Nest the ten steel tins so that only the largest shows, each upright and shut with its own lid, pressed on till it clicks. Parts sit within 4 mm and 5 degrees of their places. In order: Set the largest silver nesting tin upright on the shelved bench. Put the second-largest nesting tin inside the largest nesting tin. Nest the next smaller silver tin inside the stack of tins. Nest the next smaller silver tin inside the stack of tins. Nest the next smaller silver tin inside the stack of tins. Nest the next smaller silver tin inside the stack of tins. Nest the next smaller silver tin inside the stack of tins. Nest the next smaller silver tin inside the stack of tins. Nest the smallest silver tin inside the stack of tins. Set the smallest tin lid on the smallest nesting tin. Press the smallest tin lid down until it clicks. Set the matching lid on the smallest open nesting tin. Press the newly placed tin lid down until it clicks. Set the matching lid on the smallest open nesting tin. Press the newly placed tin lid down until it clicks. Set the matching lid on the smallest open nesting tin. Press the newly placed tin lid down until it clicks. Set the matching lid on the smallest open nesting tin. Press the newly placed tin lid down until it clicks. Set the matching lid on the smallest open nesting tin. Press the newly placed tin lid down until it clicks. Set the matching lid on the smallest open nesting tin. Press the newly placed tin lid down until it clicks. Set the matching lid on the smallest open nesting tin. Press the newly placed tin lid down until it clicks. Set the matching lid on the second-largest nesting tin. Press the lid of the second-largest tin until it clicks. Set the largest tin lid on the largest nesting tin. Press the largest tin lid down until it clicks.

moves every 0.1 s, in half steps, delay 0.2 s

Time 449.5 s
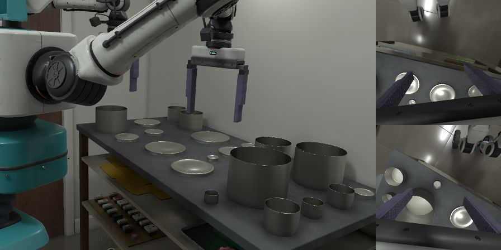C513 R520545479500600500416500555128e509475404 L445540543500600500416500554128e370474549

hold
B503500505
B510500516
B519501532
R500502506 L500502506 B527501547
B534502558
R500500503 B538502565
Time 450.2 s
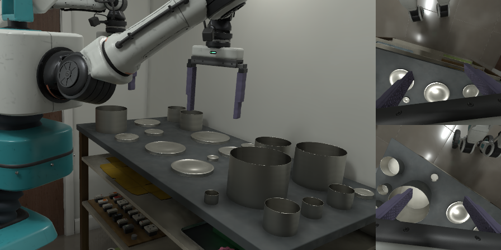C513 R520545497500600500412500547128e517475422 L439540554500600500412500547128e364474554

B540502568
R500500503 B540502567
B537502561
B531502553
B523502541
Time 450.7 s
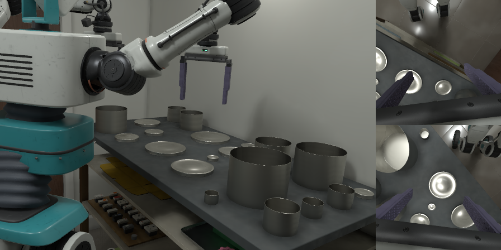C513 R513545547500600500403500524128e528475473 L421540582500600500403500523128e348474563

R500498494 B514501526
B506500509
R503500495 L505498496 B505500491
B511499473
B519499457
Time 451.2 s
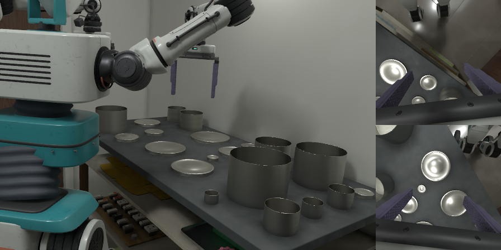C513 R509545562500600500401500516128e529475490 L414540591500600500401500516128e343474566

R504502502 B525499445
B528499438
L502500499 B528498437
B526498443
B521499455
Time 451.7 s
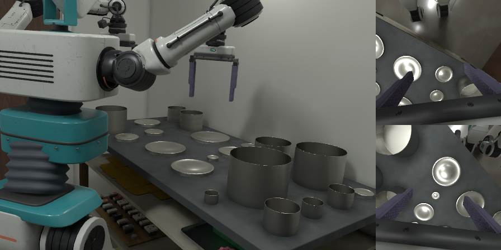C513 R527545551500600500407500536128e532476476 L440540599500600500407500536128e366474589

B513500470
R497498500 B505500487
R496498501 L494498500 B500500491
B499500481
R502500499 L502500499 B500500465
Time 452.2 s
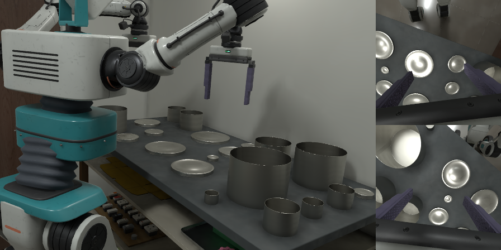C513 R535545544500600500411500546128e532475469 L453540601500600500411500546128e378475599

B500500451
B500500440
R500500497 B500500433
L500500500 B500500430
B500500430
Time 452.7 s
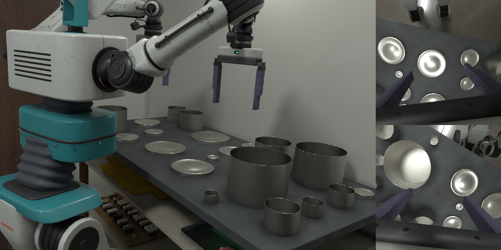C513 R541545519500600500422500562128e524476446 L472540590500600500421500562128e398475603

B500500434
B500500440
B500500449
R498500501 B500500462
B500500476
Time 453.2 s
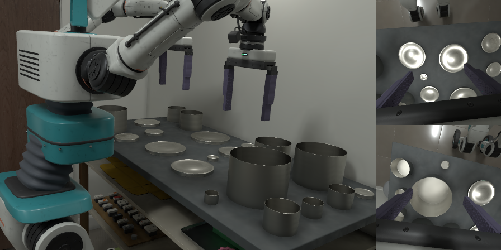C513 R542545487500600500439500579128e508476420 L492540573500600500439500579128e424475603

R500500503
R501500504 L498500504
hold
L500500500
hold
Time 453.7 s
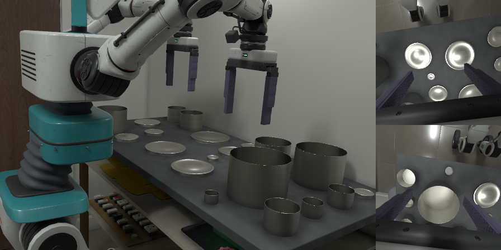C513 R542545482500600500442500582128e505475416 L495540570500600500442500581128e428475603

hold
hold
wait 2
R500500497500502500500
R500498494500506500500
R501496489500508500500
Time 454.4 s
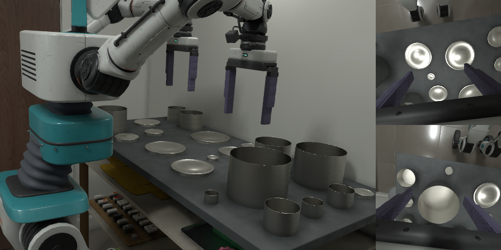C513 R542545482500600500443500582128e505475416 L495540570500600500442500581128e428475603

R503496485500512500500
R503494482500516500500
R502492477502520499500e484500485
R499494474503522500500e481500482
R499492472503526500500e483504480
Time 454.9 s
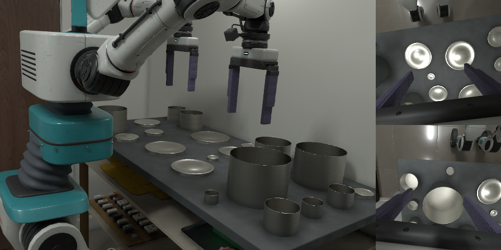C513 R542544477500600500454500589128e502476413 L495540570500600500442500581128e428475603

R499492469501530502500e483506478
R500494466503532503500e482508476
R498496464503534503500e479510473
R495496464503536503500e478514471
R493496464504538505500e478516471
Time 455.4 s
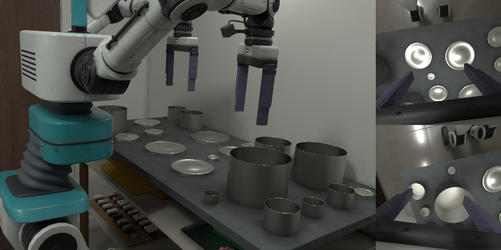C513 R542542468499600504482496598128e497478406 L495540570500600500442500581128e428475603

R490500464505540506500
R488502465507540508500
R485504468505542509500
R484506472505544512500e482528473
R482508476506542513500e486538472
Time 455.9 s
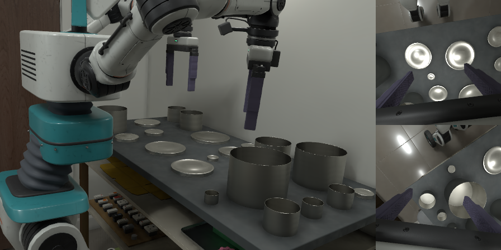C513 R539542459496599511521491597128e491484397 L495540569500600500442500581128e428475603

R482512479506542513500e486538475
R480514483506542516500e489538478
R480514489504542517500e493542480
R479514494506540519500e498544483
R479516500506538519500e501546486
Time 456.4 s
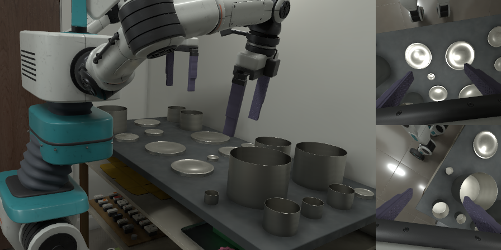C513 R534545453488597520560491580128e487495391 L495540570500600500442500581128e428475603

R478518506504534520500e504546489
R482520513503526519500e510546494
R490524522505518515500e518546500
R495528531506510510500e521542503
R497528537507502508500e528542508
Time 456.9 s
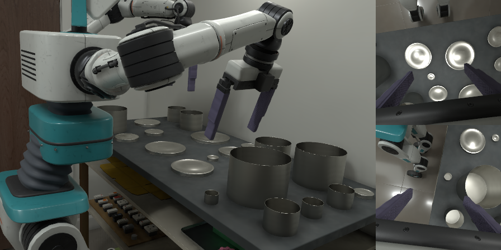C513 R529551456479593530581499559128e489508388 L495540570500600500442500581128e428475603

R499524541505498506500e532536512
R500522543504498505500e534528515
R500520543501498504500e534522518
R498516544500496503500e535516520
R497512542498494501500e532510522
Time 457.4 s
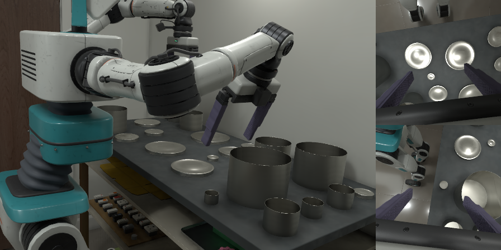C513 R529557467474590533581502559128e497517392 L495540570500600500442500581128e428475603

R499510538497494500500
R500508534496496498500
R501506531495496497500e529498525
R502504527490496495500e525482523 Le500496500
R504502523489498494500e521474524
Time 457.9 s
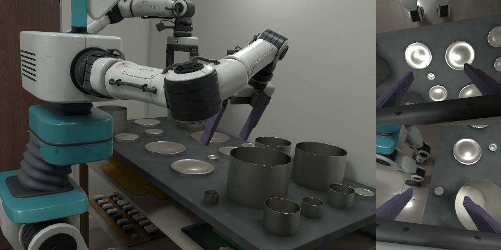C513 R528560477472592529578504563128e506519398 L495540569500600500442500581128e428474603

R508498522488500492500e521466524
R510496518485500489500e521460524
R512496511485500489500e517460522
R511496504488502489500e510466518
R513496499489504491500e506470513
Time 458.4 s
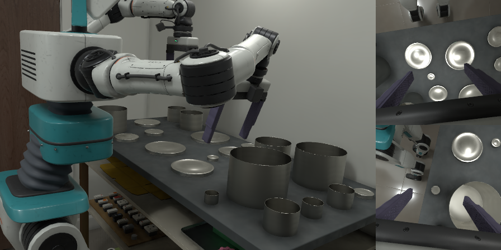C513 R530560482478596519577505563128e511511404 L495540570500600500442500581128e428474603

R513494497489502491500e505472512
R515494495489502491500e502472509
R513494494491502489500e499472508
R515492493491502489500e497472505
R515492490492502491500e497476505
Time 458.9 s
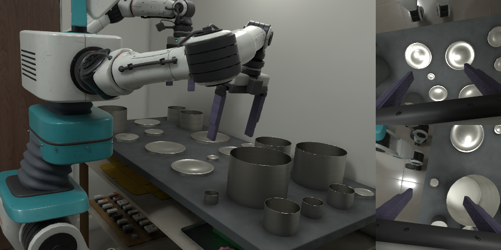C513 R534559481488599509579504561128e512503407 L495540570500600500442500581128e428474603

R515494490492502491500e494476502
R515494490493502492500e494476502
R513494491493502492500e494478502
R511496491496502493500e493484501
R508496491496502495500e494488500
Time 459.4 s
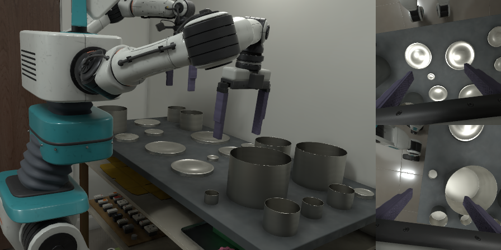C513 R538557479496600503581502559128e511496408 L495540570500600500442500581128e428474603

R508496493496502495500e497492500
R506496495e497492500
R503498497499500498500
hold
hold
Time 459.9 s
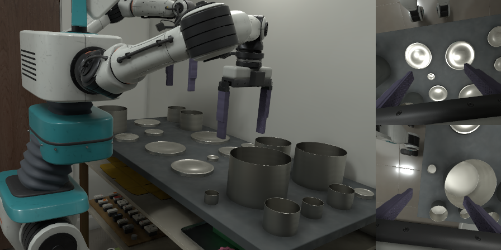C513 R539556477500600500582500558128e510494408 L495540570500600500442500581128e428474603

hold
R502520514500500500460e511506509 L480506520497488503472
R503542531500500500460e523512520 L460514543495476507500
R504550539500500500460e528516526 L449520557494470508500
R505546536502500499460e526516527 L445522561491466508500
R503528521502500499460e515510514 L442522561491466508500
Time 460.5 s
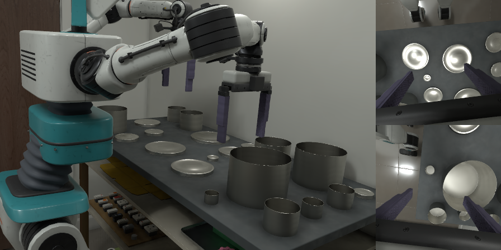C513 R540562481500600500581500558111e514496412 L490542576497600497433500574109e421476609

R499510508500500500460e504504502 L442522561491466508500
R501500502500500500469 L442520561491466508500
L443520563491466508500
R500500500 L445522561490466506500
L445522561490464506500
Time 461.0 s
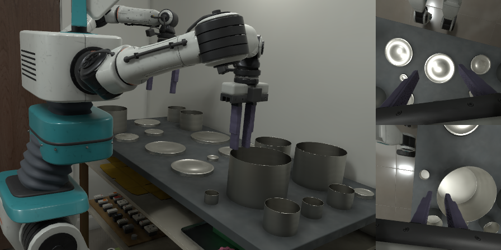C513 R540567485500600500582500558030e516497415 L474548592494599487412501548100e403482621

L445522561490464506500e430526523
L446520560490466504500e429526519
L446520560489466502500e429532516
L446522563489466502500
L446520563489466502500
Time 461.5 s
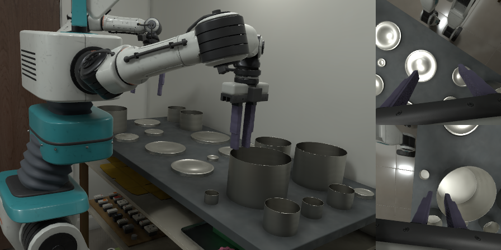C513 R540567485500600500582500558030e516497414 L458554609496596474401501516100e383490628

L447520561490466501500
L449522563490466501500
L450520562489466499500
L450520562490466498500
L449522563490466498500
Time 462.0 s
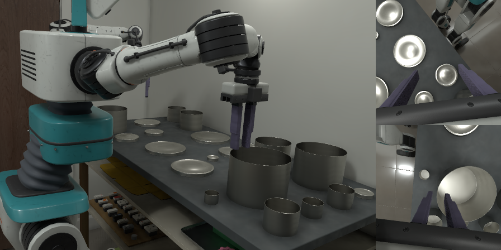C513 R540567485500600500582500558030e516497414 L443560626507593463402500483100e366502629

L449522563490464498500
L450520565490464498500
L450520565490466495500
L450520565492466494500
L449520566492466494500
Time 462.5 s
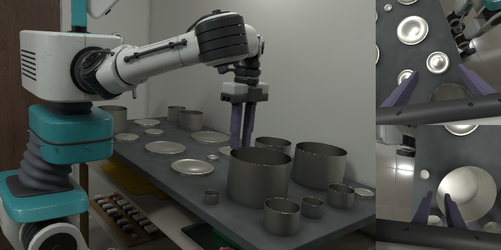C513 R540567485500600500582500558030e516497414 L429566644523588459413500450100e353513626

L451520566492466494500
L456520562492468494500
L461516553495474494500
L477510531497484497500
hold
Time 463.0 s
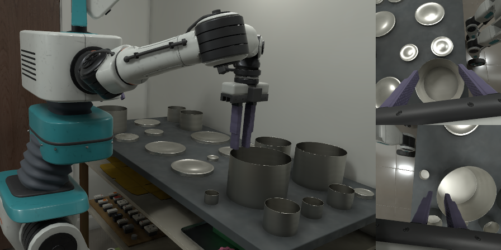C513 R540567485500600500582500558030e516497414 L416571661542582462433500426100e347518623

hold
hold
R497528497e505522496
R498556494e506542489
R499562496e508542493
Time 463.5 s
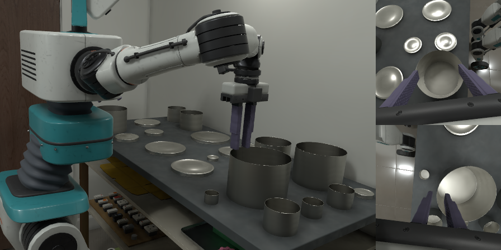C513 R540568485500600500582500558030e517499414 L414572664544582463436500423100e347518623

R499552498e505532493
R500540500e504520499
R500530500e502516496
R500522500
R500514500
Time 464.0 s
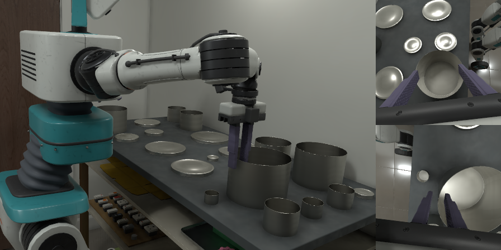C513 R540582484500600500582500558030e518507413 L414572664544582463436500423100e347518623

R500506500
hold
hold
R500500500500498500470
hold
hold
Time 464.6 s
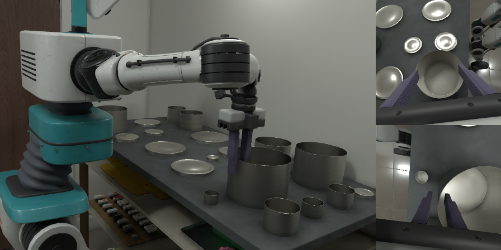C513 R540585484500600500581500558030e518507413 L414572663544582463436500423100e347518623

hold
hold
hold
hold
hold
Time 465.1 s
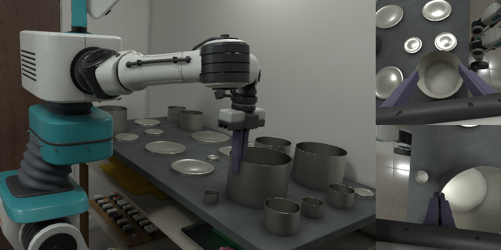C513 R540585484500600500581500558003e518507413 L414572663544582463436500423100e347518623

R499468508500504500500
R498438523500508500500
R494442558503518497500
R487462586503528497500
R486484600502532499500e532456589
R485502605502534499500e529460597
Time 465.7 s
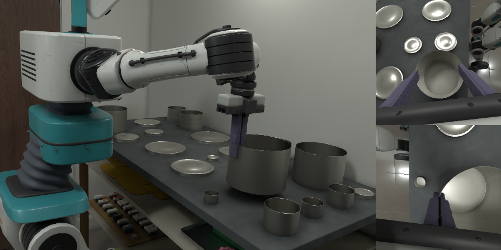C513 R538574495499600499588501547003e523501423 L414572663544582463436500423100e347518623

R484512604503534497500
R484516601503532497500
R488516596503530497500
R490516583503526497500
R492508549503516497500
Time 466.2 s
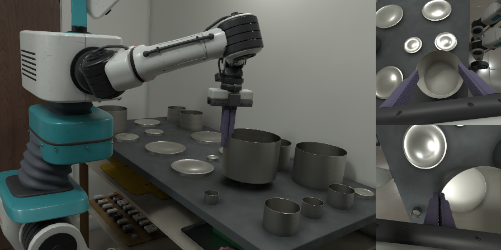C513 R534577523499600499599501517003e529495451 L414572664544582463436500423100e347518623

hold
R503498500
R502498499500500497500
hold
hold
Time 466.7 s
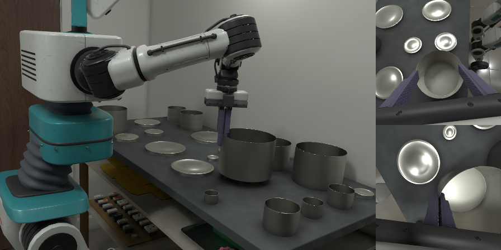C513 R533579530499600500600501509003e529495456 L414572663544582463436500423100e347518623

R503508500
R503520500500500497500
R502522499
R502518499
R500512500
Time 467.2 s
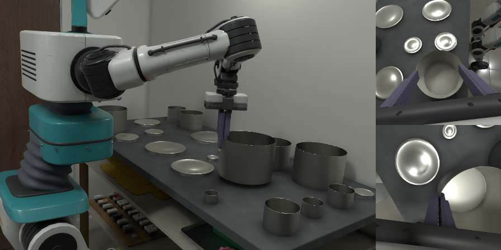C513 R533582530500600500600500510003e530496457 L414572664544582463436500423100e347518623

R501510502500500500527
hold
hold
R499502498
hold
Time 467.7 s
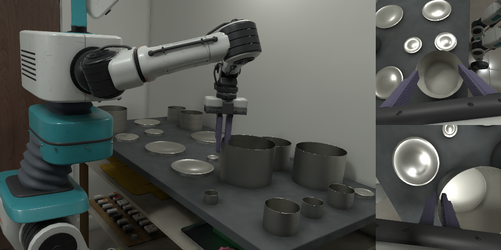C513 R533585530500600500600500510030e530497458 L414572664544582463436500423100e347518623

hold
hold
R500464500e493478495
R502426499
R504404502502502499500
R514402501503504500540
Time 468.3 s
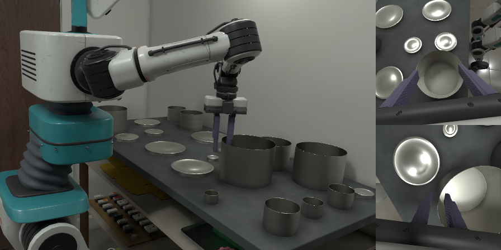C513 R533579530500600500600500510030e529493456 L414572664544582463436500423100e347518623

R541416504511510501540
R568438508520518501540
R586464508524524500540
R593484509526526499540e502512475
R594494511526526496500
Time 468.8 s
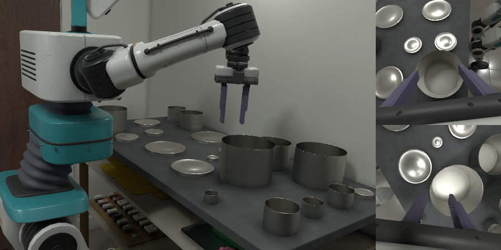C513 R544557531500599511600500499073e527491449 L414572663544582463436500423100e347518623

R594494511524526495500
R596498510526526493500
R597500508526526493500
R597506508526526491500
R597516508525526489500
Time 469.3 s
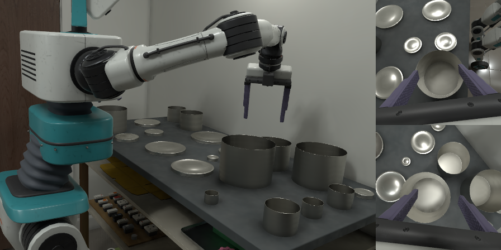C513 R570556534509594534597500474102e528496445 L414572664544582463436500423100e347518623

R597526506525528489500
R599534507524528487500
R599536507524526485500e508528506
R596536507522526483500
R589534505521524484500
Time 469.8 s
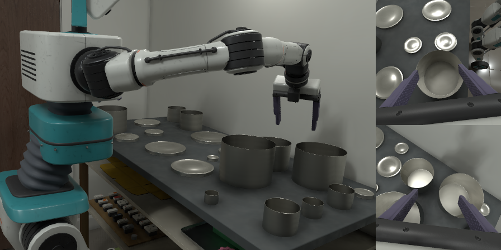C513 R598562536528582549587500451102e531505445 L414572663544582463436500423100e347518623

R578530504518520487500
R548516503511512491500
hold
hold
R498500501
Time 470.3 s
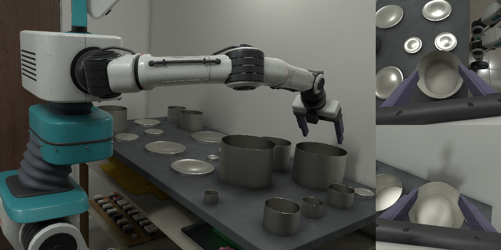C513 R617569536545571555577500437102e532511448 L414572664544582463436500423100e347518623

hold
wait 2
R498502501
hold
R498500501
hold
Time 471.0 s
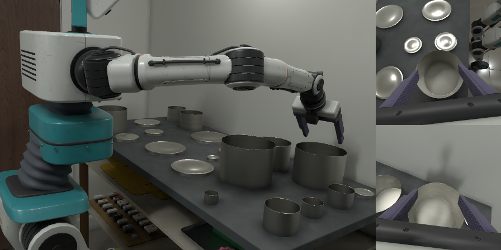C513 R616569537545571555577500437102e532511448 L414572663544582463436500423100e347518623

hold
R508516506
R515530511
R512540508
R508542503
R503542500
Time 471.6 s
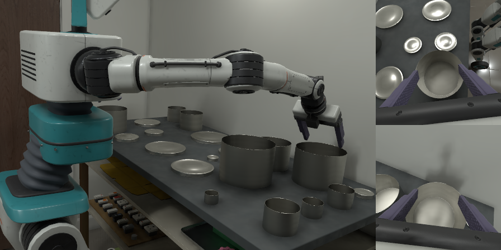C513 R618575538545571555577500437102e533515452 L414572664544582463436500423100e347518623

R500540500
R500532500
R500524500500502500522
R500514500
R500506500500500500500
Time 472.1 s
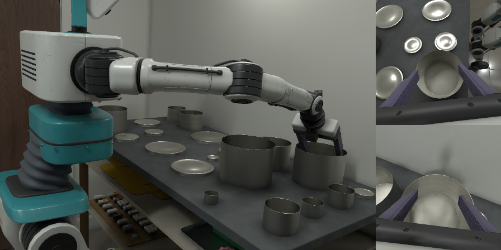C513 R619584538545571554577500436102e533520453 L414572663544582463436500423100e347518623

R500502500
hold
hold
hold
hold
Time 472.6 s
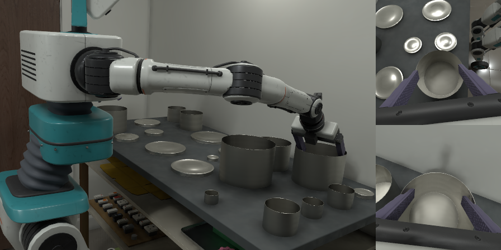C513 R619585538545571554577500436119e533520454 L414572663544582463436500423100e347518623

hold
R494468500
R487434501500498500500
R479406500502496499500
R467404499500496500500
R462402499500496500500e490446467
R457404500500494500500e487446469
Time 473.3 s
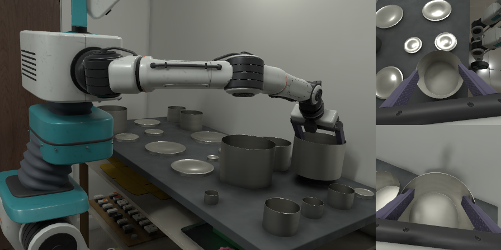C513 R615571538544571555578500438119e532511448 L414572664544582463436500423100e347518623

R448414501500494500500
R435428501500492500500
R418456500500490500500
R402482500501488502500
R395500501501486502500
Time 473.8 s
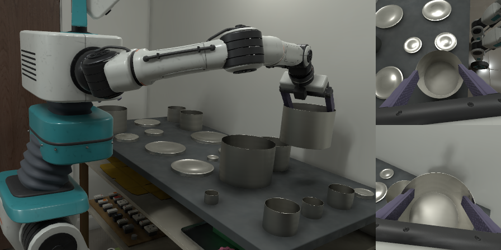C513 R600548538541571557582499442119e528500437 L414572664544582463436500423100e347518623

R395504501500486500500
R395508501500486500500
R395508501501486502500
R404508499500486503500e485500471
R418506500498488501500
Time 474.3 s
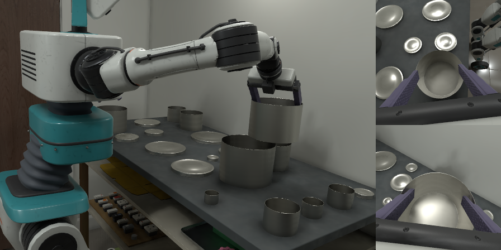C513 R571549538534570562588499453119e523500424 L414572664544582463436500423100e347518623

R450502501
hold
hold
hold
hold
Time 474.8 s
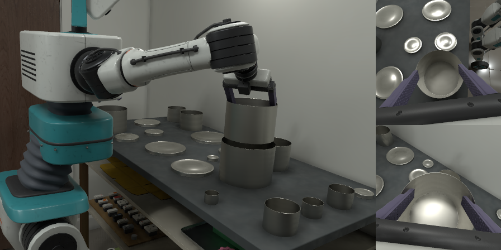C513 R557550538530571564591499458119e521500421 L414572664544582463436500423100e347518623

R500524500
R500552500
R500568500
R500572500
R499578498e508518506
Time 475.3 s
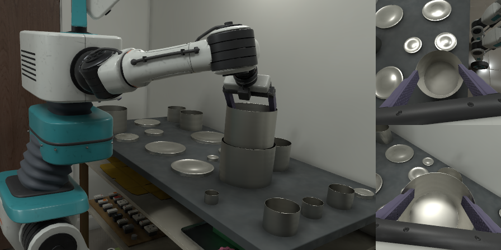C513 R557558538530571564591500458119e523503422 L414572664544582463436500423100e347518623

R499576498e509518511
R497566500e508518506
R499554498e507514508
R500540500
R500528500
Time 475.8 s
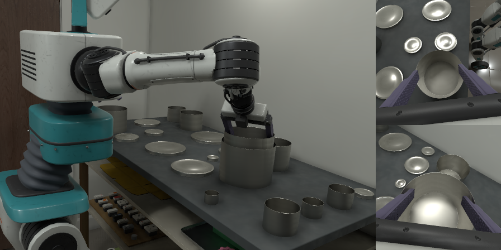C513 R557578538530571564591500458119e525509424 L414572664544582463436500423100e347518623

R499522498
R500514500
R500506500
hold
hold
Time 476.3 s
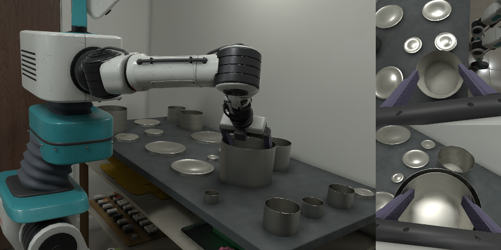C513 R557584538530571564591500458119e526511425 L414572663544582463436500423100e347518623

R500502500500500500490
R500502500500500500490
R500502500500500500490
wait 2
R500502500502500499493
R500500500
hold
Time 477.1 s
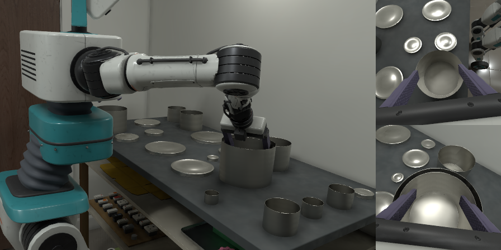C513 R558585538530571564591499458109e526511425 L414572664544582463436500423100e347518623

hold
hold
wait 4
R502498499
hold
hold
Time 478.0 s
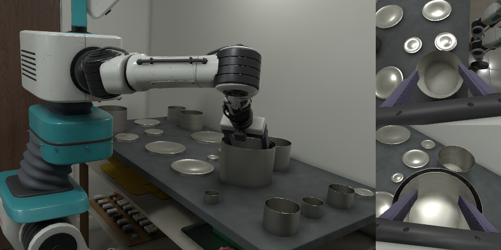C513 R557585538530571564591499458102e526511425 L414572663544582463436500423100e347518623

hold
L508520493
L515538487
L511542488
L505536496
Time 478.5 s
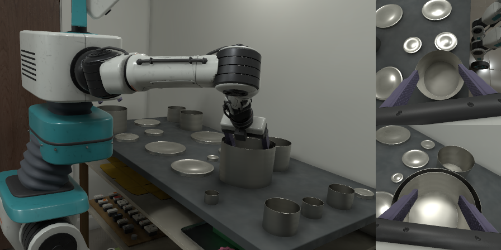C513 R558585538530571564591499458102e526511425 L415576662544582463436500423100e347519623

L502528499
L500522500500500500522
L500514500
L500508500
hold
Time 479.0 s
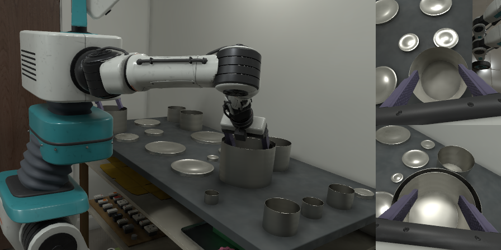C513 R558585538530571564591499458102e526511425 L416583661544582463436500423100e347519623

hold
hold
L500500500
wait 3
R500468500 L508466493
R500434500 L518436484500498500500
R499412498e487464485 L543438460
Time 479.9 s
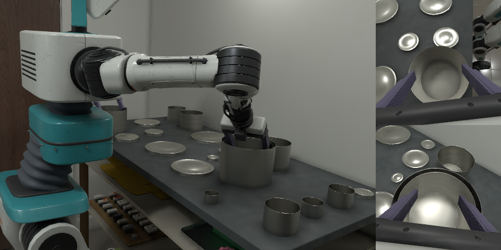C513 R558582538530571564591499458102e525510424 L417581661544582463436499423116e347519623

R499408496498500501483 L565458438502496499500
R501410480 L576472429
R499418459500500500500 L578476425499496498500
R496448432 L579478423499496498500
R498482412 L579478423499496498500
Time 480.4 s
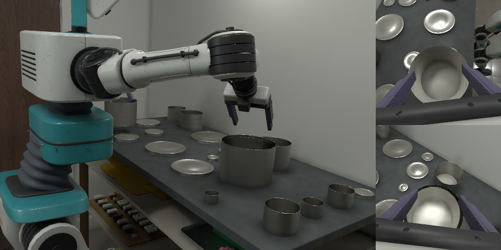C513 R557558533530571564591500458102e520504417 L434570645545582465439500421116e345520621

R498506403 L579478423499496498500
R497518402 L579480426499496498500
R497526405 L579480426500496500500
R498532409 L579480426500496500500e548464519
R496534416 L579480426499496498500e553460518
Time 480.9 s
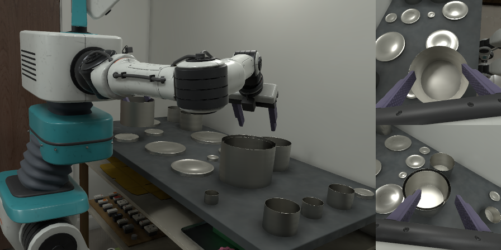C513 R557558507530570564591500458085e504519397 L455565625547582468442500418116e352515625

R497532429e444552469 L579478426499496498500e560460517
R499520459 L578480425499496498500e568462515
L579480426499496498500e573458511
L577480428499496498500
R500500500 L577480428500496500500
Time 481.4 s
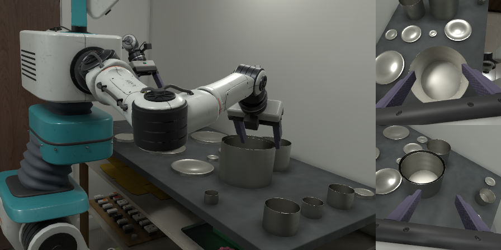C513 R556565493530571564591500459085e492529389 L477559604548582469446500416116e370504630

L579478426500496500500
L580478428499496498500e590454485
L579480426499496498500
L577480428500496497500
L579478426500496497500
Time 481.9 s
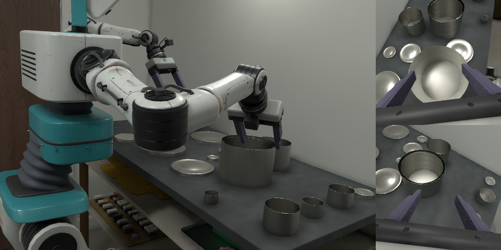C513 R556565493530571564591500458085e492529390 L499554584549582471449499414116e395491627

L577478428500496500500
L577480428500496500500e587468448
L579482426500496497500e582472442
L580486428500494497500e582482439
L580490428e580490436
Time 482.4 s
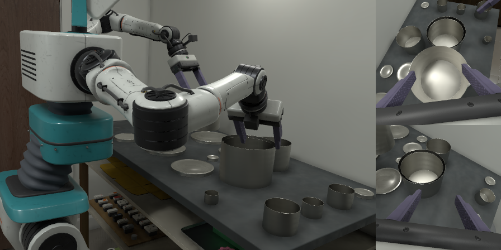C513 R556565493530571564591500458085e492530390 L521549564550582473452500412116e420483615

L577496428499496498500
L579498426499496498500
L580496428502496499500
L579496429502494499500
L574498433
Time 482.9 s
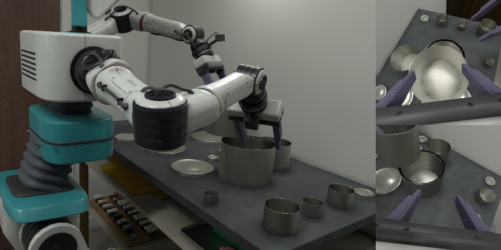C513 R556565493530571564591500458085e492529390 L543548543551582475456500410116e443484595

L564498442500496497500
L538498470
L513498494
hold
L500498506499500498500
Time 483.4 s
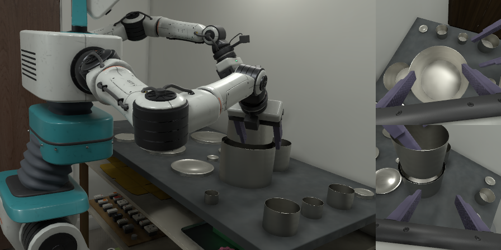C513 R556565493530571564591500458085e492529390 L556548530552582476458500409116e453489579

L500498503
hold
hold
hold
L498510504
L497522508
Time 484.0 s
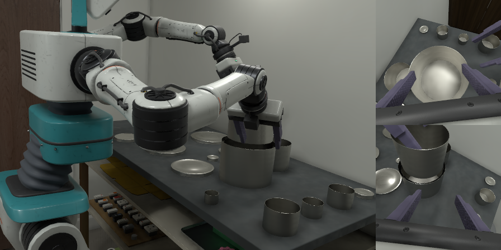C513 R556565493530571564591500458085e492529390 L556548531552582476458500409116e453489580

L497530505
L497536503
L498550501
L498564501
L500570500
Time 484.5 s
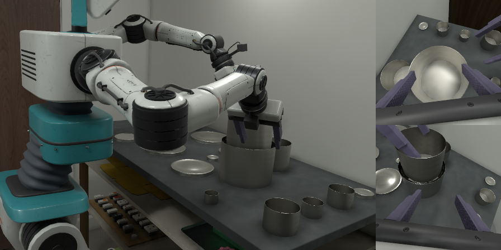C513 R556565493530571564591500458085e492529389 L555558532552582476458500409116e454492582

L500572500
L499564498
L499552498
L500538500
L500528500
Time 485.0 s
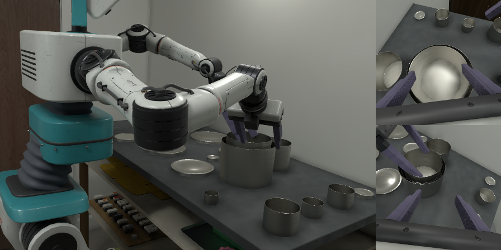C513 R556565493530571564591500458085e492529390 L555576532552582476458500409116e456501582

L500518500
L498514501e502498493
Le500494494
L500502500
hold
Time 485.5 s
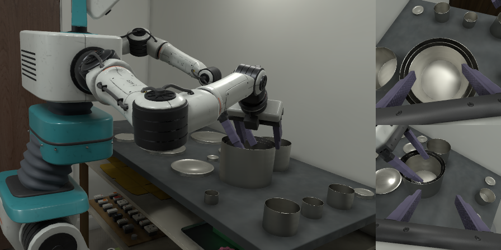C513 R556565493530571564591500458085e492530390 L555582532552582476458500409116e457502581

L500502500500500500490
L500502500500500500490
L500502500500500500490
L500502500500500500490
L500500500500500500493
hold
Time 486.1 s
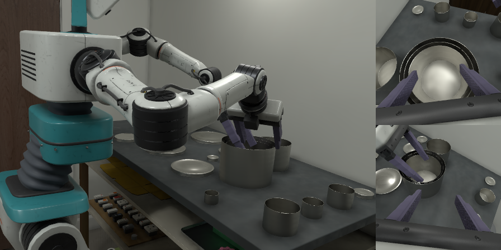C513 R556565493530571564591500458085e492529390 L555582532552582476458500409106e457502581

hold
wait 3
L502496499
L503494497500500500523
hold
L499502498
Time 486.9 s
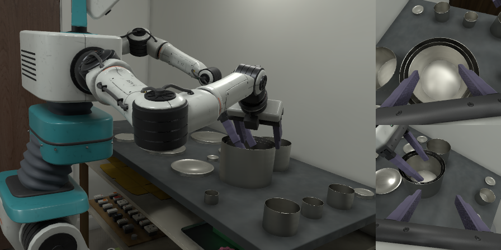C513 R556565493530571564591500458085e492529390 L556581532552582476458500409099e457502581

hold
hold
hold
hold
hold
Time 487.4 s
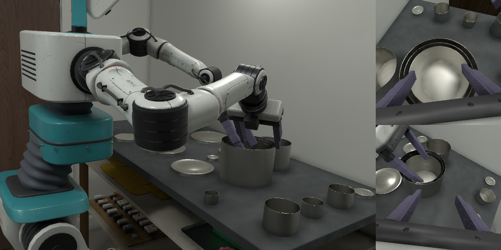C513 R556565493530571564591500458085e492529390 L555581532552582476458500409116e457502581

hold
L500496500
L501494502
hold
L500498503
L497502503
L498506501
hold
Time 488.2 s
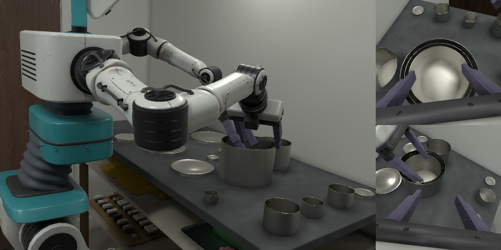C513 R556565493530571564591500458085e492529390 L555581532552582476458500409116e457502581

hold
hold
L500504500502500499490
L500504500502500499490
L500504500500500500490
hold
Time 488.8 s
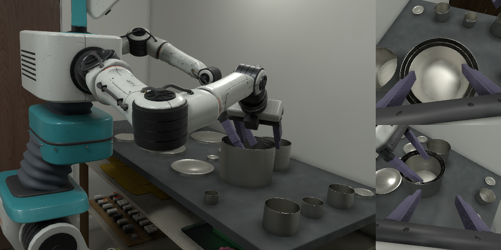C513 R556565493530571564591500458085e492529390 L555581532552582476458500409116e457502581

hold
L500500500500500500493
hold
hold
hold
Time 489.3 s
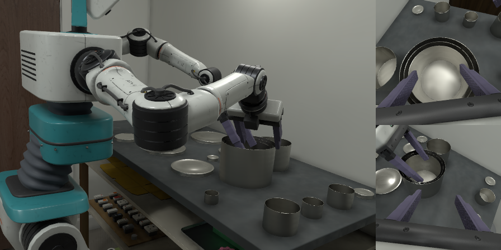C513 R556565493530571564591500458085e492529390 L555582532552582476458500409105e457502581

hold
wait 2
L500466500
R502500506 L500428500
R513502534 L498406504
R525504566 L496408514500498500471
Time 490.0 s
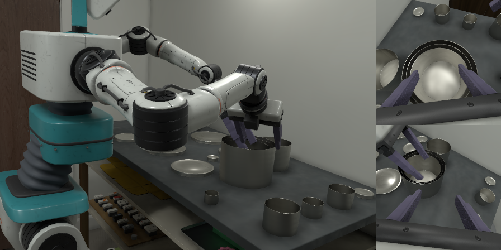C513 R556565493530571564591500458085e493529390 L555574532552582476459500409099e456499582

R533506587 L486442551500490500500
R537506598 L477482589500484497500
R536506606 L473500606499482496500
R536506606 L473500606497480497500
R539506603 L471500604499480498500
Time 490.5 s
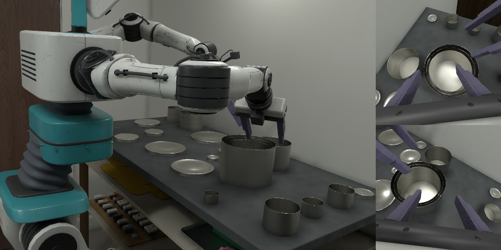C513 R565566517529571564591500459085e513512406 L551561549556581482468500405070e447488592

R539506603 L471502604499480498500
R538506605 L471506604500480497500
R539506603 L471510604500480497500e456484535
R540512601 L471512604500480497500e459490533
R538522599 L471514604500482497500e459504541
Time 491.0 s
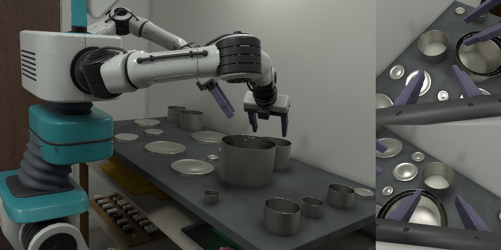C513 R575568545529571564591500459085e528505434 L542562578561579492487500401070e434484605

R535528592 L471514604500482497500e455526552
R528528579 L470516606500480497500e455538555
R518518545 L470514606502480499500e454540551
L471512604500480497500
L471514604500480497500e458530534
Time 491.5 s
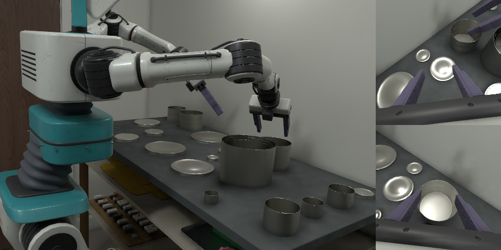C513 R583575567529571564591500459085e532509458 L534566607564577503505500400070e421490618

R502500499 L471514604500480497500e461532531
L470514606500480497500e464526526
L470514606500480497500
L471514604503480497500
L471514604503480497500
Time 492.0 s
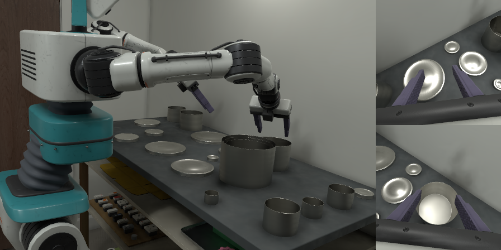C513 R583575567530571564591500458085e532508458 L525570636564575515524499403070e410498626

L470514606502480496500e472534516
L468512607502480496500
L467514605502480499500
L470512603502480499500
L471512604502480496500
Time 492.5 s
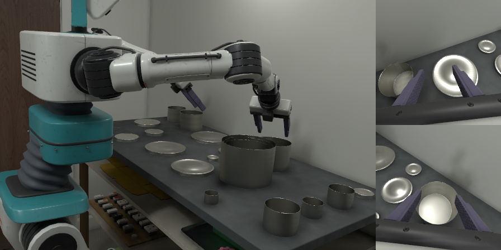C513 R583575567530571564591500458085e532509458 L516574665562573529542500409070e404505630

L471512604502480496500
L470514597503482497500
L474510583503484497500
L484506548
hold
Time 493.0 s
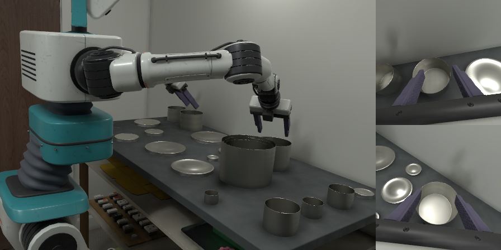C513 R583575567530571564591500458085e532509458 L508577692558571540557500418070e405512631

L501500502
hold
hold
R505516509
R510532515
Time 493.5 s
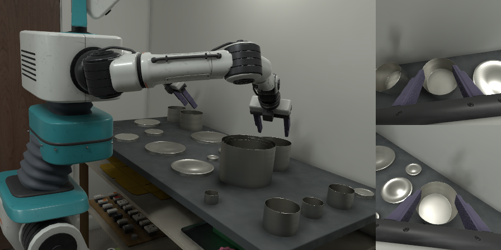C513 R583575567530571564591500458085e532509458 L508578694558571541558500418070e405513630

R510538512
R505530506
R501524502
R500520500500500500522
R500514500
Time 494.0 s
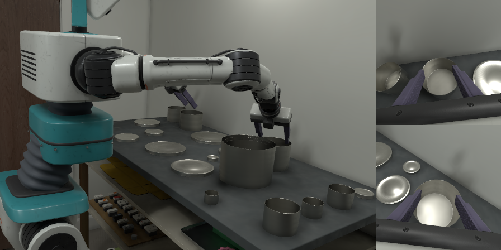C513 R585583570530571564591500458085e533514462 L508578694558571541558500418070e405513630

R500506500
hold
hold
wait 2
R499464498
R497426497
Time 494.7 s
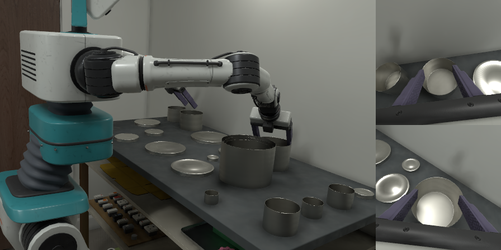C513 R585585570530571564591500459102e533515462 L508578694558571541558500418070e405513630

R497396497
R493394492e493448482
R493390492e490446482
R490394488
R472414468
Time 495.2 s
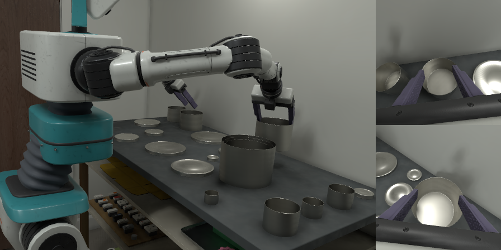C513 R583560568529571564591500458102e531503458 L508578694558571541558500418070e405513630

R453438446
R440470428
R432496421
R429512418
R429516418e470512407
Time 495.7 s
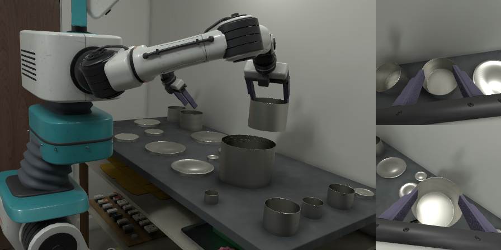C513 R570546553530571564591499458102e527496438 L508578694558571541558500418070e405513630

R433516423e467516413
R441516435
R466510464
R488506489 L500500500
hold
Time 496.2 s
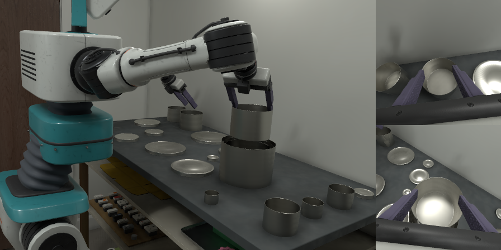C513 R555549535530570564591500458102e520500418 L508577693558571541558500418070e405513630

hold
hold
R502518496
R503538492
R505552493
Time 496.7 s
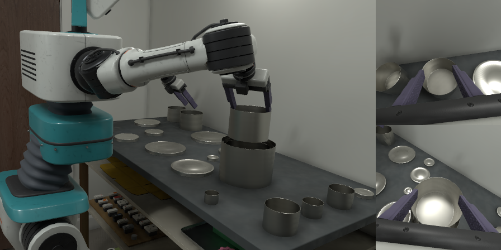C513 R555551535529571564591500459102e520501418 L508578694558571541558500418070e405513630

R500558497
R499568498
R500576500
R500572500
R500562500
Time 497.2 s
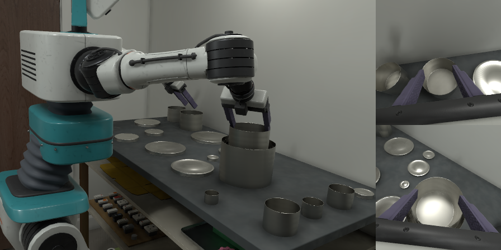C513 R555569534530571564591500459102e521507418 L508578694558571541558500418070e405513630

R499546498
R499534498
R500522500
R500516500
hold
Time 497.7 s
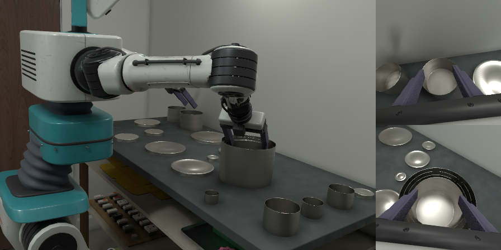C513 R556581534530571564591500458102e523511420 L508578694558571541558500418070e405513630

R499502498
hold
R499502498500500500490
R499502498500500500490
R500502500500500500490
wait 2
R500500500500500500493
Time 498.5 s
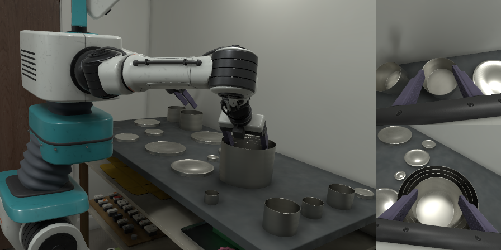C513 R555582534530571564591500458093e523512420 L508578694558571541558500418070e405513630

hold
hold
hold
hold
hold
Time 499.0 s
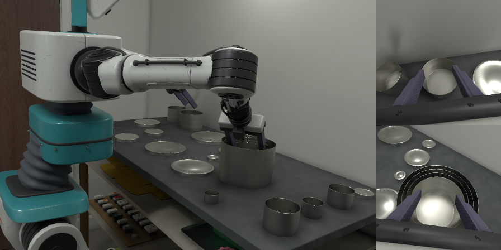C513 R555582534530571564591500458085e523512420 L508578694558571541558500418070e405513630

hold
L511516506
L518530511
L515536508
L507530505
L501524502
L500520500500500500522
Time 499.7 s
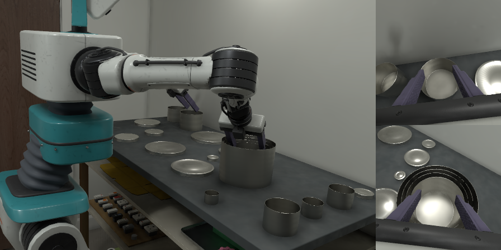C513 R556582534530571564591500458085e523512420 L511584695558571541558500418070e410518629

L501512502
L500508500
hold
hold
hold
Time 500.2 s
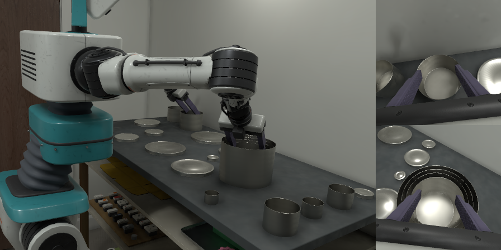C513 R555582534530571564591500458085e523512420 L511587695558571541558500418086e411519629

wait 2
R500464500 L502470490
R500428500 L506442473500504500500
R500404497 L518436445502512499500e481450503
R503400492500496500460 L526456414500518500500
R513416473500486500460 L530470400499520498500
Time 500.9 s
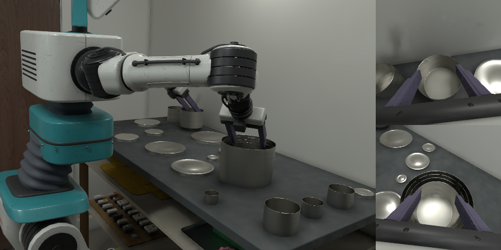C513 R555572534530571564591500458085e521508417 L512580691559571540556500417087e408513630

R522440449500474500460 L530474397499520498500
R526474435500466500462 L529476396500522500500
R526506430500464500500 L529476396500522500500
R526528427500462500500 L530478397500520500500
R528534428500462500500 L530476397500520500500e512478492
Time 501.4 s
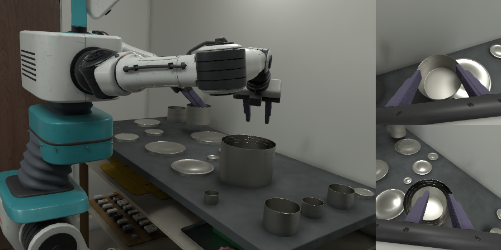C513 R560556522516571569597500478045e515512408 L520572664565571528538500408087e405505629

R528536431500466500500 L529478396498522501500e513478491
R523534441499470498500 L527478397498522501500e518480490
R512520465499482498500 L527478397500522500500e519482489
L529476396499522498500e524484487
R500500500 L527478397499520498500
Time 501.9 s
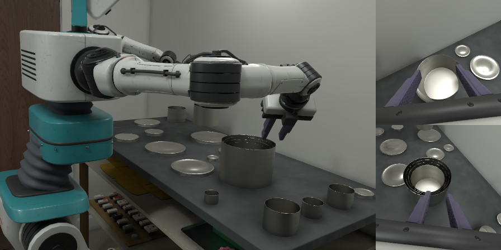C513 R567565504494571571600500508039e515515407 L528566635569571514520501402087e409499627

L527476397500520500500
L527478397500522500500
L527478397500522500500
L526480396500522500500e536486477
L526478396499520498500e539486474
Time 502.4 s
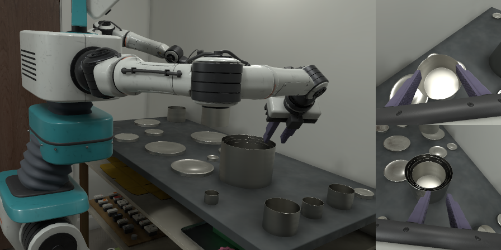C513 R568565503494571570600500509039e515515407 L536560607570571500500501400087e418496622

L527476397499520498500e540492473
L526478398500522500500e542492469
L526480398500522500500e543498468
L526484396500520500500e545502466
L526492396499520498500e548506464
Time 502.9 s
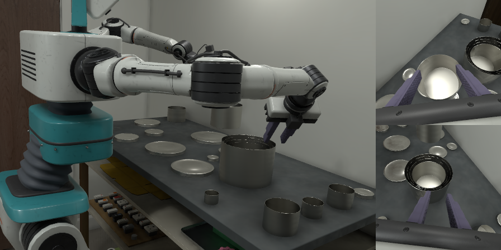C513 R568565503494571570600500509039e515515407 L544554578569571486479500402087e430494614

L526494396499522498500e547508459
L524498405500520500500
L521498418500516500500
L511498451499510498500
L503498485
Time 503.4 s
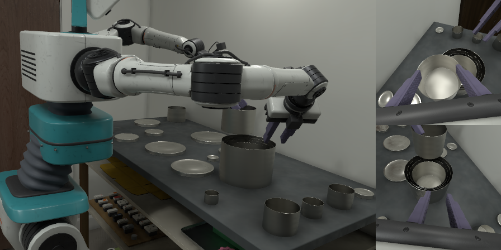C513 R568565503494571570600500509039e515515407 L551552550565571473461500408087e442496603

hold
hold
hold
hold
L506500473
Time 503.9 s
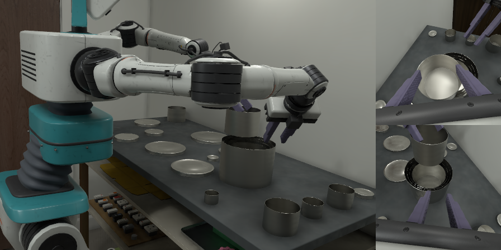C513 R568565503494571570600500509039e515515407 L552552546564571471458500409087e443497602

L514502449
L515502442
L514504449
L510510462
L506520476
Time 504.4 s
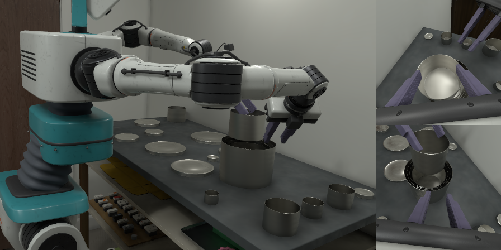C513 R568565503494571570600500509039e515515407 L555553535564571471458500409087e449496594

L502536490
L500552497
L499570498
L500578500
L500574500
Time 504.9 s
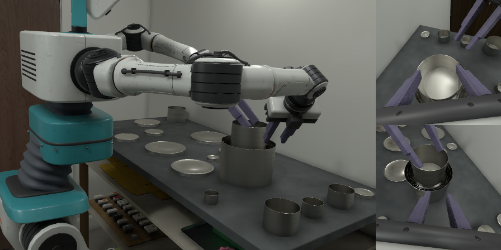C513 R567565503494571570600500509039e515515407 L556565532564571471459500409087e452501592

L498564501
L497550500e508516493
L500536500
L500524500
L498516501
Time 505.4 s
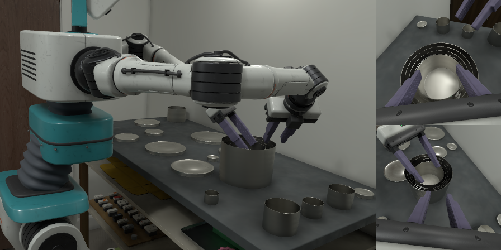C513 R567565503494571570600500509039e515514407 L556581532565570470458500409087e454508591

L498508501
hold
L500504500
L500504500501500502490
L500504500500500500490
L498504501500500500490
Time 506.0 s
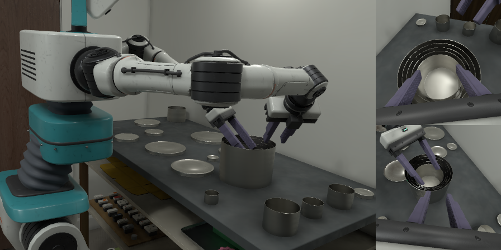C513 R567565503494571570600500509039e515514407 L556583532564571471458500409087e454509590

hold
L500502500500500500493
hold
hold
hold
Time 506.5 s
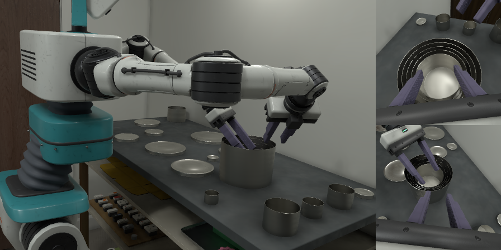C513 R567565503494571570600500509039e515514407 L556584532564571471458500409077e454509590

hold
hold
L500466500
L500432500
L500418500
L500424500
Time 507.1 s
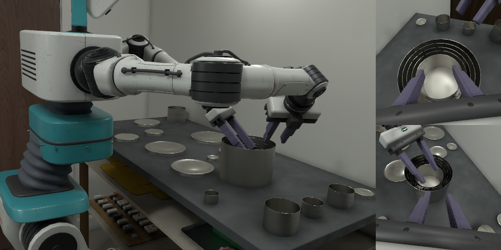C513 R568565503494571570600500509039e515514407 L556578532565570471459500409070e453505591

L500452500
hold
hold
hold
hold
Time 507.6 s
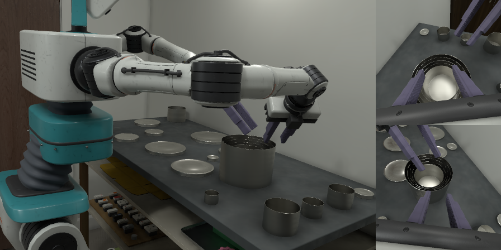C513 R567565503494571570600500509039e515514407 L556566532564571471458500409070e452501592

L500500500
B500500493
B500500479
R500500497 L500500497 B500500465
B500500452
R500500497 L500500497 B500500442
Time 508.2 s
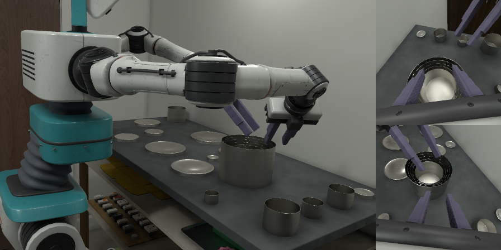C513 R567565494498571570600500503039e509514401 L557566523563571467453500412070e457501590

L500500497 B500500435
R499500498 B500500430
R499500498 B500500428
B500500430
B500500436
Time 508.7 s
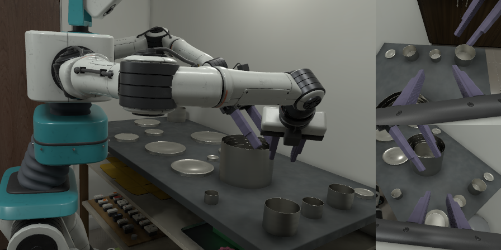C513 R561565454516571569598500478039e481515379 L559566485552571453433500426070e478501575

B500500443
B500500453
B500500466
R501500504 L501500502 B500500480
L501500504
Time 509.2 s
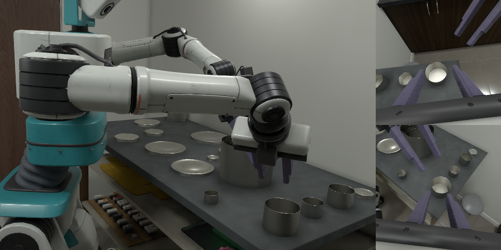C513 R549565425529571565591500459039e456515368 L553566456542571443419500441070e492501559

R503500503 L501500504
R501500502
hold
hold
hold
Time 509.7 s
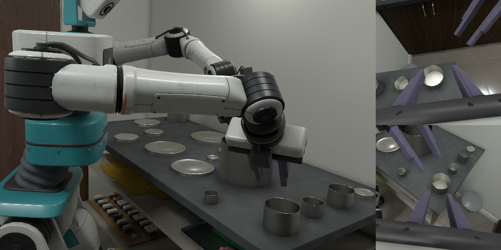C513 R548565424530571564591500458039e455514367 L553566455541571442419500442070e493501559

hold
L492502536500492500485
L486502576500484500500
L482500598498480501500
L478504606498476501500
L478506609501476502500
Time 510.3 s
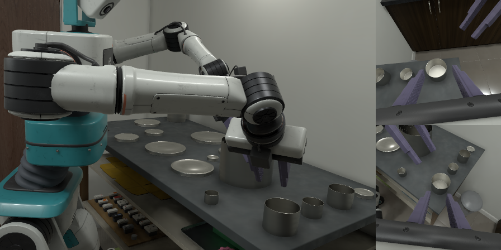C513 R548565424530571564591500458039e455515367 L550566468547570446425500434055e490494569

L479504611501476502500e473484579
L479504611501476502500e470490579
L478506612501476502500e466496580
L478504612501474502500e462500578
L478504612501474502500e458502576
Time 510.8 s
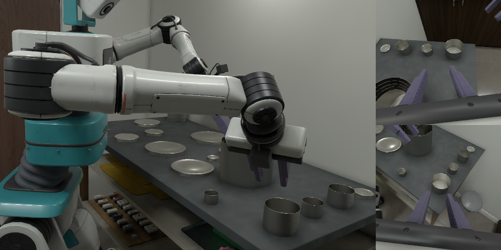C513 R548565424530571564591500458039e455514367 L544567499558570458442500419055e482490592

L479506613501476502500e452506573
L479506613503476500500e448508571
L479504613503474500500e444510570
L479504613501474502500e437512568
L476504613501476502500e431528570
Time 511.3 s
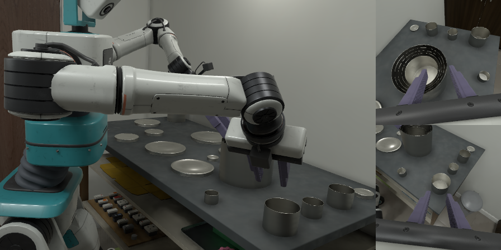C513 R548565424530571564591500458039e455515367 L537568529566570473462500407055e468492613

L476506613501476502500e426544570
L478506612500474500500
L478508612500474500500e415554558
L476506613503476500500e412550548
L476508613503476500500
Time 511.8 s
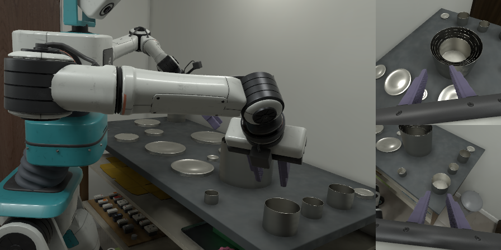C513 R548565424530571564591500458039e455514367 L530569560570570489485499401055e446504631

L477508610501476502500
L477506610500476500500
L476506613500474500500
L476508613501474502500
L475508612501476502500
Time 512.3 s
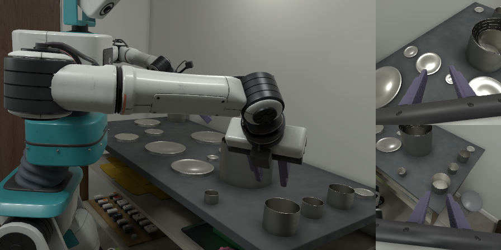C513 R548565424530571564591500458039e455514367 L523571591571570505508499400055e420517638

L475508612500476500500
L474506613502474499500
L472508611502474499500
L474508610501476502500e453526488
L475506612501476502500e461524489
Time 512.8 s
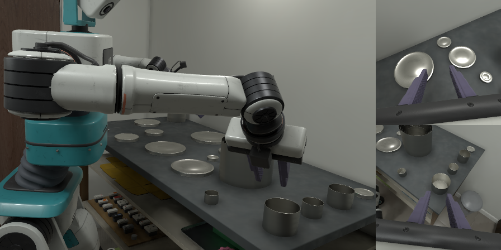C513 R548565424530571564591500458039e455514367 L516573622568570521531499405055e400527636

L475506612500474500500e468514491
L474508610500474500500e477512491
L472506611500476500500e482512492
L472506611502476499500e488504495
L472508611503476500500e496502498
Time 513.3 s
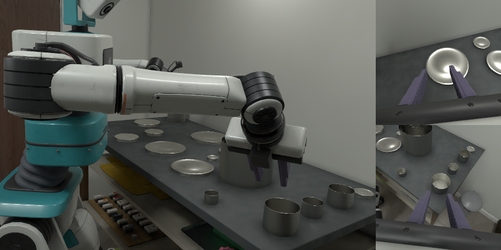C513 R548565424530571564591500458039e455514367 L508575653561571536551499414055e392531633

L474506610501474502500e504500502
L474506610500474500500e508496503
L472506609502476499500e508496503
L471506610503476500500e515494505
L471506610501476502500e523490509
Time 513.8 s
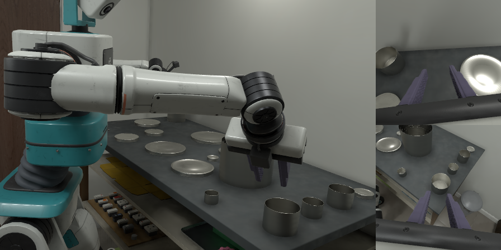C513 R548565424530571564591500458039e455515367 L500577684551571549570499428055e393531633

L472506609500476500500e526488509
L472508609502474499500e533484511
L472506609502474499500e543476513
L471508607501476502500e549474511
L473506600501478502500
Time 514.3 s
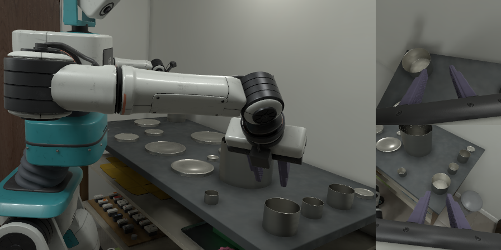C513 R548565424530571564591500458039e455515367 L492579714538571559585499447055e401527636

L477504586502480499500
L488502550502488499500
hold
L501500502
hold
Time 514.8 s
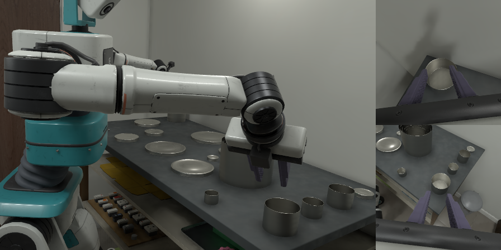C513 R548565424530571564591500458039e455514367 L487580732529571564591500459055e412521638

hold
L513512512
L522526523
L519532518
L507534508e526504499
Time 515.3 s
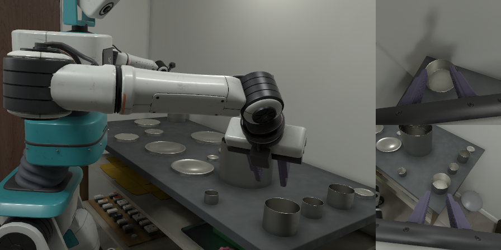C513 R548565424530571564591500458039e455514367 L489583735530571564591500459055e419519638

Re502506499 L498528501e510510499
L500522500500500500521e506508500
L500514500
L500508500
hold
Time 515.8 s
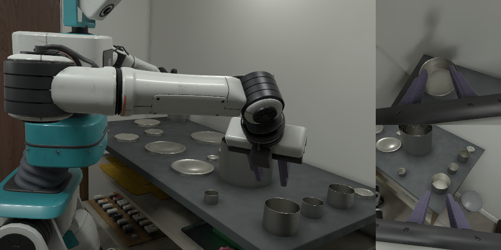C513 R548565424530571564591500458039e455516367 L490590736529570565591500459058e423521638

hold
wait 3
L504468489498502501500
L509438474498508501500
L520434443500516500500
L529450417502524499500
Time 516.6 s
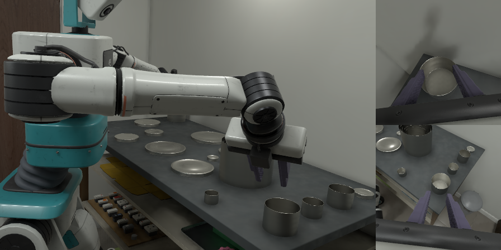C513 R549565424530571564591500458039e455515367 L491586734530571564591500458071e418521638

L535464400502528499500
L537478393500530500500
L540484391500530500500
L538486391500530500500
L538486391499530498500
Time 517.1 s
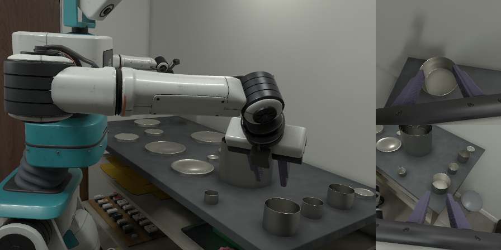C513 R548565424530571564591500458039e455515367 L499575709544570556578500437071e402526636

L538486388497532500500
L538486388498532501500
L538486388498530501500e496506498
L538486388498530501500e500504500
L536486389499532498500e503500500
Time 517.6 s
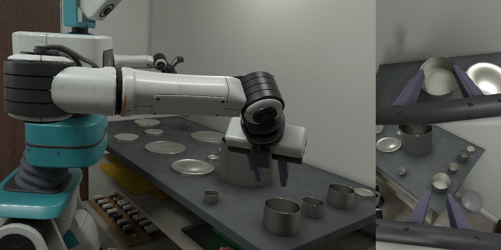C513 R548565424530571564591500458039e455516367 L510570679558570541557501418071e397528635

L535486388499532498500e507496502
L535484390500530500500e514494504
L535486390498530501500e521492506
L535484390498530501500e529490506
L533484389499530498500
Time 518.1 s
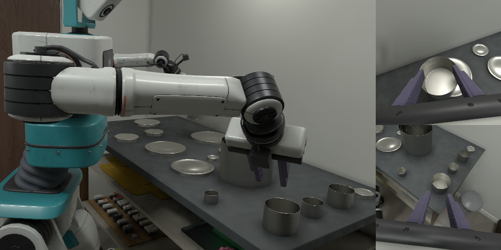C513 R548565424530571564591500458039e455515367 L520566649567571523532501405071e400527636

L533484389499530498500
L532484390500530500500
L532484390500532500500
L532484390500530500500
L531484389500530500500
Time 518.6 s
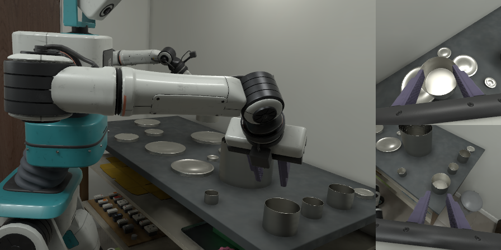C513 R548565424530571564591500458039e455515367 L529562619571571503503500400071e411522638

L531484389498530501500
L532482390499530498500
L530484392499530498500
L530484392500530500500e568464486
L529486390500530500500
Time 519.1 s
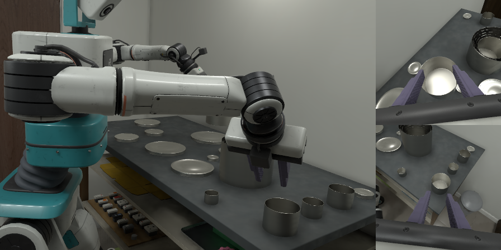C513 R548565424530571564591500458039e455515367 L538558588568571482475500403071e429514637

L529488390500530500500
L529494390499530498500
L529496393499530498500
L525498401500528500500e569478461
L522498412500524500500
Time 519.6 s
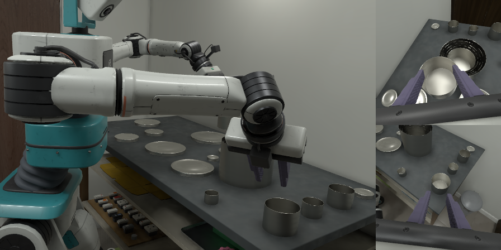C513 R548565424530571564591500458039e455516367 L547555558560571464448500414071e450507629

L514496449499514498500
hold
hold
L498500501
hold
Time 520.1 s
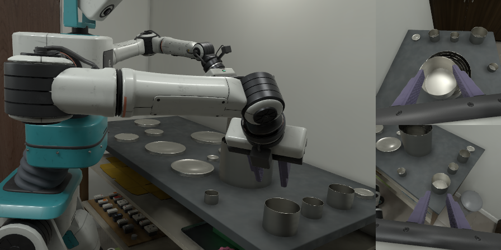C513 R548565424530571564591500458039e455516367 L551555543554571455436500423071e459505624

hold
hold
L510500475
L520500453
L522504446
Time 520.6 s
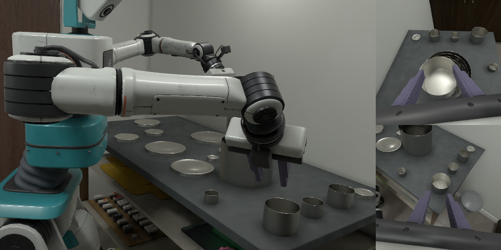C513 R548565424530571564591500458039e455516367 L552555541555571455437500423071e461504623

L519512455
L510534475
L503558492
L500574500
L500580500e510524496
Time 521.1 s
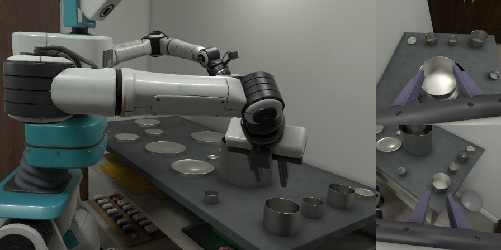C513 R548565424530571564591500458039e455516367 L556562531555571455437500423071e469506617

L500576500
L498566501
L498552501
L500536500
L500524500
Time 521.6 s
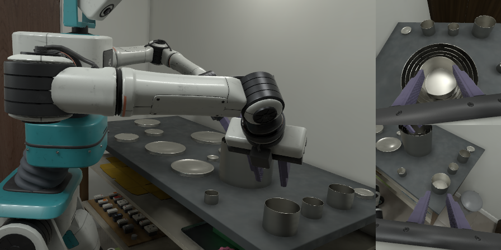C513 R548565424530571564591500458039e455515367 L556582531555571455437500423071e471513616

L500516500
L500508500
L498504501
hold
L498504501501500502490
L498504501501500502490
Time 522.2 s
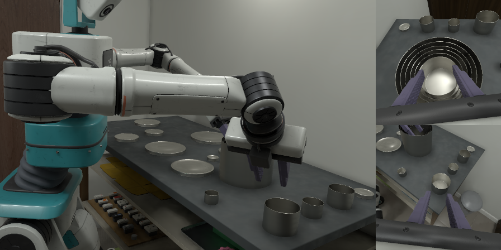C513 R548565424530571564591500458039e455515367 L556585531555570455437500423071e472515616

L498504501502500499490
hold
L500504500501500502500
L500500497500500500493
hold
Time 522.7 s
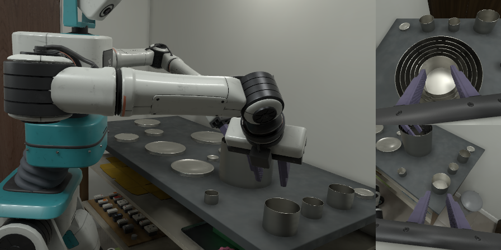C513 R548565424530571564591500458039e455516367 L556586531555571455437500423061e472516616

hold
hold
hold
hold
hold
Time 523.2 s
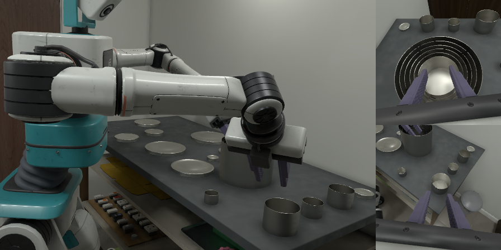C513 R548565424530571564591500458039e455515367 L556586531555570455437500423054e472516616

R513518521 L500466500
R527536543 L501428502
R534546558 L500406503e485452507
R538550562500500500500 L495402507501502502460e482452507
R537548561 L477416525501510502460e463472527
R532542552 L458442547500518500460e443494544
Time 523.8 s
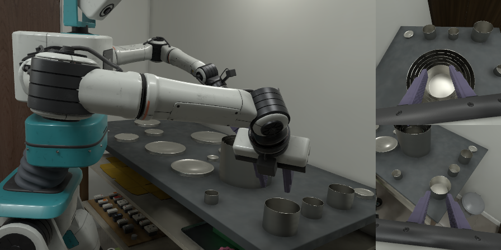C513 R555574436529571564591500459039e465515372 L555567532555570455436500423054e469507617

R519522531 L444480567500522500460
R505506509500500500500 L437512573500526500469
L440528571498524501500
R499500498 L447530561498520501500
L469520535500514500500
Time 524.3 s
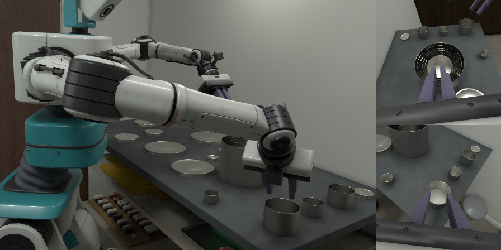C513 R560580443529571564591500459039e471516375 L540562549545570445422500437000e450512630

L491508511
hold
L500500500
hold
hold
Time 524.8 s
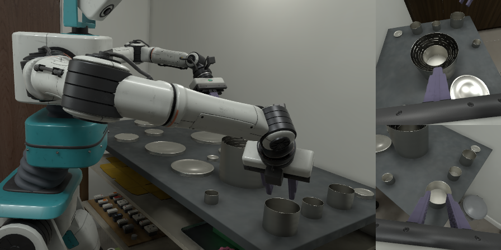C513 R560580443529571564591500459039e471516375 L536565553541570442419500442000e445514632

hold
R513510521
R523520541
R523528548
R521530540
R513534524
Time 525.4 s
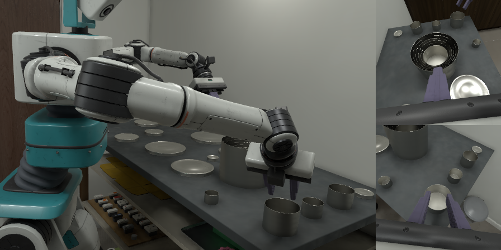C513 R563584450529571564591500459039e476517379 L536565553541570442419500442000e445514632

R505532509
R501528502
R500522500502500499521
R500514500
R499508498
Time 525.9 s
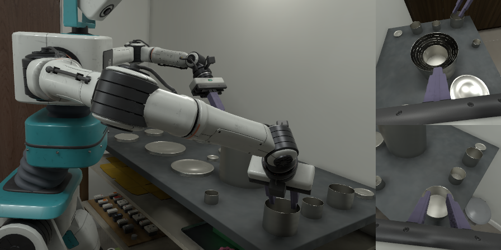C513 R565592453529571565591500459039e480521382 L536565553541570442419500442000e445514632

R500502500
hold
hold
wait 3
R500468500e499478498 Le500500500
R500436506
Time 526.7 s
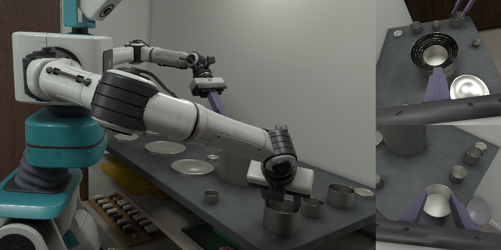C513 R565593453529570565591500459056e480521382 L536565553541570442419500442000e445514632

R497418524
R493420543
R493428565
R492442579
R490454586
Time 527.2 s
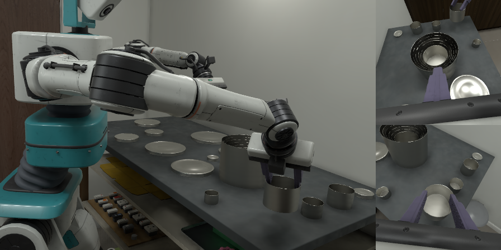C513 R564575460529571565591500459056e480511383 L536565553541570442419500442000e445514632

R488460590e527458537
R489462591500500500500e530458543
R489462591e529462546
R488468593
R489476594
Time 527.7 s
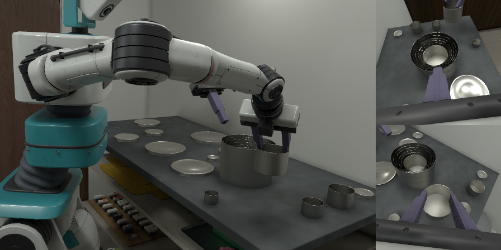C513 R561563484529571564591500459056e487501393 L536565553541570442419500442000e445514632

R489482597
R489488597
R489492597
R489496597 L500500500
R489498589e517476575
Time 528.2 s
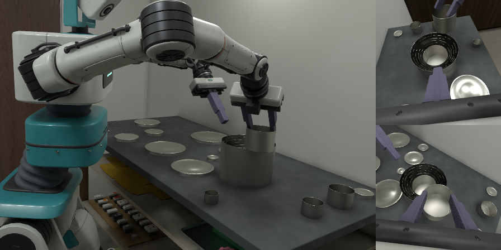C513 R558557511529571564591500459056e495493411 L536565553541570442419500442000e445514632

R490500574
R495498544
hold
hold
hold
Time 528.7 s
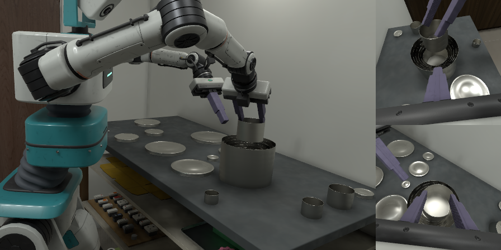C513 R555557530529571564591500459056e498489425 L536565553541570442419500442000e445514632

hold
R499518514
R500538527
R500554521
R501564510
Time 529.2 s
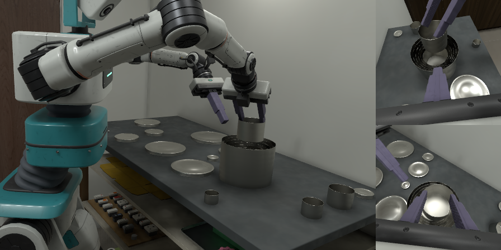C513 R555560532529571565591500459056e499491428 L536565553541570442419500442000e445514632

R500568503
R500572500
R500562500
R499550498
R499538498
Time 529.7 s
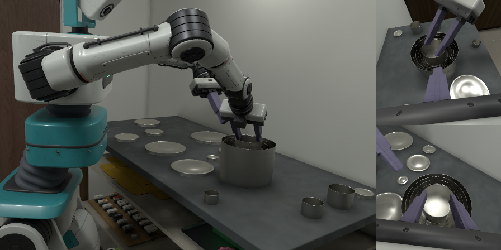C513 R555578534529571565591500459056e502498432 L536565553541570442419500442000e445514632

R500528500
R500520500
R500514500
R500508500
hold
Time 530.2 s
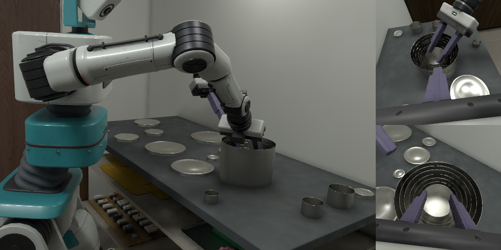C513 R555586534529571565591500459056e504502434 L536565553541570442419500442000e445514632

hold
R499504498498500501490
R499504498498500501490
R499504498498500501490
hold
R500504500500500500493
hold
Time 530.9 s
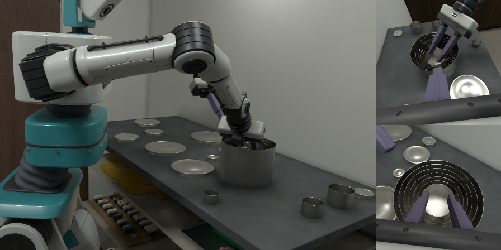C513 R555587534529571564591500459046e504502434 L536565553541570442419500442000e445514632

hold
hold
hold
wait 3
R500476500
R500452500
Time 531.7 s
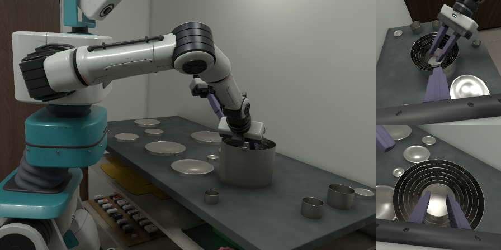C513 R555587534529571565591500459040e504502434 L536565553541570442419500442000e445514632

R500434500
R500428500
R500432500
R500444500
R500466500
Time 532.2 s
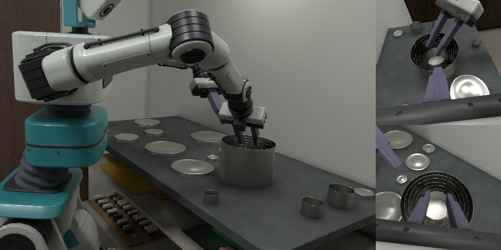C513 R555572534529570565591500459040e501494430 L536565553541570442419500442000e445514632

hold
hold
hold
hold
B500500501
B500500510
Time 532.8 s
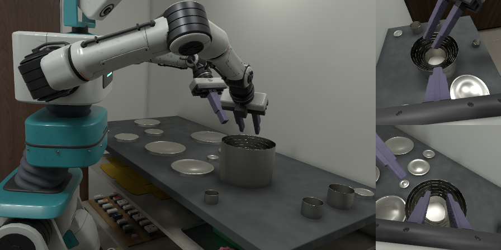C513 R555566534529571565591500459040e500493429 L536565553541570442419500442000e445514632

B500500527
L500500503 B500500544
R498500504 L498500504 B500500555
B500500559
B500500556
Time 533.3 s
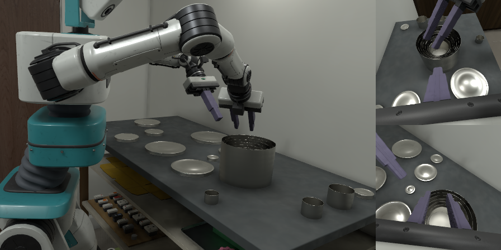C513 R550566551521571568595500470040e508493441 L529565568548570448426500432000e429514636

L500500500 B500500545
B500500529
L502500499 B500500511
R502500496 L502500496
hold
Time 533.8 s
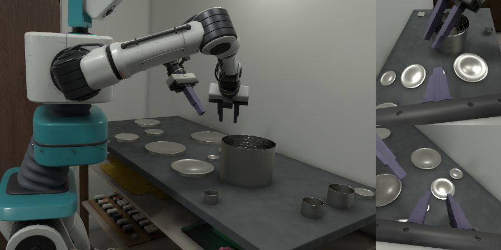C513 R541566571511571570599500484040e515493455 L518565585555570455437500423000e409514637

hold
hold
R523502472498510501481
R550502441496522501500
R565502422496528501500
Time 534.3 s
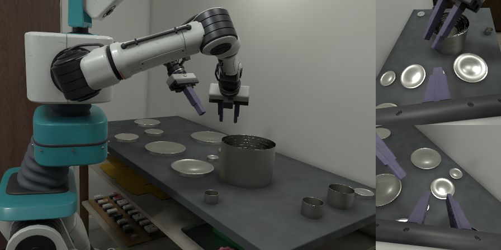C513 R543566568514571569598500481040e515492453 L518565584555570455436500423000e410514637

R570504416496532501500
R573506413494532502500e493486458
R571504414494532502500e502508451
R572506412494534502500e505520448
R572504412494532502500e507528447
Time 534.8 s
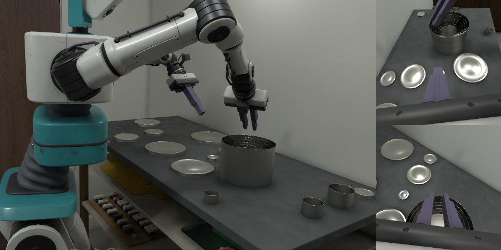C513 R563567545531574559588501453021e513487442 L518565584555570455436500423000e410514637

R572504412494532502500e506536449
R572506412495534504500e503530458
R570508413495534504500e502526466
R570510413497532503500e502526472
R568522414497532503500
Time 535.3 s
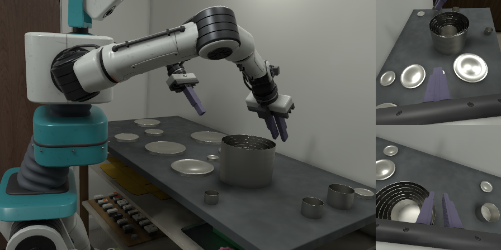C513 R582569520545578544569500428021e514495429 L518565584555570455436500423000e410514637

R567532415495530504500
R565534417495530504500
R563536417497530503500e508532493
R558532423497528503500e509534498
R550528433498526504500e508524506
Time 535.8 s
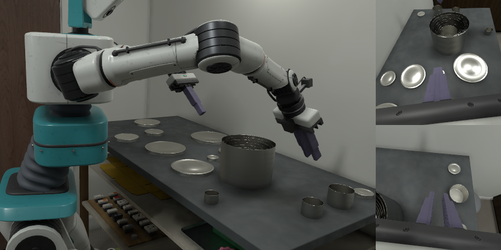C513 R601577497552581527546500411021e516502426 L518565584555570455436500423000e410514637

R531516463
R509506489500504500500
hold
hold
R500500500
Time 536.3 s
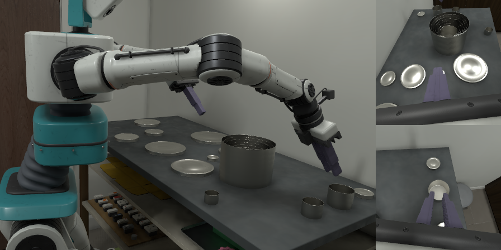C513 R608581488554582520535501406021e517506427 L518565584555570455436500423000e410514637

R503502500
R521514506
R539528514
R546538516
R540542513
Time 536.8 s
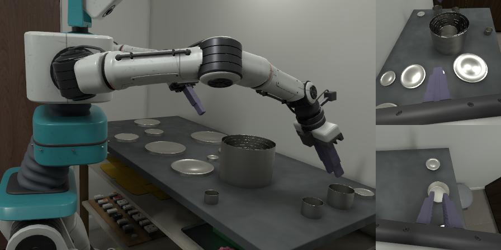C513 R612584489553582520535501406021e518510431 L518565584555570455436500423000e410514637

R523540509
R508536503
R502530499
R502522499499500498519
R500514500
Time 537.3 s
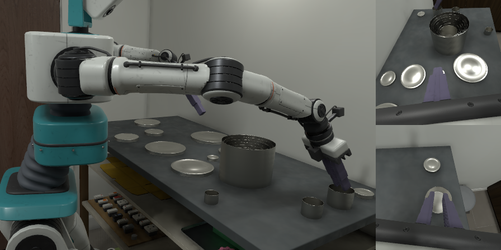C513 R618594491553582520535501406021e520518439 L518565584555570455436500423000e410514637

R500506500
hold
hold
R500500500
hold
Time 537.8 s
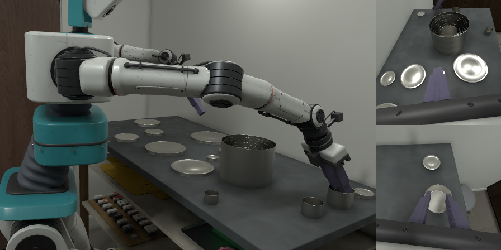C513 R618596491554582520535500406037e520519440 L518565584555570455436500423000e410514637

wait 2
R500466500
R497428503
R484406512500496500500
R466406522500488500500
R449418536500480500500
R433434548501474502500
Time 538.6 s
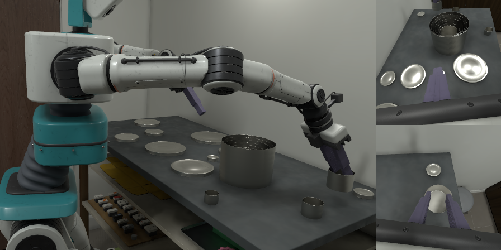C513 R614578494553582522539500408037e519509435 L518565584555570455436500423000e410514637

R421448555501470502500e485460471
R414458559498468501500
R409470563498468501500
R409476563501466502500
R408482564501464502500
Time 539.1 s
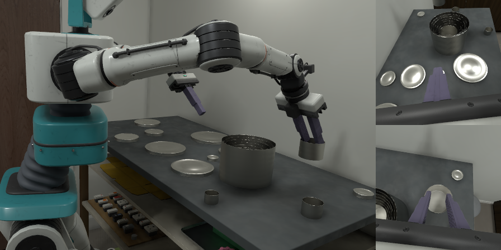C513 R592564509545582535563499422037e515499427 L518565584555570455436500423000e410514637

R406488566500466500500
R406494566500466500500
R406496563501466502500
R412498558500468503500e501494510
R426500549498472501500e502494514
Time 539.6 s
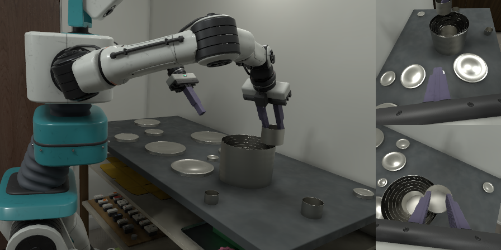C513 R566561526531582548584500446037e514498426 L518565584555570455436500423000e410514637

R457500530500482500500e502498509
R485500510501494502500
hold
hold
hold
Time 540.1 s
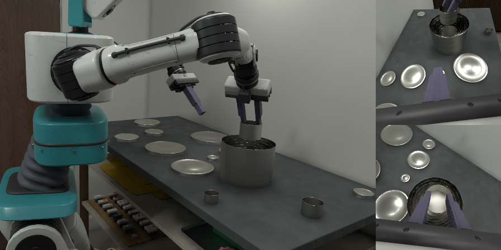C513 R556561533524582552591500458037e515497428 L518565584555570455436500423000e410514637

R500528500
R498556501
R498576501
R498580501
R497574500
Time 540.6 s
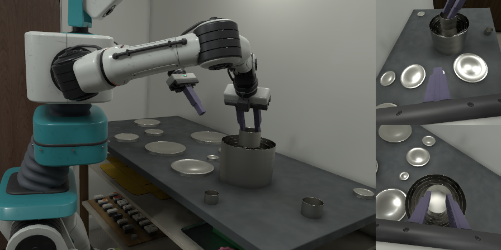C513 R556572533524582552591500458037e516501429 L518565584555570455436500423000e410514637

R499564498
R500550500e505516509
R500538500
R500524500
R500516500
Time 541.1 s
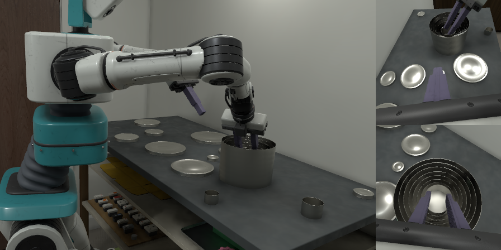C513 R555588533524582552591500458037e518507431 L518565584555570455436500423000e410514637

R500508500
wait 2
R499506498500500500490
R499506498500500500490
R499506498500500500490
hold
R502506499500500500490
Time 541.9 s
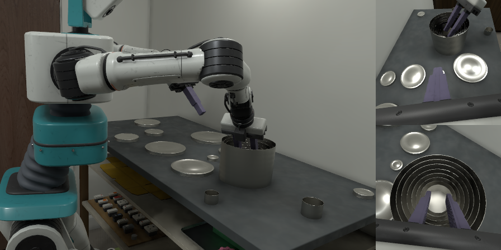C513 R555589533524582552591500458037e518508431 L518565584555570455436500423000e410514637

R501498502500500500493
hold
hold
hold
hold
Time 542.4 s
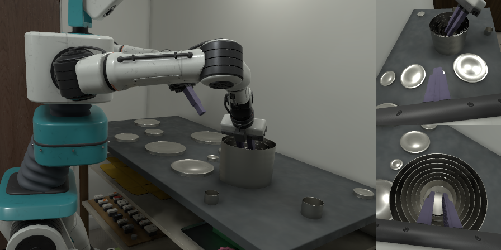C513 R555590533524582552591500458020e518508431 L518565584555570455436500423000e410514637

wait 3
R497498497
R498496494500500500520
R498498494
hold
R500502500
hold
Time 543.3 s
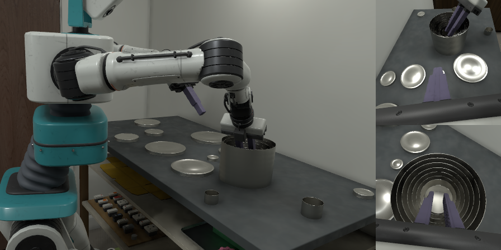C513 R555590532524582552591500458036e518508430 L518565584555570455436500423000e410514637

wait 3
R500498500
R500496500
R501496504
R502498506
R501504504
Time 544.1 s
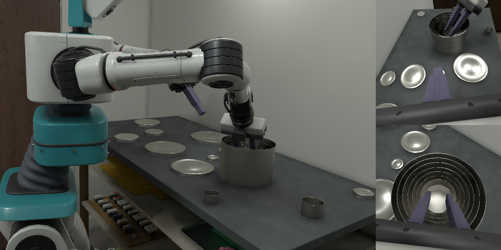C513 R555589533524582552591500458037e518508430 L518565584555570455436500423000e410514637

R501508502
R500506500
hold
R500506500499500498490
R500506500499500498490
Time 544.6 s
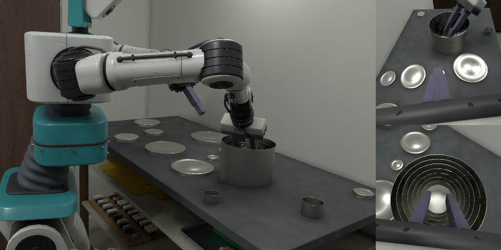C513 R555590533524582553591500458037e518508431 L518565584555570455436500423000e410514637

R500506500500500500490
hold
hold
R500500500500500500493
hold
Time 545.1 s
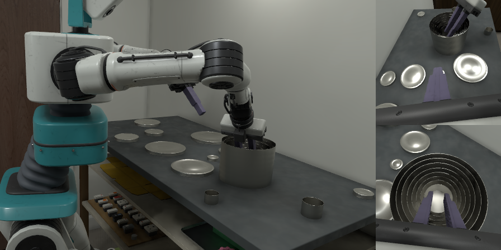C513 R555590533524582552591500458027e518509431 L518565584555570455436500423000e410514637

hold
hold
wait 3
R500466500
R500432500
R500410500
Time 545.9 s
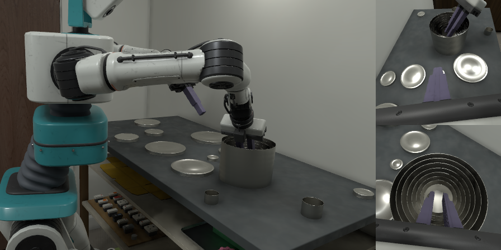C513 R555590533524582552591500458020e518507430 L518565584555570455436500423000e410514637

R500402500e486454491
R500398497
R505402490498500501480
R513414470
R525430446500500500500
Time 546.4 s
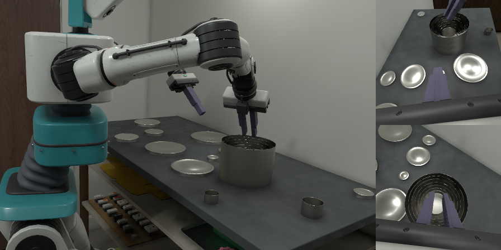C513 R555564533524582552591500458020e514497427 L518565584555570455436500423000e410514637

R534458426
R539484413
R540508409
R542522411e481522450
R542536414
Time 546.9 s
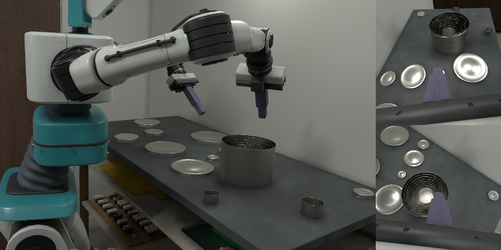C513 R564551515524582552591500458000e509499413 L518565584555570455436500423000e410514637

R539544416
R536552419
R535554422
R535558425
R534560426
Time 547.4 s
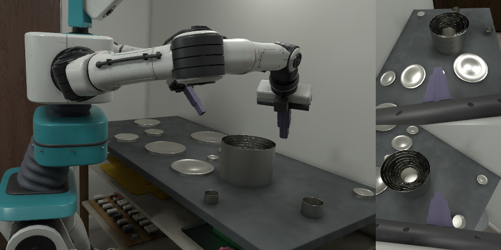C513 R574562491524582552591500458000e505508402 L518565584555570455436500423000e410514637

R534560426
R534560426
R530556431e498518494
R527548442
R515528466
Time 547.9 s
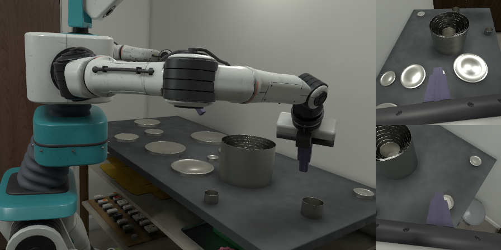C513 R584579470523582552591501458000e503515398 L518565584555570455436500423000e410514637

hold
R502498499
hold
R501504504
R510518521
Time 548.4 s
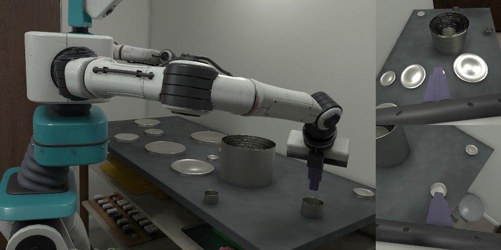C513 R587584464524582552591500458000e503517398 L518565584555570455436500423000e410514637

R517534538
R518538540
R515534532
R510528521
R506524510
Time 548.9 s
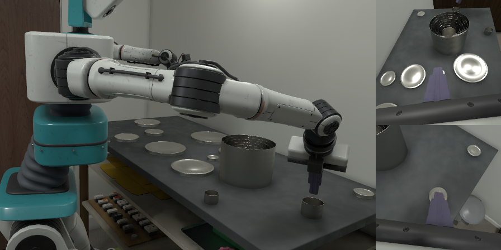C513 R590591471523582552591500458000e508520405 L518565584555570455436500423000e410514637

R503518503
R501514502
R500510500
R500506500500500500531
hold
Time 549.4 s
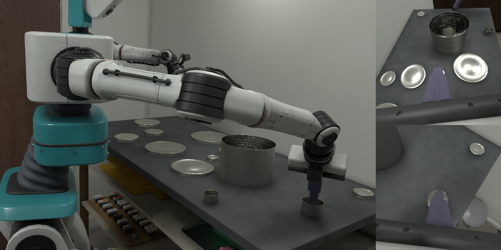C513 R591596474524582552591500458000e510522407 L518565584555570455436500423000e410514637

R500502500
hold
hold
hold
hold
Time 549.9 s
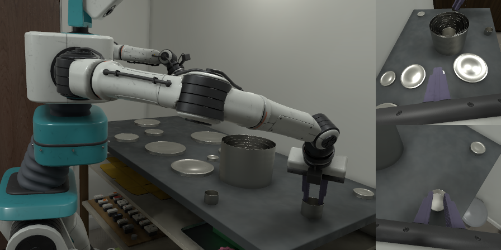C513 R591597474524582552591500458028e510522407 L518565584555570455436500423000e410514637

R500500500
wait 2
R495470507
R489438518
R479424534
R468428552
R463432564e497456503
R460436569
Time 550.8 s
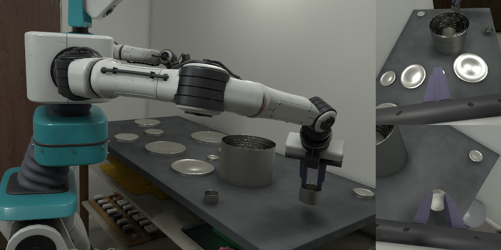C513 R587584479524582552591500458028e508515405 L518565584555570455436500423000e410514637

R458440571
R458442571
R456448575
R453458580
R450472583
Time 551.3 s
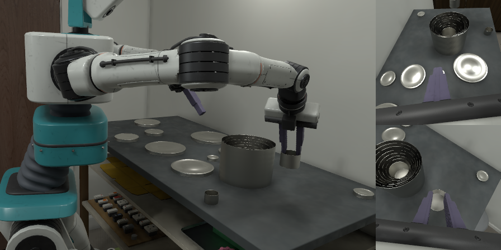C513 R576567498524582552591500458028e509505409 L518565584555570455436500423000e410514637

R450484586e513470542
R450494586e514470549
R450500586
R453500580
R458500568
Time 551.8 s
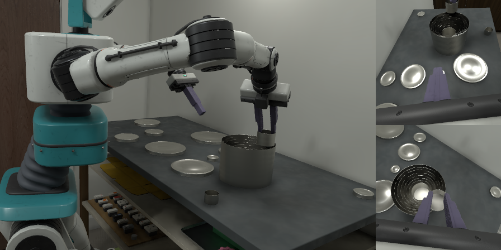C513 R562562522524582552591500458028e513497422 L518565584555570455436500423000e410514637

R476500539
R492500512
hold
hold
hold
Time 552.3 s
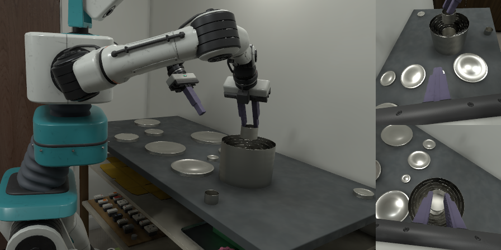C513 R555562534524582552591500458028e514495429 L518565584555570455436500423000e410514637

R500526500
R500554500
R500574500
R501578502e510524512
R500572500
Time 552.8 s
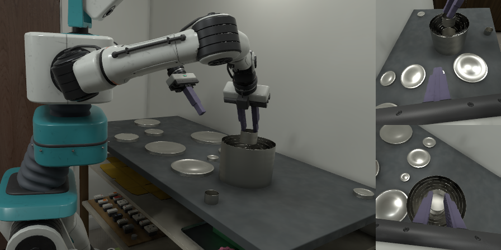C513 R555569534524582552591500458028e516499429 L518565584555570455436500423000e410514637

R500562500
R500548500
R500534500
R499524498
R500516500
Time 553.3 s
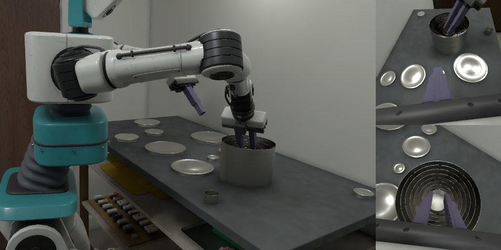C513 R555587534524582552591500458028e518505432 L518565584555570455436500423000e410514637

R500508500
hold
R500506500500500500490
R500506500500500500490
R500506500500500500490
R500506500498500501490
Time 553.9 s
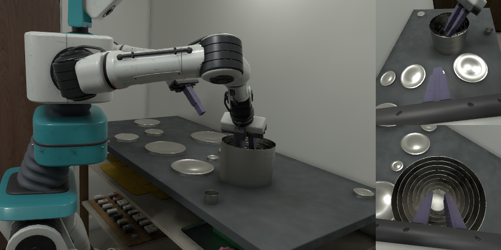C513 R555589534524582553591500458028e518506432 L518565584555570455436500423000e410514637

R500500500500500500482
hold
hold
hold
hold
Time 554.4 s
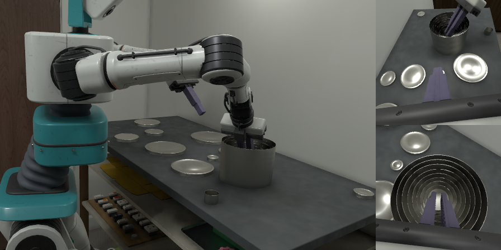C513 R555590534524582552591500458000e518506432 L518565584555570455436500423000e410514637

hold
R500464500 L498508467
R500428500 L498516433
R500406500e487456488 L498520412
R500400497 L497524405
R501402489497500500500 L496524400
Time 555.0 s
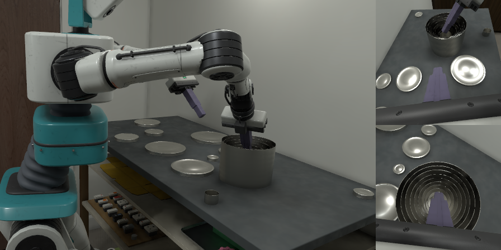C513 R555579534524582552591500458000e516501430 L518567574555570455437500423000e415514636

R502416475496502501540 L496524400
R506450439494508502540 L496524400e570492477
R508484406493512504540 L496524400e576496469
R506502391494514505540 L496524400
R505506390494514505540 L496524400
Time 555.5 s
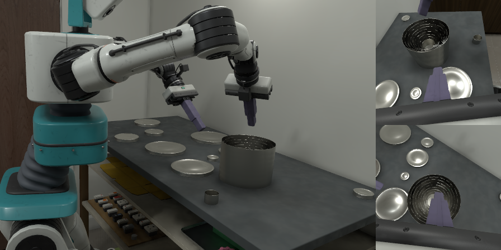C513 R556559524525584548589500454000e511494420 L517574547555571455436500423000e433512630

R506508391491514505536e466510434 L497522402
R508518393491514505500e465510441 L497524402
R506524394491512505500 L497524402
R505526395491512505500 L496524400e572532427
R506522403492512507500 L496524400e566528427
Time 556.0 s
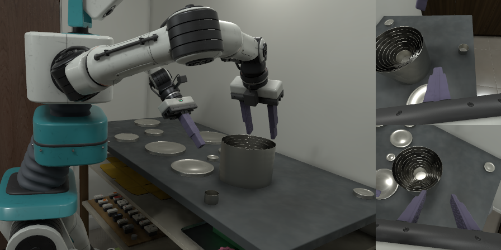C513 R558562494527588540582500443061e501498400 L516581519555571455436500423000e455520616

R505520417494510505500 L496524403500502500500e558530423
R502514451495506504500 L496522410e548532424
L498518422e538526430
L499510456
R501500502 L499504487
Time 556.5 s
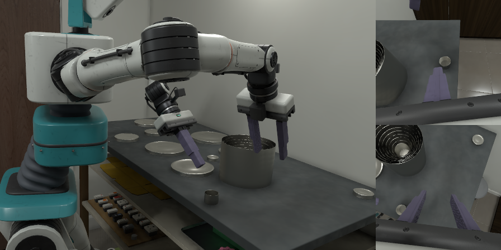C513 R559567473526591533577501436061e495503392 L516587493554571455436500423000e470528595

hold
L498500501
L503500497
L525504481
L545512464
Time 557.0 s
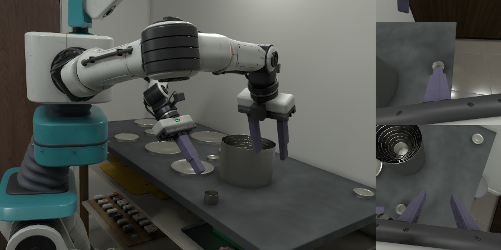C513 R559567473526591533577500436061e495502392 L516588489554571455436500423000e471529593

L543524468
L529534478e508516472
L513536491
L505530496
R500500500 L500524500
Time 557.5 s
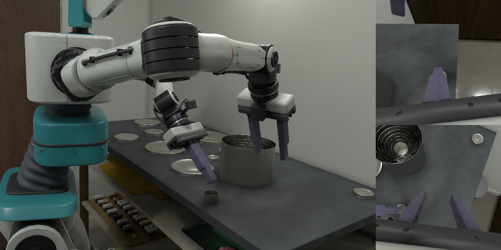C513 R559566473527591533577500436061e495502392 L525594482554571455436500423000e474532585

L498518501
L501510502
L500506500500500500514
L500504500
L500504500
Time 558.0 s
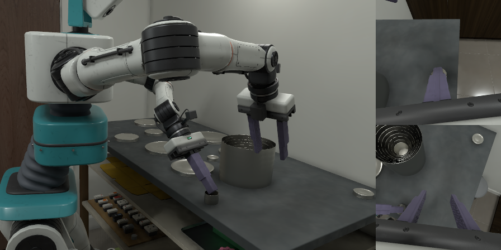C513 R559566473526591533577500436061e495502392 L525599482554571455436500423000e473536585

hold
hold
hold
hold
L505468509
L513434518e503448519
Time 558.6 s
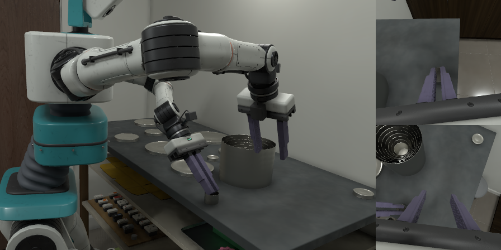C513 R559566473526591533577500436061e495502392 L525600482554571455436500423011e473536585

L523416533e498434531
L531414548e490430540
Re500500500 L536414554e484432543
L537416555e480440541
L537416555e477446538
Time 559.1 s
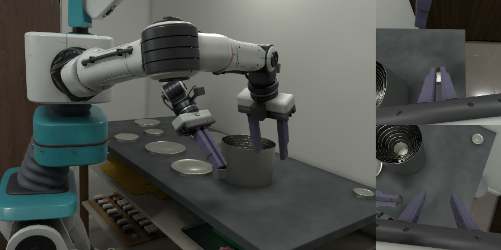C513 R559566473526591533577500436061e495503392 L531578492554571455436500423011e471519593

L538422559e476454534
L547452570e476474534
L554482580e478500535
L558502588e481516533
L559508589
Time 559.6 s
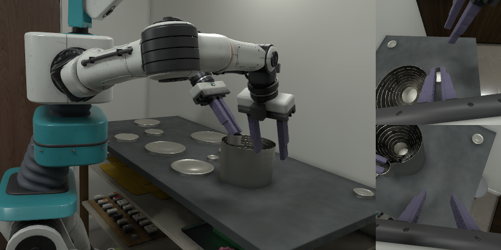C513 R559566473527591533577500436061e495503392 L543562511554571455436500423011e465511604

L555508582
L547508570
L528506542
hold
hold
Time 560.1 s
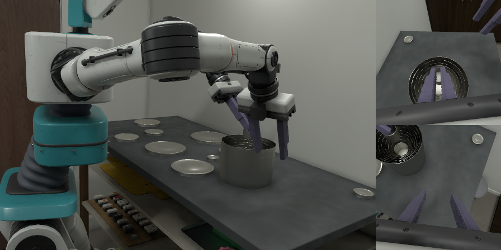C513 R559566474526591533577500436061e495502392 L556564531554571454436500424011e462516609

hold
hold
L498524501
L495552504
R500500500 L497572505
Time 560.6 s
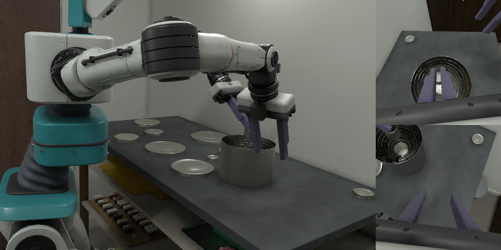C513 R559566473526591533577500436061e495502392 L556566531554571455436500423011e462517609

L497576505
L497570503
L498558501
L500544500
L500532500
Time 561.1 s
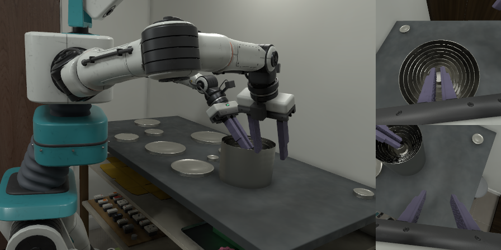C513 R559566473526591533577500436061e495502392 L555585532554571455436500423011e461526609

L500524500e502506496
L500516500e502498499
L500508500e502500499
hold
hold
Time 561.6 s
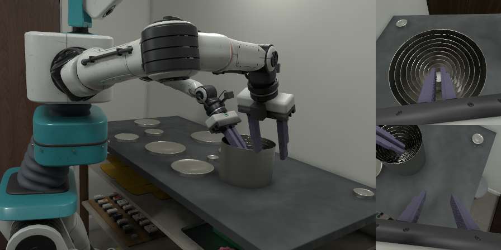C513 R559567473526591533577500436061e495503392 L555591532555570455436500423011e461528609

L500502500498500501494
L500502500498500501494
L500502500500500500494
hold
hold
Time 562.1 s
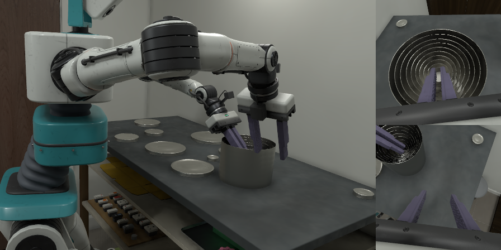C513 R559566473526591533577500436061e495502392 L555591532554570454436500423003e461529609

hold
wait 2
L500466500
L500432500
L500410500
R498500504 L498404501
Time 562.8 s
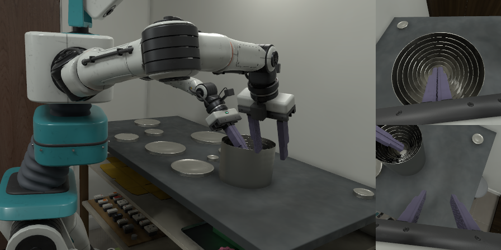C513 R559566473526591533577500436061e495502392 L555584532555570454436500423001e461525609

R491500532 L498398501
R483502565 L497400505500498500540
R477502586 L487410527500490500540
R473502595 L475424551501482502540e465450530
R472500599 L465448570500476500540e449456542
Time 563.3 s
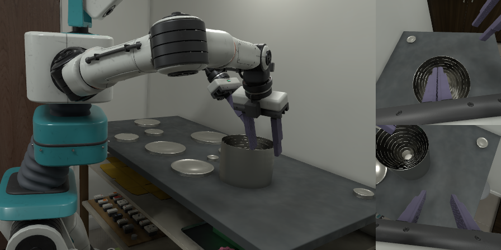C513 R556567486526591532577500436061e500499399 L554557534556570456439500421001e459512612

R473502600e536466578 L458476586500470500540
R473502600 L454496593498468501540
R473500600 L452504594498468501540
R473502600 L452512594501468502536
R473502600 L454514593501468502500
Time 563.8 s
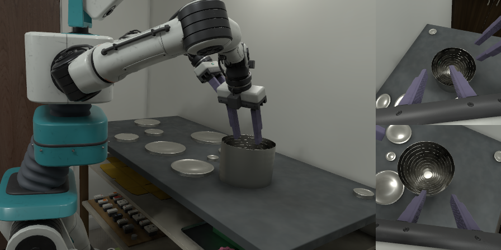C513 R548567513526591532577500436061e510491421 L542550557566570473463500407076e441506625

R472502599e515484593 L452520592500468500500
R473502597 L451522593500468500500
R475502599 L451524593501468502500
R473502600502500499500 L452524592501468502500
R473502600 L452524592500468500500e435512517
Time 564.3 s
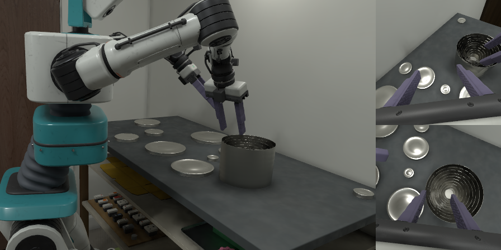C513 R540568541526591532577500436061e514488447 L528555583571570495493500400091e422509634

R473506597 L451524593498468501500
R477530586 L451524593500468503500
R481558572 L450526591501468502500
R486578557 L453524583500470500500
R488588545e492544558 L461520571500476500500
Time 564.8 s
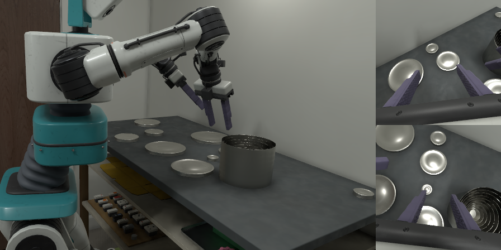C513 R533575566527591532577500436061e512493472 L514562608569571516523500403091e404514637

R490586538 L477510541501486502500
R492574531 L492504515
R496544517 L500500500
hold
hold
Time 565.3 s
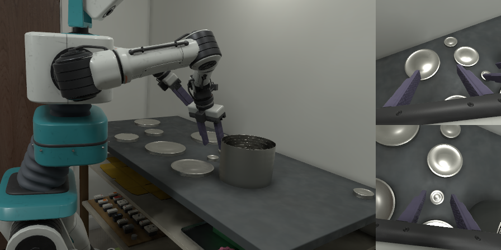C513 R531595575527591532577500436061e509505484 L509565618566571524534500406091e398517637

hold
hold
hold
R505518506
R511536509
R507538508
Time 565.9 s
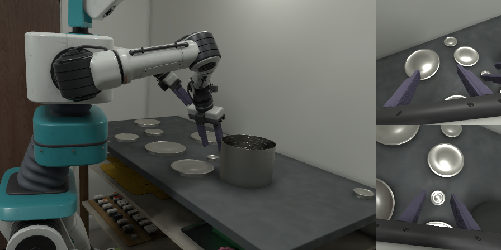C513 R531596576527591533577500436061e509506484 L509565618566571524534500406091e398517637

R504528505
R501520502
R500514500
R500508500
hold
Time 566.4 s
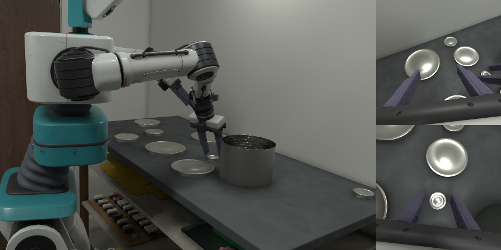C513 R532603577527591533577500436061e509511486 L509565618566571524534500406091e398517637

hold
R500500500500500500477
hold
hold
hold
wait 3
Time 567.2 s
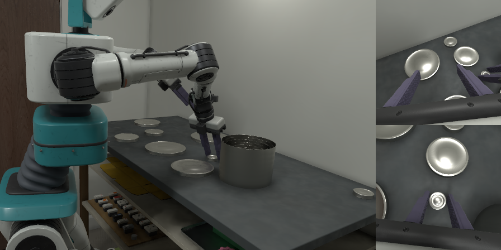C513 R532604577527591533577500436044e509511487 L509565618566571524534500406091e398517637

hold
R502468496
R505434493
R508414482500496500500
R516412470498494501500
R520412462498494501500
R521414458500494500500
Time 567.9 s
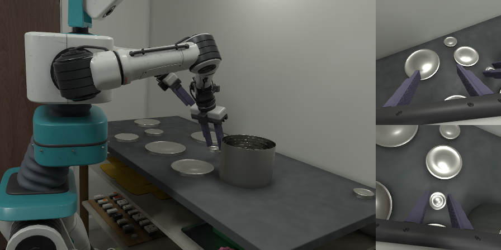C513 R534589574527590533578500438044e511502479 L509565618566571524534500406091e398517637

R524418455500492500500
R529428448498490501500
R537458433498488501500
R544486419500486500500e516498417
R546504413500484500500e513508414
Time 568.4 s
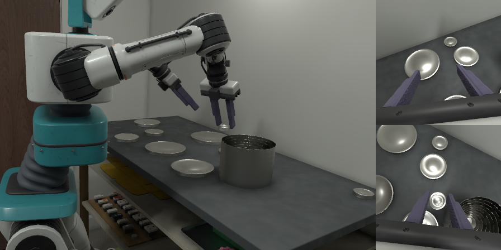C513 R541567561524591535583500444044e514493462 L509565618566571524534500406091e398517637

R546506415500484500500
R541506422498486501500
R537504433498488501500
R524502461
R508502488
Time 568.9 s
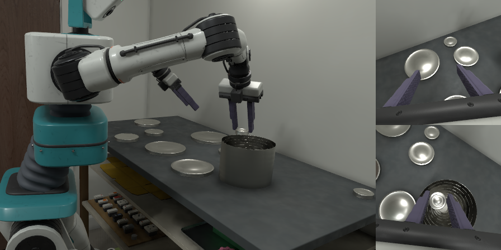C513 R553568538518591538590500456044e517498441 L509565618566571524534500406091e398517637

hold
R498500501
R500502500
R502520499
R502542499
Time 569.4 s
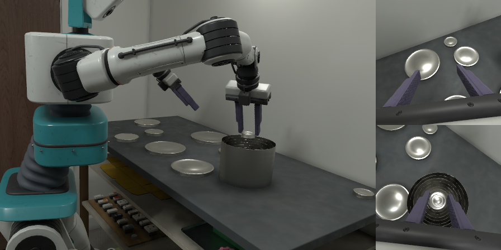C513 R555568535518591538591500458044e517498440 L509565618566571524534500406091e398517637

R500552497
R500552497
R502542499
R500534500
R500524500
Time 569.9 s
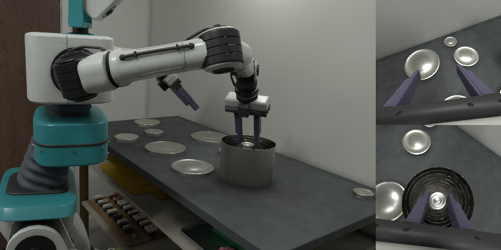C513 R555580534518591538591500458044e518504440 L509565618566571524534500406091e398517637

R500520500
R500514500
R500510500500500500510
R500504500500500500505
hold
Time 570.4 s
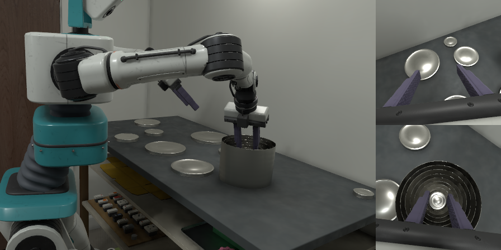C513 R555586535518591538591500458044e519506440 L509565618566571524534500406091e398517637

R500500500
hold
hold
hold
hold
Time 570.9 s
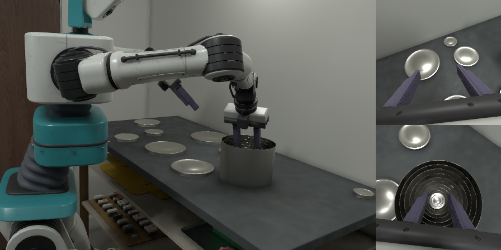C513 R555586535518591538591500458049e519506440 L509565618566571524534500406091e398517637

R500500500500500500460
R500500500500500500460
R500500500500500500472
hold
hold
hold
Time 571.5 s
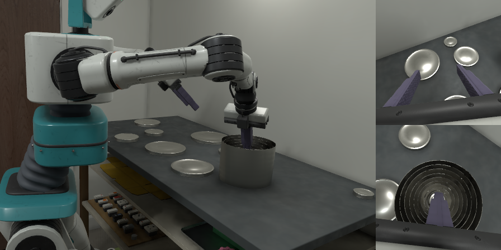C513 R555586535518591538591500458000e519506440 L509565618566571524534500406091e398517637

R500504500
R500514500e500498503
R500522500
R500522500
R500522500
R499530498
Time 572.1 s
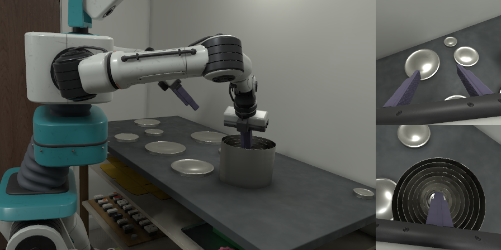C513 R555589535518591539591500458000e519506441 L509565618566571524534500406091e398517637

R499534498
R499532498
R497520497
R497496497
R499486498
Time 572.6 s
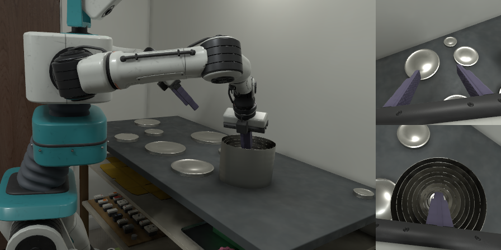C513 R555589535519590539591499458000e519507441 L508565618567571524534500406091e398517637

R500486500
hold
hold
hold
R500476500
R500452500
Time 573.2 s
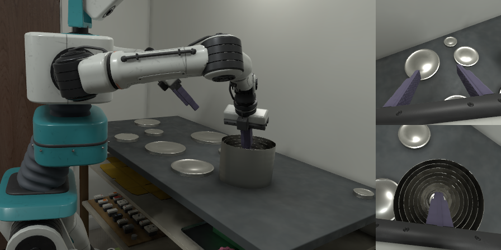C513 R555587535518591538591500458000e519506441 L509565618566571524534500406091e398517637

R500434500
R500428500
R500432500
R500444500
R500468500
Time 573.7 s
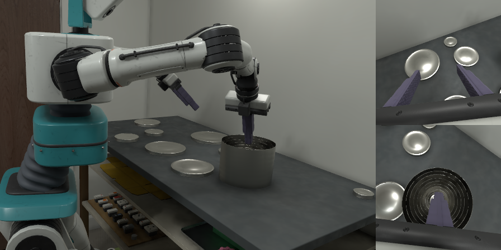C513 R555572534518591538591500458000e517499439 L509565618566571524534500406091e398517637

hold
hold
hold
R500500500
hold
B500500507
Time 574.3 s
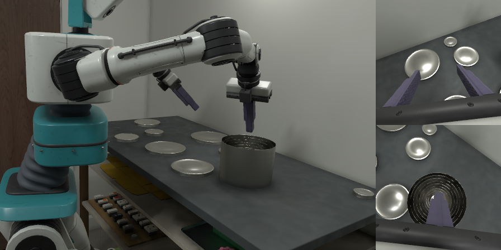C513 R555566534518591538591500458000e517498439 L509565618566571524534500406091e398517637

B500500521
R500500503 B500500536
R498500504 L498500504 B500500548
R497500503500498500500 L497500503 B500500558
R498500501 B500500566
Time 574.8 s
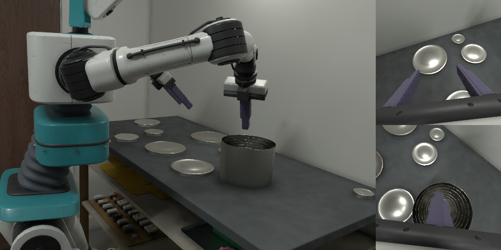C513 R551566549514591540594500467000e522498450 L496565627564571531543500410091e384517636

B500500571
L498500501500498500500 B500500572
B500500569
R500500500 B500500564
B500500556
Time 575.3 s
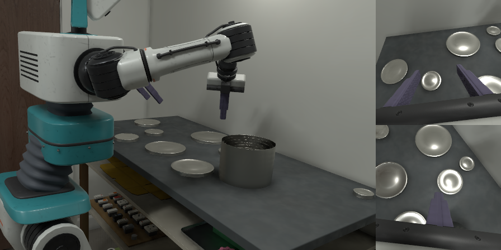C513 R533566584502591542600500494000e531498481 L459565646553571547566500425091e349517624

B500500545
R502500499 L503500500 B500500532
R503500497 L504500499 B500500518
R503500497
R503500497 L502500499500502500500
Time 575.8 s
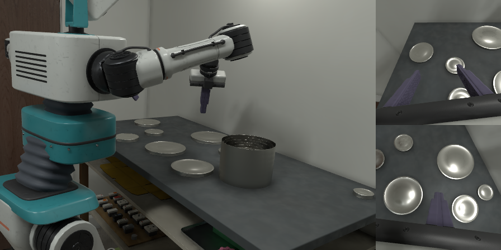C513 R518566602496591542600500509000e533498500 L436565651545571554577500436091e331517613

L502500499
hold
hold
hold
R529506478503508500540
R558512457506518500540
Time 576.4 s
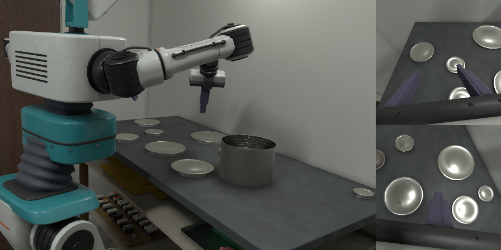C513 R519566602496591542600500509000e533498499 L437565651546571554576500435091e331517613

R578514443507524499540
R584516438507526499540
R588518437506528500540
R588518437506528500540e512510429
R587520435506526498540e508510430
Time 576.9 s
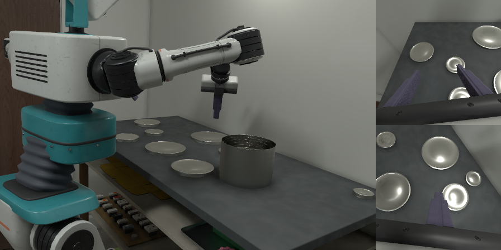C513 R537570589505588547599500490000e539501481 L437565651546571554576500435091e331517613

R587518435507526496540e506518434
R588518434506528498540e503520436
R588518434506528498524e500518442
R590518435506528498500e497518444
R590518435507526496500e495518449
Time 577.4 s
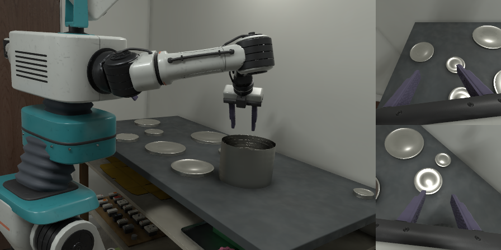C513 R561575571519585549593500464076e540505462 L437565651546571554576500435091e331517613

R588518434506526495500
R588516434506528495500
R588518434505528496500
R588520434505528496500
R590522433506528495500
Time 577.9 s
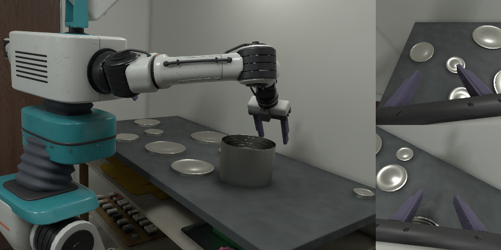C513 R586580552534581548581500442076e539511450 L437565651546571554576500435091e331517613

R587524432506526495500e496508483
R587522432505526493500
R588522434505528493500
R587526432503528495500
R587524432502528493500
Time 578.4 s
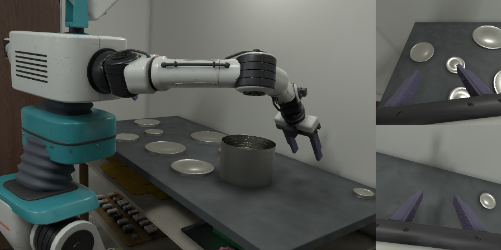C513 R611586534549577541564500423076e538515446 L437565651546571554576500435091e331517613

R587524432503526492500
R584524432505526493500
R578522437503526495500
R568518447502522493500
R541510467500512494500
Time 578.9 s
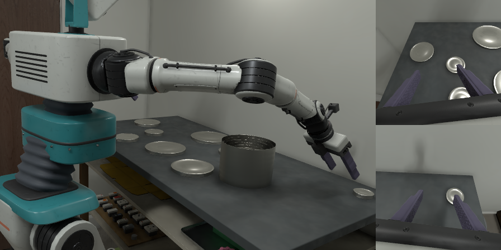C513 R634593515562572529542501409076e540519450 L437565651546571554576500435091e331517613

hold
hold
hold
R512514505
R523528509
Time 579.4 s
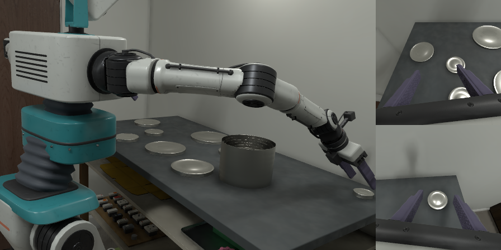C513 R641595509566570525535500406076e540520452 L437565651546571554576500435091e331517613

R519532507
R510526502
R503520500
R500514500
R500508500
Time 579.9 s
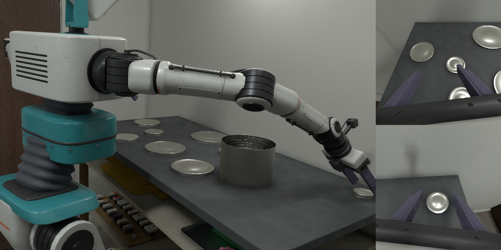C513 R645601511566571525535500406076e541524459 L437565651546571554576500435091e331517613

hold
hold
R500500500500500500477
hold
hold
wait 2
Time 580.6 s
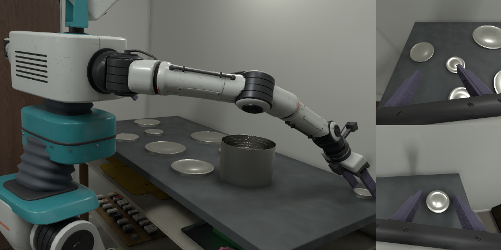C513 R645603511567570525535500406073e541525459 L437565651546571554576500435091e331517613

hold
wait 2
R491466502500498500500
R478434506500494500500
R452422512500484500500
R428432520501476502500
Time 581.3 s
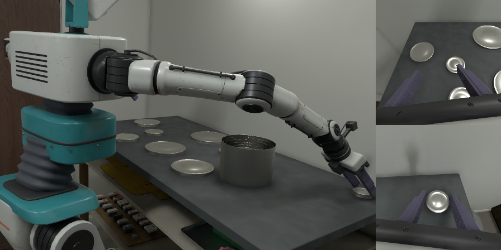C513 R644598511566570525536500407059e541521454 L437565651546571554576500435091e331517613

R412444526500470503500
R403454529498466501500
R400456528500464500500
R397458528501466502500
R397458528501466502500
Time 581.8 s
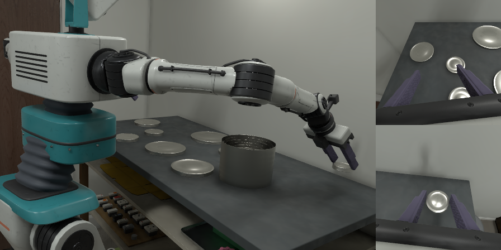C513 R622581517558571541558499419059e533519433 L437565651546571554576500435091e331517613

R399460530500464500500
R396462529500464503500
R393466529500464503500
R392476528500462500500
R389486528500462500500
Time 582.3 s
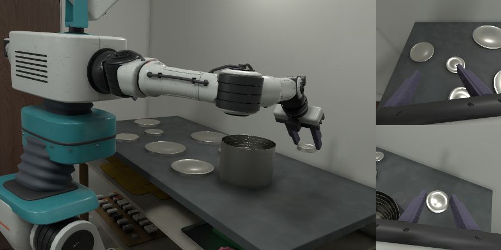C513 R594570524542571557581500441059e525521422 L437565651546571554576500435091e331517613

R387494529500462503500e484512485
R389500528500462503500e488512489
R396502527500466503500e489510491
R411502522500470503500
R447500512501482502500
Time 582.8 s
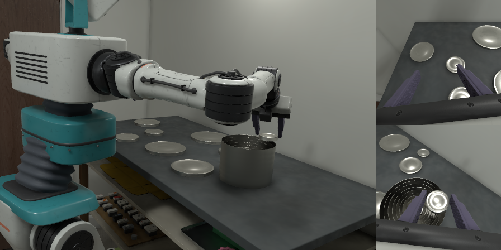C513 R564567532520571568596499472059e521524417 L437565651546571554576500435091e331517613

R481502503500494500500
hold
hold
hold
hold
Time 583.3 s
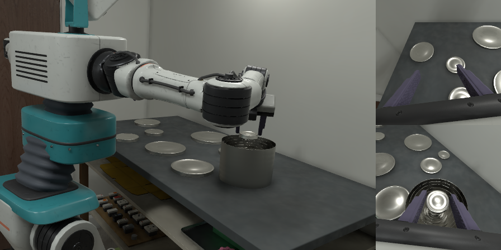C513 R554567534512571570599500483059e521525416 L437565651546571554576500435091e331517613

R501526502
R503552503
R503558503
R501548502
R500538500
R500528500
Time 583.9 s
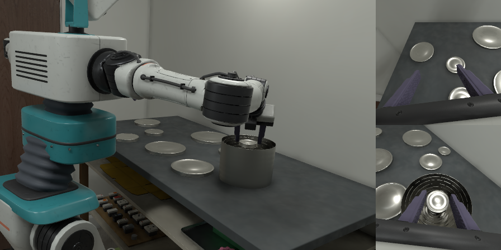C513 R555577534512571570599500483059e521524417 L437565651546571554576500435091e331517613

R500520500
R500514500500500500510
R500506500500500500504
hold
R500500500
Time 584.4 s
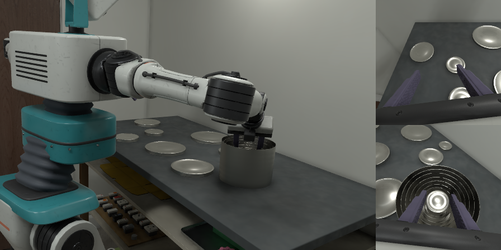C513 R555584535512571570599500483059e522524418 L437565651546571554576500435091e331517613

hold
hold
hold
hold
R500500500500500500461
hold
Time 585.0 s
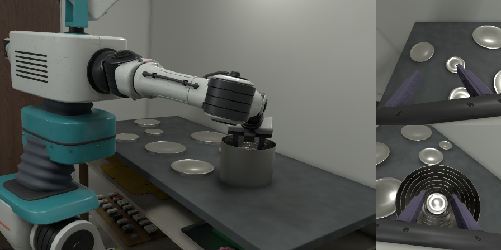C513 R555584535512571570599500483063e522524418 L437565651546571554576500435091e331517613

hold
hold
R500506500
R500514500
R500520500
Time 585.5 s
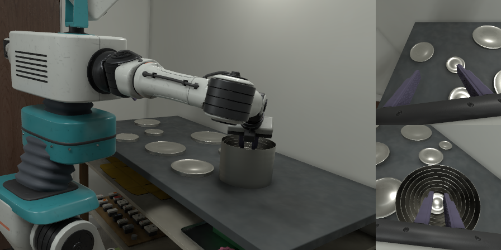C513 R555584535512571570599500483024e522524418 L437565651546571554576500435091e331517613

R500522500
R500522500
R500530497
R499534496
R496534493
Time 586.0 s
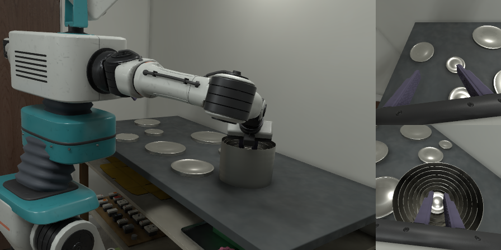C513 R555587535513569571599499483024e523523419 L436564651546571554576500435091e331517613

R498522491
R498498491
R498486494
R500486500
hold
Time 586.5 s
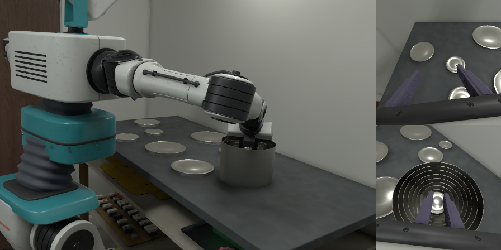C513 R555586534512570570599500483024e522524418 L437565651546571554576500435091e331517613

hold
hold
R500466500
R500432500
R499418498
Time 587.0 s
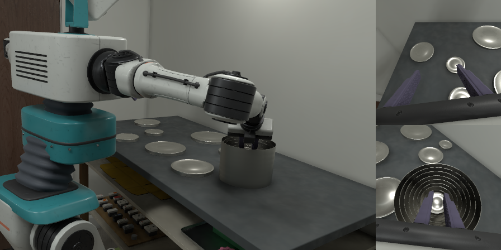C513 R555582535512571570599499483024e522523418 L437565651546571554576500435091e331517613

R500424500
R500452500
hold
hold
hold
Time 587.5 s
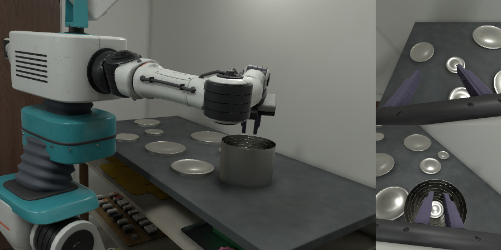C513 R555567534512571570599500483024e521523417 L437565651546571554576500435091e331517613

hold
B500500499
B500500492
B500500479
L502500499 B500500465
B500500452
R500500497 L503500500 B500500442
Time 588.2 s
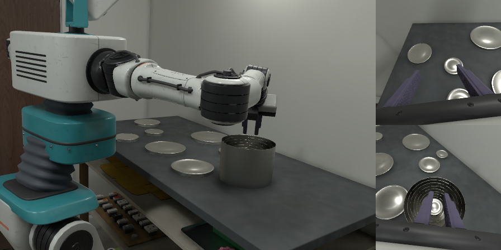C513 R556567528515571569598500479024e516523410 L443565650548571552573500432091e338517618

B500500434
L502500499 B500500430
B500500428
B500500430
B500500435
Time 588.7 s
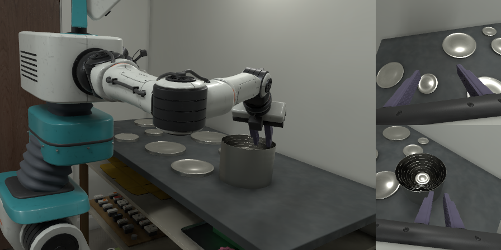C513 R559567492531571563590500456024e490523387 L479565638559571539555500417091e370517632

B500500444
B500500454
L498500501 B500500467
R501500502 B500500481
L498500501
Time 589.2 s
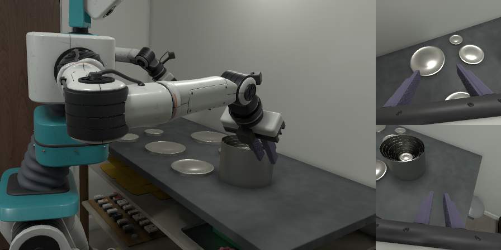C513 R554567460544571555578500438024e466523373 L507565619566571525536500407091e398517637

R501500504 L497500503
R500500503
hold
hold
R500500500 L533516501
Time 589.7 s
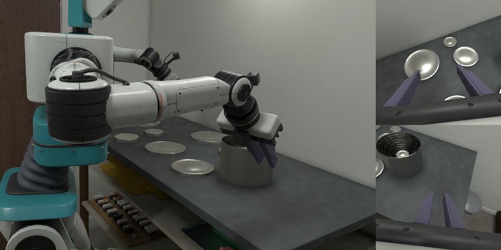C513 R553567458545571554577500436024e466523373 L509565618567571524534500406091e398517638

L568534502
L588546503
L595546502
L598548503e591508482
L599548501e592510475
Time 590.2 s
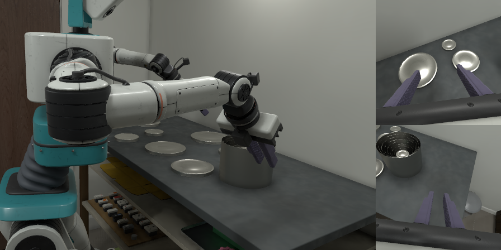C513 R553567458546571554577500436024e466523373 L524572618566571524534500406091e415518636

L600548503502498499500e591516471
L599548504e591524461
L599548504e584528456
L598548503e583526449
L592544502
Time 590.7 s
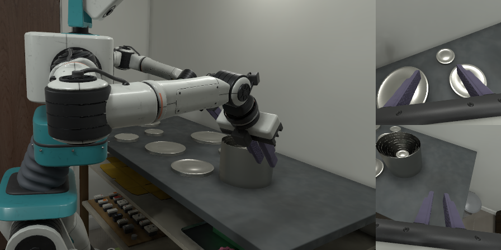C513 R553567458546571554577500436024e466523373 L551586619566571525535500406091e440523627

L579538503
L547522502
hold
hold
L500498500
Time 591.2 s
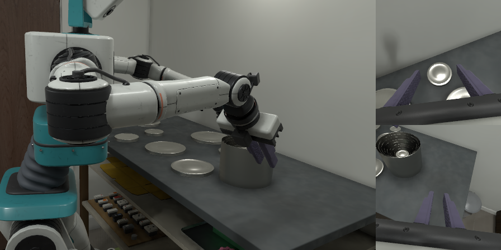C513 R553567458546571554577500436024e466523373 L570595620566571525535500406091e454528617

L503502500
L514514504
L523526509
L519528510
L510526505
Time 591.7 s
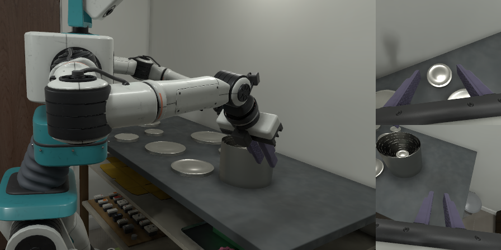C513 R553567458546571554577500436024e466523373 L572597621566571525535500406091e456530614

L503520500
L500516500
hold
hold
L500500500500500500477
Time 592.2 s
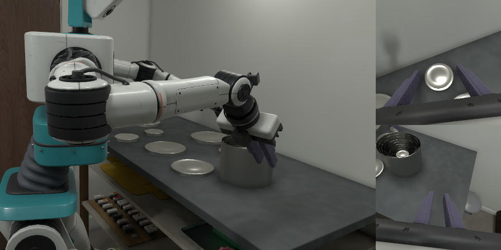C513 R553567458546571554577500436024e466523373 L574603622566571525535500406091e458533612

L500500500
hold
hold
hold
hold
hold
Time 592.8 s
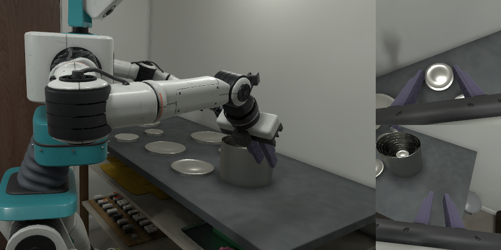C513 R553567458546571554577500436024e466523373 L574603622566571525535500406074e458533612

hold
L498468489500502500500
L496438474500508500500
L490432445500518500500
L485444418498528501500e478462524
L483448404498532501500
L481450402500532500500
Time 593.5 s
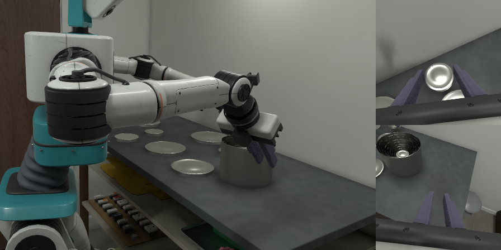C513 R553567458546571554577500436024e466523373 L572590610569570516522500403074e454526617

L480450401500532500500
L481450402498534501500
L480450401498534501500
L480452401500532500500e500472497
Re500502500 L479454399500534500500e509474492
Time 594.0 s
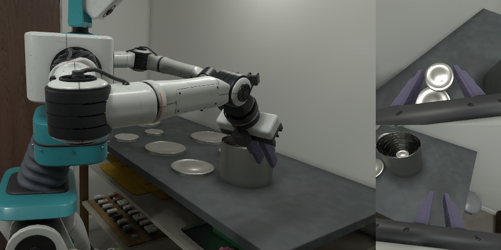C513 R553567458546571554577500436024e466523373 L567576583570571494491500400074e452519619

L477462398500534500500e508480491
Re500494500 L478476395498534501500e512492487
L476492393498536501500e521506482
L477496391500538500500e521502479
L475500395499536498500
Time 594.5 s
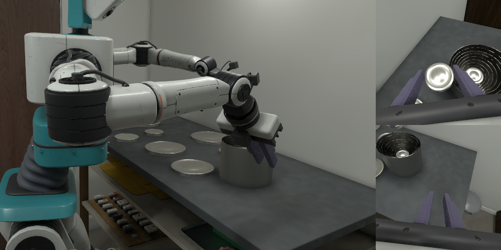C513 R553566458546571554577500436024e466523373 L561567554564571472460500409074e456515615

L476500402500532500500
L479498415500528500500
L488500450500518500500
hold
hold
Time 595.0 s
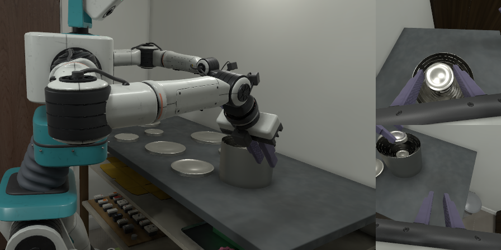C513 R553567458546571554577500436024e466523373 L556567530555571455436501423074e462517609

hold
hold
hold
L500524503
L498548504
L501552504
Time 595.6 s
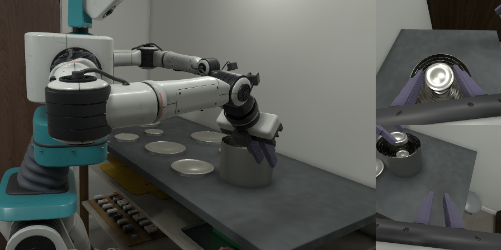C513 R553567458546571554577500436024e466523373 L556569531554571455436500423074e462518609

L500544503
L498534501
L498526501
L501518502
L501512502500500500510
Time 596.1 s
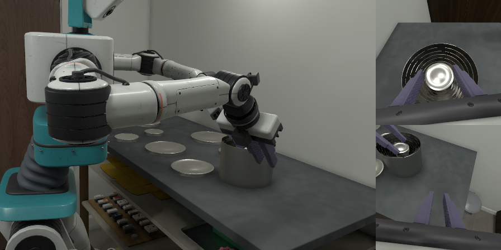C513 R553567458546571554577500436024e466523373 L556580531554571455436500423074e461523609

L500506500500500500505
hold
hold
hold
hold
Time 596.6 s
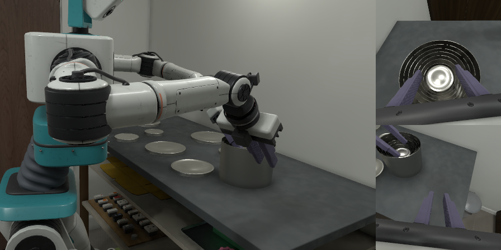C513 R553567458546571554577500436024e466523373 L556582532555571455436500423084e462524609

hold
hold
L500500500500500500461
hold
hold
hold
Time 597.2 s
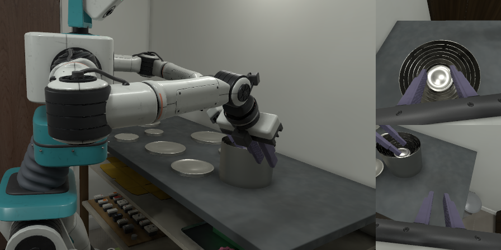C513 R553567458546571554577500436024e466523373 L556582532555571455436500423040e462524609

L500504500
L500514500
L500520500
L500522500
L500522500
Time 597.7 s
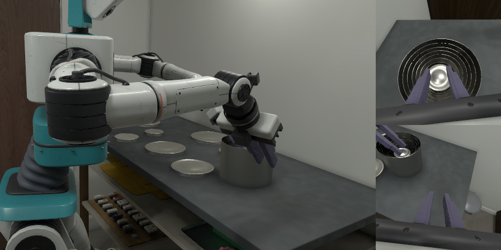C513 R553567458546571554577500436024e466523373 L556584532555571455436500423040e462526609

L498530501
L497534503
L497534505
L495522504
L495498504
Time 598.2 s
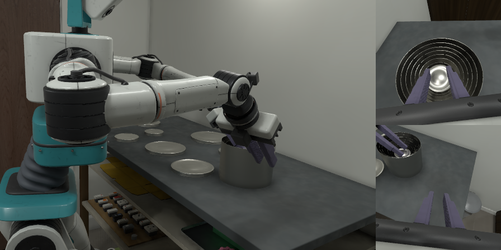C513 R553566458546571554577499436024e466523373 L556585531556568454436501423040e461527609

L497486503
L500486500
hold
hold
hold
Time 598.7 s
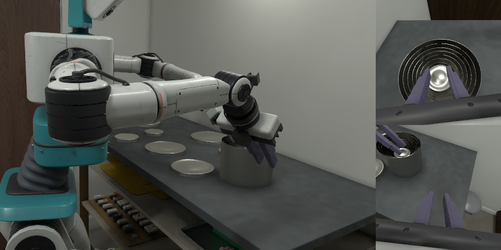C513 R553567458546571554577500436024e466523373 L556583531555571455436500423040e461525609

L500464500e500472503
L500426500
L498402501
L494402508500498500540
L473436539503496503540
L449476573502492506540
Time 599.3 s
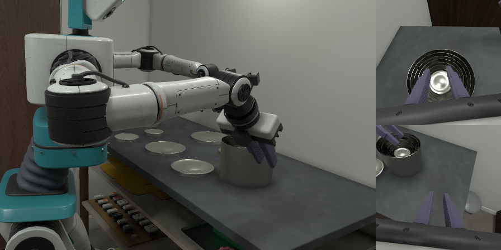C513 R553567458546571554577500436024e466524373 L555567532555571455436500423040e460515610

L440496589502490506540
L437502592505490506540
L438512591504490507538e427492553
L438520591504490507500
L438526591504490507500
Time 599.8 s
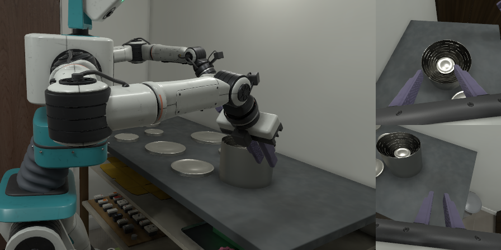C513 R553567458545571554577500436024e466524373 L541561552555574462443500418096e442512625

L438532588504488507500
L438532588504488507500
L438530588504490507500
L438530588504490507500
L438530588504490507500
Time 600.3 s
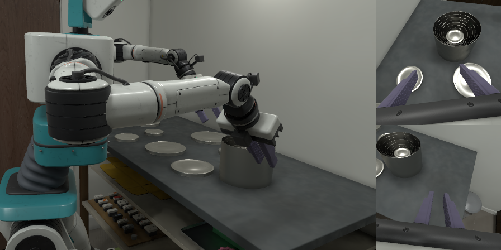C513 R553567458545571554577500436024e466523373 L524568577554579470452500412105e420515635

L438530588504490507500
L438530588504490507500
L438530588504490507500
L438528588504490507500
L438528588504488507500
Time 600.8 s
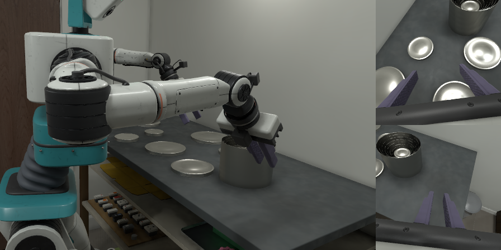C513 R553567458545571554577500436024e466523373 L506577601552583478461500408105e397519638

L438528588504488507500
L437530589502490509500
L438530591502490509500
L438528588504490507500
L438528588504490507500
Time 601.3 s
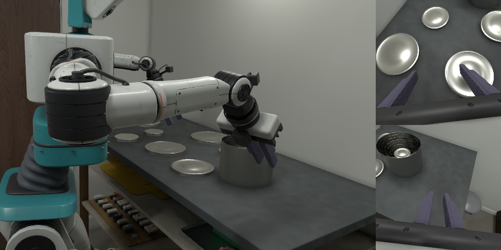C513 R553567458546571554577500436024e466523373 L489584626548586485470500404105e380521635

L438528588501488507500
Re498500501 L439530585501488507500e472506490
L443528581504490507500
L452522570502492506500
L470512542501494504500
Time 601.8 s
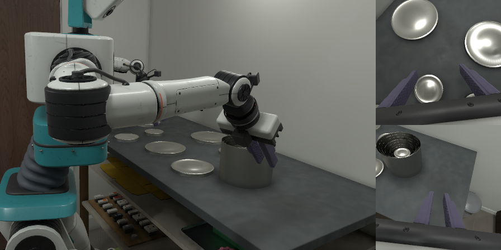C513 R553567458546571554577500436024e466523373 L471592649544590491480500402105e371522631

L489504512
hold
hold
L510518499
L517534498
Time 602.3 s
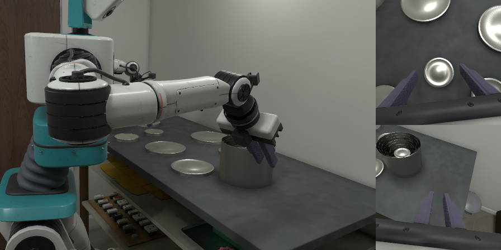C513 R553567458546571554577500436024e466523373 L466595657542591493484500401105e370521631

L513536499
L506528500
L502520499
L500514500
L500508500
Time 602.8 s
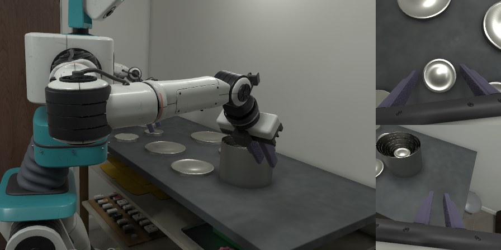C513 R553567458546571554577500436024e466523373 L469602657542591493484500401105e374522633

hold
hold
L500500500500500500478
hold
hold
hold
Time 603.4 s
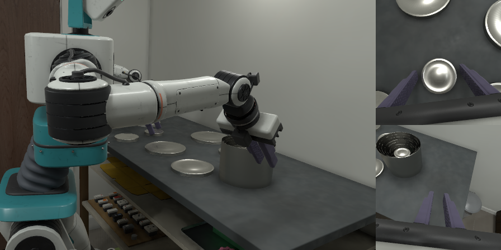C513 R553567458546571554577500436024e466523373 L469604656542591493484500401100e374522633

hold
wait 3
L505466493
L514436480500502500500
L529432454500504500500
L546446431500504500500
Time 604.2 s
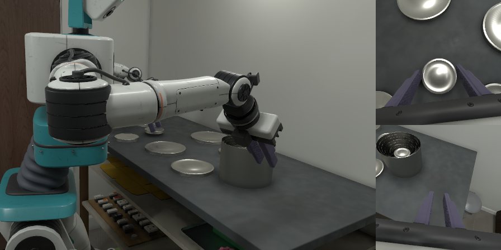C513 R553567458546571554577500436024e466523373 L470597655542591493483500401088e373521632

L558462418500504500500
L561472415500506500500
L562478412498506501500
L560478411497506500500e557490514
Re502502499 L560478411499506498500e563486512
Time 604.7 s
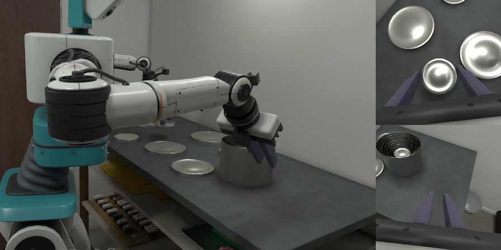C513 R553567458546571554577500436024e466523373 L485586633541591492479500402088e383521635

L559478412499506498500e569488509
L560478414500506500500e576488505
L559478412500506500500e581482501
L560476414499504498500e584482496
L560476414499504498500
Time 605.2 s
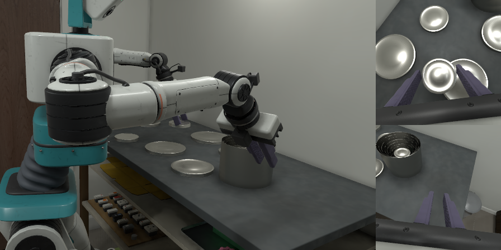C513 R553567458546571554577500436024e466524373 L502580609540591489473500404088e403517638

L562478412499506498500
L560478411500506500500
L559478412500506500500
L560476414500506497500
L560478414499506498500
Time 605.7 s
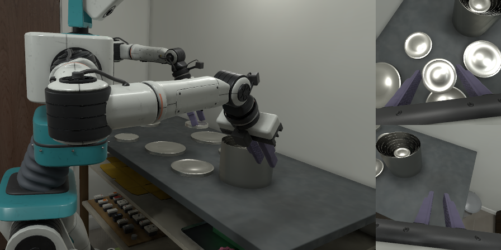C513 R553567458546571554577500436024e466523373 L519574585539591487469500405088e428513633

L560478414499504498500e586480449
L560482411499504498500e581478443
L560486411500506497500
L562490412502506499500
L562494412500506500500
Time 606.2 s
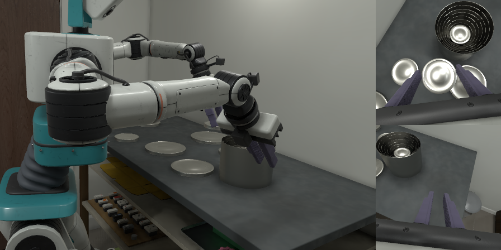C513 R553567458546571554577500436024e466524373 L536569560539591485464500407088e452508618

L560498411499506498500
L560500414
L557500419500504497500
L548500430499506498500
L528500459
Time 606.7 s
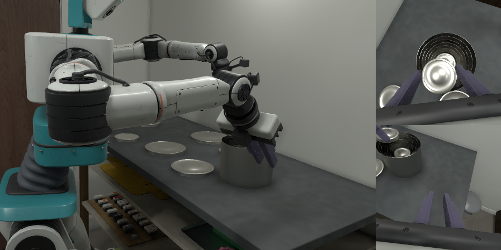C513 R553567458546571554577500436024e466524373 L553568536538591483460500408088e469509596

hold
L501498502
hold
L500504500
L500522503
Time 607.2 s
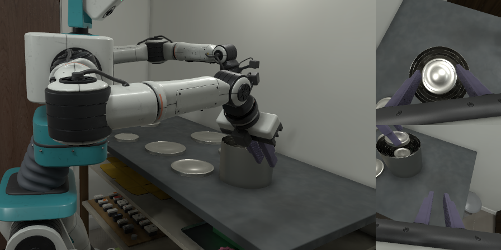C513 R553567458546571554577500436024e466524373 L556568531538591482458500409088e472509590

L501540504
L500542503
L500536503
L501528502
L500522500
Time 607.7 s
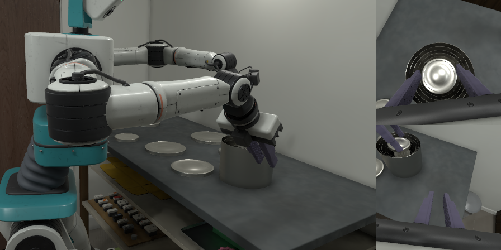C513 R553567458546571554577500436024e466524373 L556577532538591482458500409088e472514591

L500516500
L500512500502500499510
L500506500500500500505
hold
hold
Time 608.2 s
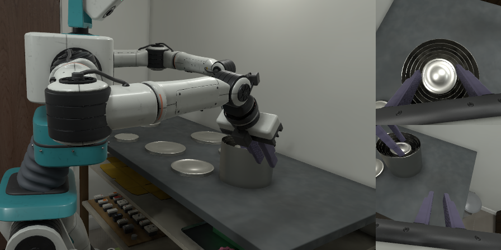C513 R553567458546571554577500436024e466524373 L557581532539591482458500409088e472516591

hold
hold
hold
hold
L500500500500500500461
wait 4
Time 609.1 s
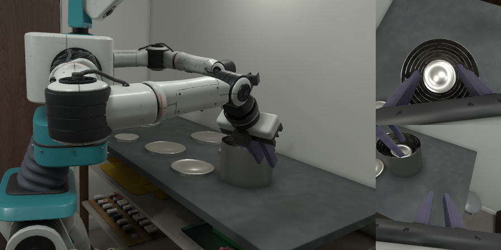C513 R553567458546571554577500436024e466524373 L557581532538591482458500409083e472516591

hold
L500504500
L500510500
L498514501
L498512501
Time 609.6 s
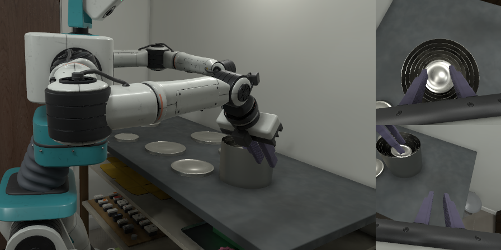C513 R553567458546571554577500436024e466524373 L557581532538591482458500409054e473516591

L498508501
hold
hold
L500512500
L500520500
L498528501
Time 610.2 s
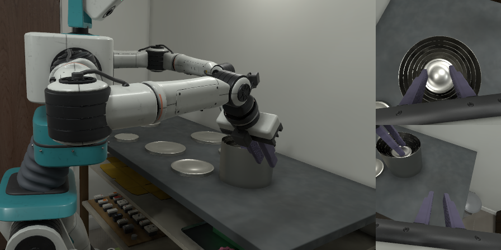C513 R553567458546571554577500436024e466524373 L556583532539590482458500409054e472517592

L498536501
L498538501
L498534501
L498512501
L498492501
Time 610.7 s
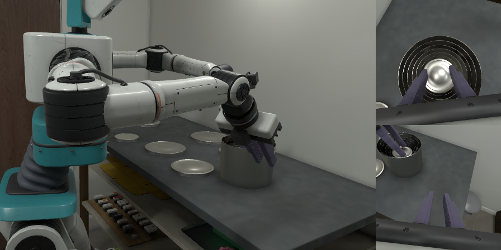C513 R553566458546570554577499436024e466524373 L556584532540590482458500409054e472518592

L500488500
hold
L500496500
hold
L500494500
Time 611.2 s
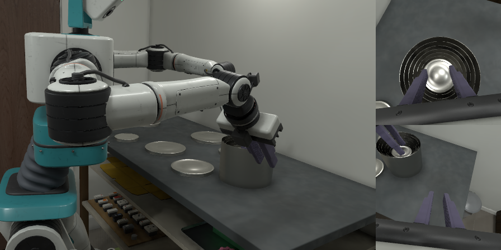C513 R553567458546571554577500436024e466524373 L556582532538591482458500409054e472517592

L500464500
L500432500
L498408501
L495400504501500502540e492444497
L480402517500504500540
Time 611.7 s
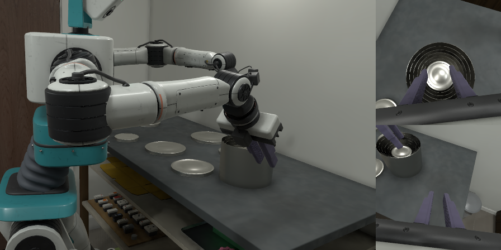C513 R553567458546571554577500436024e466524373 L556569532539591482458500409054e472510592

L461416531500508500540
L441448551500512500540
L426480561501514502540
L422504565501516502526
L420518567500516500500
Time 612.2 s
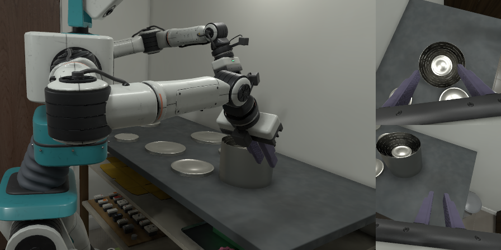C513 R553567458545571554577500436024e466523373 L544551542537590479451500413111e462501605

L419526568498516501500
L420530567500516503500
L422536565500516503500
L420538564500516503500
L422538565501516502500e413526549
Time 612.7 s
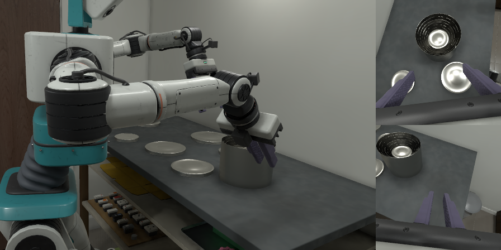C513 R553567458545571554577500436024e465523373 L522557560534590474439500421121e442508625

L423536564501514502500e409522542
L422538563500514503500e404524536
L422538565500516503500e406522526
L422536565501516502500
L423536564501516502500
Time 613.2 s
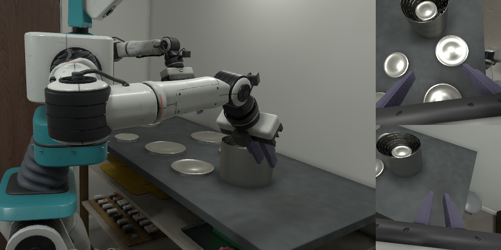C513 R553567458545571554577500436024e466524373 L500567578530590469428500431121e415515636

L423536564501514502500
L423536564501514502500
L422536565498516501500
L422534565498516501500
L424534566501516502500
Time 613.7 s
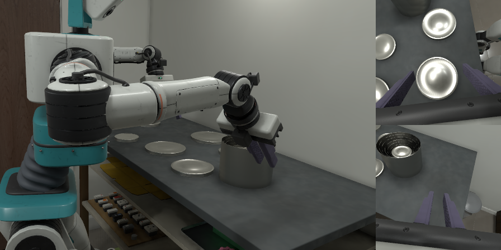C513 R553567458545571554577500436024e466524373 L478577596525590465418500442121e388520637

L424536566501516502500
L423538564501514502500
L422536565501514502500
L422534565501516502500
L423536564500516500500e459502480
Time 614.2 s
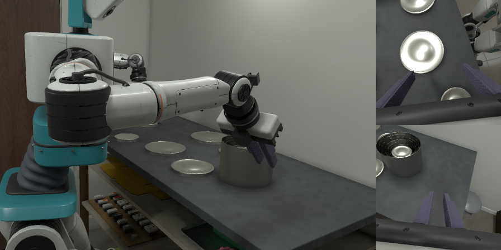C513 R553567458546571554577500436024e466524373 L456587614520590462411500454121e369520630

Re500496500 L431534560500514500500e467504483
L440526552501512502500e478502487
L464516531
L488508508501502502500
hold
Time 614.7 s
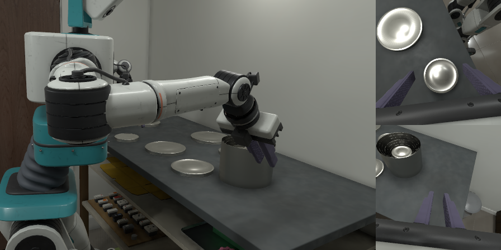C513 R553567458546571554577500436024e466523373 L439595628515590460407500464121e361520626

hold
L503516495
L506534489
L505536490
L502526496
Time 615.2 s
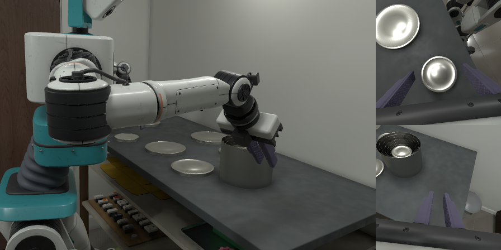C513 R553567458546571554577500436024e466523373 L440598626515591460406500465121e362520627

L500520500
L500514500
L500508500
hold
hold
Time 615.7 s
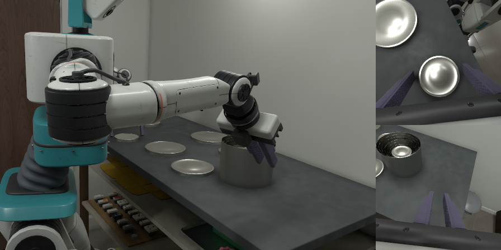C513 R553567458546571554577500436024e466523373 L440603626515591460406500465121e363520628

L500500500500500500478
hold
hold
hold
hold
hold
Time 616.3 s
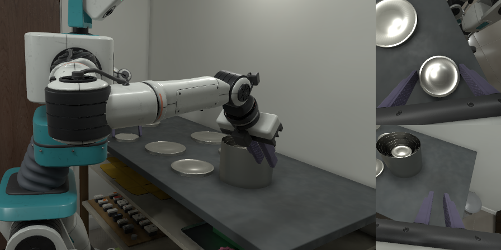C513 R553567458546571554577500436024e466523373 L440604626515591460406500465104e363520628

L508466493500500500494
L518436484500498500500
L539434466500496500500
L562446449500492500500
L575462437500490500500
L580472433499490498500
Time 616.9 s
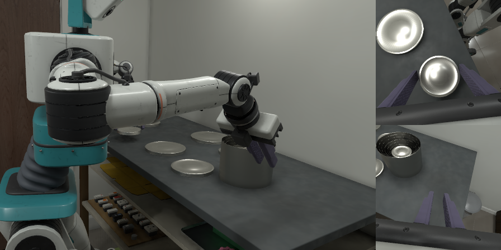C513 R553567458546571554577500436024e466523373 L447592620516591461407500462104e365520629

L579476432499490498500
L580478433499490498500
L580478433499490498500
L580476433499488498500
Re502500499 L580476433500488500500e587494515
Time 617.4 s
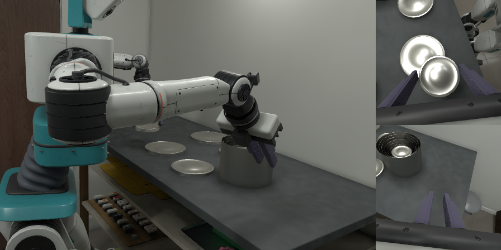C513 R553567458546571554577500436024e466523373 L469584602519591463411500454104e383521635

L581476432499490498500e592488508
L580476433499490498500
L578478435500488500500
L578478435500488500500
L580476433499490498500
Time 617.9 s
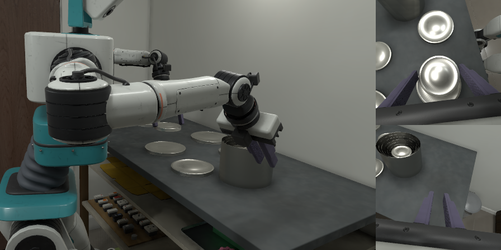C513 R553567458546571554577500436024e466523373 L491578584523591465417500445104e410519637

L580476433500490497500
L580476433500490497500e595480466
L580476433499490498500e589476460
L580480433499488498500
L580484433500488497500
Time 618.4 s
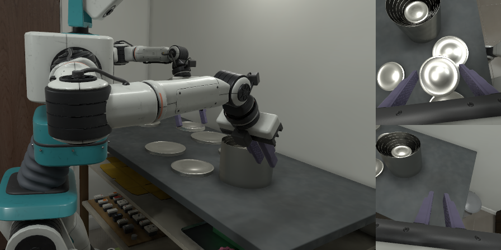C513 R553567458546571554577500436024e466523373 L513571566526591467422500437104e437514629

L580486433502490499500
L580492433500490500500
L583496434499488498500
L583500434500488497500
L581500435500490497500
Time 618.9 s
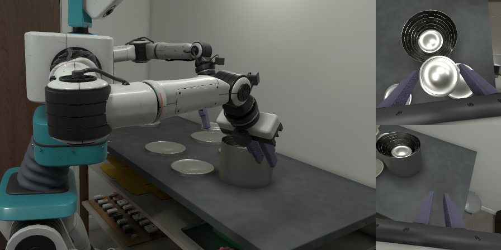C513 R553567458546571554577500436024e466523373 L536568547529591470429499429104e459512611

L575500437500490497500
L565500446500492497500
L539500472
L513500494499498498500
hold
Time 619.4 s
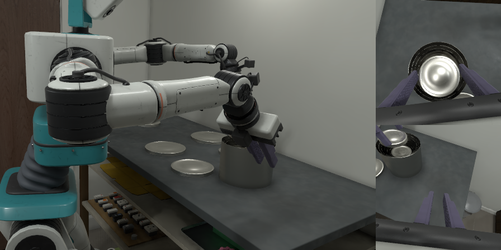C513 R553567457546571554577500436024e466523373 L555568531532591473436500423104e472512591

hold
hold
hold
L498520501
L500538503
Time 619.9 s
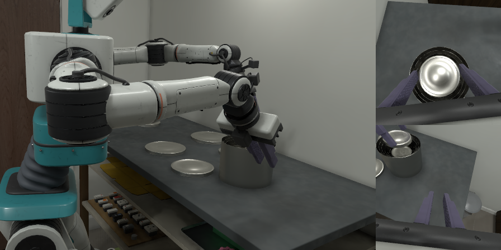C513 R553567458546571554577500436024e466523373 L556568531533591473436500423104e472512591

L501540502
L501530502
L500522500
L500518500
L500514500
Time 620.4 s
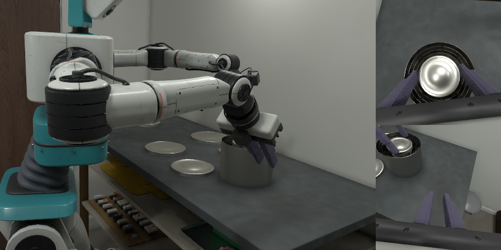C513 R553567458546571554577500436024e466523373 L556577531533591473436500423104e472516592

L500510500500500500510
L500506500500500500505
hold
hold
hold
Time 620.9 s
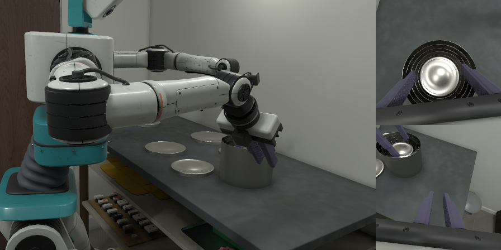C513 R553567458546571554577500436024e466523373 L556579531533591473436500423109e472517592

hold
hold
hold
L500500500500500500461
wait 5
L500504500
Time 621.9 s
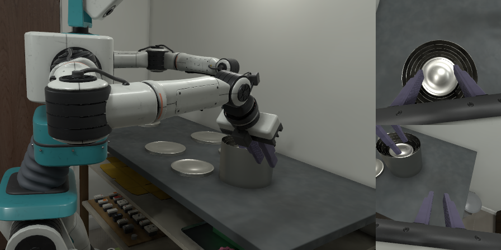C513 R553567458546571554577500436024e466523373 L556579531533591473436500423070e472517592

L500508500
L500512500
L502512499
L502508499
hold
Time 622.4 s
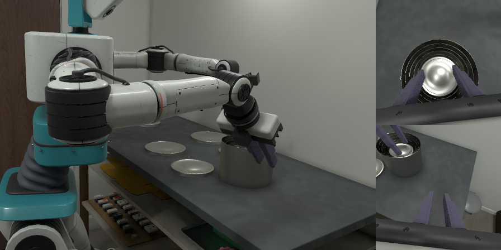C513 R553567458546571554577500436024e466523373 L556581531533591473436500423070e472519592

hold
L500496500
L500492500
L500496500
L500504500
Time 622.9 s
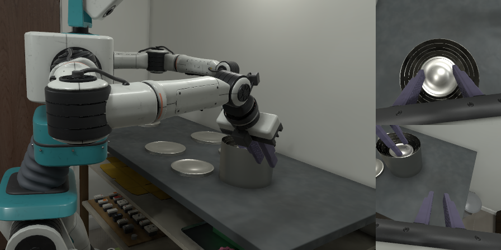C513 R553567458546571554577500436024e466523373 L556581531533591473436500423070e472518592

L500510500
L501510502
hold
hold
hold
L500498500
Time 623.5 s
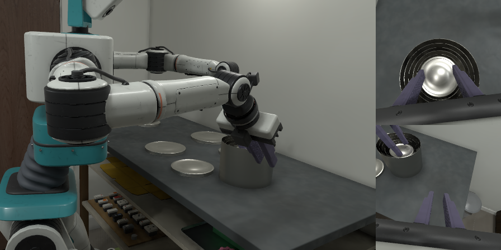C513 R553567458546571554577500436024e466523373 L556582531533590473436500423070e472519592

L499492498
L499496498
L500506500
L500514503
L500512503
hold
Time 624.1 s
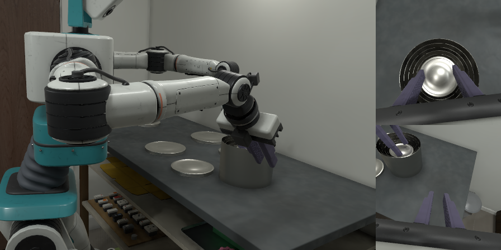C513 R553567458546571554577500436024e466523373 L556582531533590473436500423070e472519592

L500512503
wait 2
L498500501
L499492498
L500494497
L500502500
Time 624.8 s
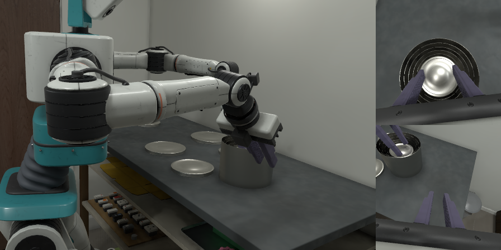C513 R553567458545571554577500436024e466523373 L556581531533591473436500423070e472519592

L500510503
L501512502
L500514503
L500516503
hold
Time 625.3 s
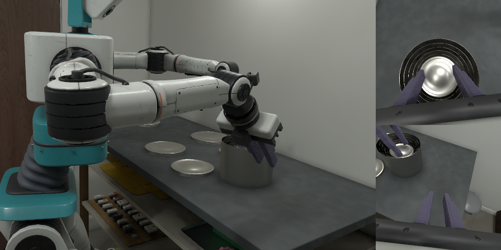C513 R553566458546571554577500436024e466523373 L556582531533590473436500423070e472519592

L500516503
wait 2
L498504501
L500494500
L500498500
L500506500
L501514502
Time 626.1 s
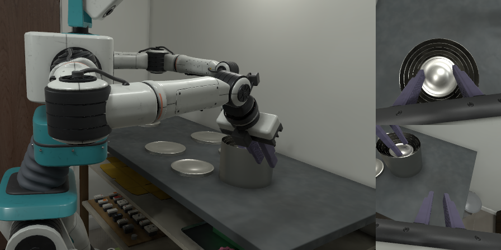C513 R553567458545571554577500436024e466523373 L556581531533591473436500423070e472519592

L500516503
L500516503
hold
hold
L501504502
L500494500
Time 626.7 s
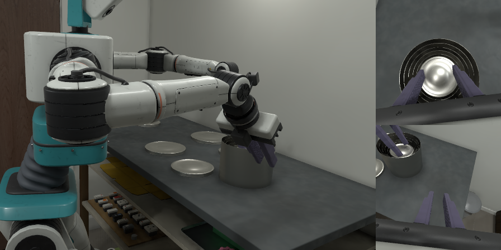C513 R553567458546571554577500436024e466523373 L556582531533590472436500423070e472519592

L500498500
L500506500
L500514500
L500516503e500498500
L500516503e502498499
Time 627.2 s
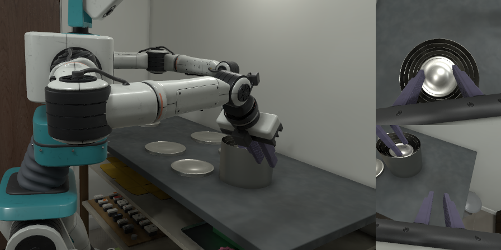C513 R553567458546571554577500436024e466523373 L556582531533590473436500423070e472519592

hold
L500516503
hold
L500518503
L500526503
L500534503
L500534503
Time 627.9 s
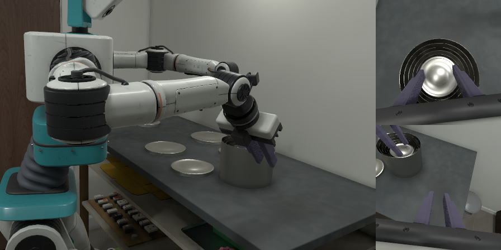C513 R553567458546571554577500436024e466523373 L556582531533590472436500423070e472518592

L500532503
L500512503
L500490503
L500486503
hold
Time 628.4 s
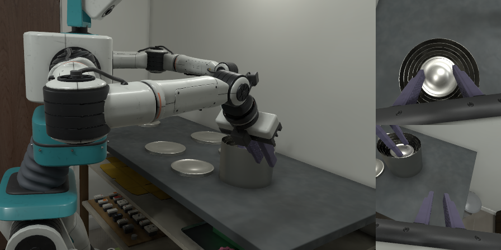C513 R553567457546571554577500436024e466523373 L556582531533590473436500423070e472518592

hold
hold
L500468500
L501434502
L501412507
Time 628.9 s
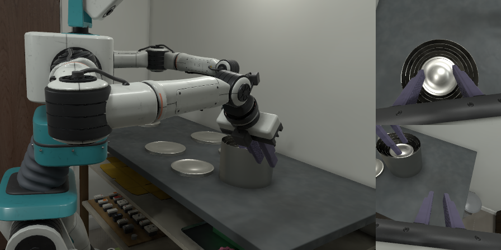C513 R553567458546571554577500436024e466523373 L556580531532591473436500423070e472516592

L497412518500500500540
L498426547500500500540
L496450575501500502540
L495472592500500500540
L494490597500500500540
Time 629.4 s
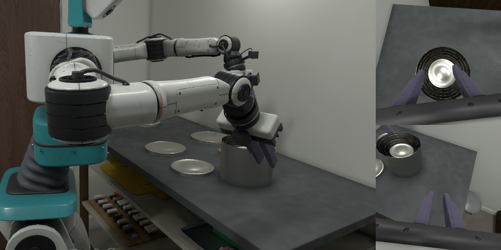C513 R553567458546571554577500436024e466523373 L556558538533590473436500423072e469507596

L494498597500500500524
L494504597
L495520592
L494538585
L496558572
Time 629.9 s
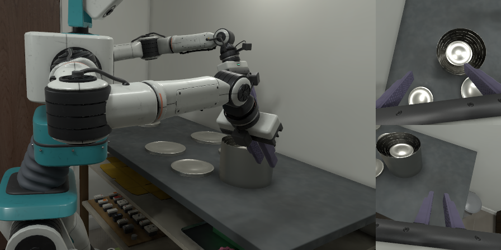C513 R553567458546571554577500436024e466523373 L554556565533590473436500423128e461509609

L497574564
L497582558
L498582555
L498582555
L498582555
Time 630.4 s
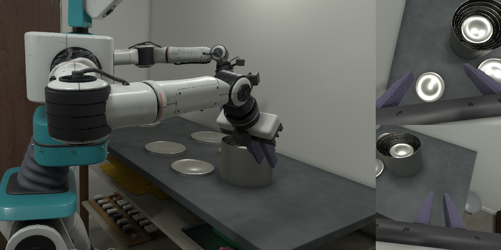C513 R553567458546571554577500436024e466523373 L553575584533591473436500423128e456520615

L496576551
L497564545
L500536527
hold
hold
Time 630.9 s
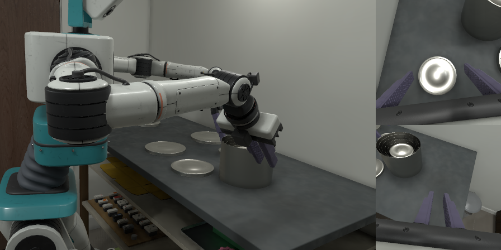C513 R553567458546571554577500436024e466523373 L552595597533591473436500423128e455528616

hold
hold
L506518495
L512534492
L509536495
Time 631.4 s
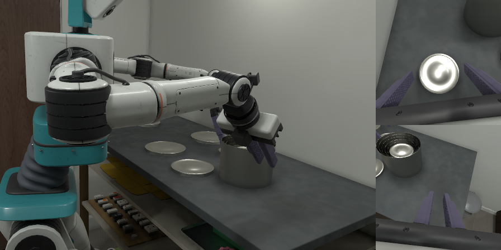C513 R553567458546571554577500436024e466523373 L552595598533590473436500423128e455529615

L505526496
L502520499
L500514500
L500508500
hold
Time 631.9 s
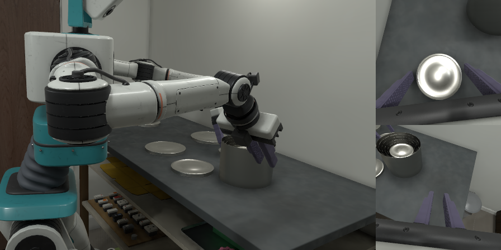C513 R553567458546571554577500436024e466523373 L554603596533591473436500423128e457532613

hold
L500500500500500500486
hold
hold
hold
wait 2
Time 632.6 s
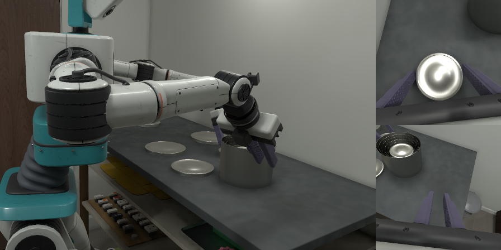C513 R553567458546571554577500436024e466523373 L554604596533591473436500423119e457533613

L500500500500500500494
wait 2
L499470490
L502438477
L503420461
L499418448
Re502500499 L500416442e509452495
L501418441e512452490
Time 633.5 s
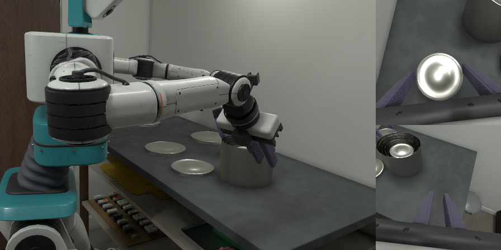C513 R553567458546571554577500436024e466523373 L554590590533591474437501423119e457525614

L503420436
L502426432
L501448419
L502474408
L503494402
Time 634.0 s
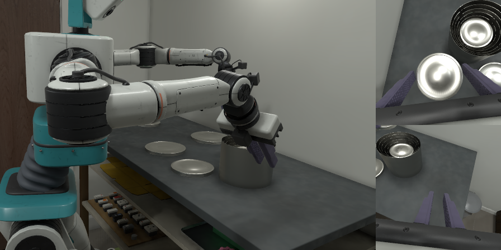C513 R553567458546571554577500436024e466523373 L555569572533591473437501423119e461514610

L503500400
L503504397
L503504400
L502502408
L503502421
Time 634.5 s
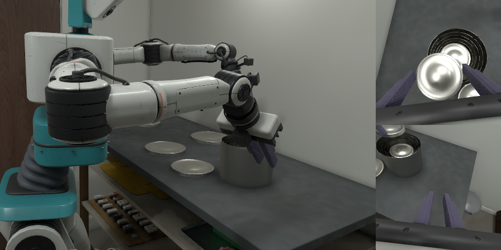C513 R553567458546571554577500436024e466523373 L555568544533591473436500423119e469512598

L502502453
hold
hold
hold
L500518497
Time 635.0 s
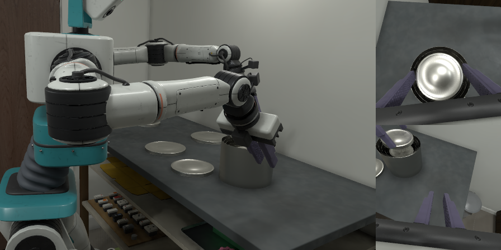C513 R553567458546571554577500436024e466523373 L556568531533591473437500423119e472512591

L500538497
L502538499
L501526502
L500518500
L500514500500500500510
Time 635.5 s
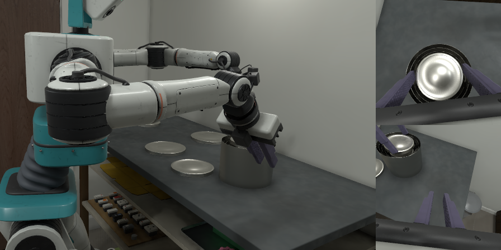C513 R553567458546571554577500436024e466523373 L556575531533591473436500423119e472515592

L500508500500500500505
hold
hold
hold
hold
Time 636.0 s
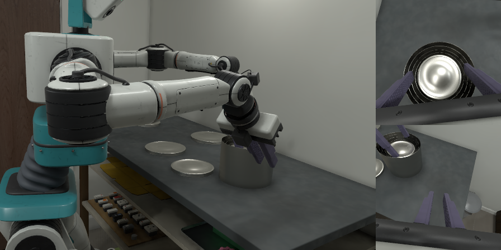C513 R553567458546571554577500436024e466523373 L556577531533590473436500423124e472516592

hold
hold
L500500500500500500461
hold
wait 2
L500506500
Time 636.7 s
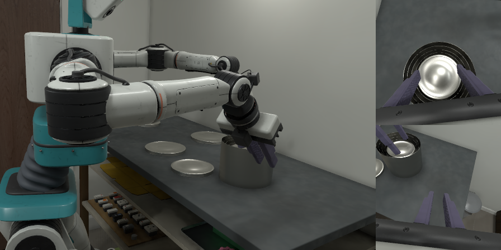C513 R553567458546571554577500436024e466523373 L556577531533590473436500423085e472516592

L500514500
L500520500
L500522500
L500522500
L500532500
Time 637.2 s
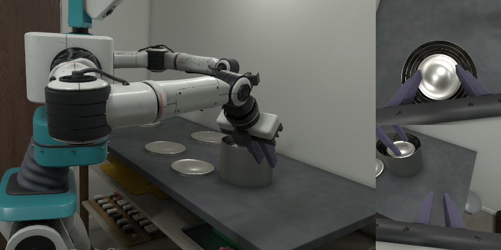C513 R553567458546571554577500436024e466523373 L556580531533590473436500423085e472518592

L498536501
L500536503
L501524502
L501500502
L500488500503500503500
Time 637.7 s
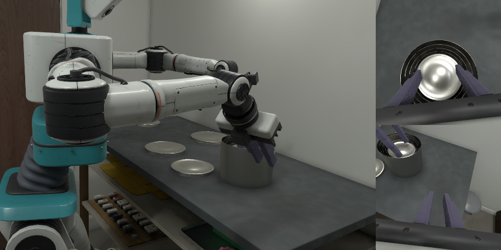C513 R553566458546571554577499436024e466523373 L556580531534590472436500423085e472519592

L500486500
hold
hold
hold
hold
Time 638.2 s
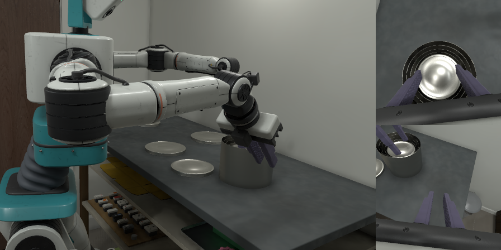C513 R553567458546571554577500436024e466523373 L556578531533591473436500423085e472517591

L500468500
L498434501
L489420509501500502500
L476430524503498503515
L454460545505494506500e474464541
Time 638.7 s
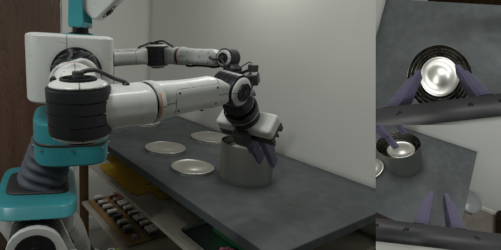C513 R553567458546571554577500436024e466523373 L555567531533591474436500423085e472511592

L433488563506492510500e463472558
L424504571508492512500
L424510574508492512500
L424522571508494512500
L427534569508494512500
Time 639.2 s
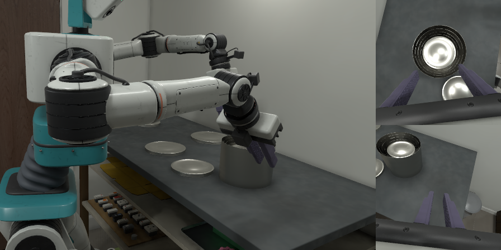C513 R553567458545571554577500436024e466523373 L538563548527594481442500419100e461505607

L429544567508492512500
L430546566508492512500
L429546564508494512500
L429546564506494513500
L432546565506492513500
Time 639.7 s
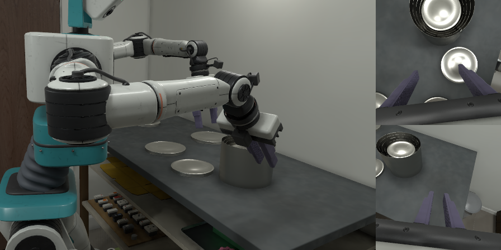C513 R553567458545571554577500436024e466523373 L518573566519598489447501415100e448508621

L432546565508492512500
L430544563506492510500e444508533
L429544564505494512500
L429544564505494512500
L430544563508492512500
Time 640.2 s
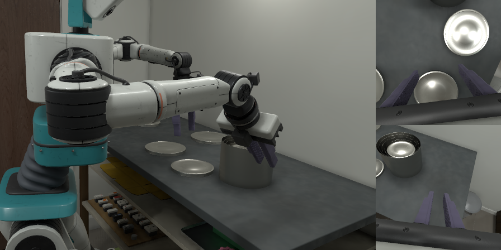C513 R553567458546571554577500436024e466523373 L498586584509600495454500411100e432512631

L436540558506494510500
L447534549504494510500
L468520530
hold
L500500500
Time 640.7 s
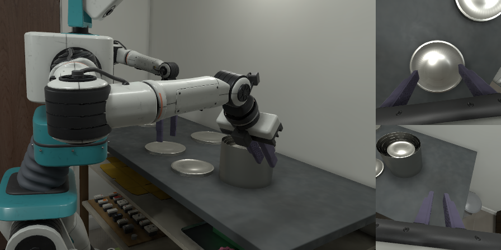C513 R553567458546571554577500436024e466523373 L483596597500600499459500409100e419516636

hold
L500504500
L503520500
L504538499
L502540499
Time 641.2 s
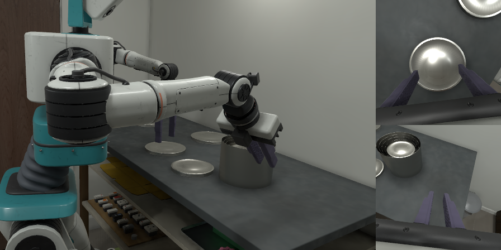C513 R553567458546571554577500436024e466523373 L483597597500600500459500409100e420517636

L500532500
L502524499
L501518502
L503518513500500500500
L505518530
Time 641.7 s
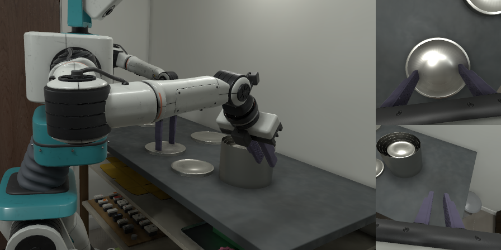C513 R553566457546571554577500436024e466523373 L483604597500600500459500409100e421520635

L509518553
L508518564e485500505
L506518571e483500504
L506518574e484504503
L507518576e489506502
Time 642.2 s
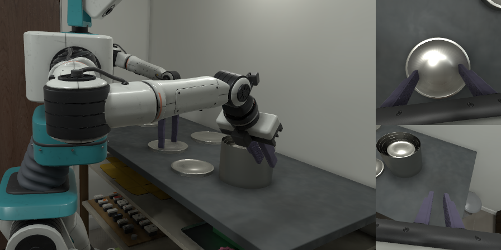C513 R553567457546571554577500436024e465522372 L486604609501600500458500409100e418519636

L507518576e491506502
L505518567e496506501
L502518554e496504501
L500518534
hold
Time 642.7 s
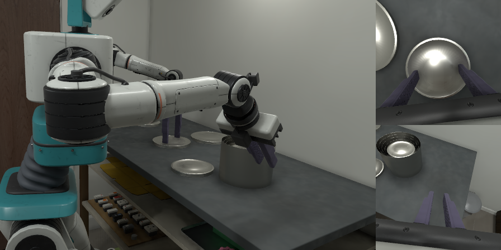C513 R553567457546571554577500436024e465523373 L488604625501600500458500409100e416519636

hold
L497486508
L492460515500498500500
L485454534498490494500
L470470563496480490500
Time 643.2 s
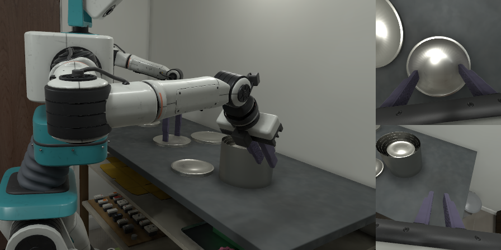C513 R553567458545571554577500436024e466523373 L488600628500600500459500409100e414518637

L463488582497476487500
L461496587495474485500
L461498587495474485500
L461498589498474486500
L461500589498474486500
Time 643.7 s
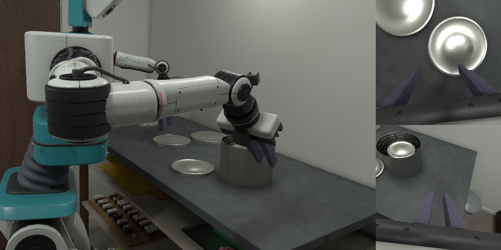C513 R553567458546571554577500436024e466523373 L478596649513599497480500402100e396519638

L461500589498474486500
L461498589501474486500
L461500589501472486500
L460500591501472486500
L460498591503474485500
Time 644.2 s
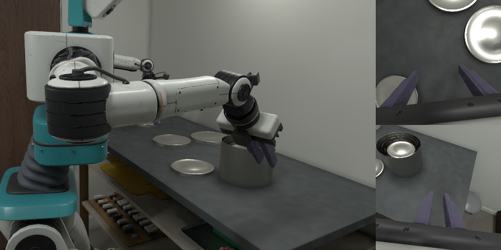C513 R553567458546571554577500436024e465523373 L467595674527596501506500400100e384520636

L460498591504474486500
L460498591504474486500
L463498585505476488500
L468498573505480490500
L483500541503488495500
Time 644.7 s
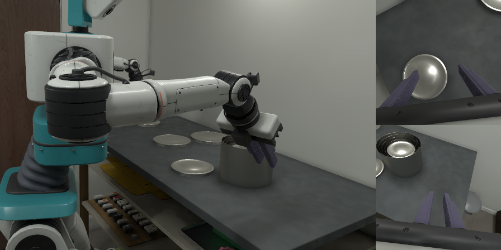C513 R553567458546571554577500436024e465523373 L455595698538592511530500405100e381521635

L496500514
hold
hold
L507518502
L512536505
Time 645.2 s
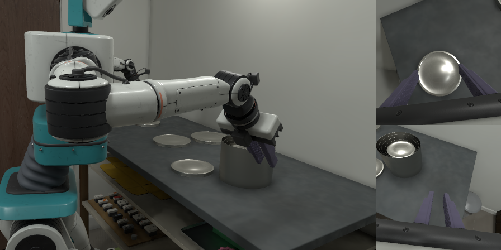C513 R553567458546571554577500436024e465523373 L453595704539591515535500406100e382521635

L513540502
L507532502
L501524502
L499518498
L497518481500506500500
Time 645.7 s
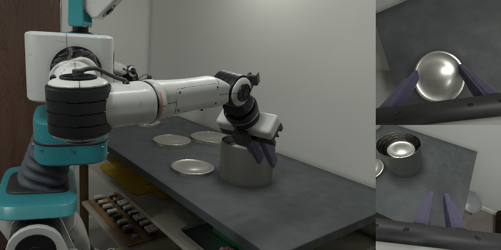C513 R553567457546571554577500436024e466523373 L456602704540591515535500406100e386522636

L496518461498512501500
L493518437498520504500
L492518420498526504500
L491518413498528504500
L491518413498530504500
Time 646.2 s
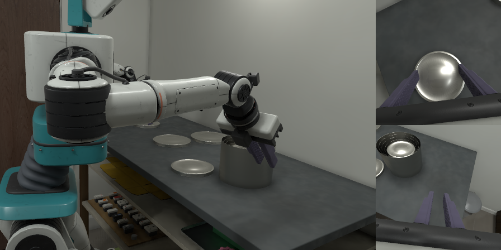C513 R553567457546571554577500436024e466523373 L455602693543590510523500403100e378521634

L489518414498530504500
L488518413498530504500
L488518413498530504500
L489518411500530503500e470498487
L488518410500530503500e474502488
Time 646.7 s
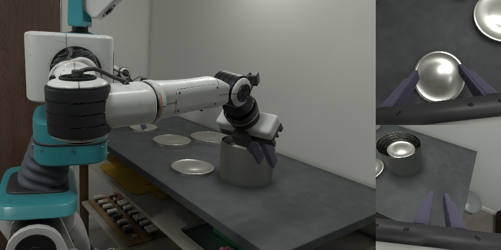C513 R553567457546571554577500436024e466523373 L454602672544590499497500400099e367519630

L486518411500530506500e477500488
L488518413501530504500
L488518413500530503500
L486518411500530503500
L486518411501528504500
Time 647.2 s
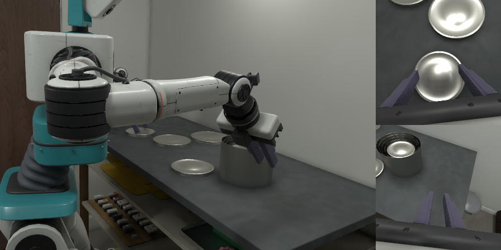C513 R553567457546571554577500436024e466522373 L453602649542590488472500404099e361518626

L486518411501530504500
L486518411500530503500
L491518413500528503500
L495518412501528502500e504504502
L501518412501530502500e508508506
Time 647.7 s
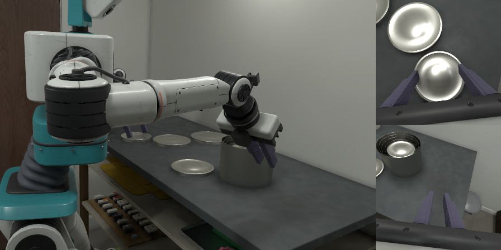C513 R553567457546571554577500436024e466522373 L451603627537590478448500414099e358516624

L506518413500530500500
L513518414500528500500
L517518416500528500500
L524518418500528500500
L533518421500528500500
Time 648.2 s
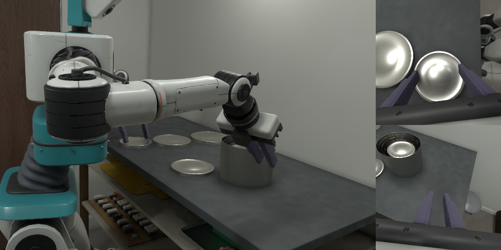C513 R553567457546571554577500436024e466522373 L454603606529591469428500431099e364518628

L537518423500528500500
L541518425500528500500
L542518426499528498500
L542518429499526498500
L537518436500524500500
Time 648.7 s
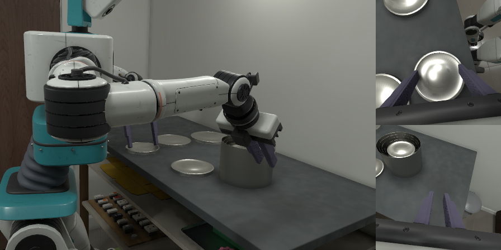C513 R553567457546571554577500436024e466522373 L465603587520591463412500452099e383522635

L529518445500520500500
L518516466499512498500
hold
hold
hold
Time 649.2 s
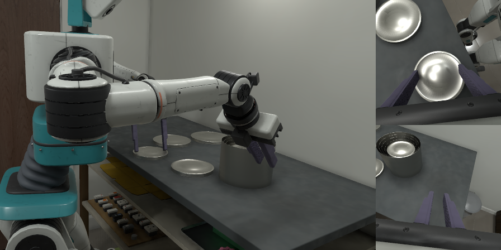C513 R553567457546571554577500436024e466522373 L471603577515591461406500465100e397525637

L500482497
L499454498500498500460
L499454508503484500460
R495500504500500500511 L497478518507472502460
R480510528495504504500 L496496522508468503500
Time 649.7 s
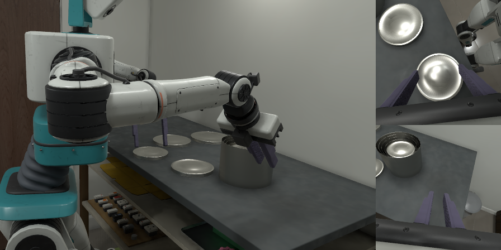C513 R553567457546571554577500436024e466523372 L471596577516591462408500460100e394523637

R462518554491508508500 L496500522510466505460
R448522571488512513500 L495500525508466506460
R442526580486512515500 L497502524508466506476
R439528582486512515500 L496502522508466506500
R439528582488514513500 L494502524507466508500
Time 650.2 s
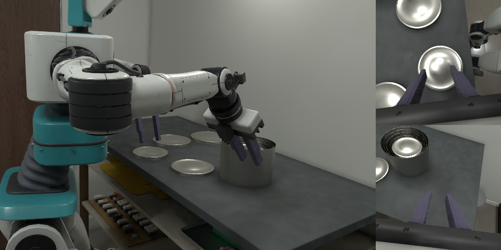C513 R543571472543579544572500430035e477519377 L470595584522595476426500433043e390522637

R439526582488514513500e606462583 L491502523507464508500
R439526582488514516500 L493502522505464506500e501494502
R439526582488514516500 L493500522504466507500e504492502
R437526583490512516500 L493500522505466509500
R437524583490512516500 L491502521505466509500
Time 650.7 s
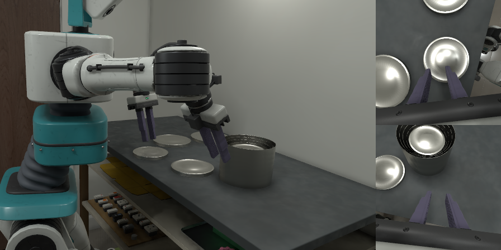C513 R526578495537589528562499422035e505509402 L468595590521597488452500412036e390521637

R437526583489514518500 L491500521504466510500
R436526585490512516500e541492639 L491500521502466509500
R436524585490512516500e526496634 L491502521502466509500
R436524582490512516500e514506629 L491502521501466510500
R436524585492512518500e503516622 L491500521501466510500
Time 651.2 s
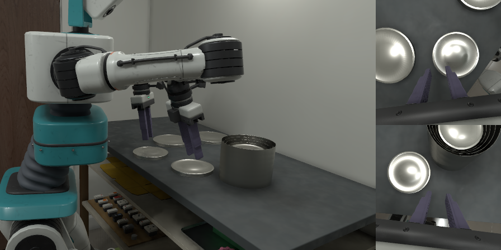C513 R508585518525596515552499415035e519507440 L465595596515599498483500401036e392521637

R436524585492512518500e493522614 L491500521501466510500
R436522585493512517500e482520611 L490500519501466510500
R436522585493512517500 L492500518499466508500
R437522583494512518500 L492500518499466508500
R442522580496510517500 L490500516498470510500
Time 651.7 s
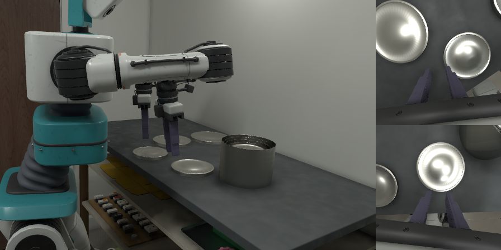C513 R490592541510599503541499409035e516512473 L463595601506600501516500401036e394521637

R450518567496510514500 L493500514497474508500
R472510541 L497500508498484504500
hold
R502500499503500500500
R502500499 L500500500
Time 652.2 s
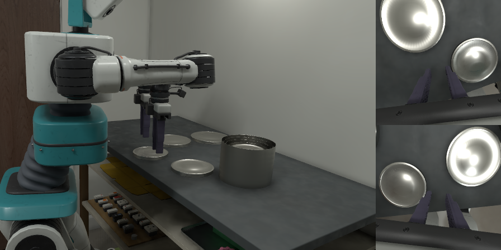C513 R479595555500600499535499406035e509517488 L461595604500600500535500406036e394521637

R501504502 L498504501
R503520500 L500520500
R503536497 L500536500
R503536497 L500536500
R504528499 L500528500
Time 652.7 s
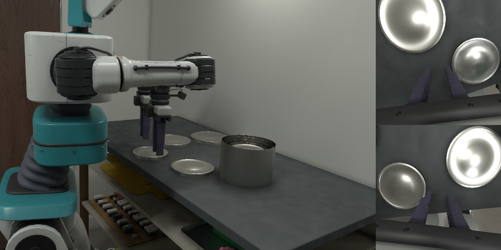C513 R480600555500600500535500406035e509520487 L461600604500600500535500406036e395522637

R500520500 L500522500
R498516501 L502516499
R498508507 L502508493
R496502514 L504502486
R495500515 L505500485
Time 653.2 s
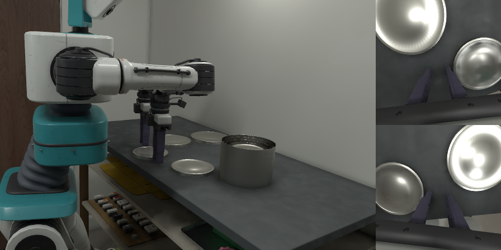C513 R480605556500600500535500406035e509522488 L462605604500600500535500406036e396523637

R496500511 L505500488
R497500508
L503500492
hold
hold
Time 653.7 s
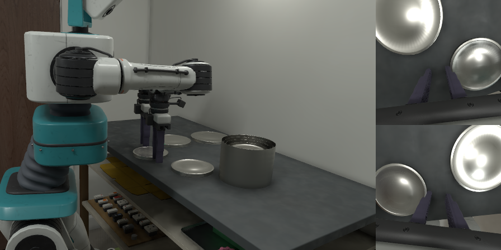C513 R480605557501600499535499406034e507522490 L462605602500600501535501406035e398524638

R505466503 L512466487
R519434497503498500500 L523434480497498500500
R539422484504496502500 L541422467499496498500
R557424474503494503500 L557426456497496500500
R572430470503492503500 L569430448496494498500
R576436466504492502500 L575436446496492498500
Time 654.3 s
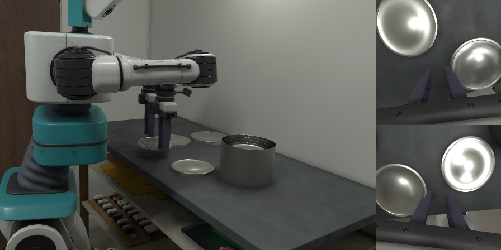C513 R489590553501600499536498407034e511515483 L470590597499600502537502407035e408521637

R578438464504492502500 L576438444496494498500e589464478
R578438464503492500500 L576438444497494497500
R576438466501492502500 L576438444497494497500
R579438466503492503500 L576440444496494498500
R582450463504490502500 L581450443497492497500
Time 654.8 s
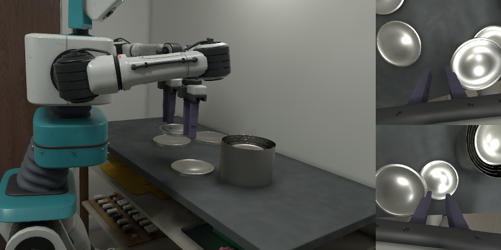C513 R511573541501600498542498409034e516508468 L489574585499600502543502410035e432513631

R587464459503490500500 L585464439497492497500
R591480458503490500500 L588480437496492495500
R594492458504490502500 L590492435496492495500
R592500457503490503500 L591500434497492497500
R592502457501490502500 L591502434497492497500
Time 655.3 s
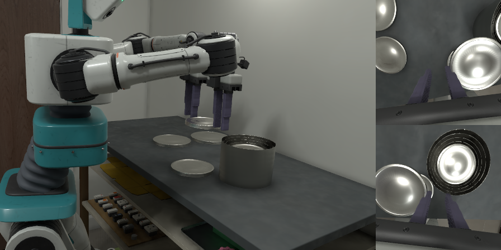C513 R536566529501600499549499413034e518506457 L511566571498600501550502413035e454508616

R594504458503490500500 L592502436496492495500
R592504460503490500500 L592502436496492495500
R585502461503490500500 L587502438498492494500
R573502468503492500500 L575502446498494494500
R541500486 L545500464
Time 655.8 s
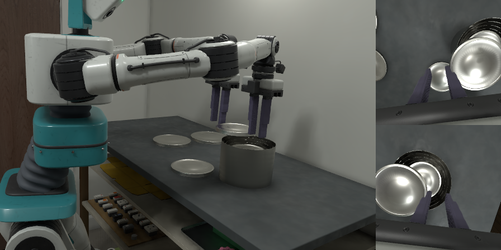C513 R563567516500600499556499417034e519508456 L535567556498600501557502418035e471508592

hold
R494498508
hold
L506498492
R495506510 L506504492
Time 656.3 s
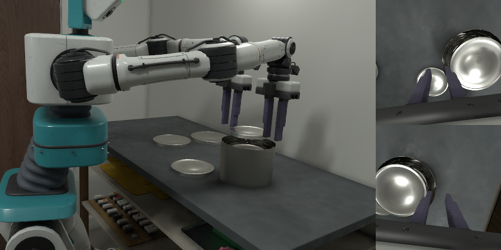C513 R568567513501600499557498418034e519509458 L540567552499600501558502418035e474508585

R495520510 L505518493
R494532508 L503530492
R494532508 L506530492
R494526508 L506524492
R492520509 L503520492
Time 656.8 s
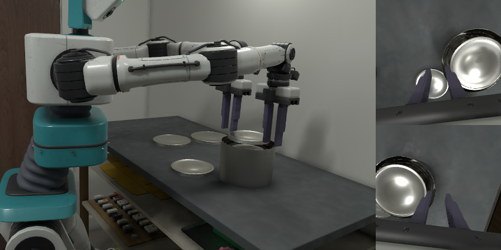C513 R569572513501600499557498418034e519511457 L540573552499600501558502418035e474511585

R492514509 L503514492
R494510508 L503510492
R495508507 L503506495
R495504504 L502502499
R498500501 L498500501
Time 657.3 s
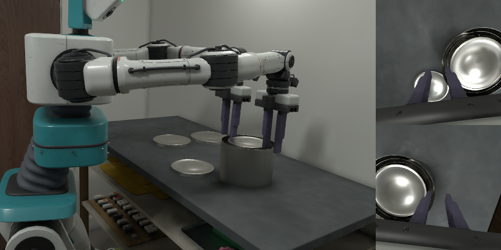C513 R569576512501600499557498418035e519513456 L540577552499600501558502418035e474513586

R502500499 L497498503
R502500496 L497498503
R502500496
L500500503
hold
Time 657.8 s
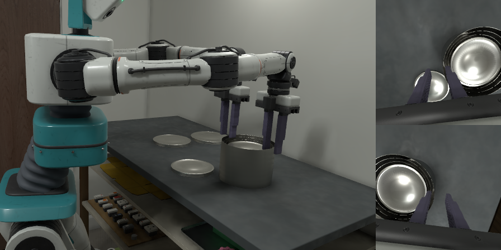C513 R569577512500600500558500418035e520514456 L539577552500600500558500418036e474513588

hold
R502500499500500500540 L499500498500500500540
R502500499500500500540 L500500500500500500540
R500500500500500500540 L500500500500500500540
R500500500500500500540 L500500500500500500540
R500500500500500500540 L500500500500500500537
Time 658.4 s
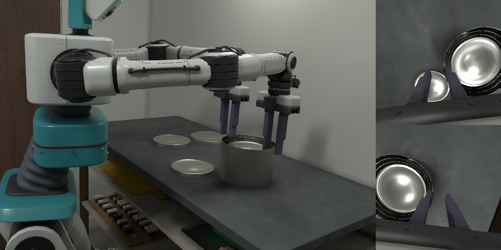C513 R569577512500600500558500418035e520514456 L539577553500600500558500418042e473513588

R500500500500500500536
hold
hold
hold
hold
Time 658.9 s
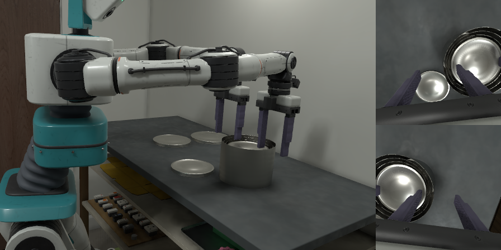C513 R569577512500600500558500418090e520514456 L539577553500600500558500418089e473513588

R500504500 L500504500
R500514500 L500514500
R500524500 L500524500
R500526500 L500526500
R500520500 L500522500
R500522500 L500522500
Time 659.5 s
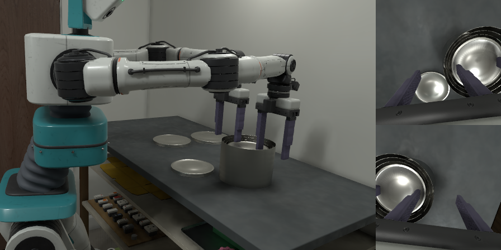C513 R569580512500600500558500418090e520515455 L539580553500600500558500418089e473515589

R500516500 L500516500
R500498500 L500498500
R500486500 L500486500
R500484500 L500484500
hold
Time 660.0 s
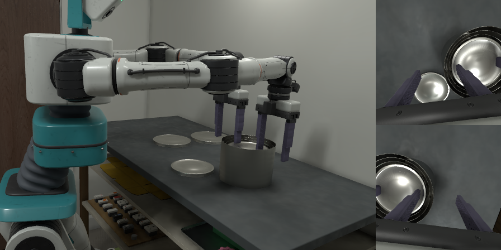C513 R569580512499600501558501418090e520515455 L540580553501600499558499418089e473515589

hold
hold
hold
R500464500 L497464500
R493434501500500500460 L493434504500500500460
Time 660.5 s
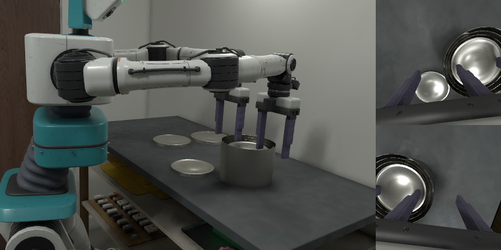C513 R569578512500600500558500418090e520514455 L539578553500600500558500418089e473514588

R457440505500506500460 L466442516500506500460
R423470512500512500460 L437470531500512500460
R402488516500514500500e502482453 L420488543500514500500
R394498518500516503467 L415498545500516503465
R391502518500518503500 L413502543500516503500
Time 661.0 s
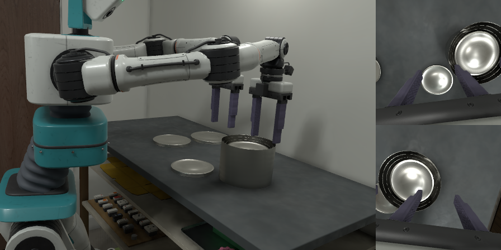C513 R558567514501600500553500415058e519507448 L530567557501600501553500415060e466508601

R392510516500516503500 L415510542500516503500
R404532514501514502500 L426534537500514503500
R420562514500512503500 L440562531500512503500
R441586511500510503500 L454586524500510503500
R457598508500506503500 L469598516498506501500
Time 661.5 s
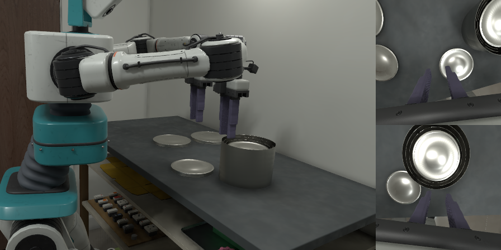C513 R530571518501600500540500408036e520509444 L508571568501600501540500408036e451511619

R467596505501504502500 L475596511498504501500
R474582504501504502500 L481582509500504500500
R484546503 L488548505
R494514502500500500500
R500500500
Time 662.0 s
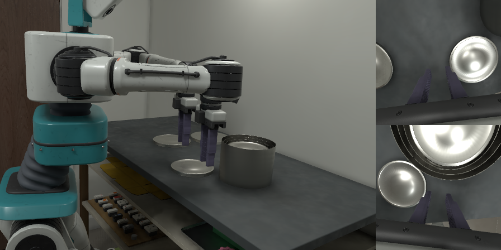C513 R520595519500600500535500406036e520520445 L501595572500600500535500406036e446522624

hold
R502504499 L501502502
R503520497 L501520502
R506536498 L501536502
R504536499 L501536502
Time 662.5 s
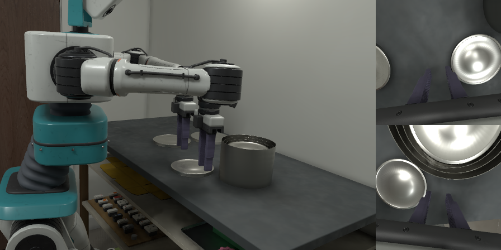C513 R520596520500600500535500406036e520521445 L501596572501600500535500406036e446523624

R502528499 L501528502
R500520500 L500520500
R501514502 L500516497
R498508507 L503508492
R495504512 L504502486e512492492
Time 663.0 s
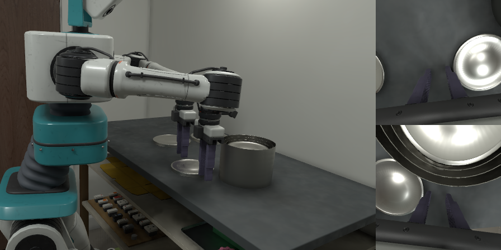C513 R521604519500600500535500406036e520524445 L501604572500600500535500406036e446526623

R493500514 L504500486e512490492
R496498511 L505498490e511502491
R496498511 L505498490e505502496
L503500492497502500500
hold
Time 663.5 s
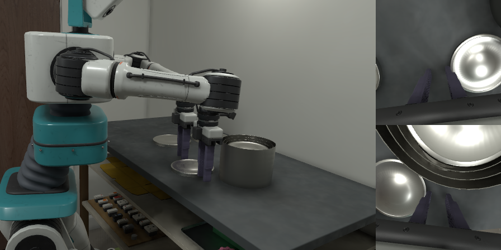C513 R520605521500600499535499406035e520525448 L502605570500600501536501407035e449526621

L502500490
R497494508 L502494490
R497468508 L502468490
R497436508 L503436492
R497412508 L503412492
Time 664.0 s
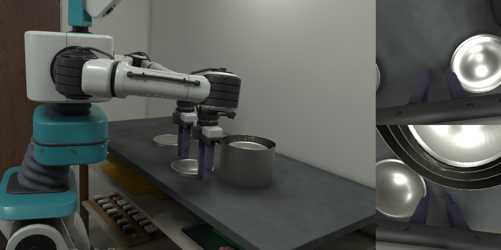C513 R520604521500600498535498406035e520523448 L501604570499600501535501406035e449524621

R497402508 L502402490
R497398508 L502398490
R498398507 L505398490
R511404504e495452497 L518404487
R530416498e493456492 L534416481
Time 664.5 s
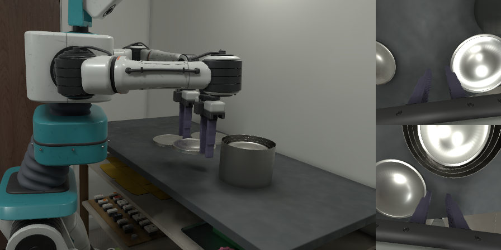C513 R520580521501600498535498406035e520511447 L502580570500600501535501406035e449513622

R556444488 L563446472
R579472482 L586474465
R592492478 L598492460
R594500477 L599500459
R591504477 L597504459
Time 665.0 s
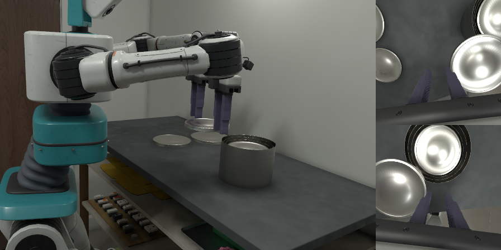C513 R535565517500600498535499406035e519506445 L517565566499600501535502406035e461507609

R589508478 L595508460
R584508480 L591508461
R572506485 L579506466
R542502493 L547502475
R511500504
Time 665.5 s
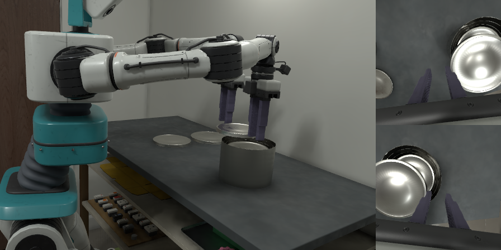C513 R560567509500600499534499406035e520508448 L541566558498600501535502406035e475508584

L505500490
hold
hold
L502498490
hold
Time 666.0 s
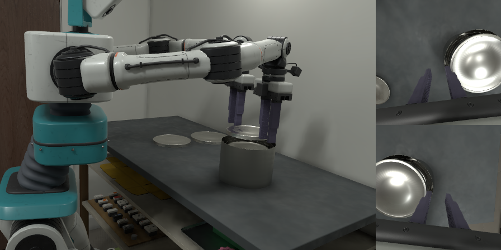C513 R563567507500600499534499406035e520508448 L545567557499600501535502406035e475509581

R495504510 L502504490
R496520511 L502520490
R496532511 L501532492
R496530511 L502530490
R495520510 L502522490
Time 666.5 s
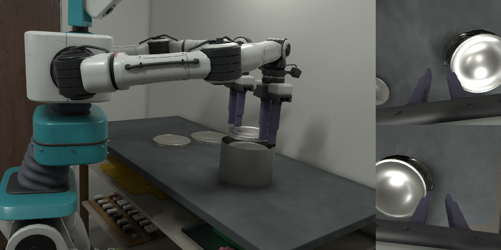C513 R563570508500600498534498406035e520510448 L545570557499600501535502406035e475510583

R495514510 L501516489
R497510508 L501510492
R498504504 L502504496
R500500500 L499500498
R500498497 L497500503
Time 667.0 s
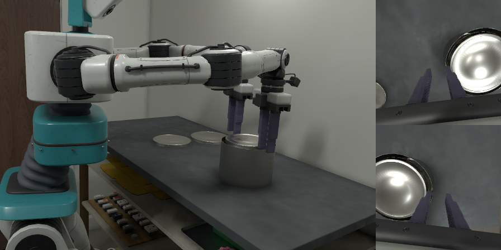C513 R563575508500600499534499406035e520512447 L545575557500600501535501406035e475512583

R502500496 L497500505
R502500496
hold
hold
R500500500500500500540 L500500500500500500540
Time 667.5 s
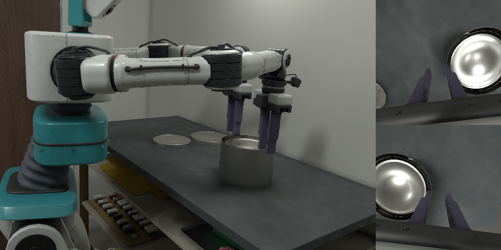C513 R564575507500600500535500406036e520512446 L544575558500600500535500406036e475513585

R500500500500500500540 L500500500500500500540
R500500500500500500540 L500500500500500500540
R500500500500500500540 L500500500500500500540
R500500500500500500524 L500500500500500500540
L500500500500500500533
hold
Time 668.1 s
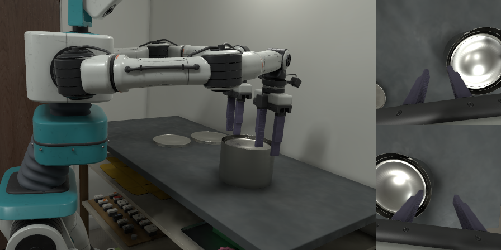C513 R564575507500600500535500406076e520512446 L544575558500600500535500406067e475513585

hold
hold
R500508500 L500510500
R500520500 L500520500
R502526499 L501526502
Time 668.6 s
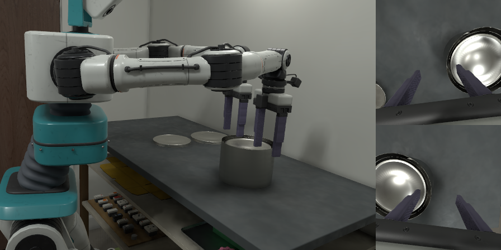C513 R564575507500600500535500406090e520512446 L544575558500600500535500406090e475513585

R502526499 L501524502
R500522500 L500522500
R500522500
R500508500 L500508500
R500490500 L498490501
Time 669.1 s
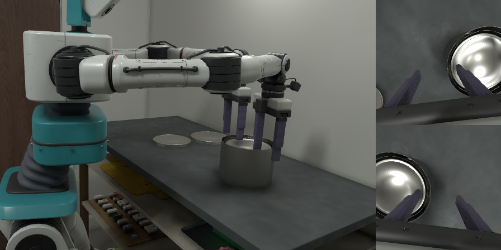C513 R564578507500600502535502406089e520514445 L544578558501600499535498406089e474515586

R500484500 L498484501
hold
hold
hold
R500484500 L501476502
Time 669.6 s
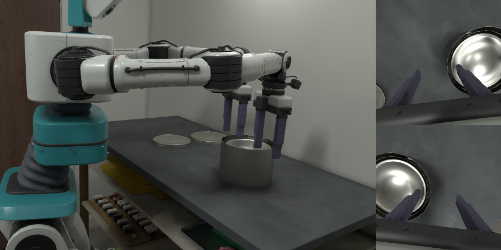C513 R564576507500600500535500406090e520513446 L544576558500600500535500406090e475513586

R500466500 L500456500
R500458500 L499468498
R500460500 L500492500
R500476500
hold
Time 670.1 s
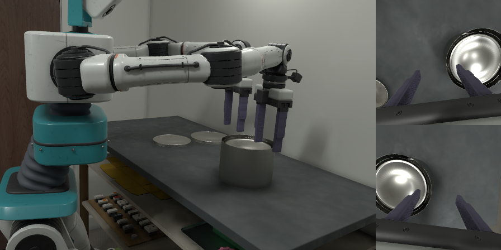C513 R564569507500600500535500406090e520509447 L544570558500600500535500406090e475510585

hold
hold
B500500505
B500500518
B500500536
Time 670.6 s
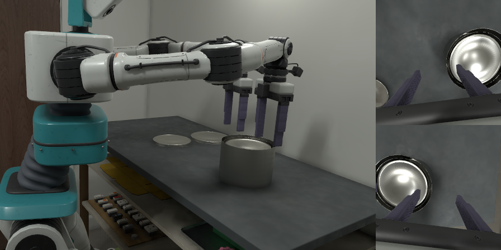C513 R564567508500600500535500406090e520509447 L544570558500600500535500406090e474510585

R498500504 L498500504 B500500551
B500500559
R500500503 B500500558
B500500550
B500500536
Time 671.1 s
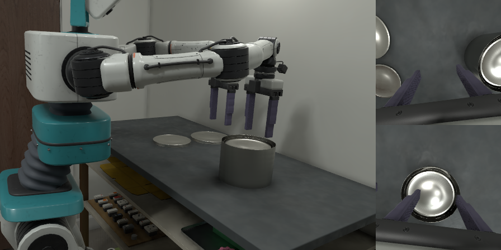C513 R559567536500600500552500415090e527509469 L531570583500600500552500415090e457510596

R500500497 B500500519
R502500496
L503500497
hold
L500500500
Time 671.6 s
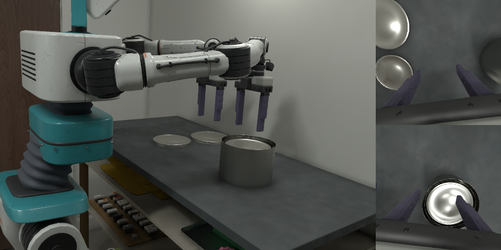C513 R557567546500600500558500418090e529509477 L525570590500600500558500418090e450510599

hold
hold
R483504523503498495460 L477502522503496497460
R464506550506494492460 L451504548506494492460
R448508569506490489460 L434504565508492488460
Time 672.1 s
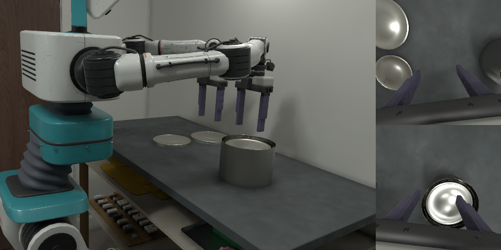C513 R555568548501600501558500419090e529509477 L523570592501600501558501419090e448510601

R445508574509490486500 L429506567508490488460
R445512574511490488500 L429508567508490488478
R446516576511492488467 L427512569509490489500
R446526576511492488500 L429524567511492491500
R447536573511490491500 L430534566511492491500
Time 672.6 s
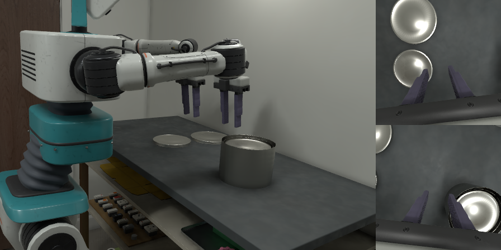C513 R541571568512599510565499424050e526509487 L504572610513599511566500425048e423511623

R448544569511490491500 L433540563508492491500
R450546570512492490500 L432542562508492491500
R448546571512492490500 L432544562511492491500
R448544571511490491500 L433542563511490491500
R450546570511490491500 L433542563511490491500
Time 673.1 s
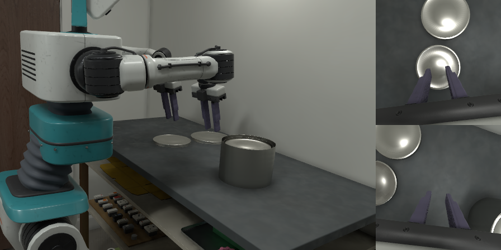C513 R526582588521596521571500430036e520515499 L485583628521595521571500430036e398517632

R450544570512492490500 L433542563511492491500
R453542565512492490500 L439538558509492492500e424512497
R459534557509492492500 L447534549508492493500e435502495
R476520534 L468520528e462500496
R494506511504498499500 L489504509503500500500e490504498
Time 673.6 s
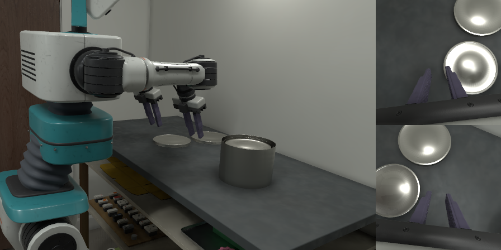C513 R513594606527591531577499436036e510522512 L467594644527591531577500436036e376521633

R500500500503500500500 Le500504500
L502500499
hold
R501504502 L501504502
R508518506 L507520508
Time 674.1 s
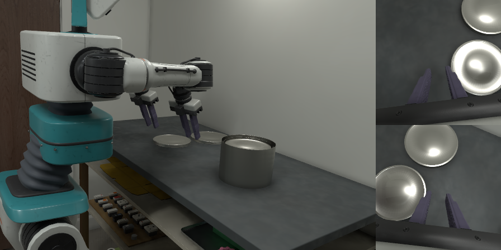C513 R512595607527591532577500436036e509523513 L466595645527591532577500436036e374522632

R512534511 L509536513
R511534509 L508536512
R505528503 L502528506
R501520502 L501520502
R498514501 L502516499
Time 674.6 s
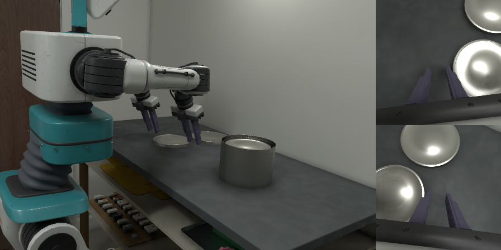C513 R514602609527591532577500436036e507527514 L467602647527591532577500436036e377524633

R494508505 L506508495
R489502509 L511502491
R488500510 L512500490
R491500508 L509500492
L508500493499500498500
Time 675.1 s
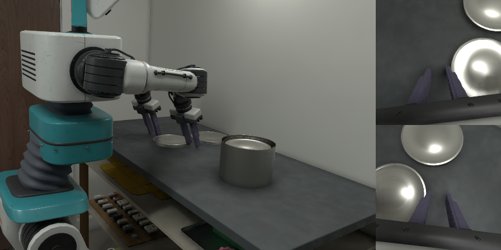C513 R513604610527591532577500436035e505528516 L469604646526591533577501436035e379525633

R491500505
hold
hold
R493468501 L509468489
R498436491501500502500 L517436483499504498500e504476502
R508420469501504502500 L531420465500508497500e518468503
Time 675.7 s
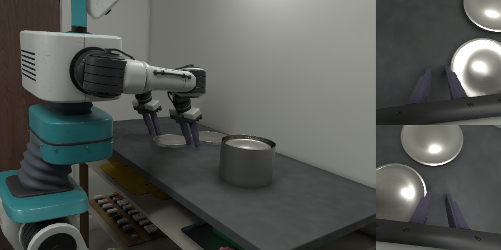C513 R513601610528591531577499436035e505527516 L469602646526591533578501437035e379524633

R518424447503506503500 L544424446500510497500
R526434432503508503500 L554432434497512497500
R529442424503510503500 L560440429497512497500
R531446423501510504500 L561444426499512498500
R533446421500510503500 L561446424499514498500
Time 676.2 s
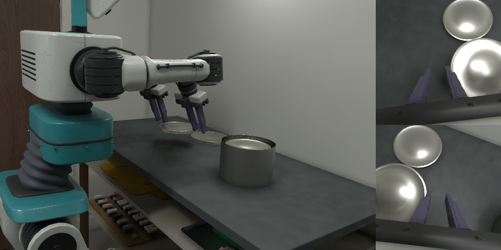C513 R520583594531590530571499430035e518515502 L480583633528591532572501431035e389518633

R534448420501512502500e533464429 L562446422497514497500
R531448420503512503500e529466424 L562448422497514497500e566470485
R531448420501510504500 L562446422497514497500
R534448420500510503500 L564446421497514497500
R534456420501512502500 L565454420497514497500
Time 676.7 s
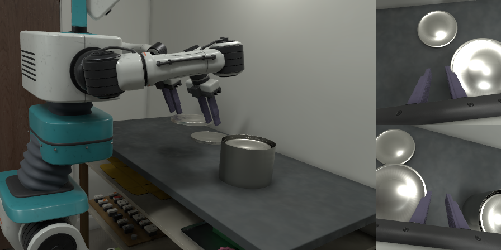C513 R531569572534590526563499423035e528507481 L495570615531591528564502423035e407511630

R534468417501512502500 L565468417497516497500
R537484412503512503500 L567484413497516497500
R538498409503512503500 L570496410497516497500
R538504409501514502500e502504414 L572502409497516497500
R539506411501514502500e496506413 L570504407497516497500
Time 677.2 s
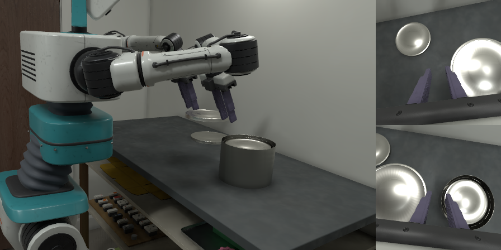C513 R542563547536590522553499415035e531505458 L512563594534591524554502416035e428507620

R539504411501512502500e491508413 L570506407497516497500
R539506411501512502500 L569506406497516497500
R539504411501514502500 L569504406497516497500
R539504413501514502500 L568504407495516497500
R535504422501512502500 L563504414495516497500
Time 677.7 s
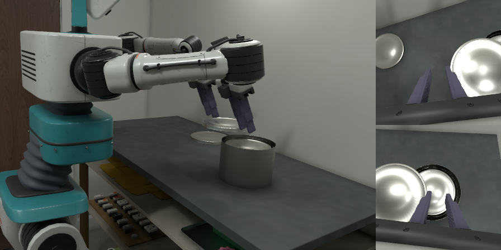C513 R554564521539590517541499409035e529508435 L531565572537591520543502410035e446508604

R530504434501510502500 L555502423497514497500
R515502463 L533500450
R502498490503500500500
L504498489
R497498508
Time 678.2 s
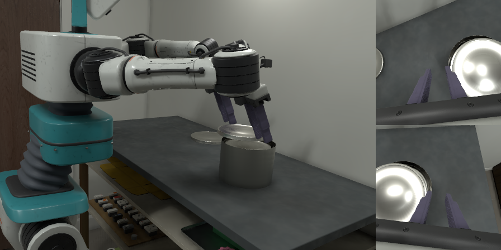C513 R561566506540591513535499406035e524511423 L542566559538591517536502407035e455509591

hold
R501498507 L506500492
R511500509 L516500494
R518502511 L523502493
R516504510 L522504492
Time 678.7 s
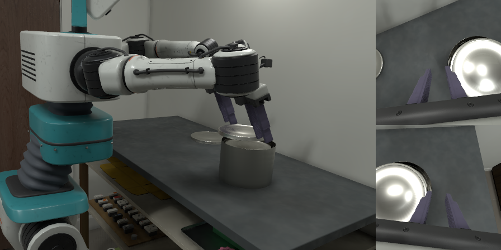C513 R562566506540591513534499406035e525511423 L543566559539591517536502407035e455509590

R511504509 L515506490
R505508509 L511508491
R502512509 L508512491
R501518507 L505518490
R498520507 L504520489
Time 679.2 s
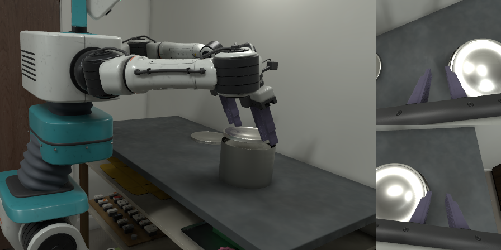C513 R566568507540591513534499406035e525512424 L547569559539591517536502407035e457511587

R497520508 L502520490
R497518508 L501518489
R497512508 L501514489
R497508505 L502508490
R497504503e496492493 L500504494
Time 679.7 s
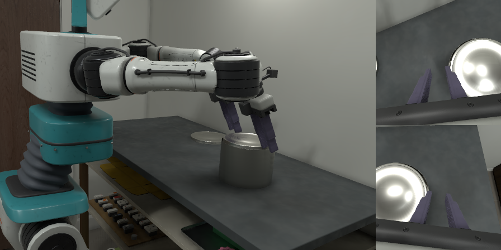C513 R566573507540591513534498406035e525514424 L547574559539591517536502407035e457514588

R499500498e496496493 L499502498
R502498496e496500493 L497502503
R502500493 L495502504
hold
hold
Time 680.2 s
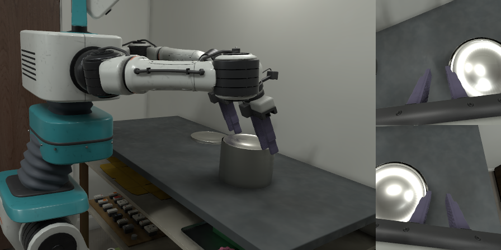C513 R567574506540591515535500406036e525513423 L547574560540590515535500406036e456514589

hold
R500500500500500500540 L500502503500500500540
R500500500500500500540 L500502503500500500540
R500500500500500500540 L500502503500500500540
R500502500500500500540 L500502503501500502540
R500502500500500500540 L502502496500502500540
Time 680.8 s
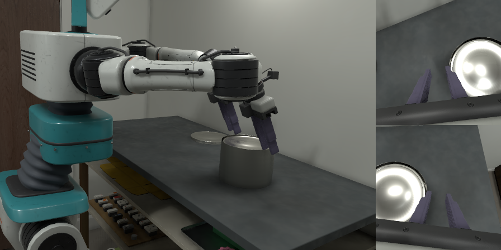C513 R567574506540591515535500406036e524513422 L546574560540590515535499406036e456514590

R500502500500500500535 L502502487500502500525
R502500499
hold
hold
hold
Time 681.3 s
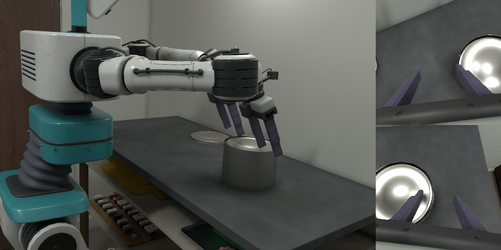C513 R567574506540591515535500406076e524513422 L546574561540591515535500406089e456514590

hold
R500508500 L502508493
R500516500 L502516493
R500518500 L502524493
R502522499 L502530493
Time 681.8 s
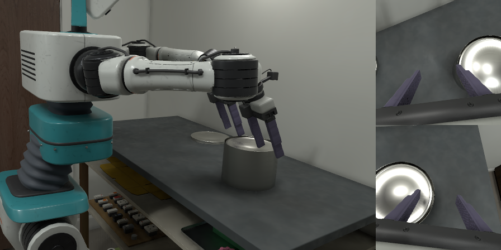C513 R566575506540590515535500406089e524514422 L546574561540590515536500407089e456514590

R502524499 L500530494
R502524499 L499530493
R502510499 L502516493
R502494499 L502500493
R502490499 L502494493
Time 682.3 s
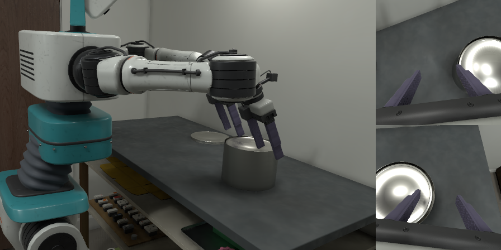C513 R566575506540590516535501406089e524514421 L546575561541590514536498407089e455515591

R502490499
hold
hold
R500510500 L502510493
R500522500 L502520493
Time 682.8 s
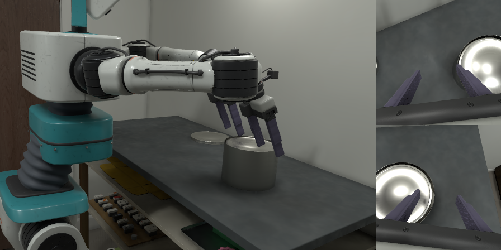C513 R567573506540591515535500406090e524514422 L546574561539591515535501407089e456514590

R500526500 L499528493
R502528499 L500536494
R502530499 L502536493
R502528499
R502510499 L506510495
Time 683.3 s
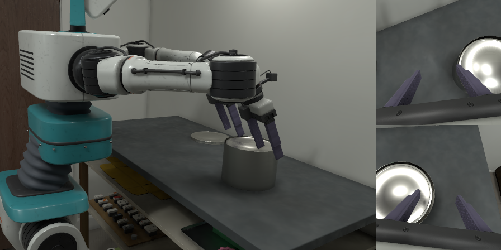C513 R566575506541590517535501406089e524515421 L546576561541590514536498407089e455515591

R502492499 L506492495
R500488500 L505488496
R500490500
hold
hold
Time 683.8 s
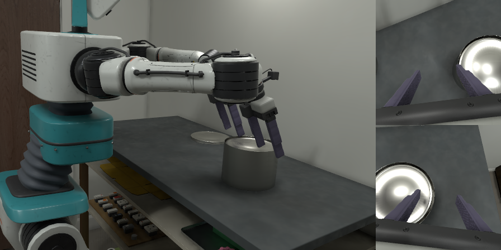C513 R566574506540591515535500406090e524514422 L546574561539591515536500407089e456514590

hold
L502500493
R498480501 L502482496
R498446504500502500500 L502452499
R484438522500512500460e511468531 L499438520500500500510
R461462550500524500460 L491452553
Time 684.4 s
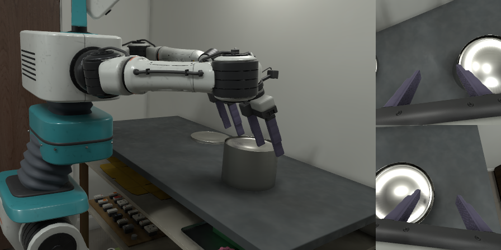C513 R566570506540591515535500406090e525512423 L546571561539591515535500406090e456511589

R449494566500530500460 L489480581
R450518567500532500500 L486512591
R463522548500524500460 L485530593
R481512521500510500480 L485538593
R495504504 L486538591
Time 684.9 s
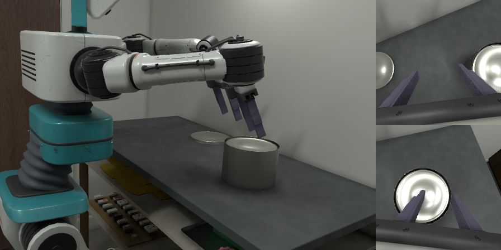C513 R555566520542590505512500401050e531507443 L543565578539591515535500406100e448511602

R500502500501500502500 L485538590
L485538593
L486540594
L486538591
L486538591
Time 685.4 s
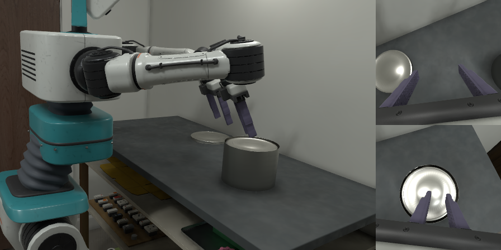C513 R554566521542591504509500400036e531507444 L539576604539591515535500406100e439518613

L486538591
L485538593
L485538593
L486538591
L487536586
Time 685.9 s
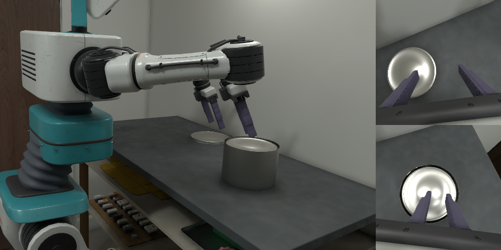C513 R554566521542591504509500400036e531507444 L535586629539591515535500406100e433524618

L487532580
L492524558
L497510527
hold
hold
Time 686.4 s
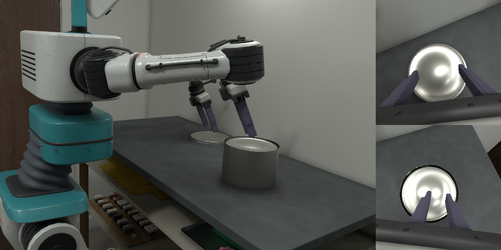C513 R554566521542591504509500400036e531507444 L531595649539591515535500406100e433528617

L500500500500500500500
hold
hold
L507520502
L514538507
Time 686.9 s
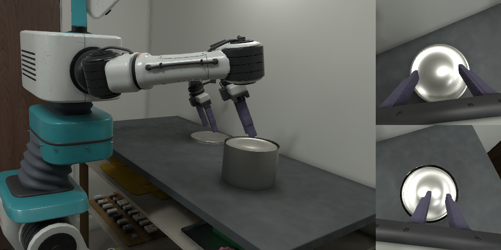C513 R554566521542591504509500400036e531507444 L531595649539591515535500406100e433528617

L512540505
L508530503
L501524502
L500518497
L500518484500504500500
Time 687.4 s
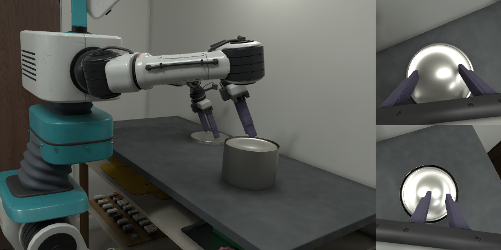C513 R554566521542591504509500400036e531507444 L534602650539591515535500406100e438532612

L495520467498508501500
L491520444498512501500
L487520430500516503500
L486520422498518504500
L487520421498518504500
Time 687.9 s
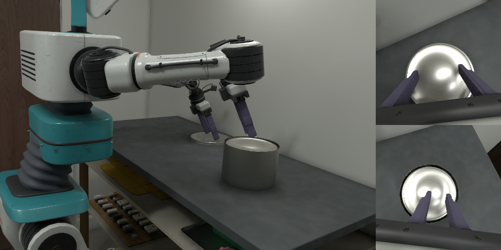C513 R554566521542591504509500400036e531507444 L533602643542590513529500404099e432532617

L486520420498518504500e488496510
L484520421498518504500e491498508
L485520431500516506500
L487520442500514506500
L490520464
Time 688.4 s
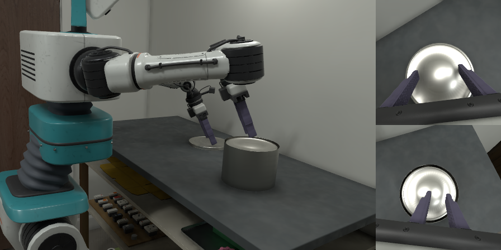C513 R554566521542591504509500400036e531507444 L531602624544590507514500401099e427531621

hold
hold
R489504533 L493484495
R478506569 L491450505498502504460
R470506590e505490594 L494436545500500500460
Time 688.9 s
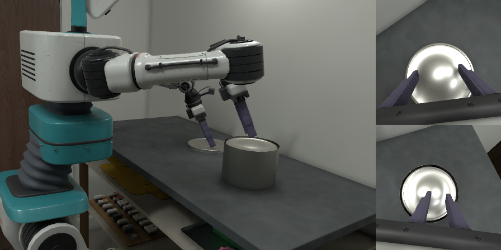C513 R554566522542591504509500400036e531507446 L530602618543590504510500401100e427531621

R465506597e498492602 L487454577500500500460
R464508602e491496606 L486482597500500500460
R464512602e484500604 L487504604500500500468
R466522598 L487516598
R468536591 L490516583
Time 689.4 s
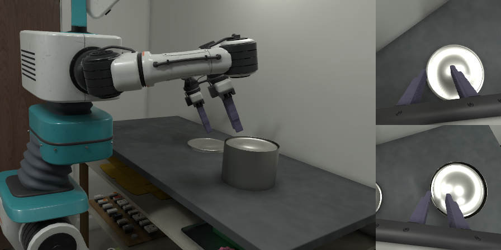C513 R545568548542591503509500400036e530506475 L527592636542591504510500400059e424527623

R471552586 L494512548
R473562582 L499504517
R472568577
R473568576
R475564572
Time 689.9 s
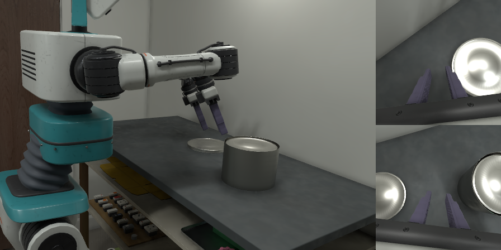C513 R536581572542591503509499400036e520514499 L525595650542591504509499400036e426528622

R480554562
R489534536
hold
hold
hold
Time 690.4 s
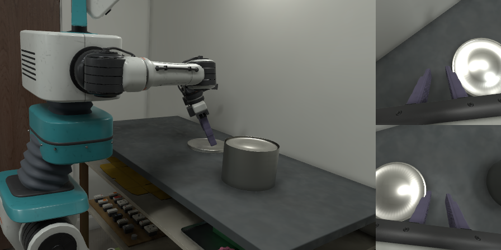C513 R531595587542591503509499400036e511522511 L525595650542591504510500400036e426528622

R511516498 L506518500
R520534496 L513534499
R517538496 L511536498
R509528498 L504528499
R500520500 L500520500
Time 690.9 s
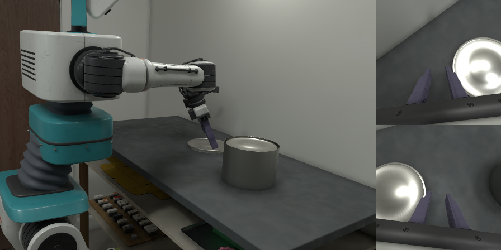C513 R534599586542591504509500400036e512525510 L527599650542591504510500400036e429531619

R498516501 L500516500
R501508507 L501510492
R499502514 L501502486
R496498517 L501498486
R498500513 L501498489
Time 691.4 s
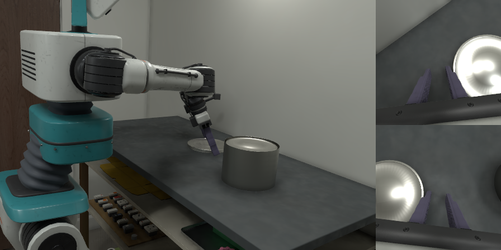C513 R534604587542591504509500400036e510527512 L527604648542591504510500400036e429533619

R498500510
hold
L505500488
hold
R498494507 L504494486
R502466499503498500500 L506466479
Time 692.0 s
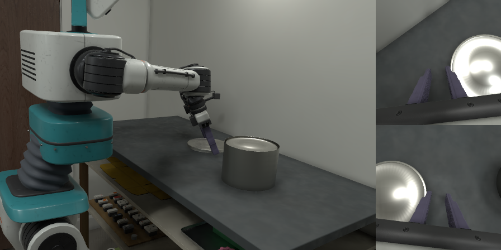C513 R534604588542591503509499400035e508527513 L527604648542591506510501401035e428532620

R504434486 L505436466497500500500
R508418467503496500500 L507418447497498500500
R512416450503494500500 L509418428497498500500
R516416439503492500500 L511420419497496500500
R517420435504492502500 L509422413494496500500
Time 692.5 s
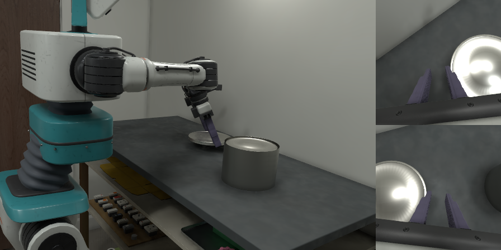C513 R536590582543590503511499401035e517518504 L528590642542591507512502401035e426525622

R516420433503494503500 L509422413494496500500
R518422432501494502500 L509424410496496501500
R520434425503492500500 L511434403497496500500
R521448418503492500500e525470404 L512448395496494498500
R523466411501492502500e520480398 L514466388496494498500
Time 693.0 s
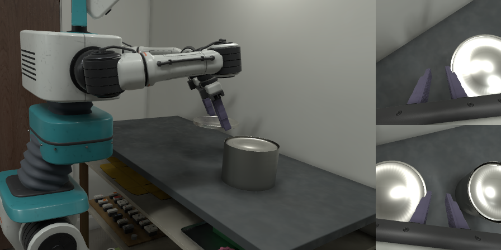C513 R541570562542590506517499401035e528507482 L530570621541591509518502402035e428514621

R525482407501490502500 L513482383496494501500
R525494404501490502500 L513496380496494501500
R525498404503490500500 L513500380496494498500
R524502405503490500500 L513504380496494498500e544486456
R524502405501492502500 L513504380497494500500
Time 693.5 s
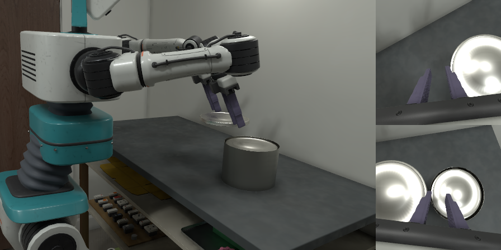C513 R549564536541591509525499403035e531506452 L533564594540591512526502403035e438510613

R524504405501492502500 L511504379497494500500
R524504408503490500500 L511504382496492498500
R520502414503490500500 L512502389496494498500
R516502427503492500500 L511502403496496498500
R508500461 L506500437
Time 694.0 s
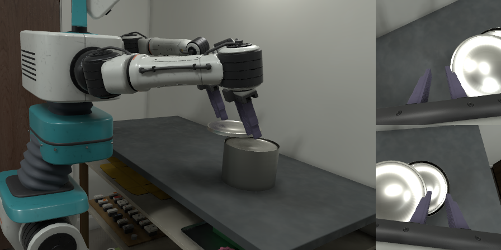C513 R557565508541590512532499405035e525511423 L536565565539591516534502406035e451507597

R501498492
R495498507501498502500
hold
hold
R518498508 L522500489
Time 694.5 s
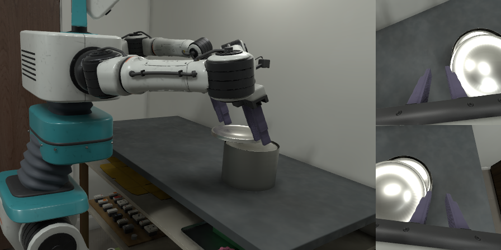C513 R559566500540591513534498406035e522513417 L537566556539591517536502407035e453507593

R536498511 L543500492
R539500511504498502500e504496507 L545500490
R530500511e502492506 L536500490
R519502510 L526502488
R514508509 L519510489
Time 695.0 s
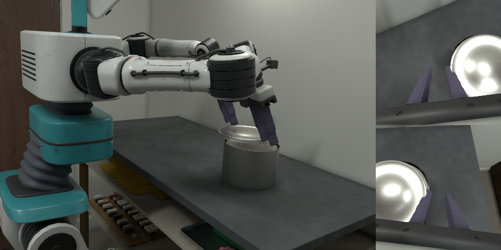C513 R566566500540591513534499406035e523512419 L544566556539591516535502407035e456508587

R505520509 L511520488
R499526508 L506526489
R497524508 L504526489
R497520508 L502522487
R495516507 L502516487
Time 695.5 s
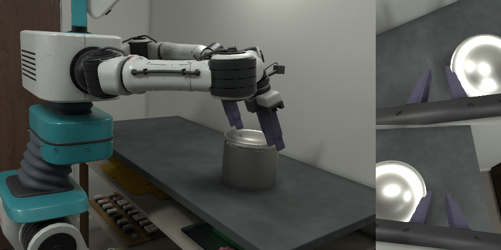C513 R569571501540591513534499406035e523513419 L548571557539591516535502407035e457511585

R495512507 L502512487
R497506503 L499506490
R499500498 L498502494
R500500497 L499500498
R500498494 L498498501
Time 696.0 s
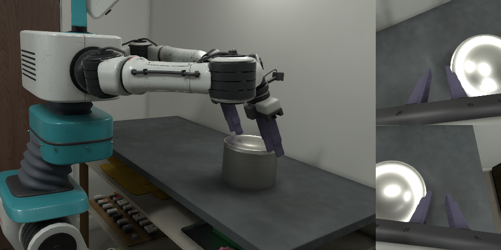C513 R569574501540591514535499406035e523514419 L547574557539590516535501406036e457513586

R500490494 L497490503
R502482496 L497482503
hold
R499496498 L501496502
hold
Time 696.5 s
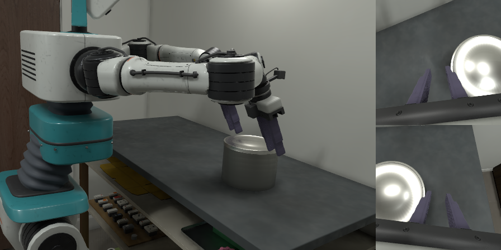C513 R570572500540590515535500406036e522514418 L547572557540591515535500406036e457511587

R500500500
R500500500500500500540 L499500498500500500540
R500502500500500500540 L499500498500500500540
R500502500500500500540 L500500500500500500540
R500500500500500500540 L501500502500500500540
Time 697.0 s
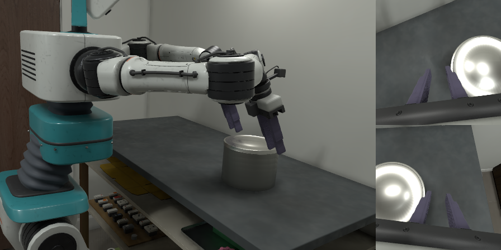C513 R570572499540591515535500406037e522514417 L547572557540591515535500406036e457511587

R500500500500500500531 L500500500500500500540
L500500500500500500537
L500500500
hold
hold
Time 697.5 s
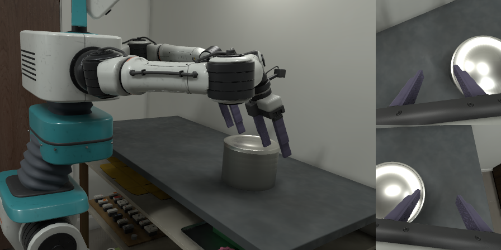C513 R570572499540591515535500406090e522514417 L547571557540591515535500406090e457511587

hold
L500502500
R500510500 L500512500
R500520500 L500520500
R500524500 L500522500
R500526500 L500528500
R500528500 L500530500
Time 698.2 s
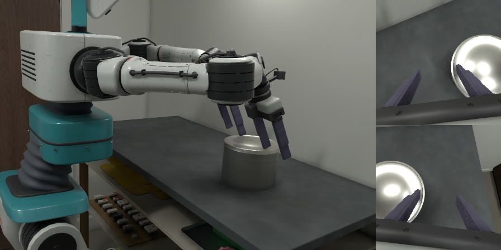C513 R570573499540590516535501406090e522515417 L547573557541590514535499406089e456513588

L500526500
R502508499 L500508500
R502490499 L500490500
R500486500 L500486500
L500488500
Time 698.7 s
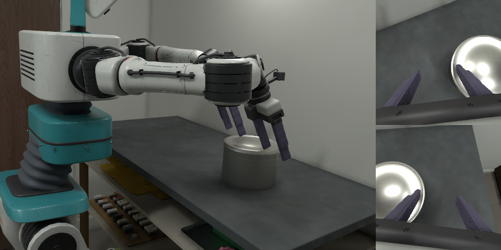C513 R570573499539590516535502406090e522515417 L547573557541590513535498406090e456512588

hold
hold
R499474487 L491476508
R497446476500500500538 L482448516500500500538
R493432464 L471432525
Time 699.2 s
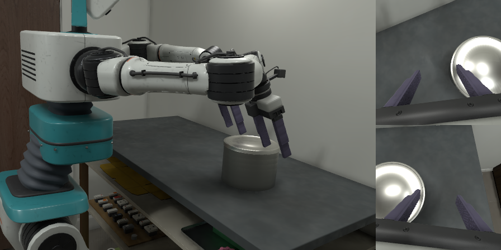C513 R570571499539591515535500406090e521514417 L547571558540591515535500406090e456510588

R492430457 L465430530
R493434456 L465434530
R494444460 L471442525
R497468476 L483466514
hold
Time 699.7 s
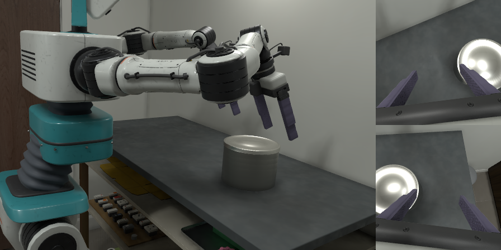C513 R568553489540590515535501406127e516512410 L539553565540590514535500406127e449501597

hold
hold
hold
hold
hold
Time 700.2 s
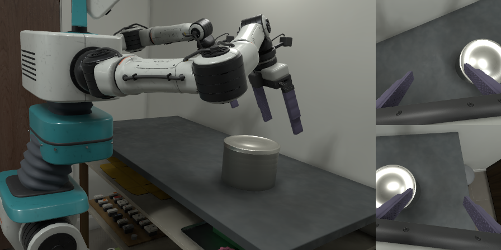C513 R568550487540591515535500406128e516512409 L537550566540591514535500406128e449501597

hold
hold
hold
hold
hold
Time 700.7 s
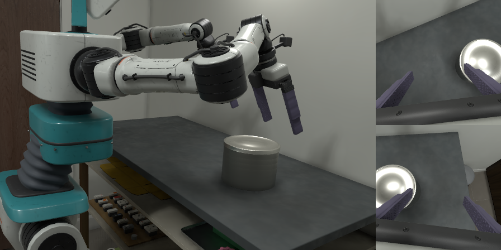C513 R568550487540591515535500406128e516512409 L537550566540591515535500406128e449501597

hold
hold
hold
hold
hold
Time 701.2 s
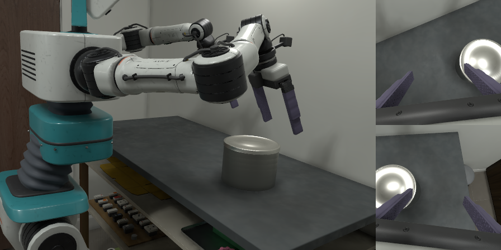C513 R568550487540591515535500406128e516512409 L537550566540591515535500406128e449501597

done
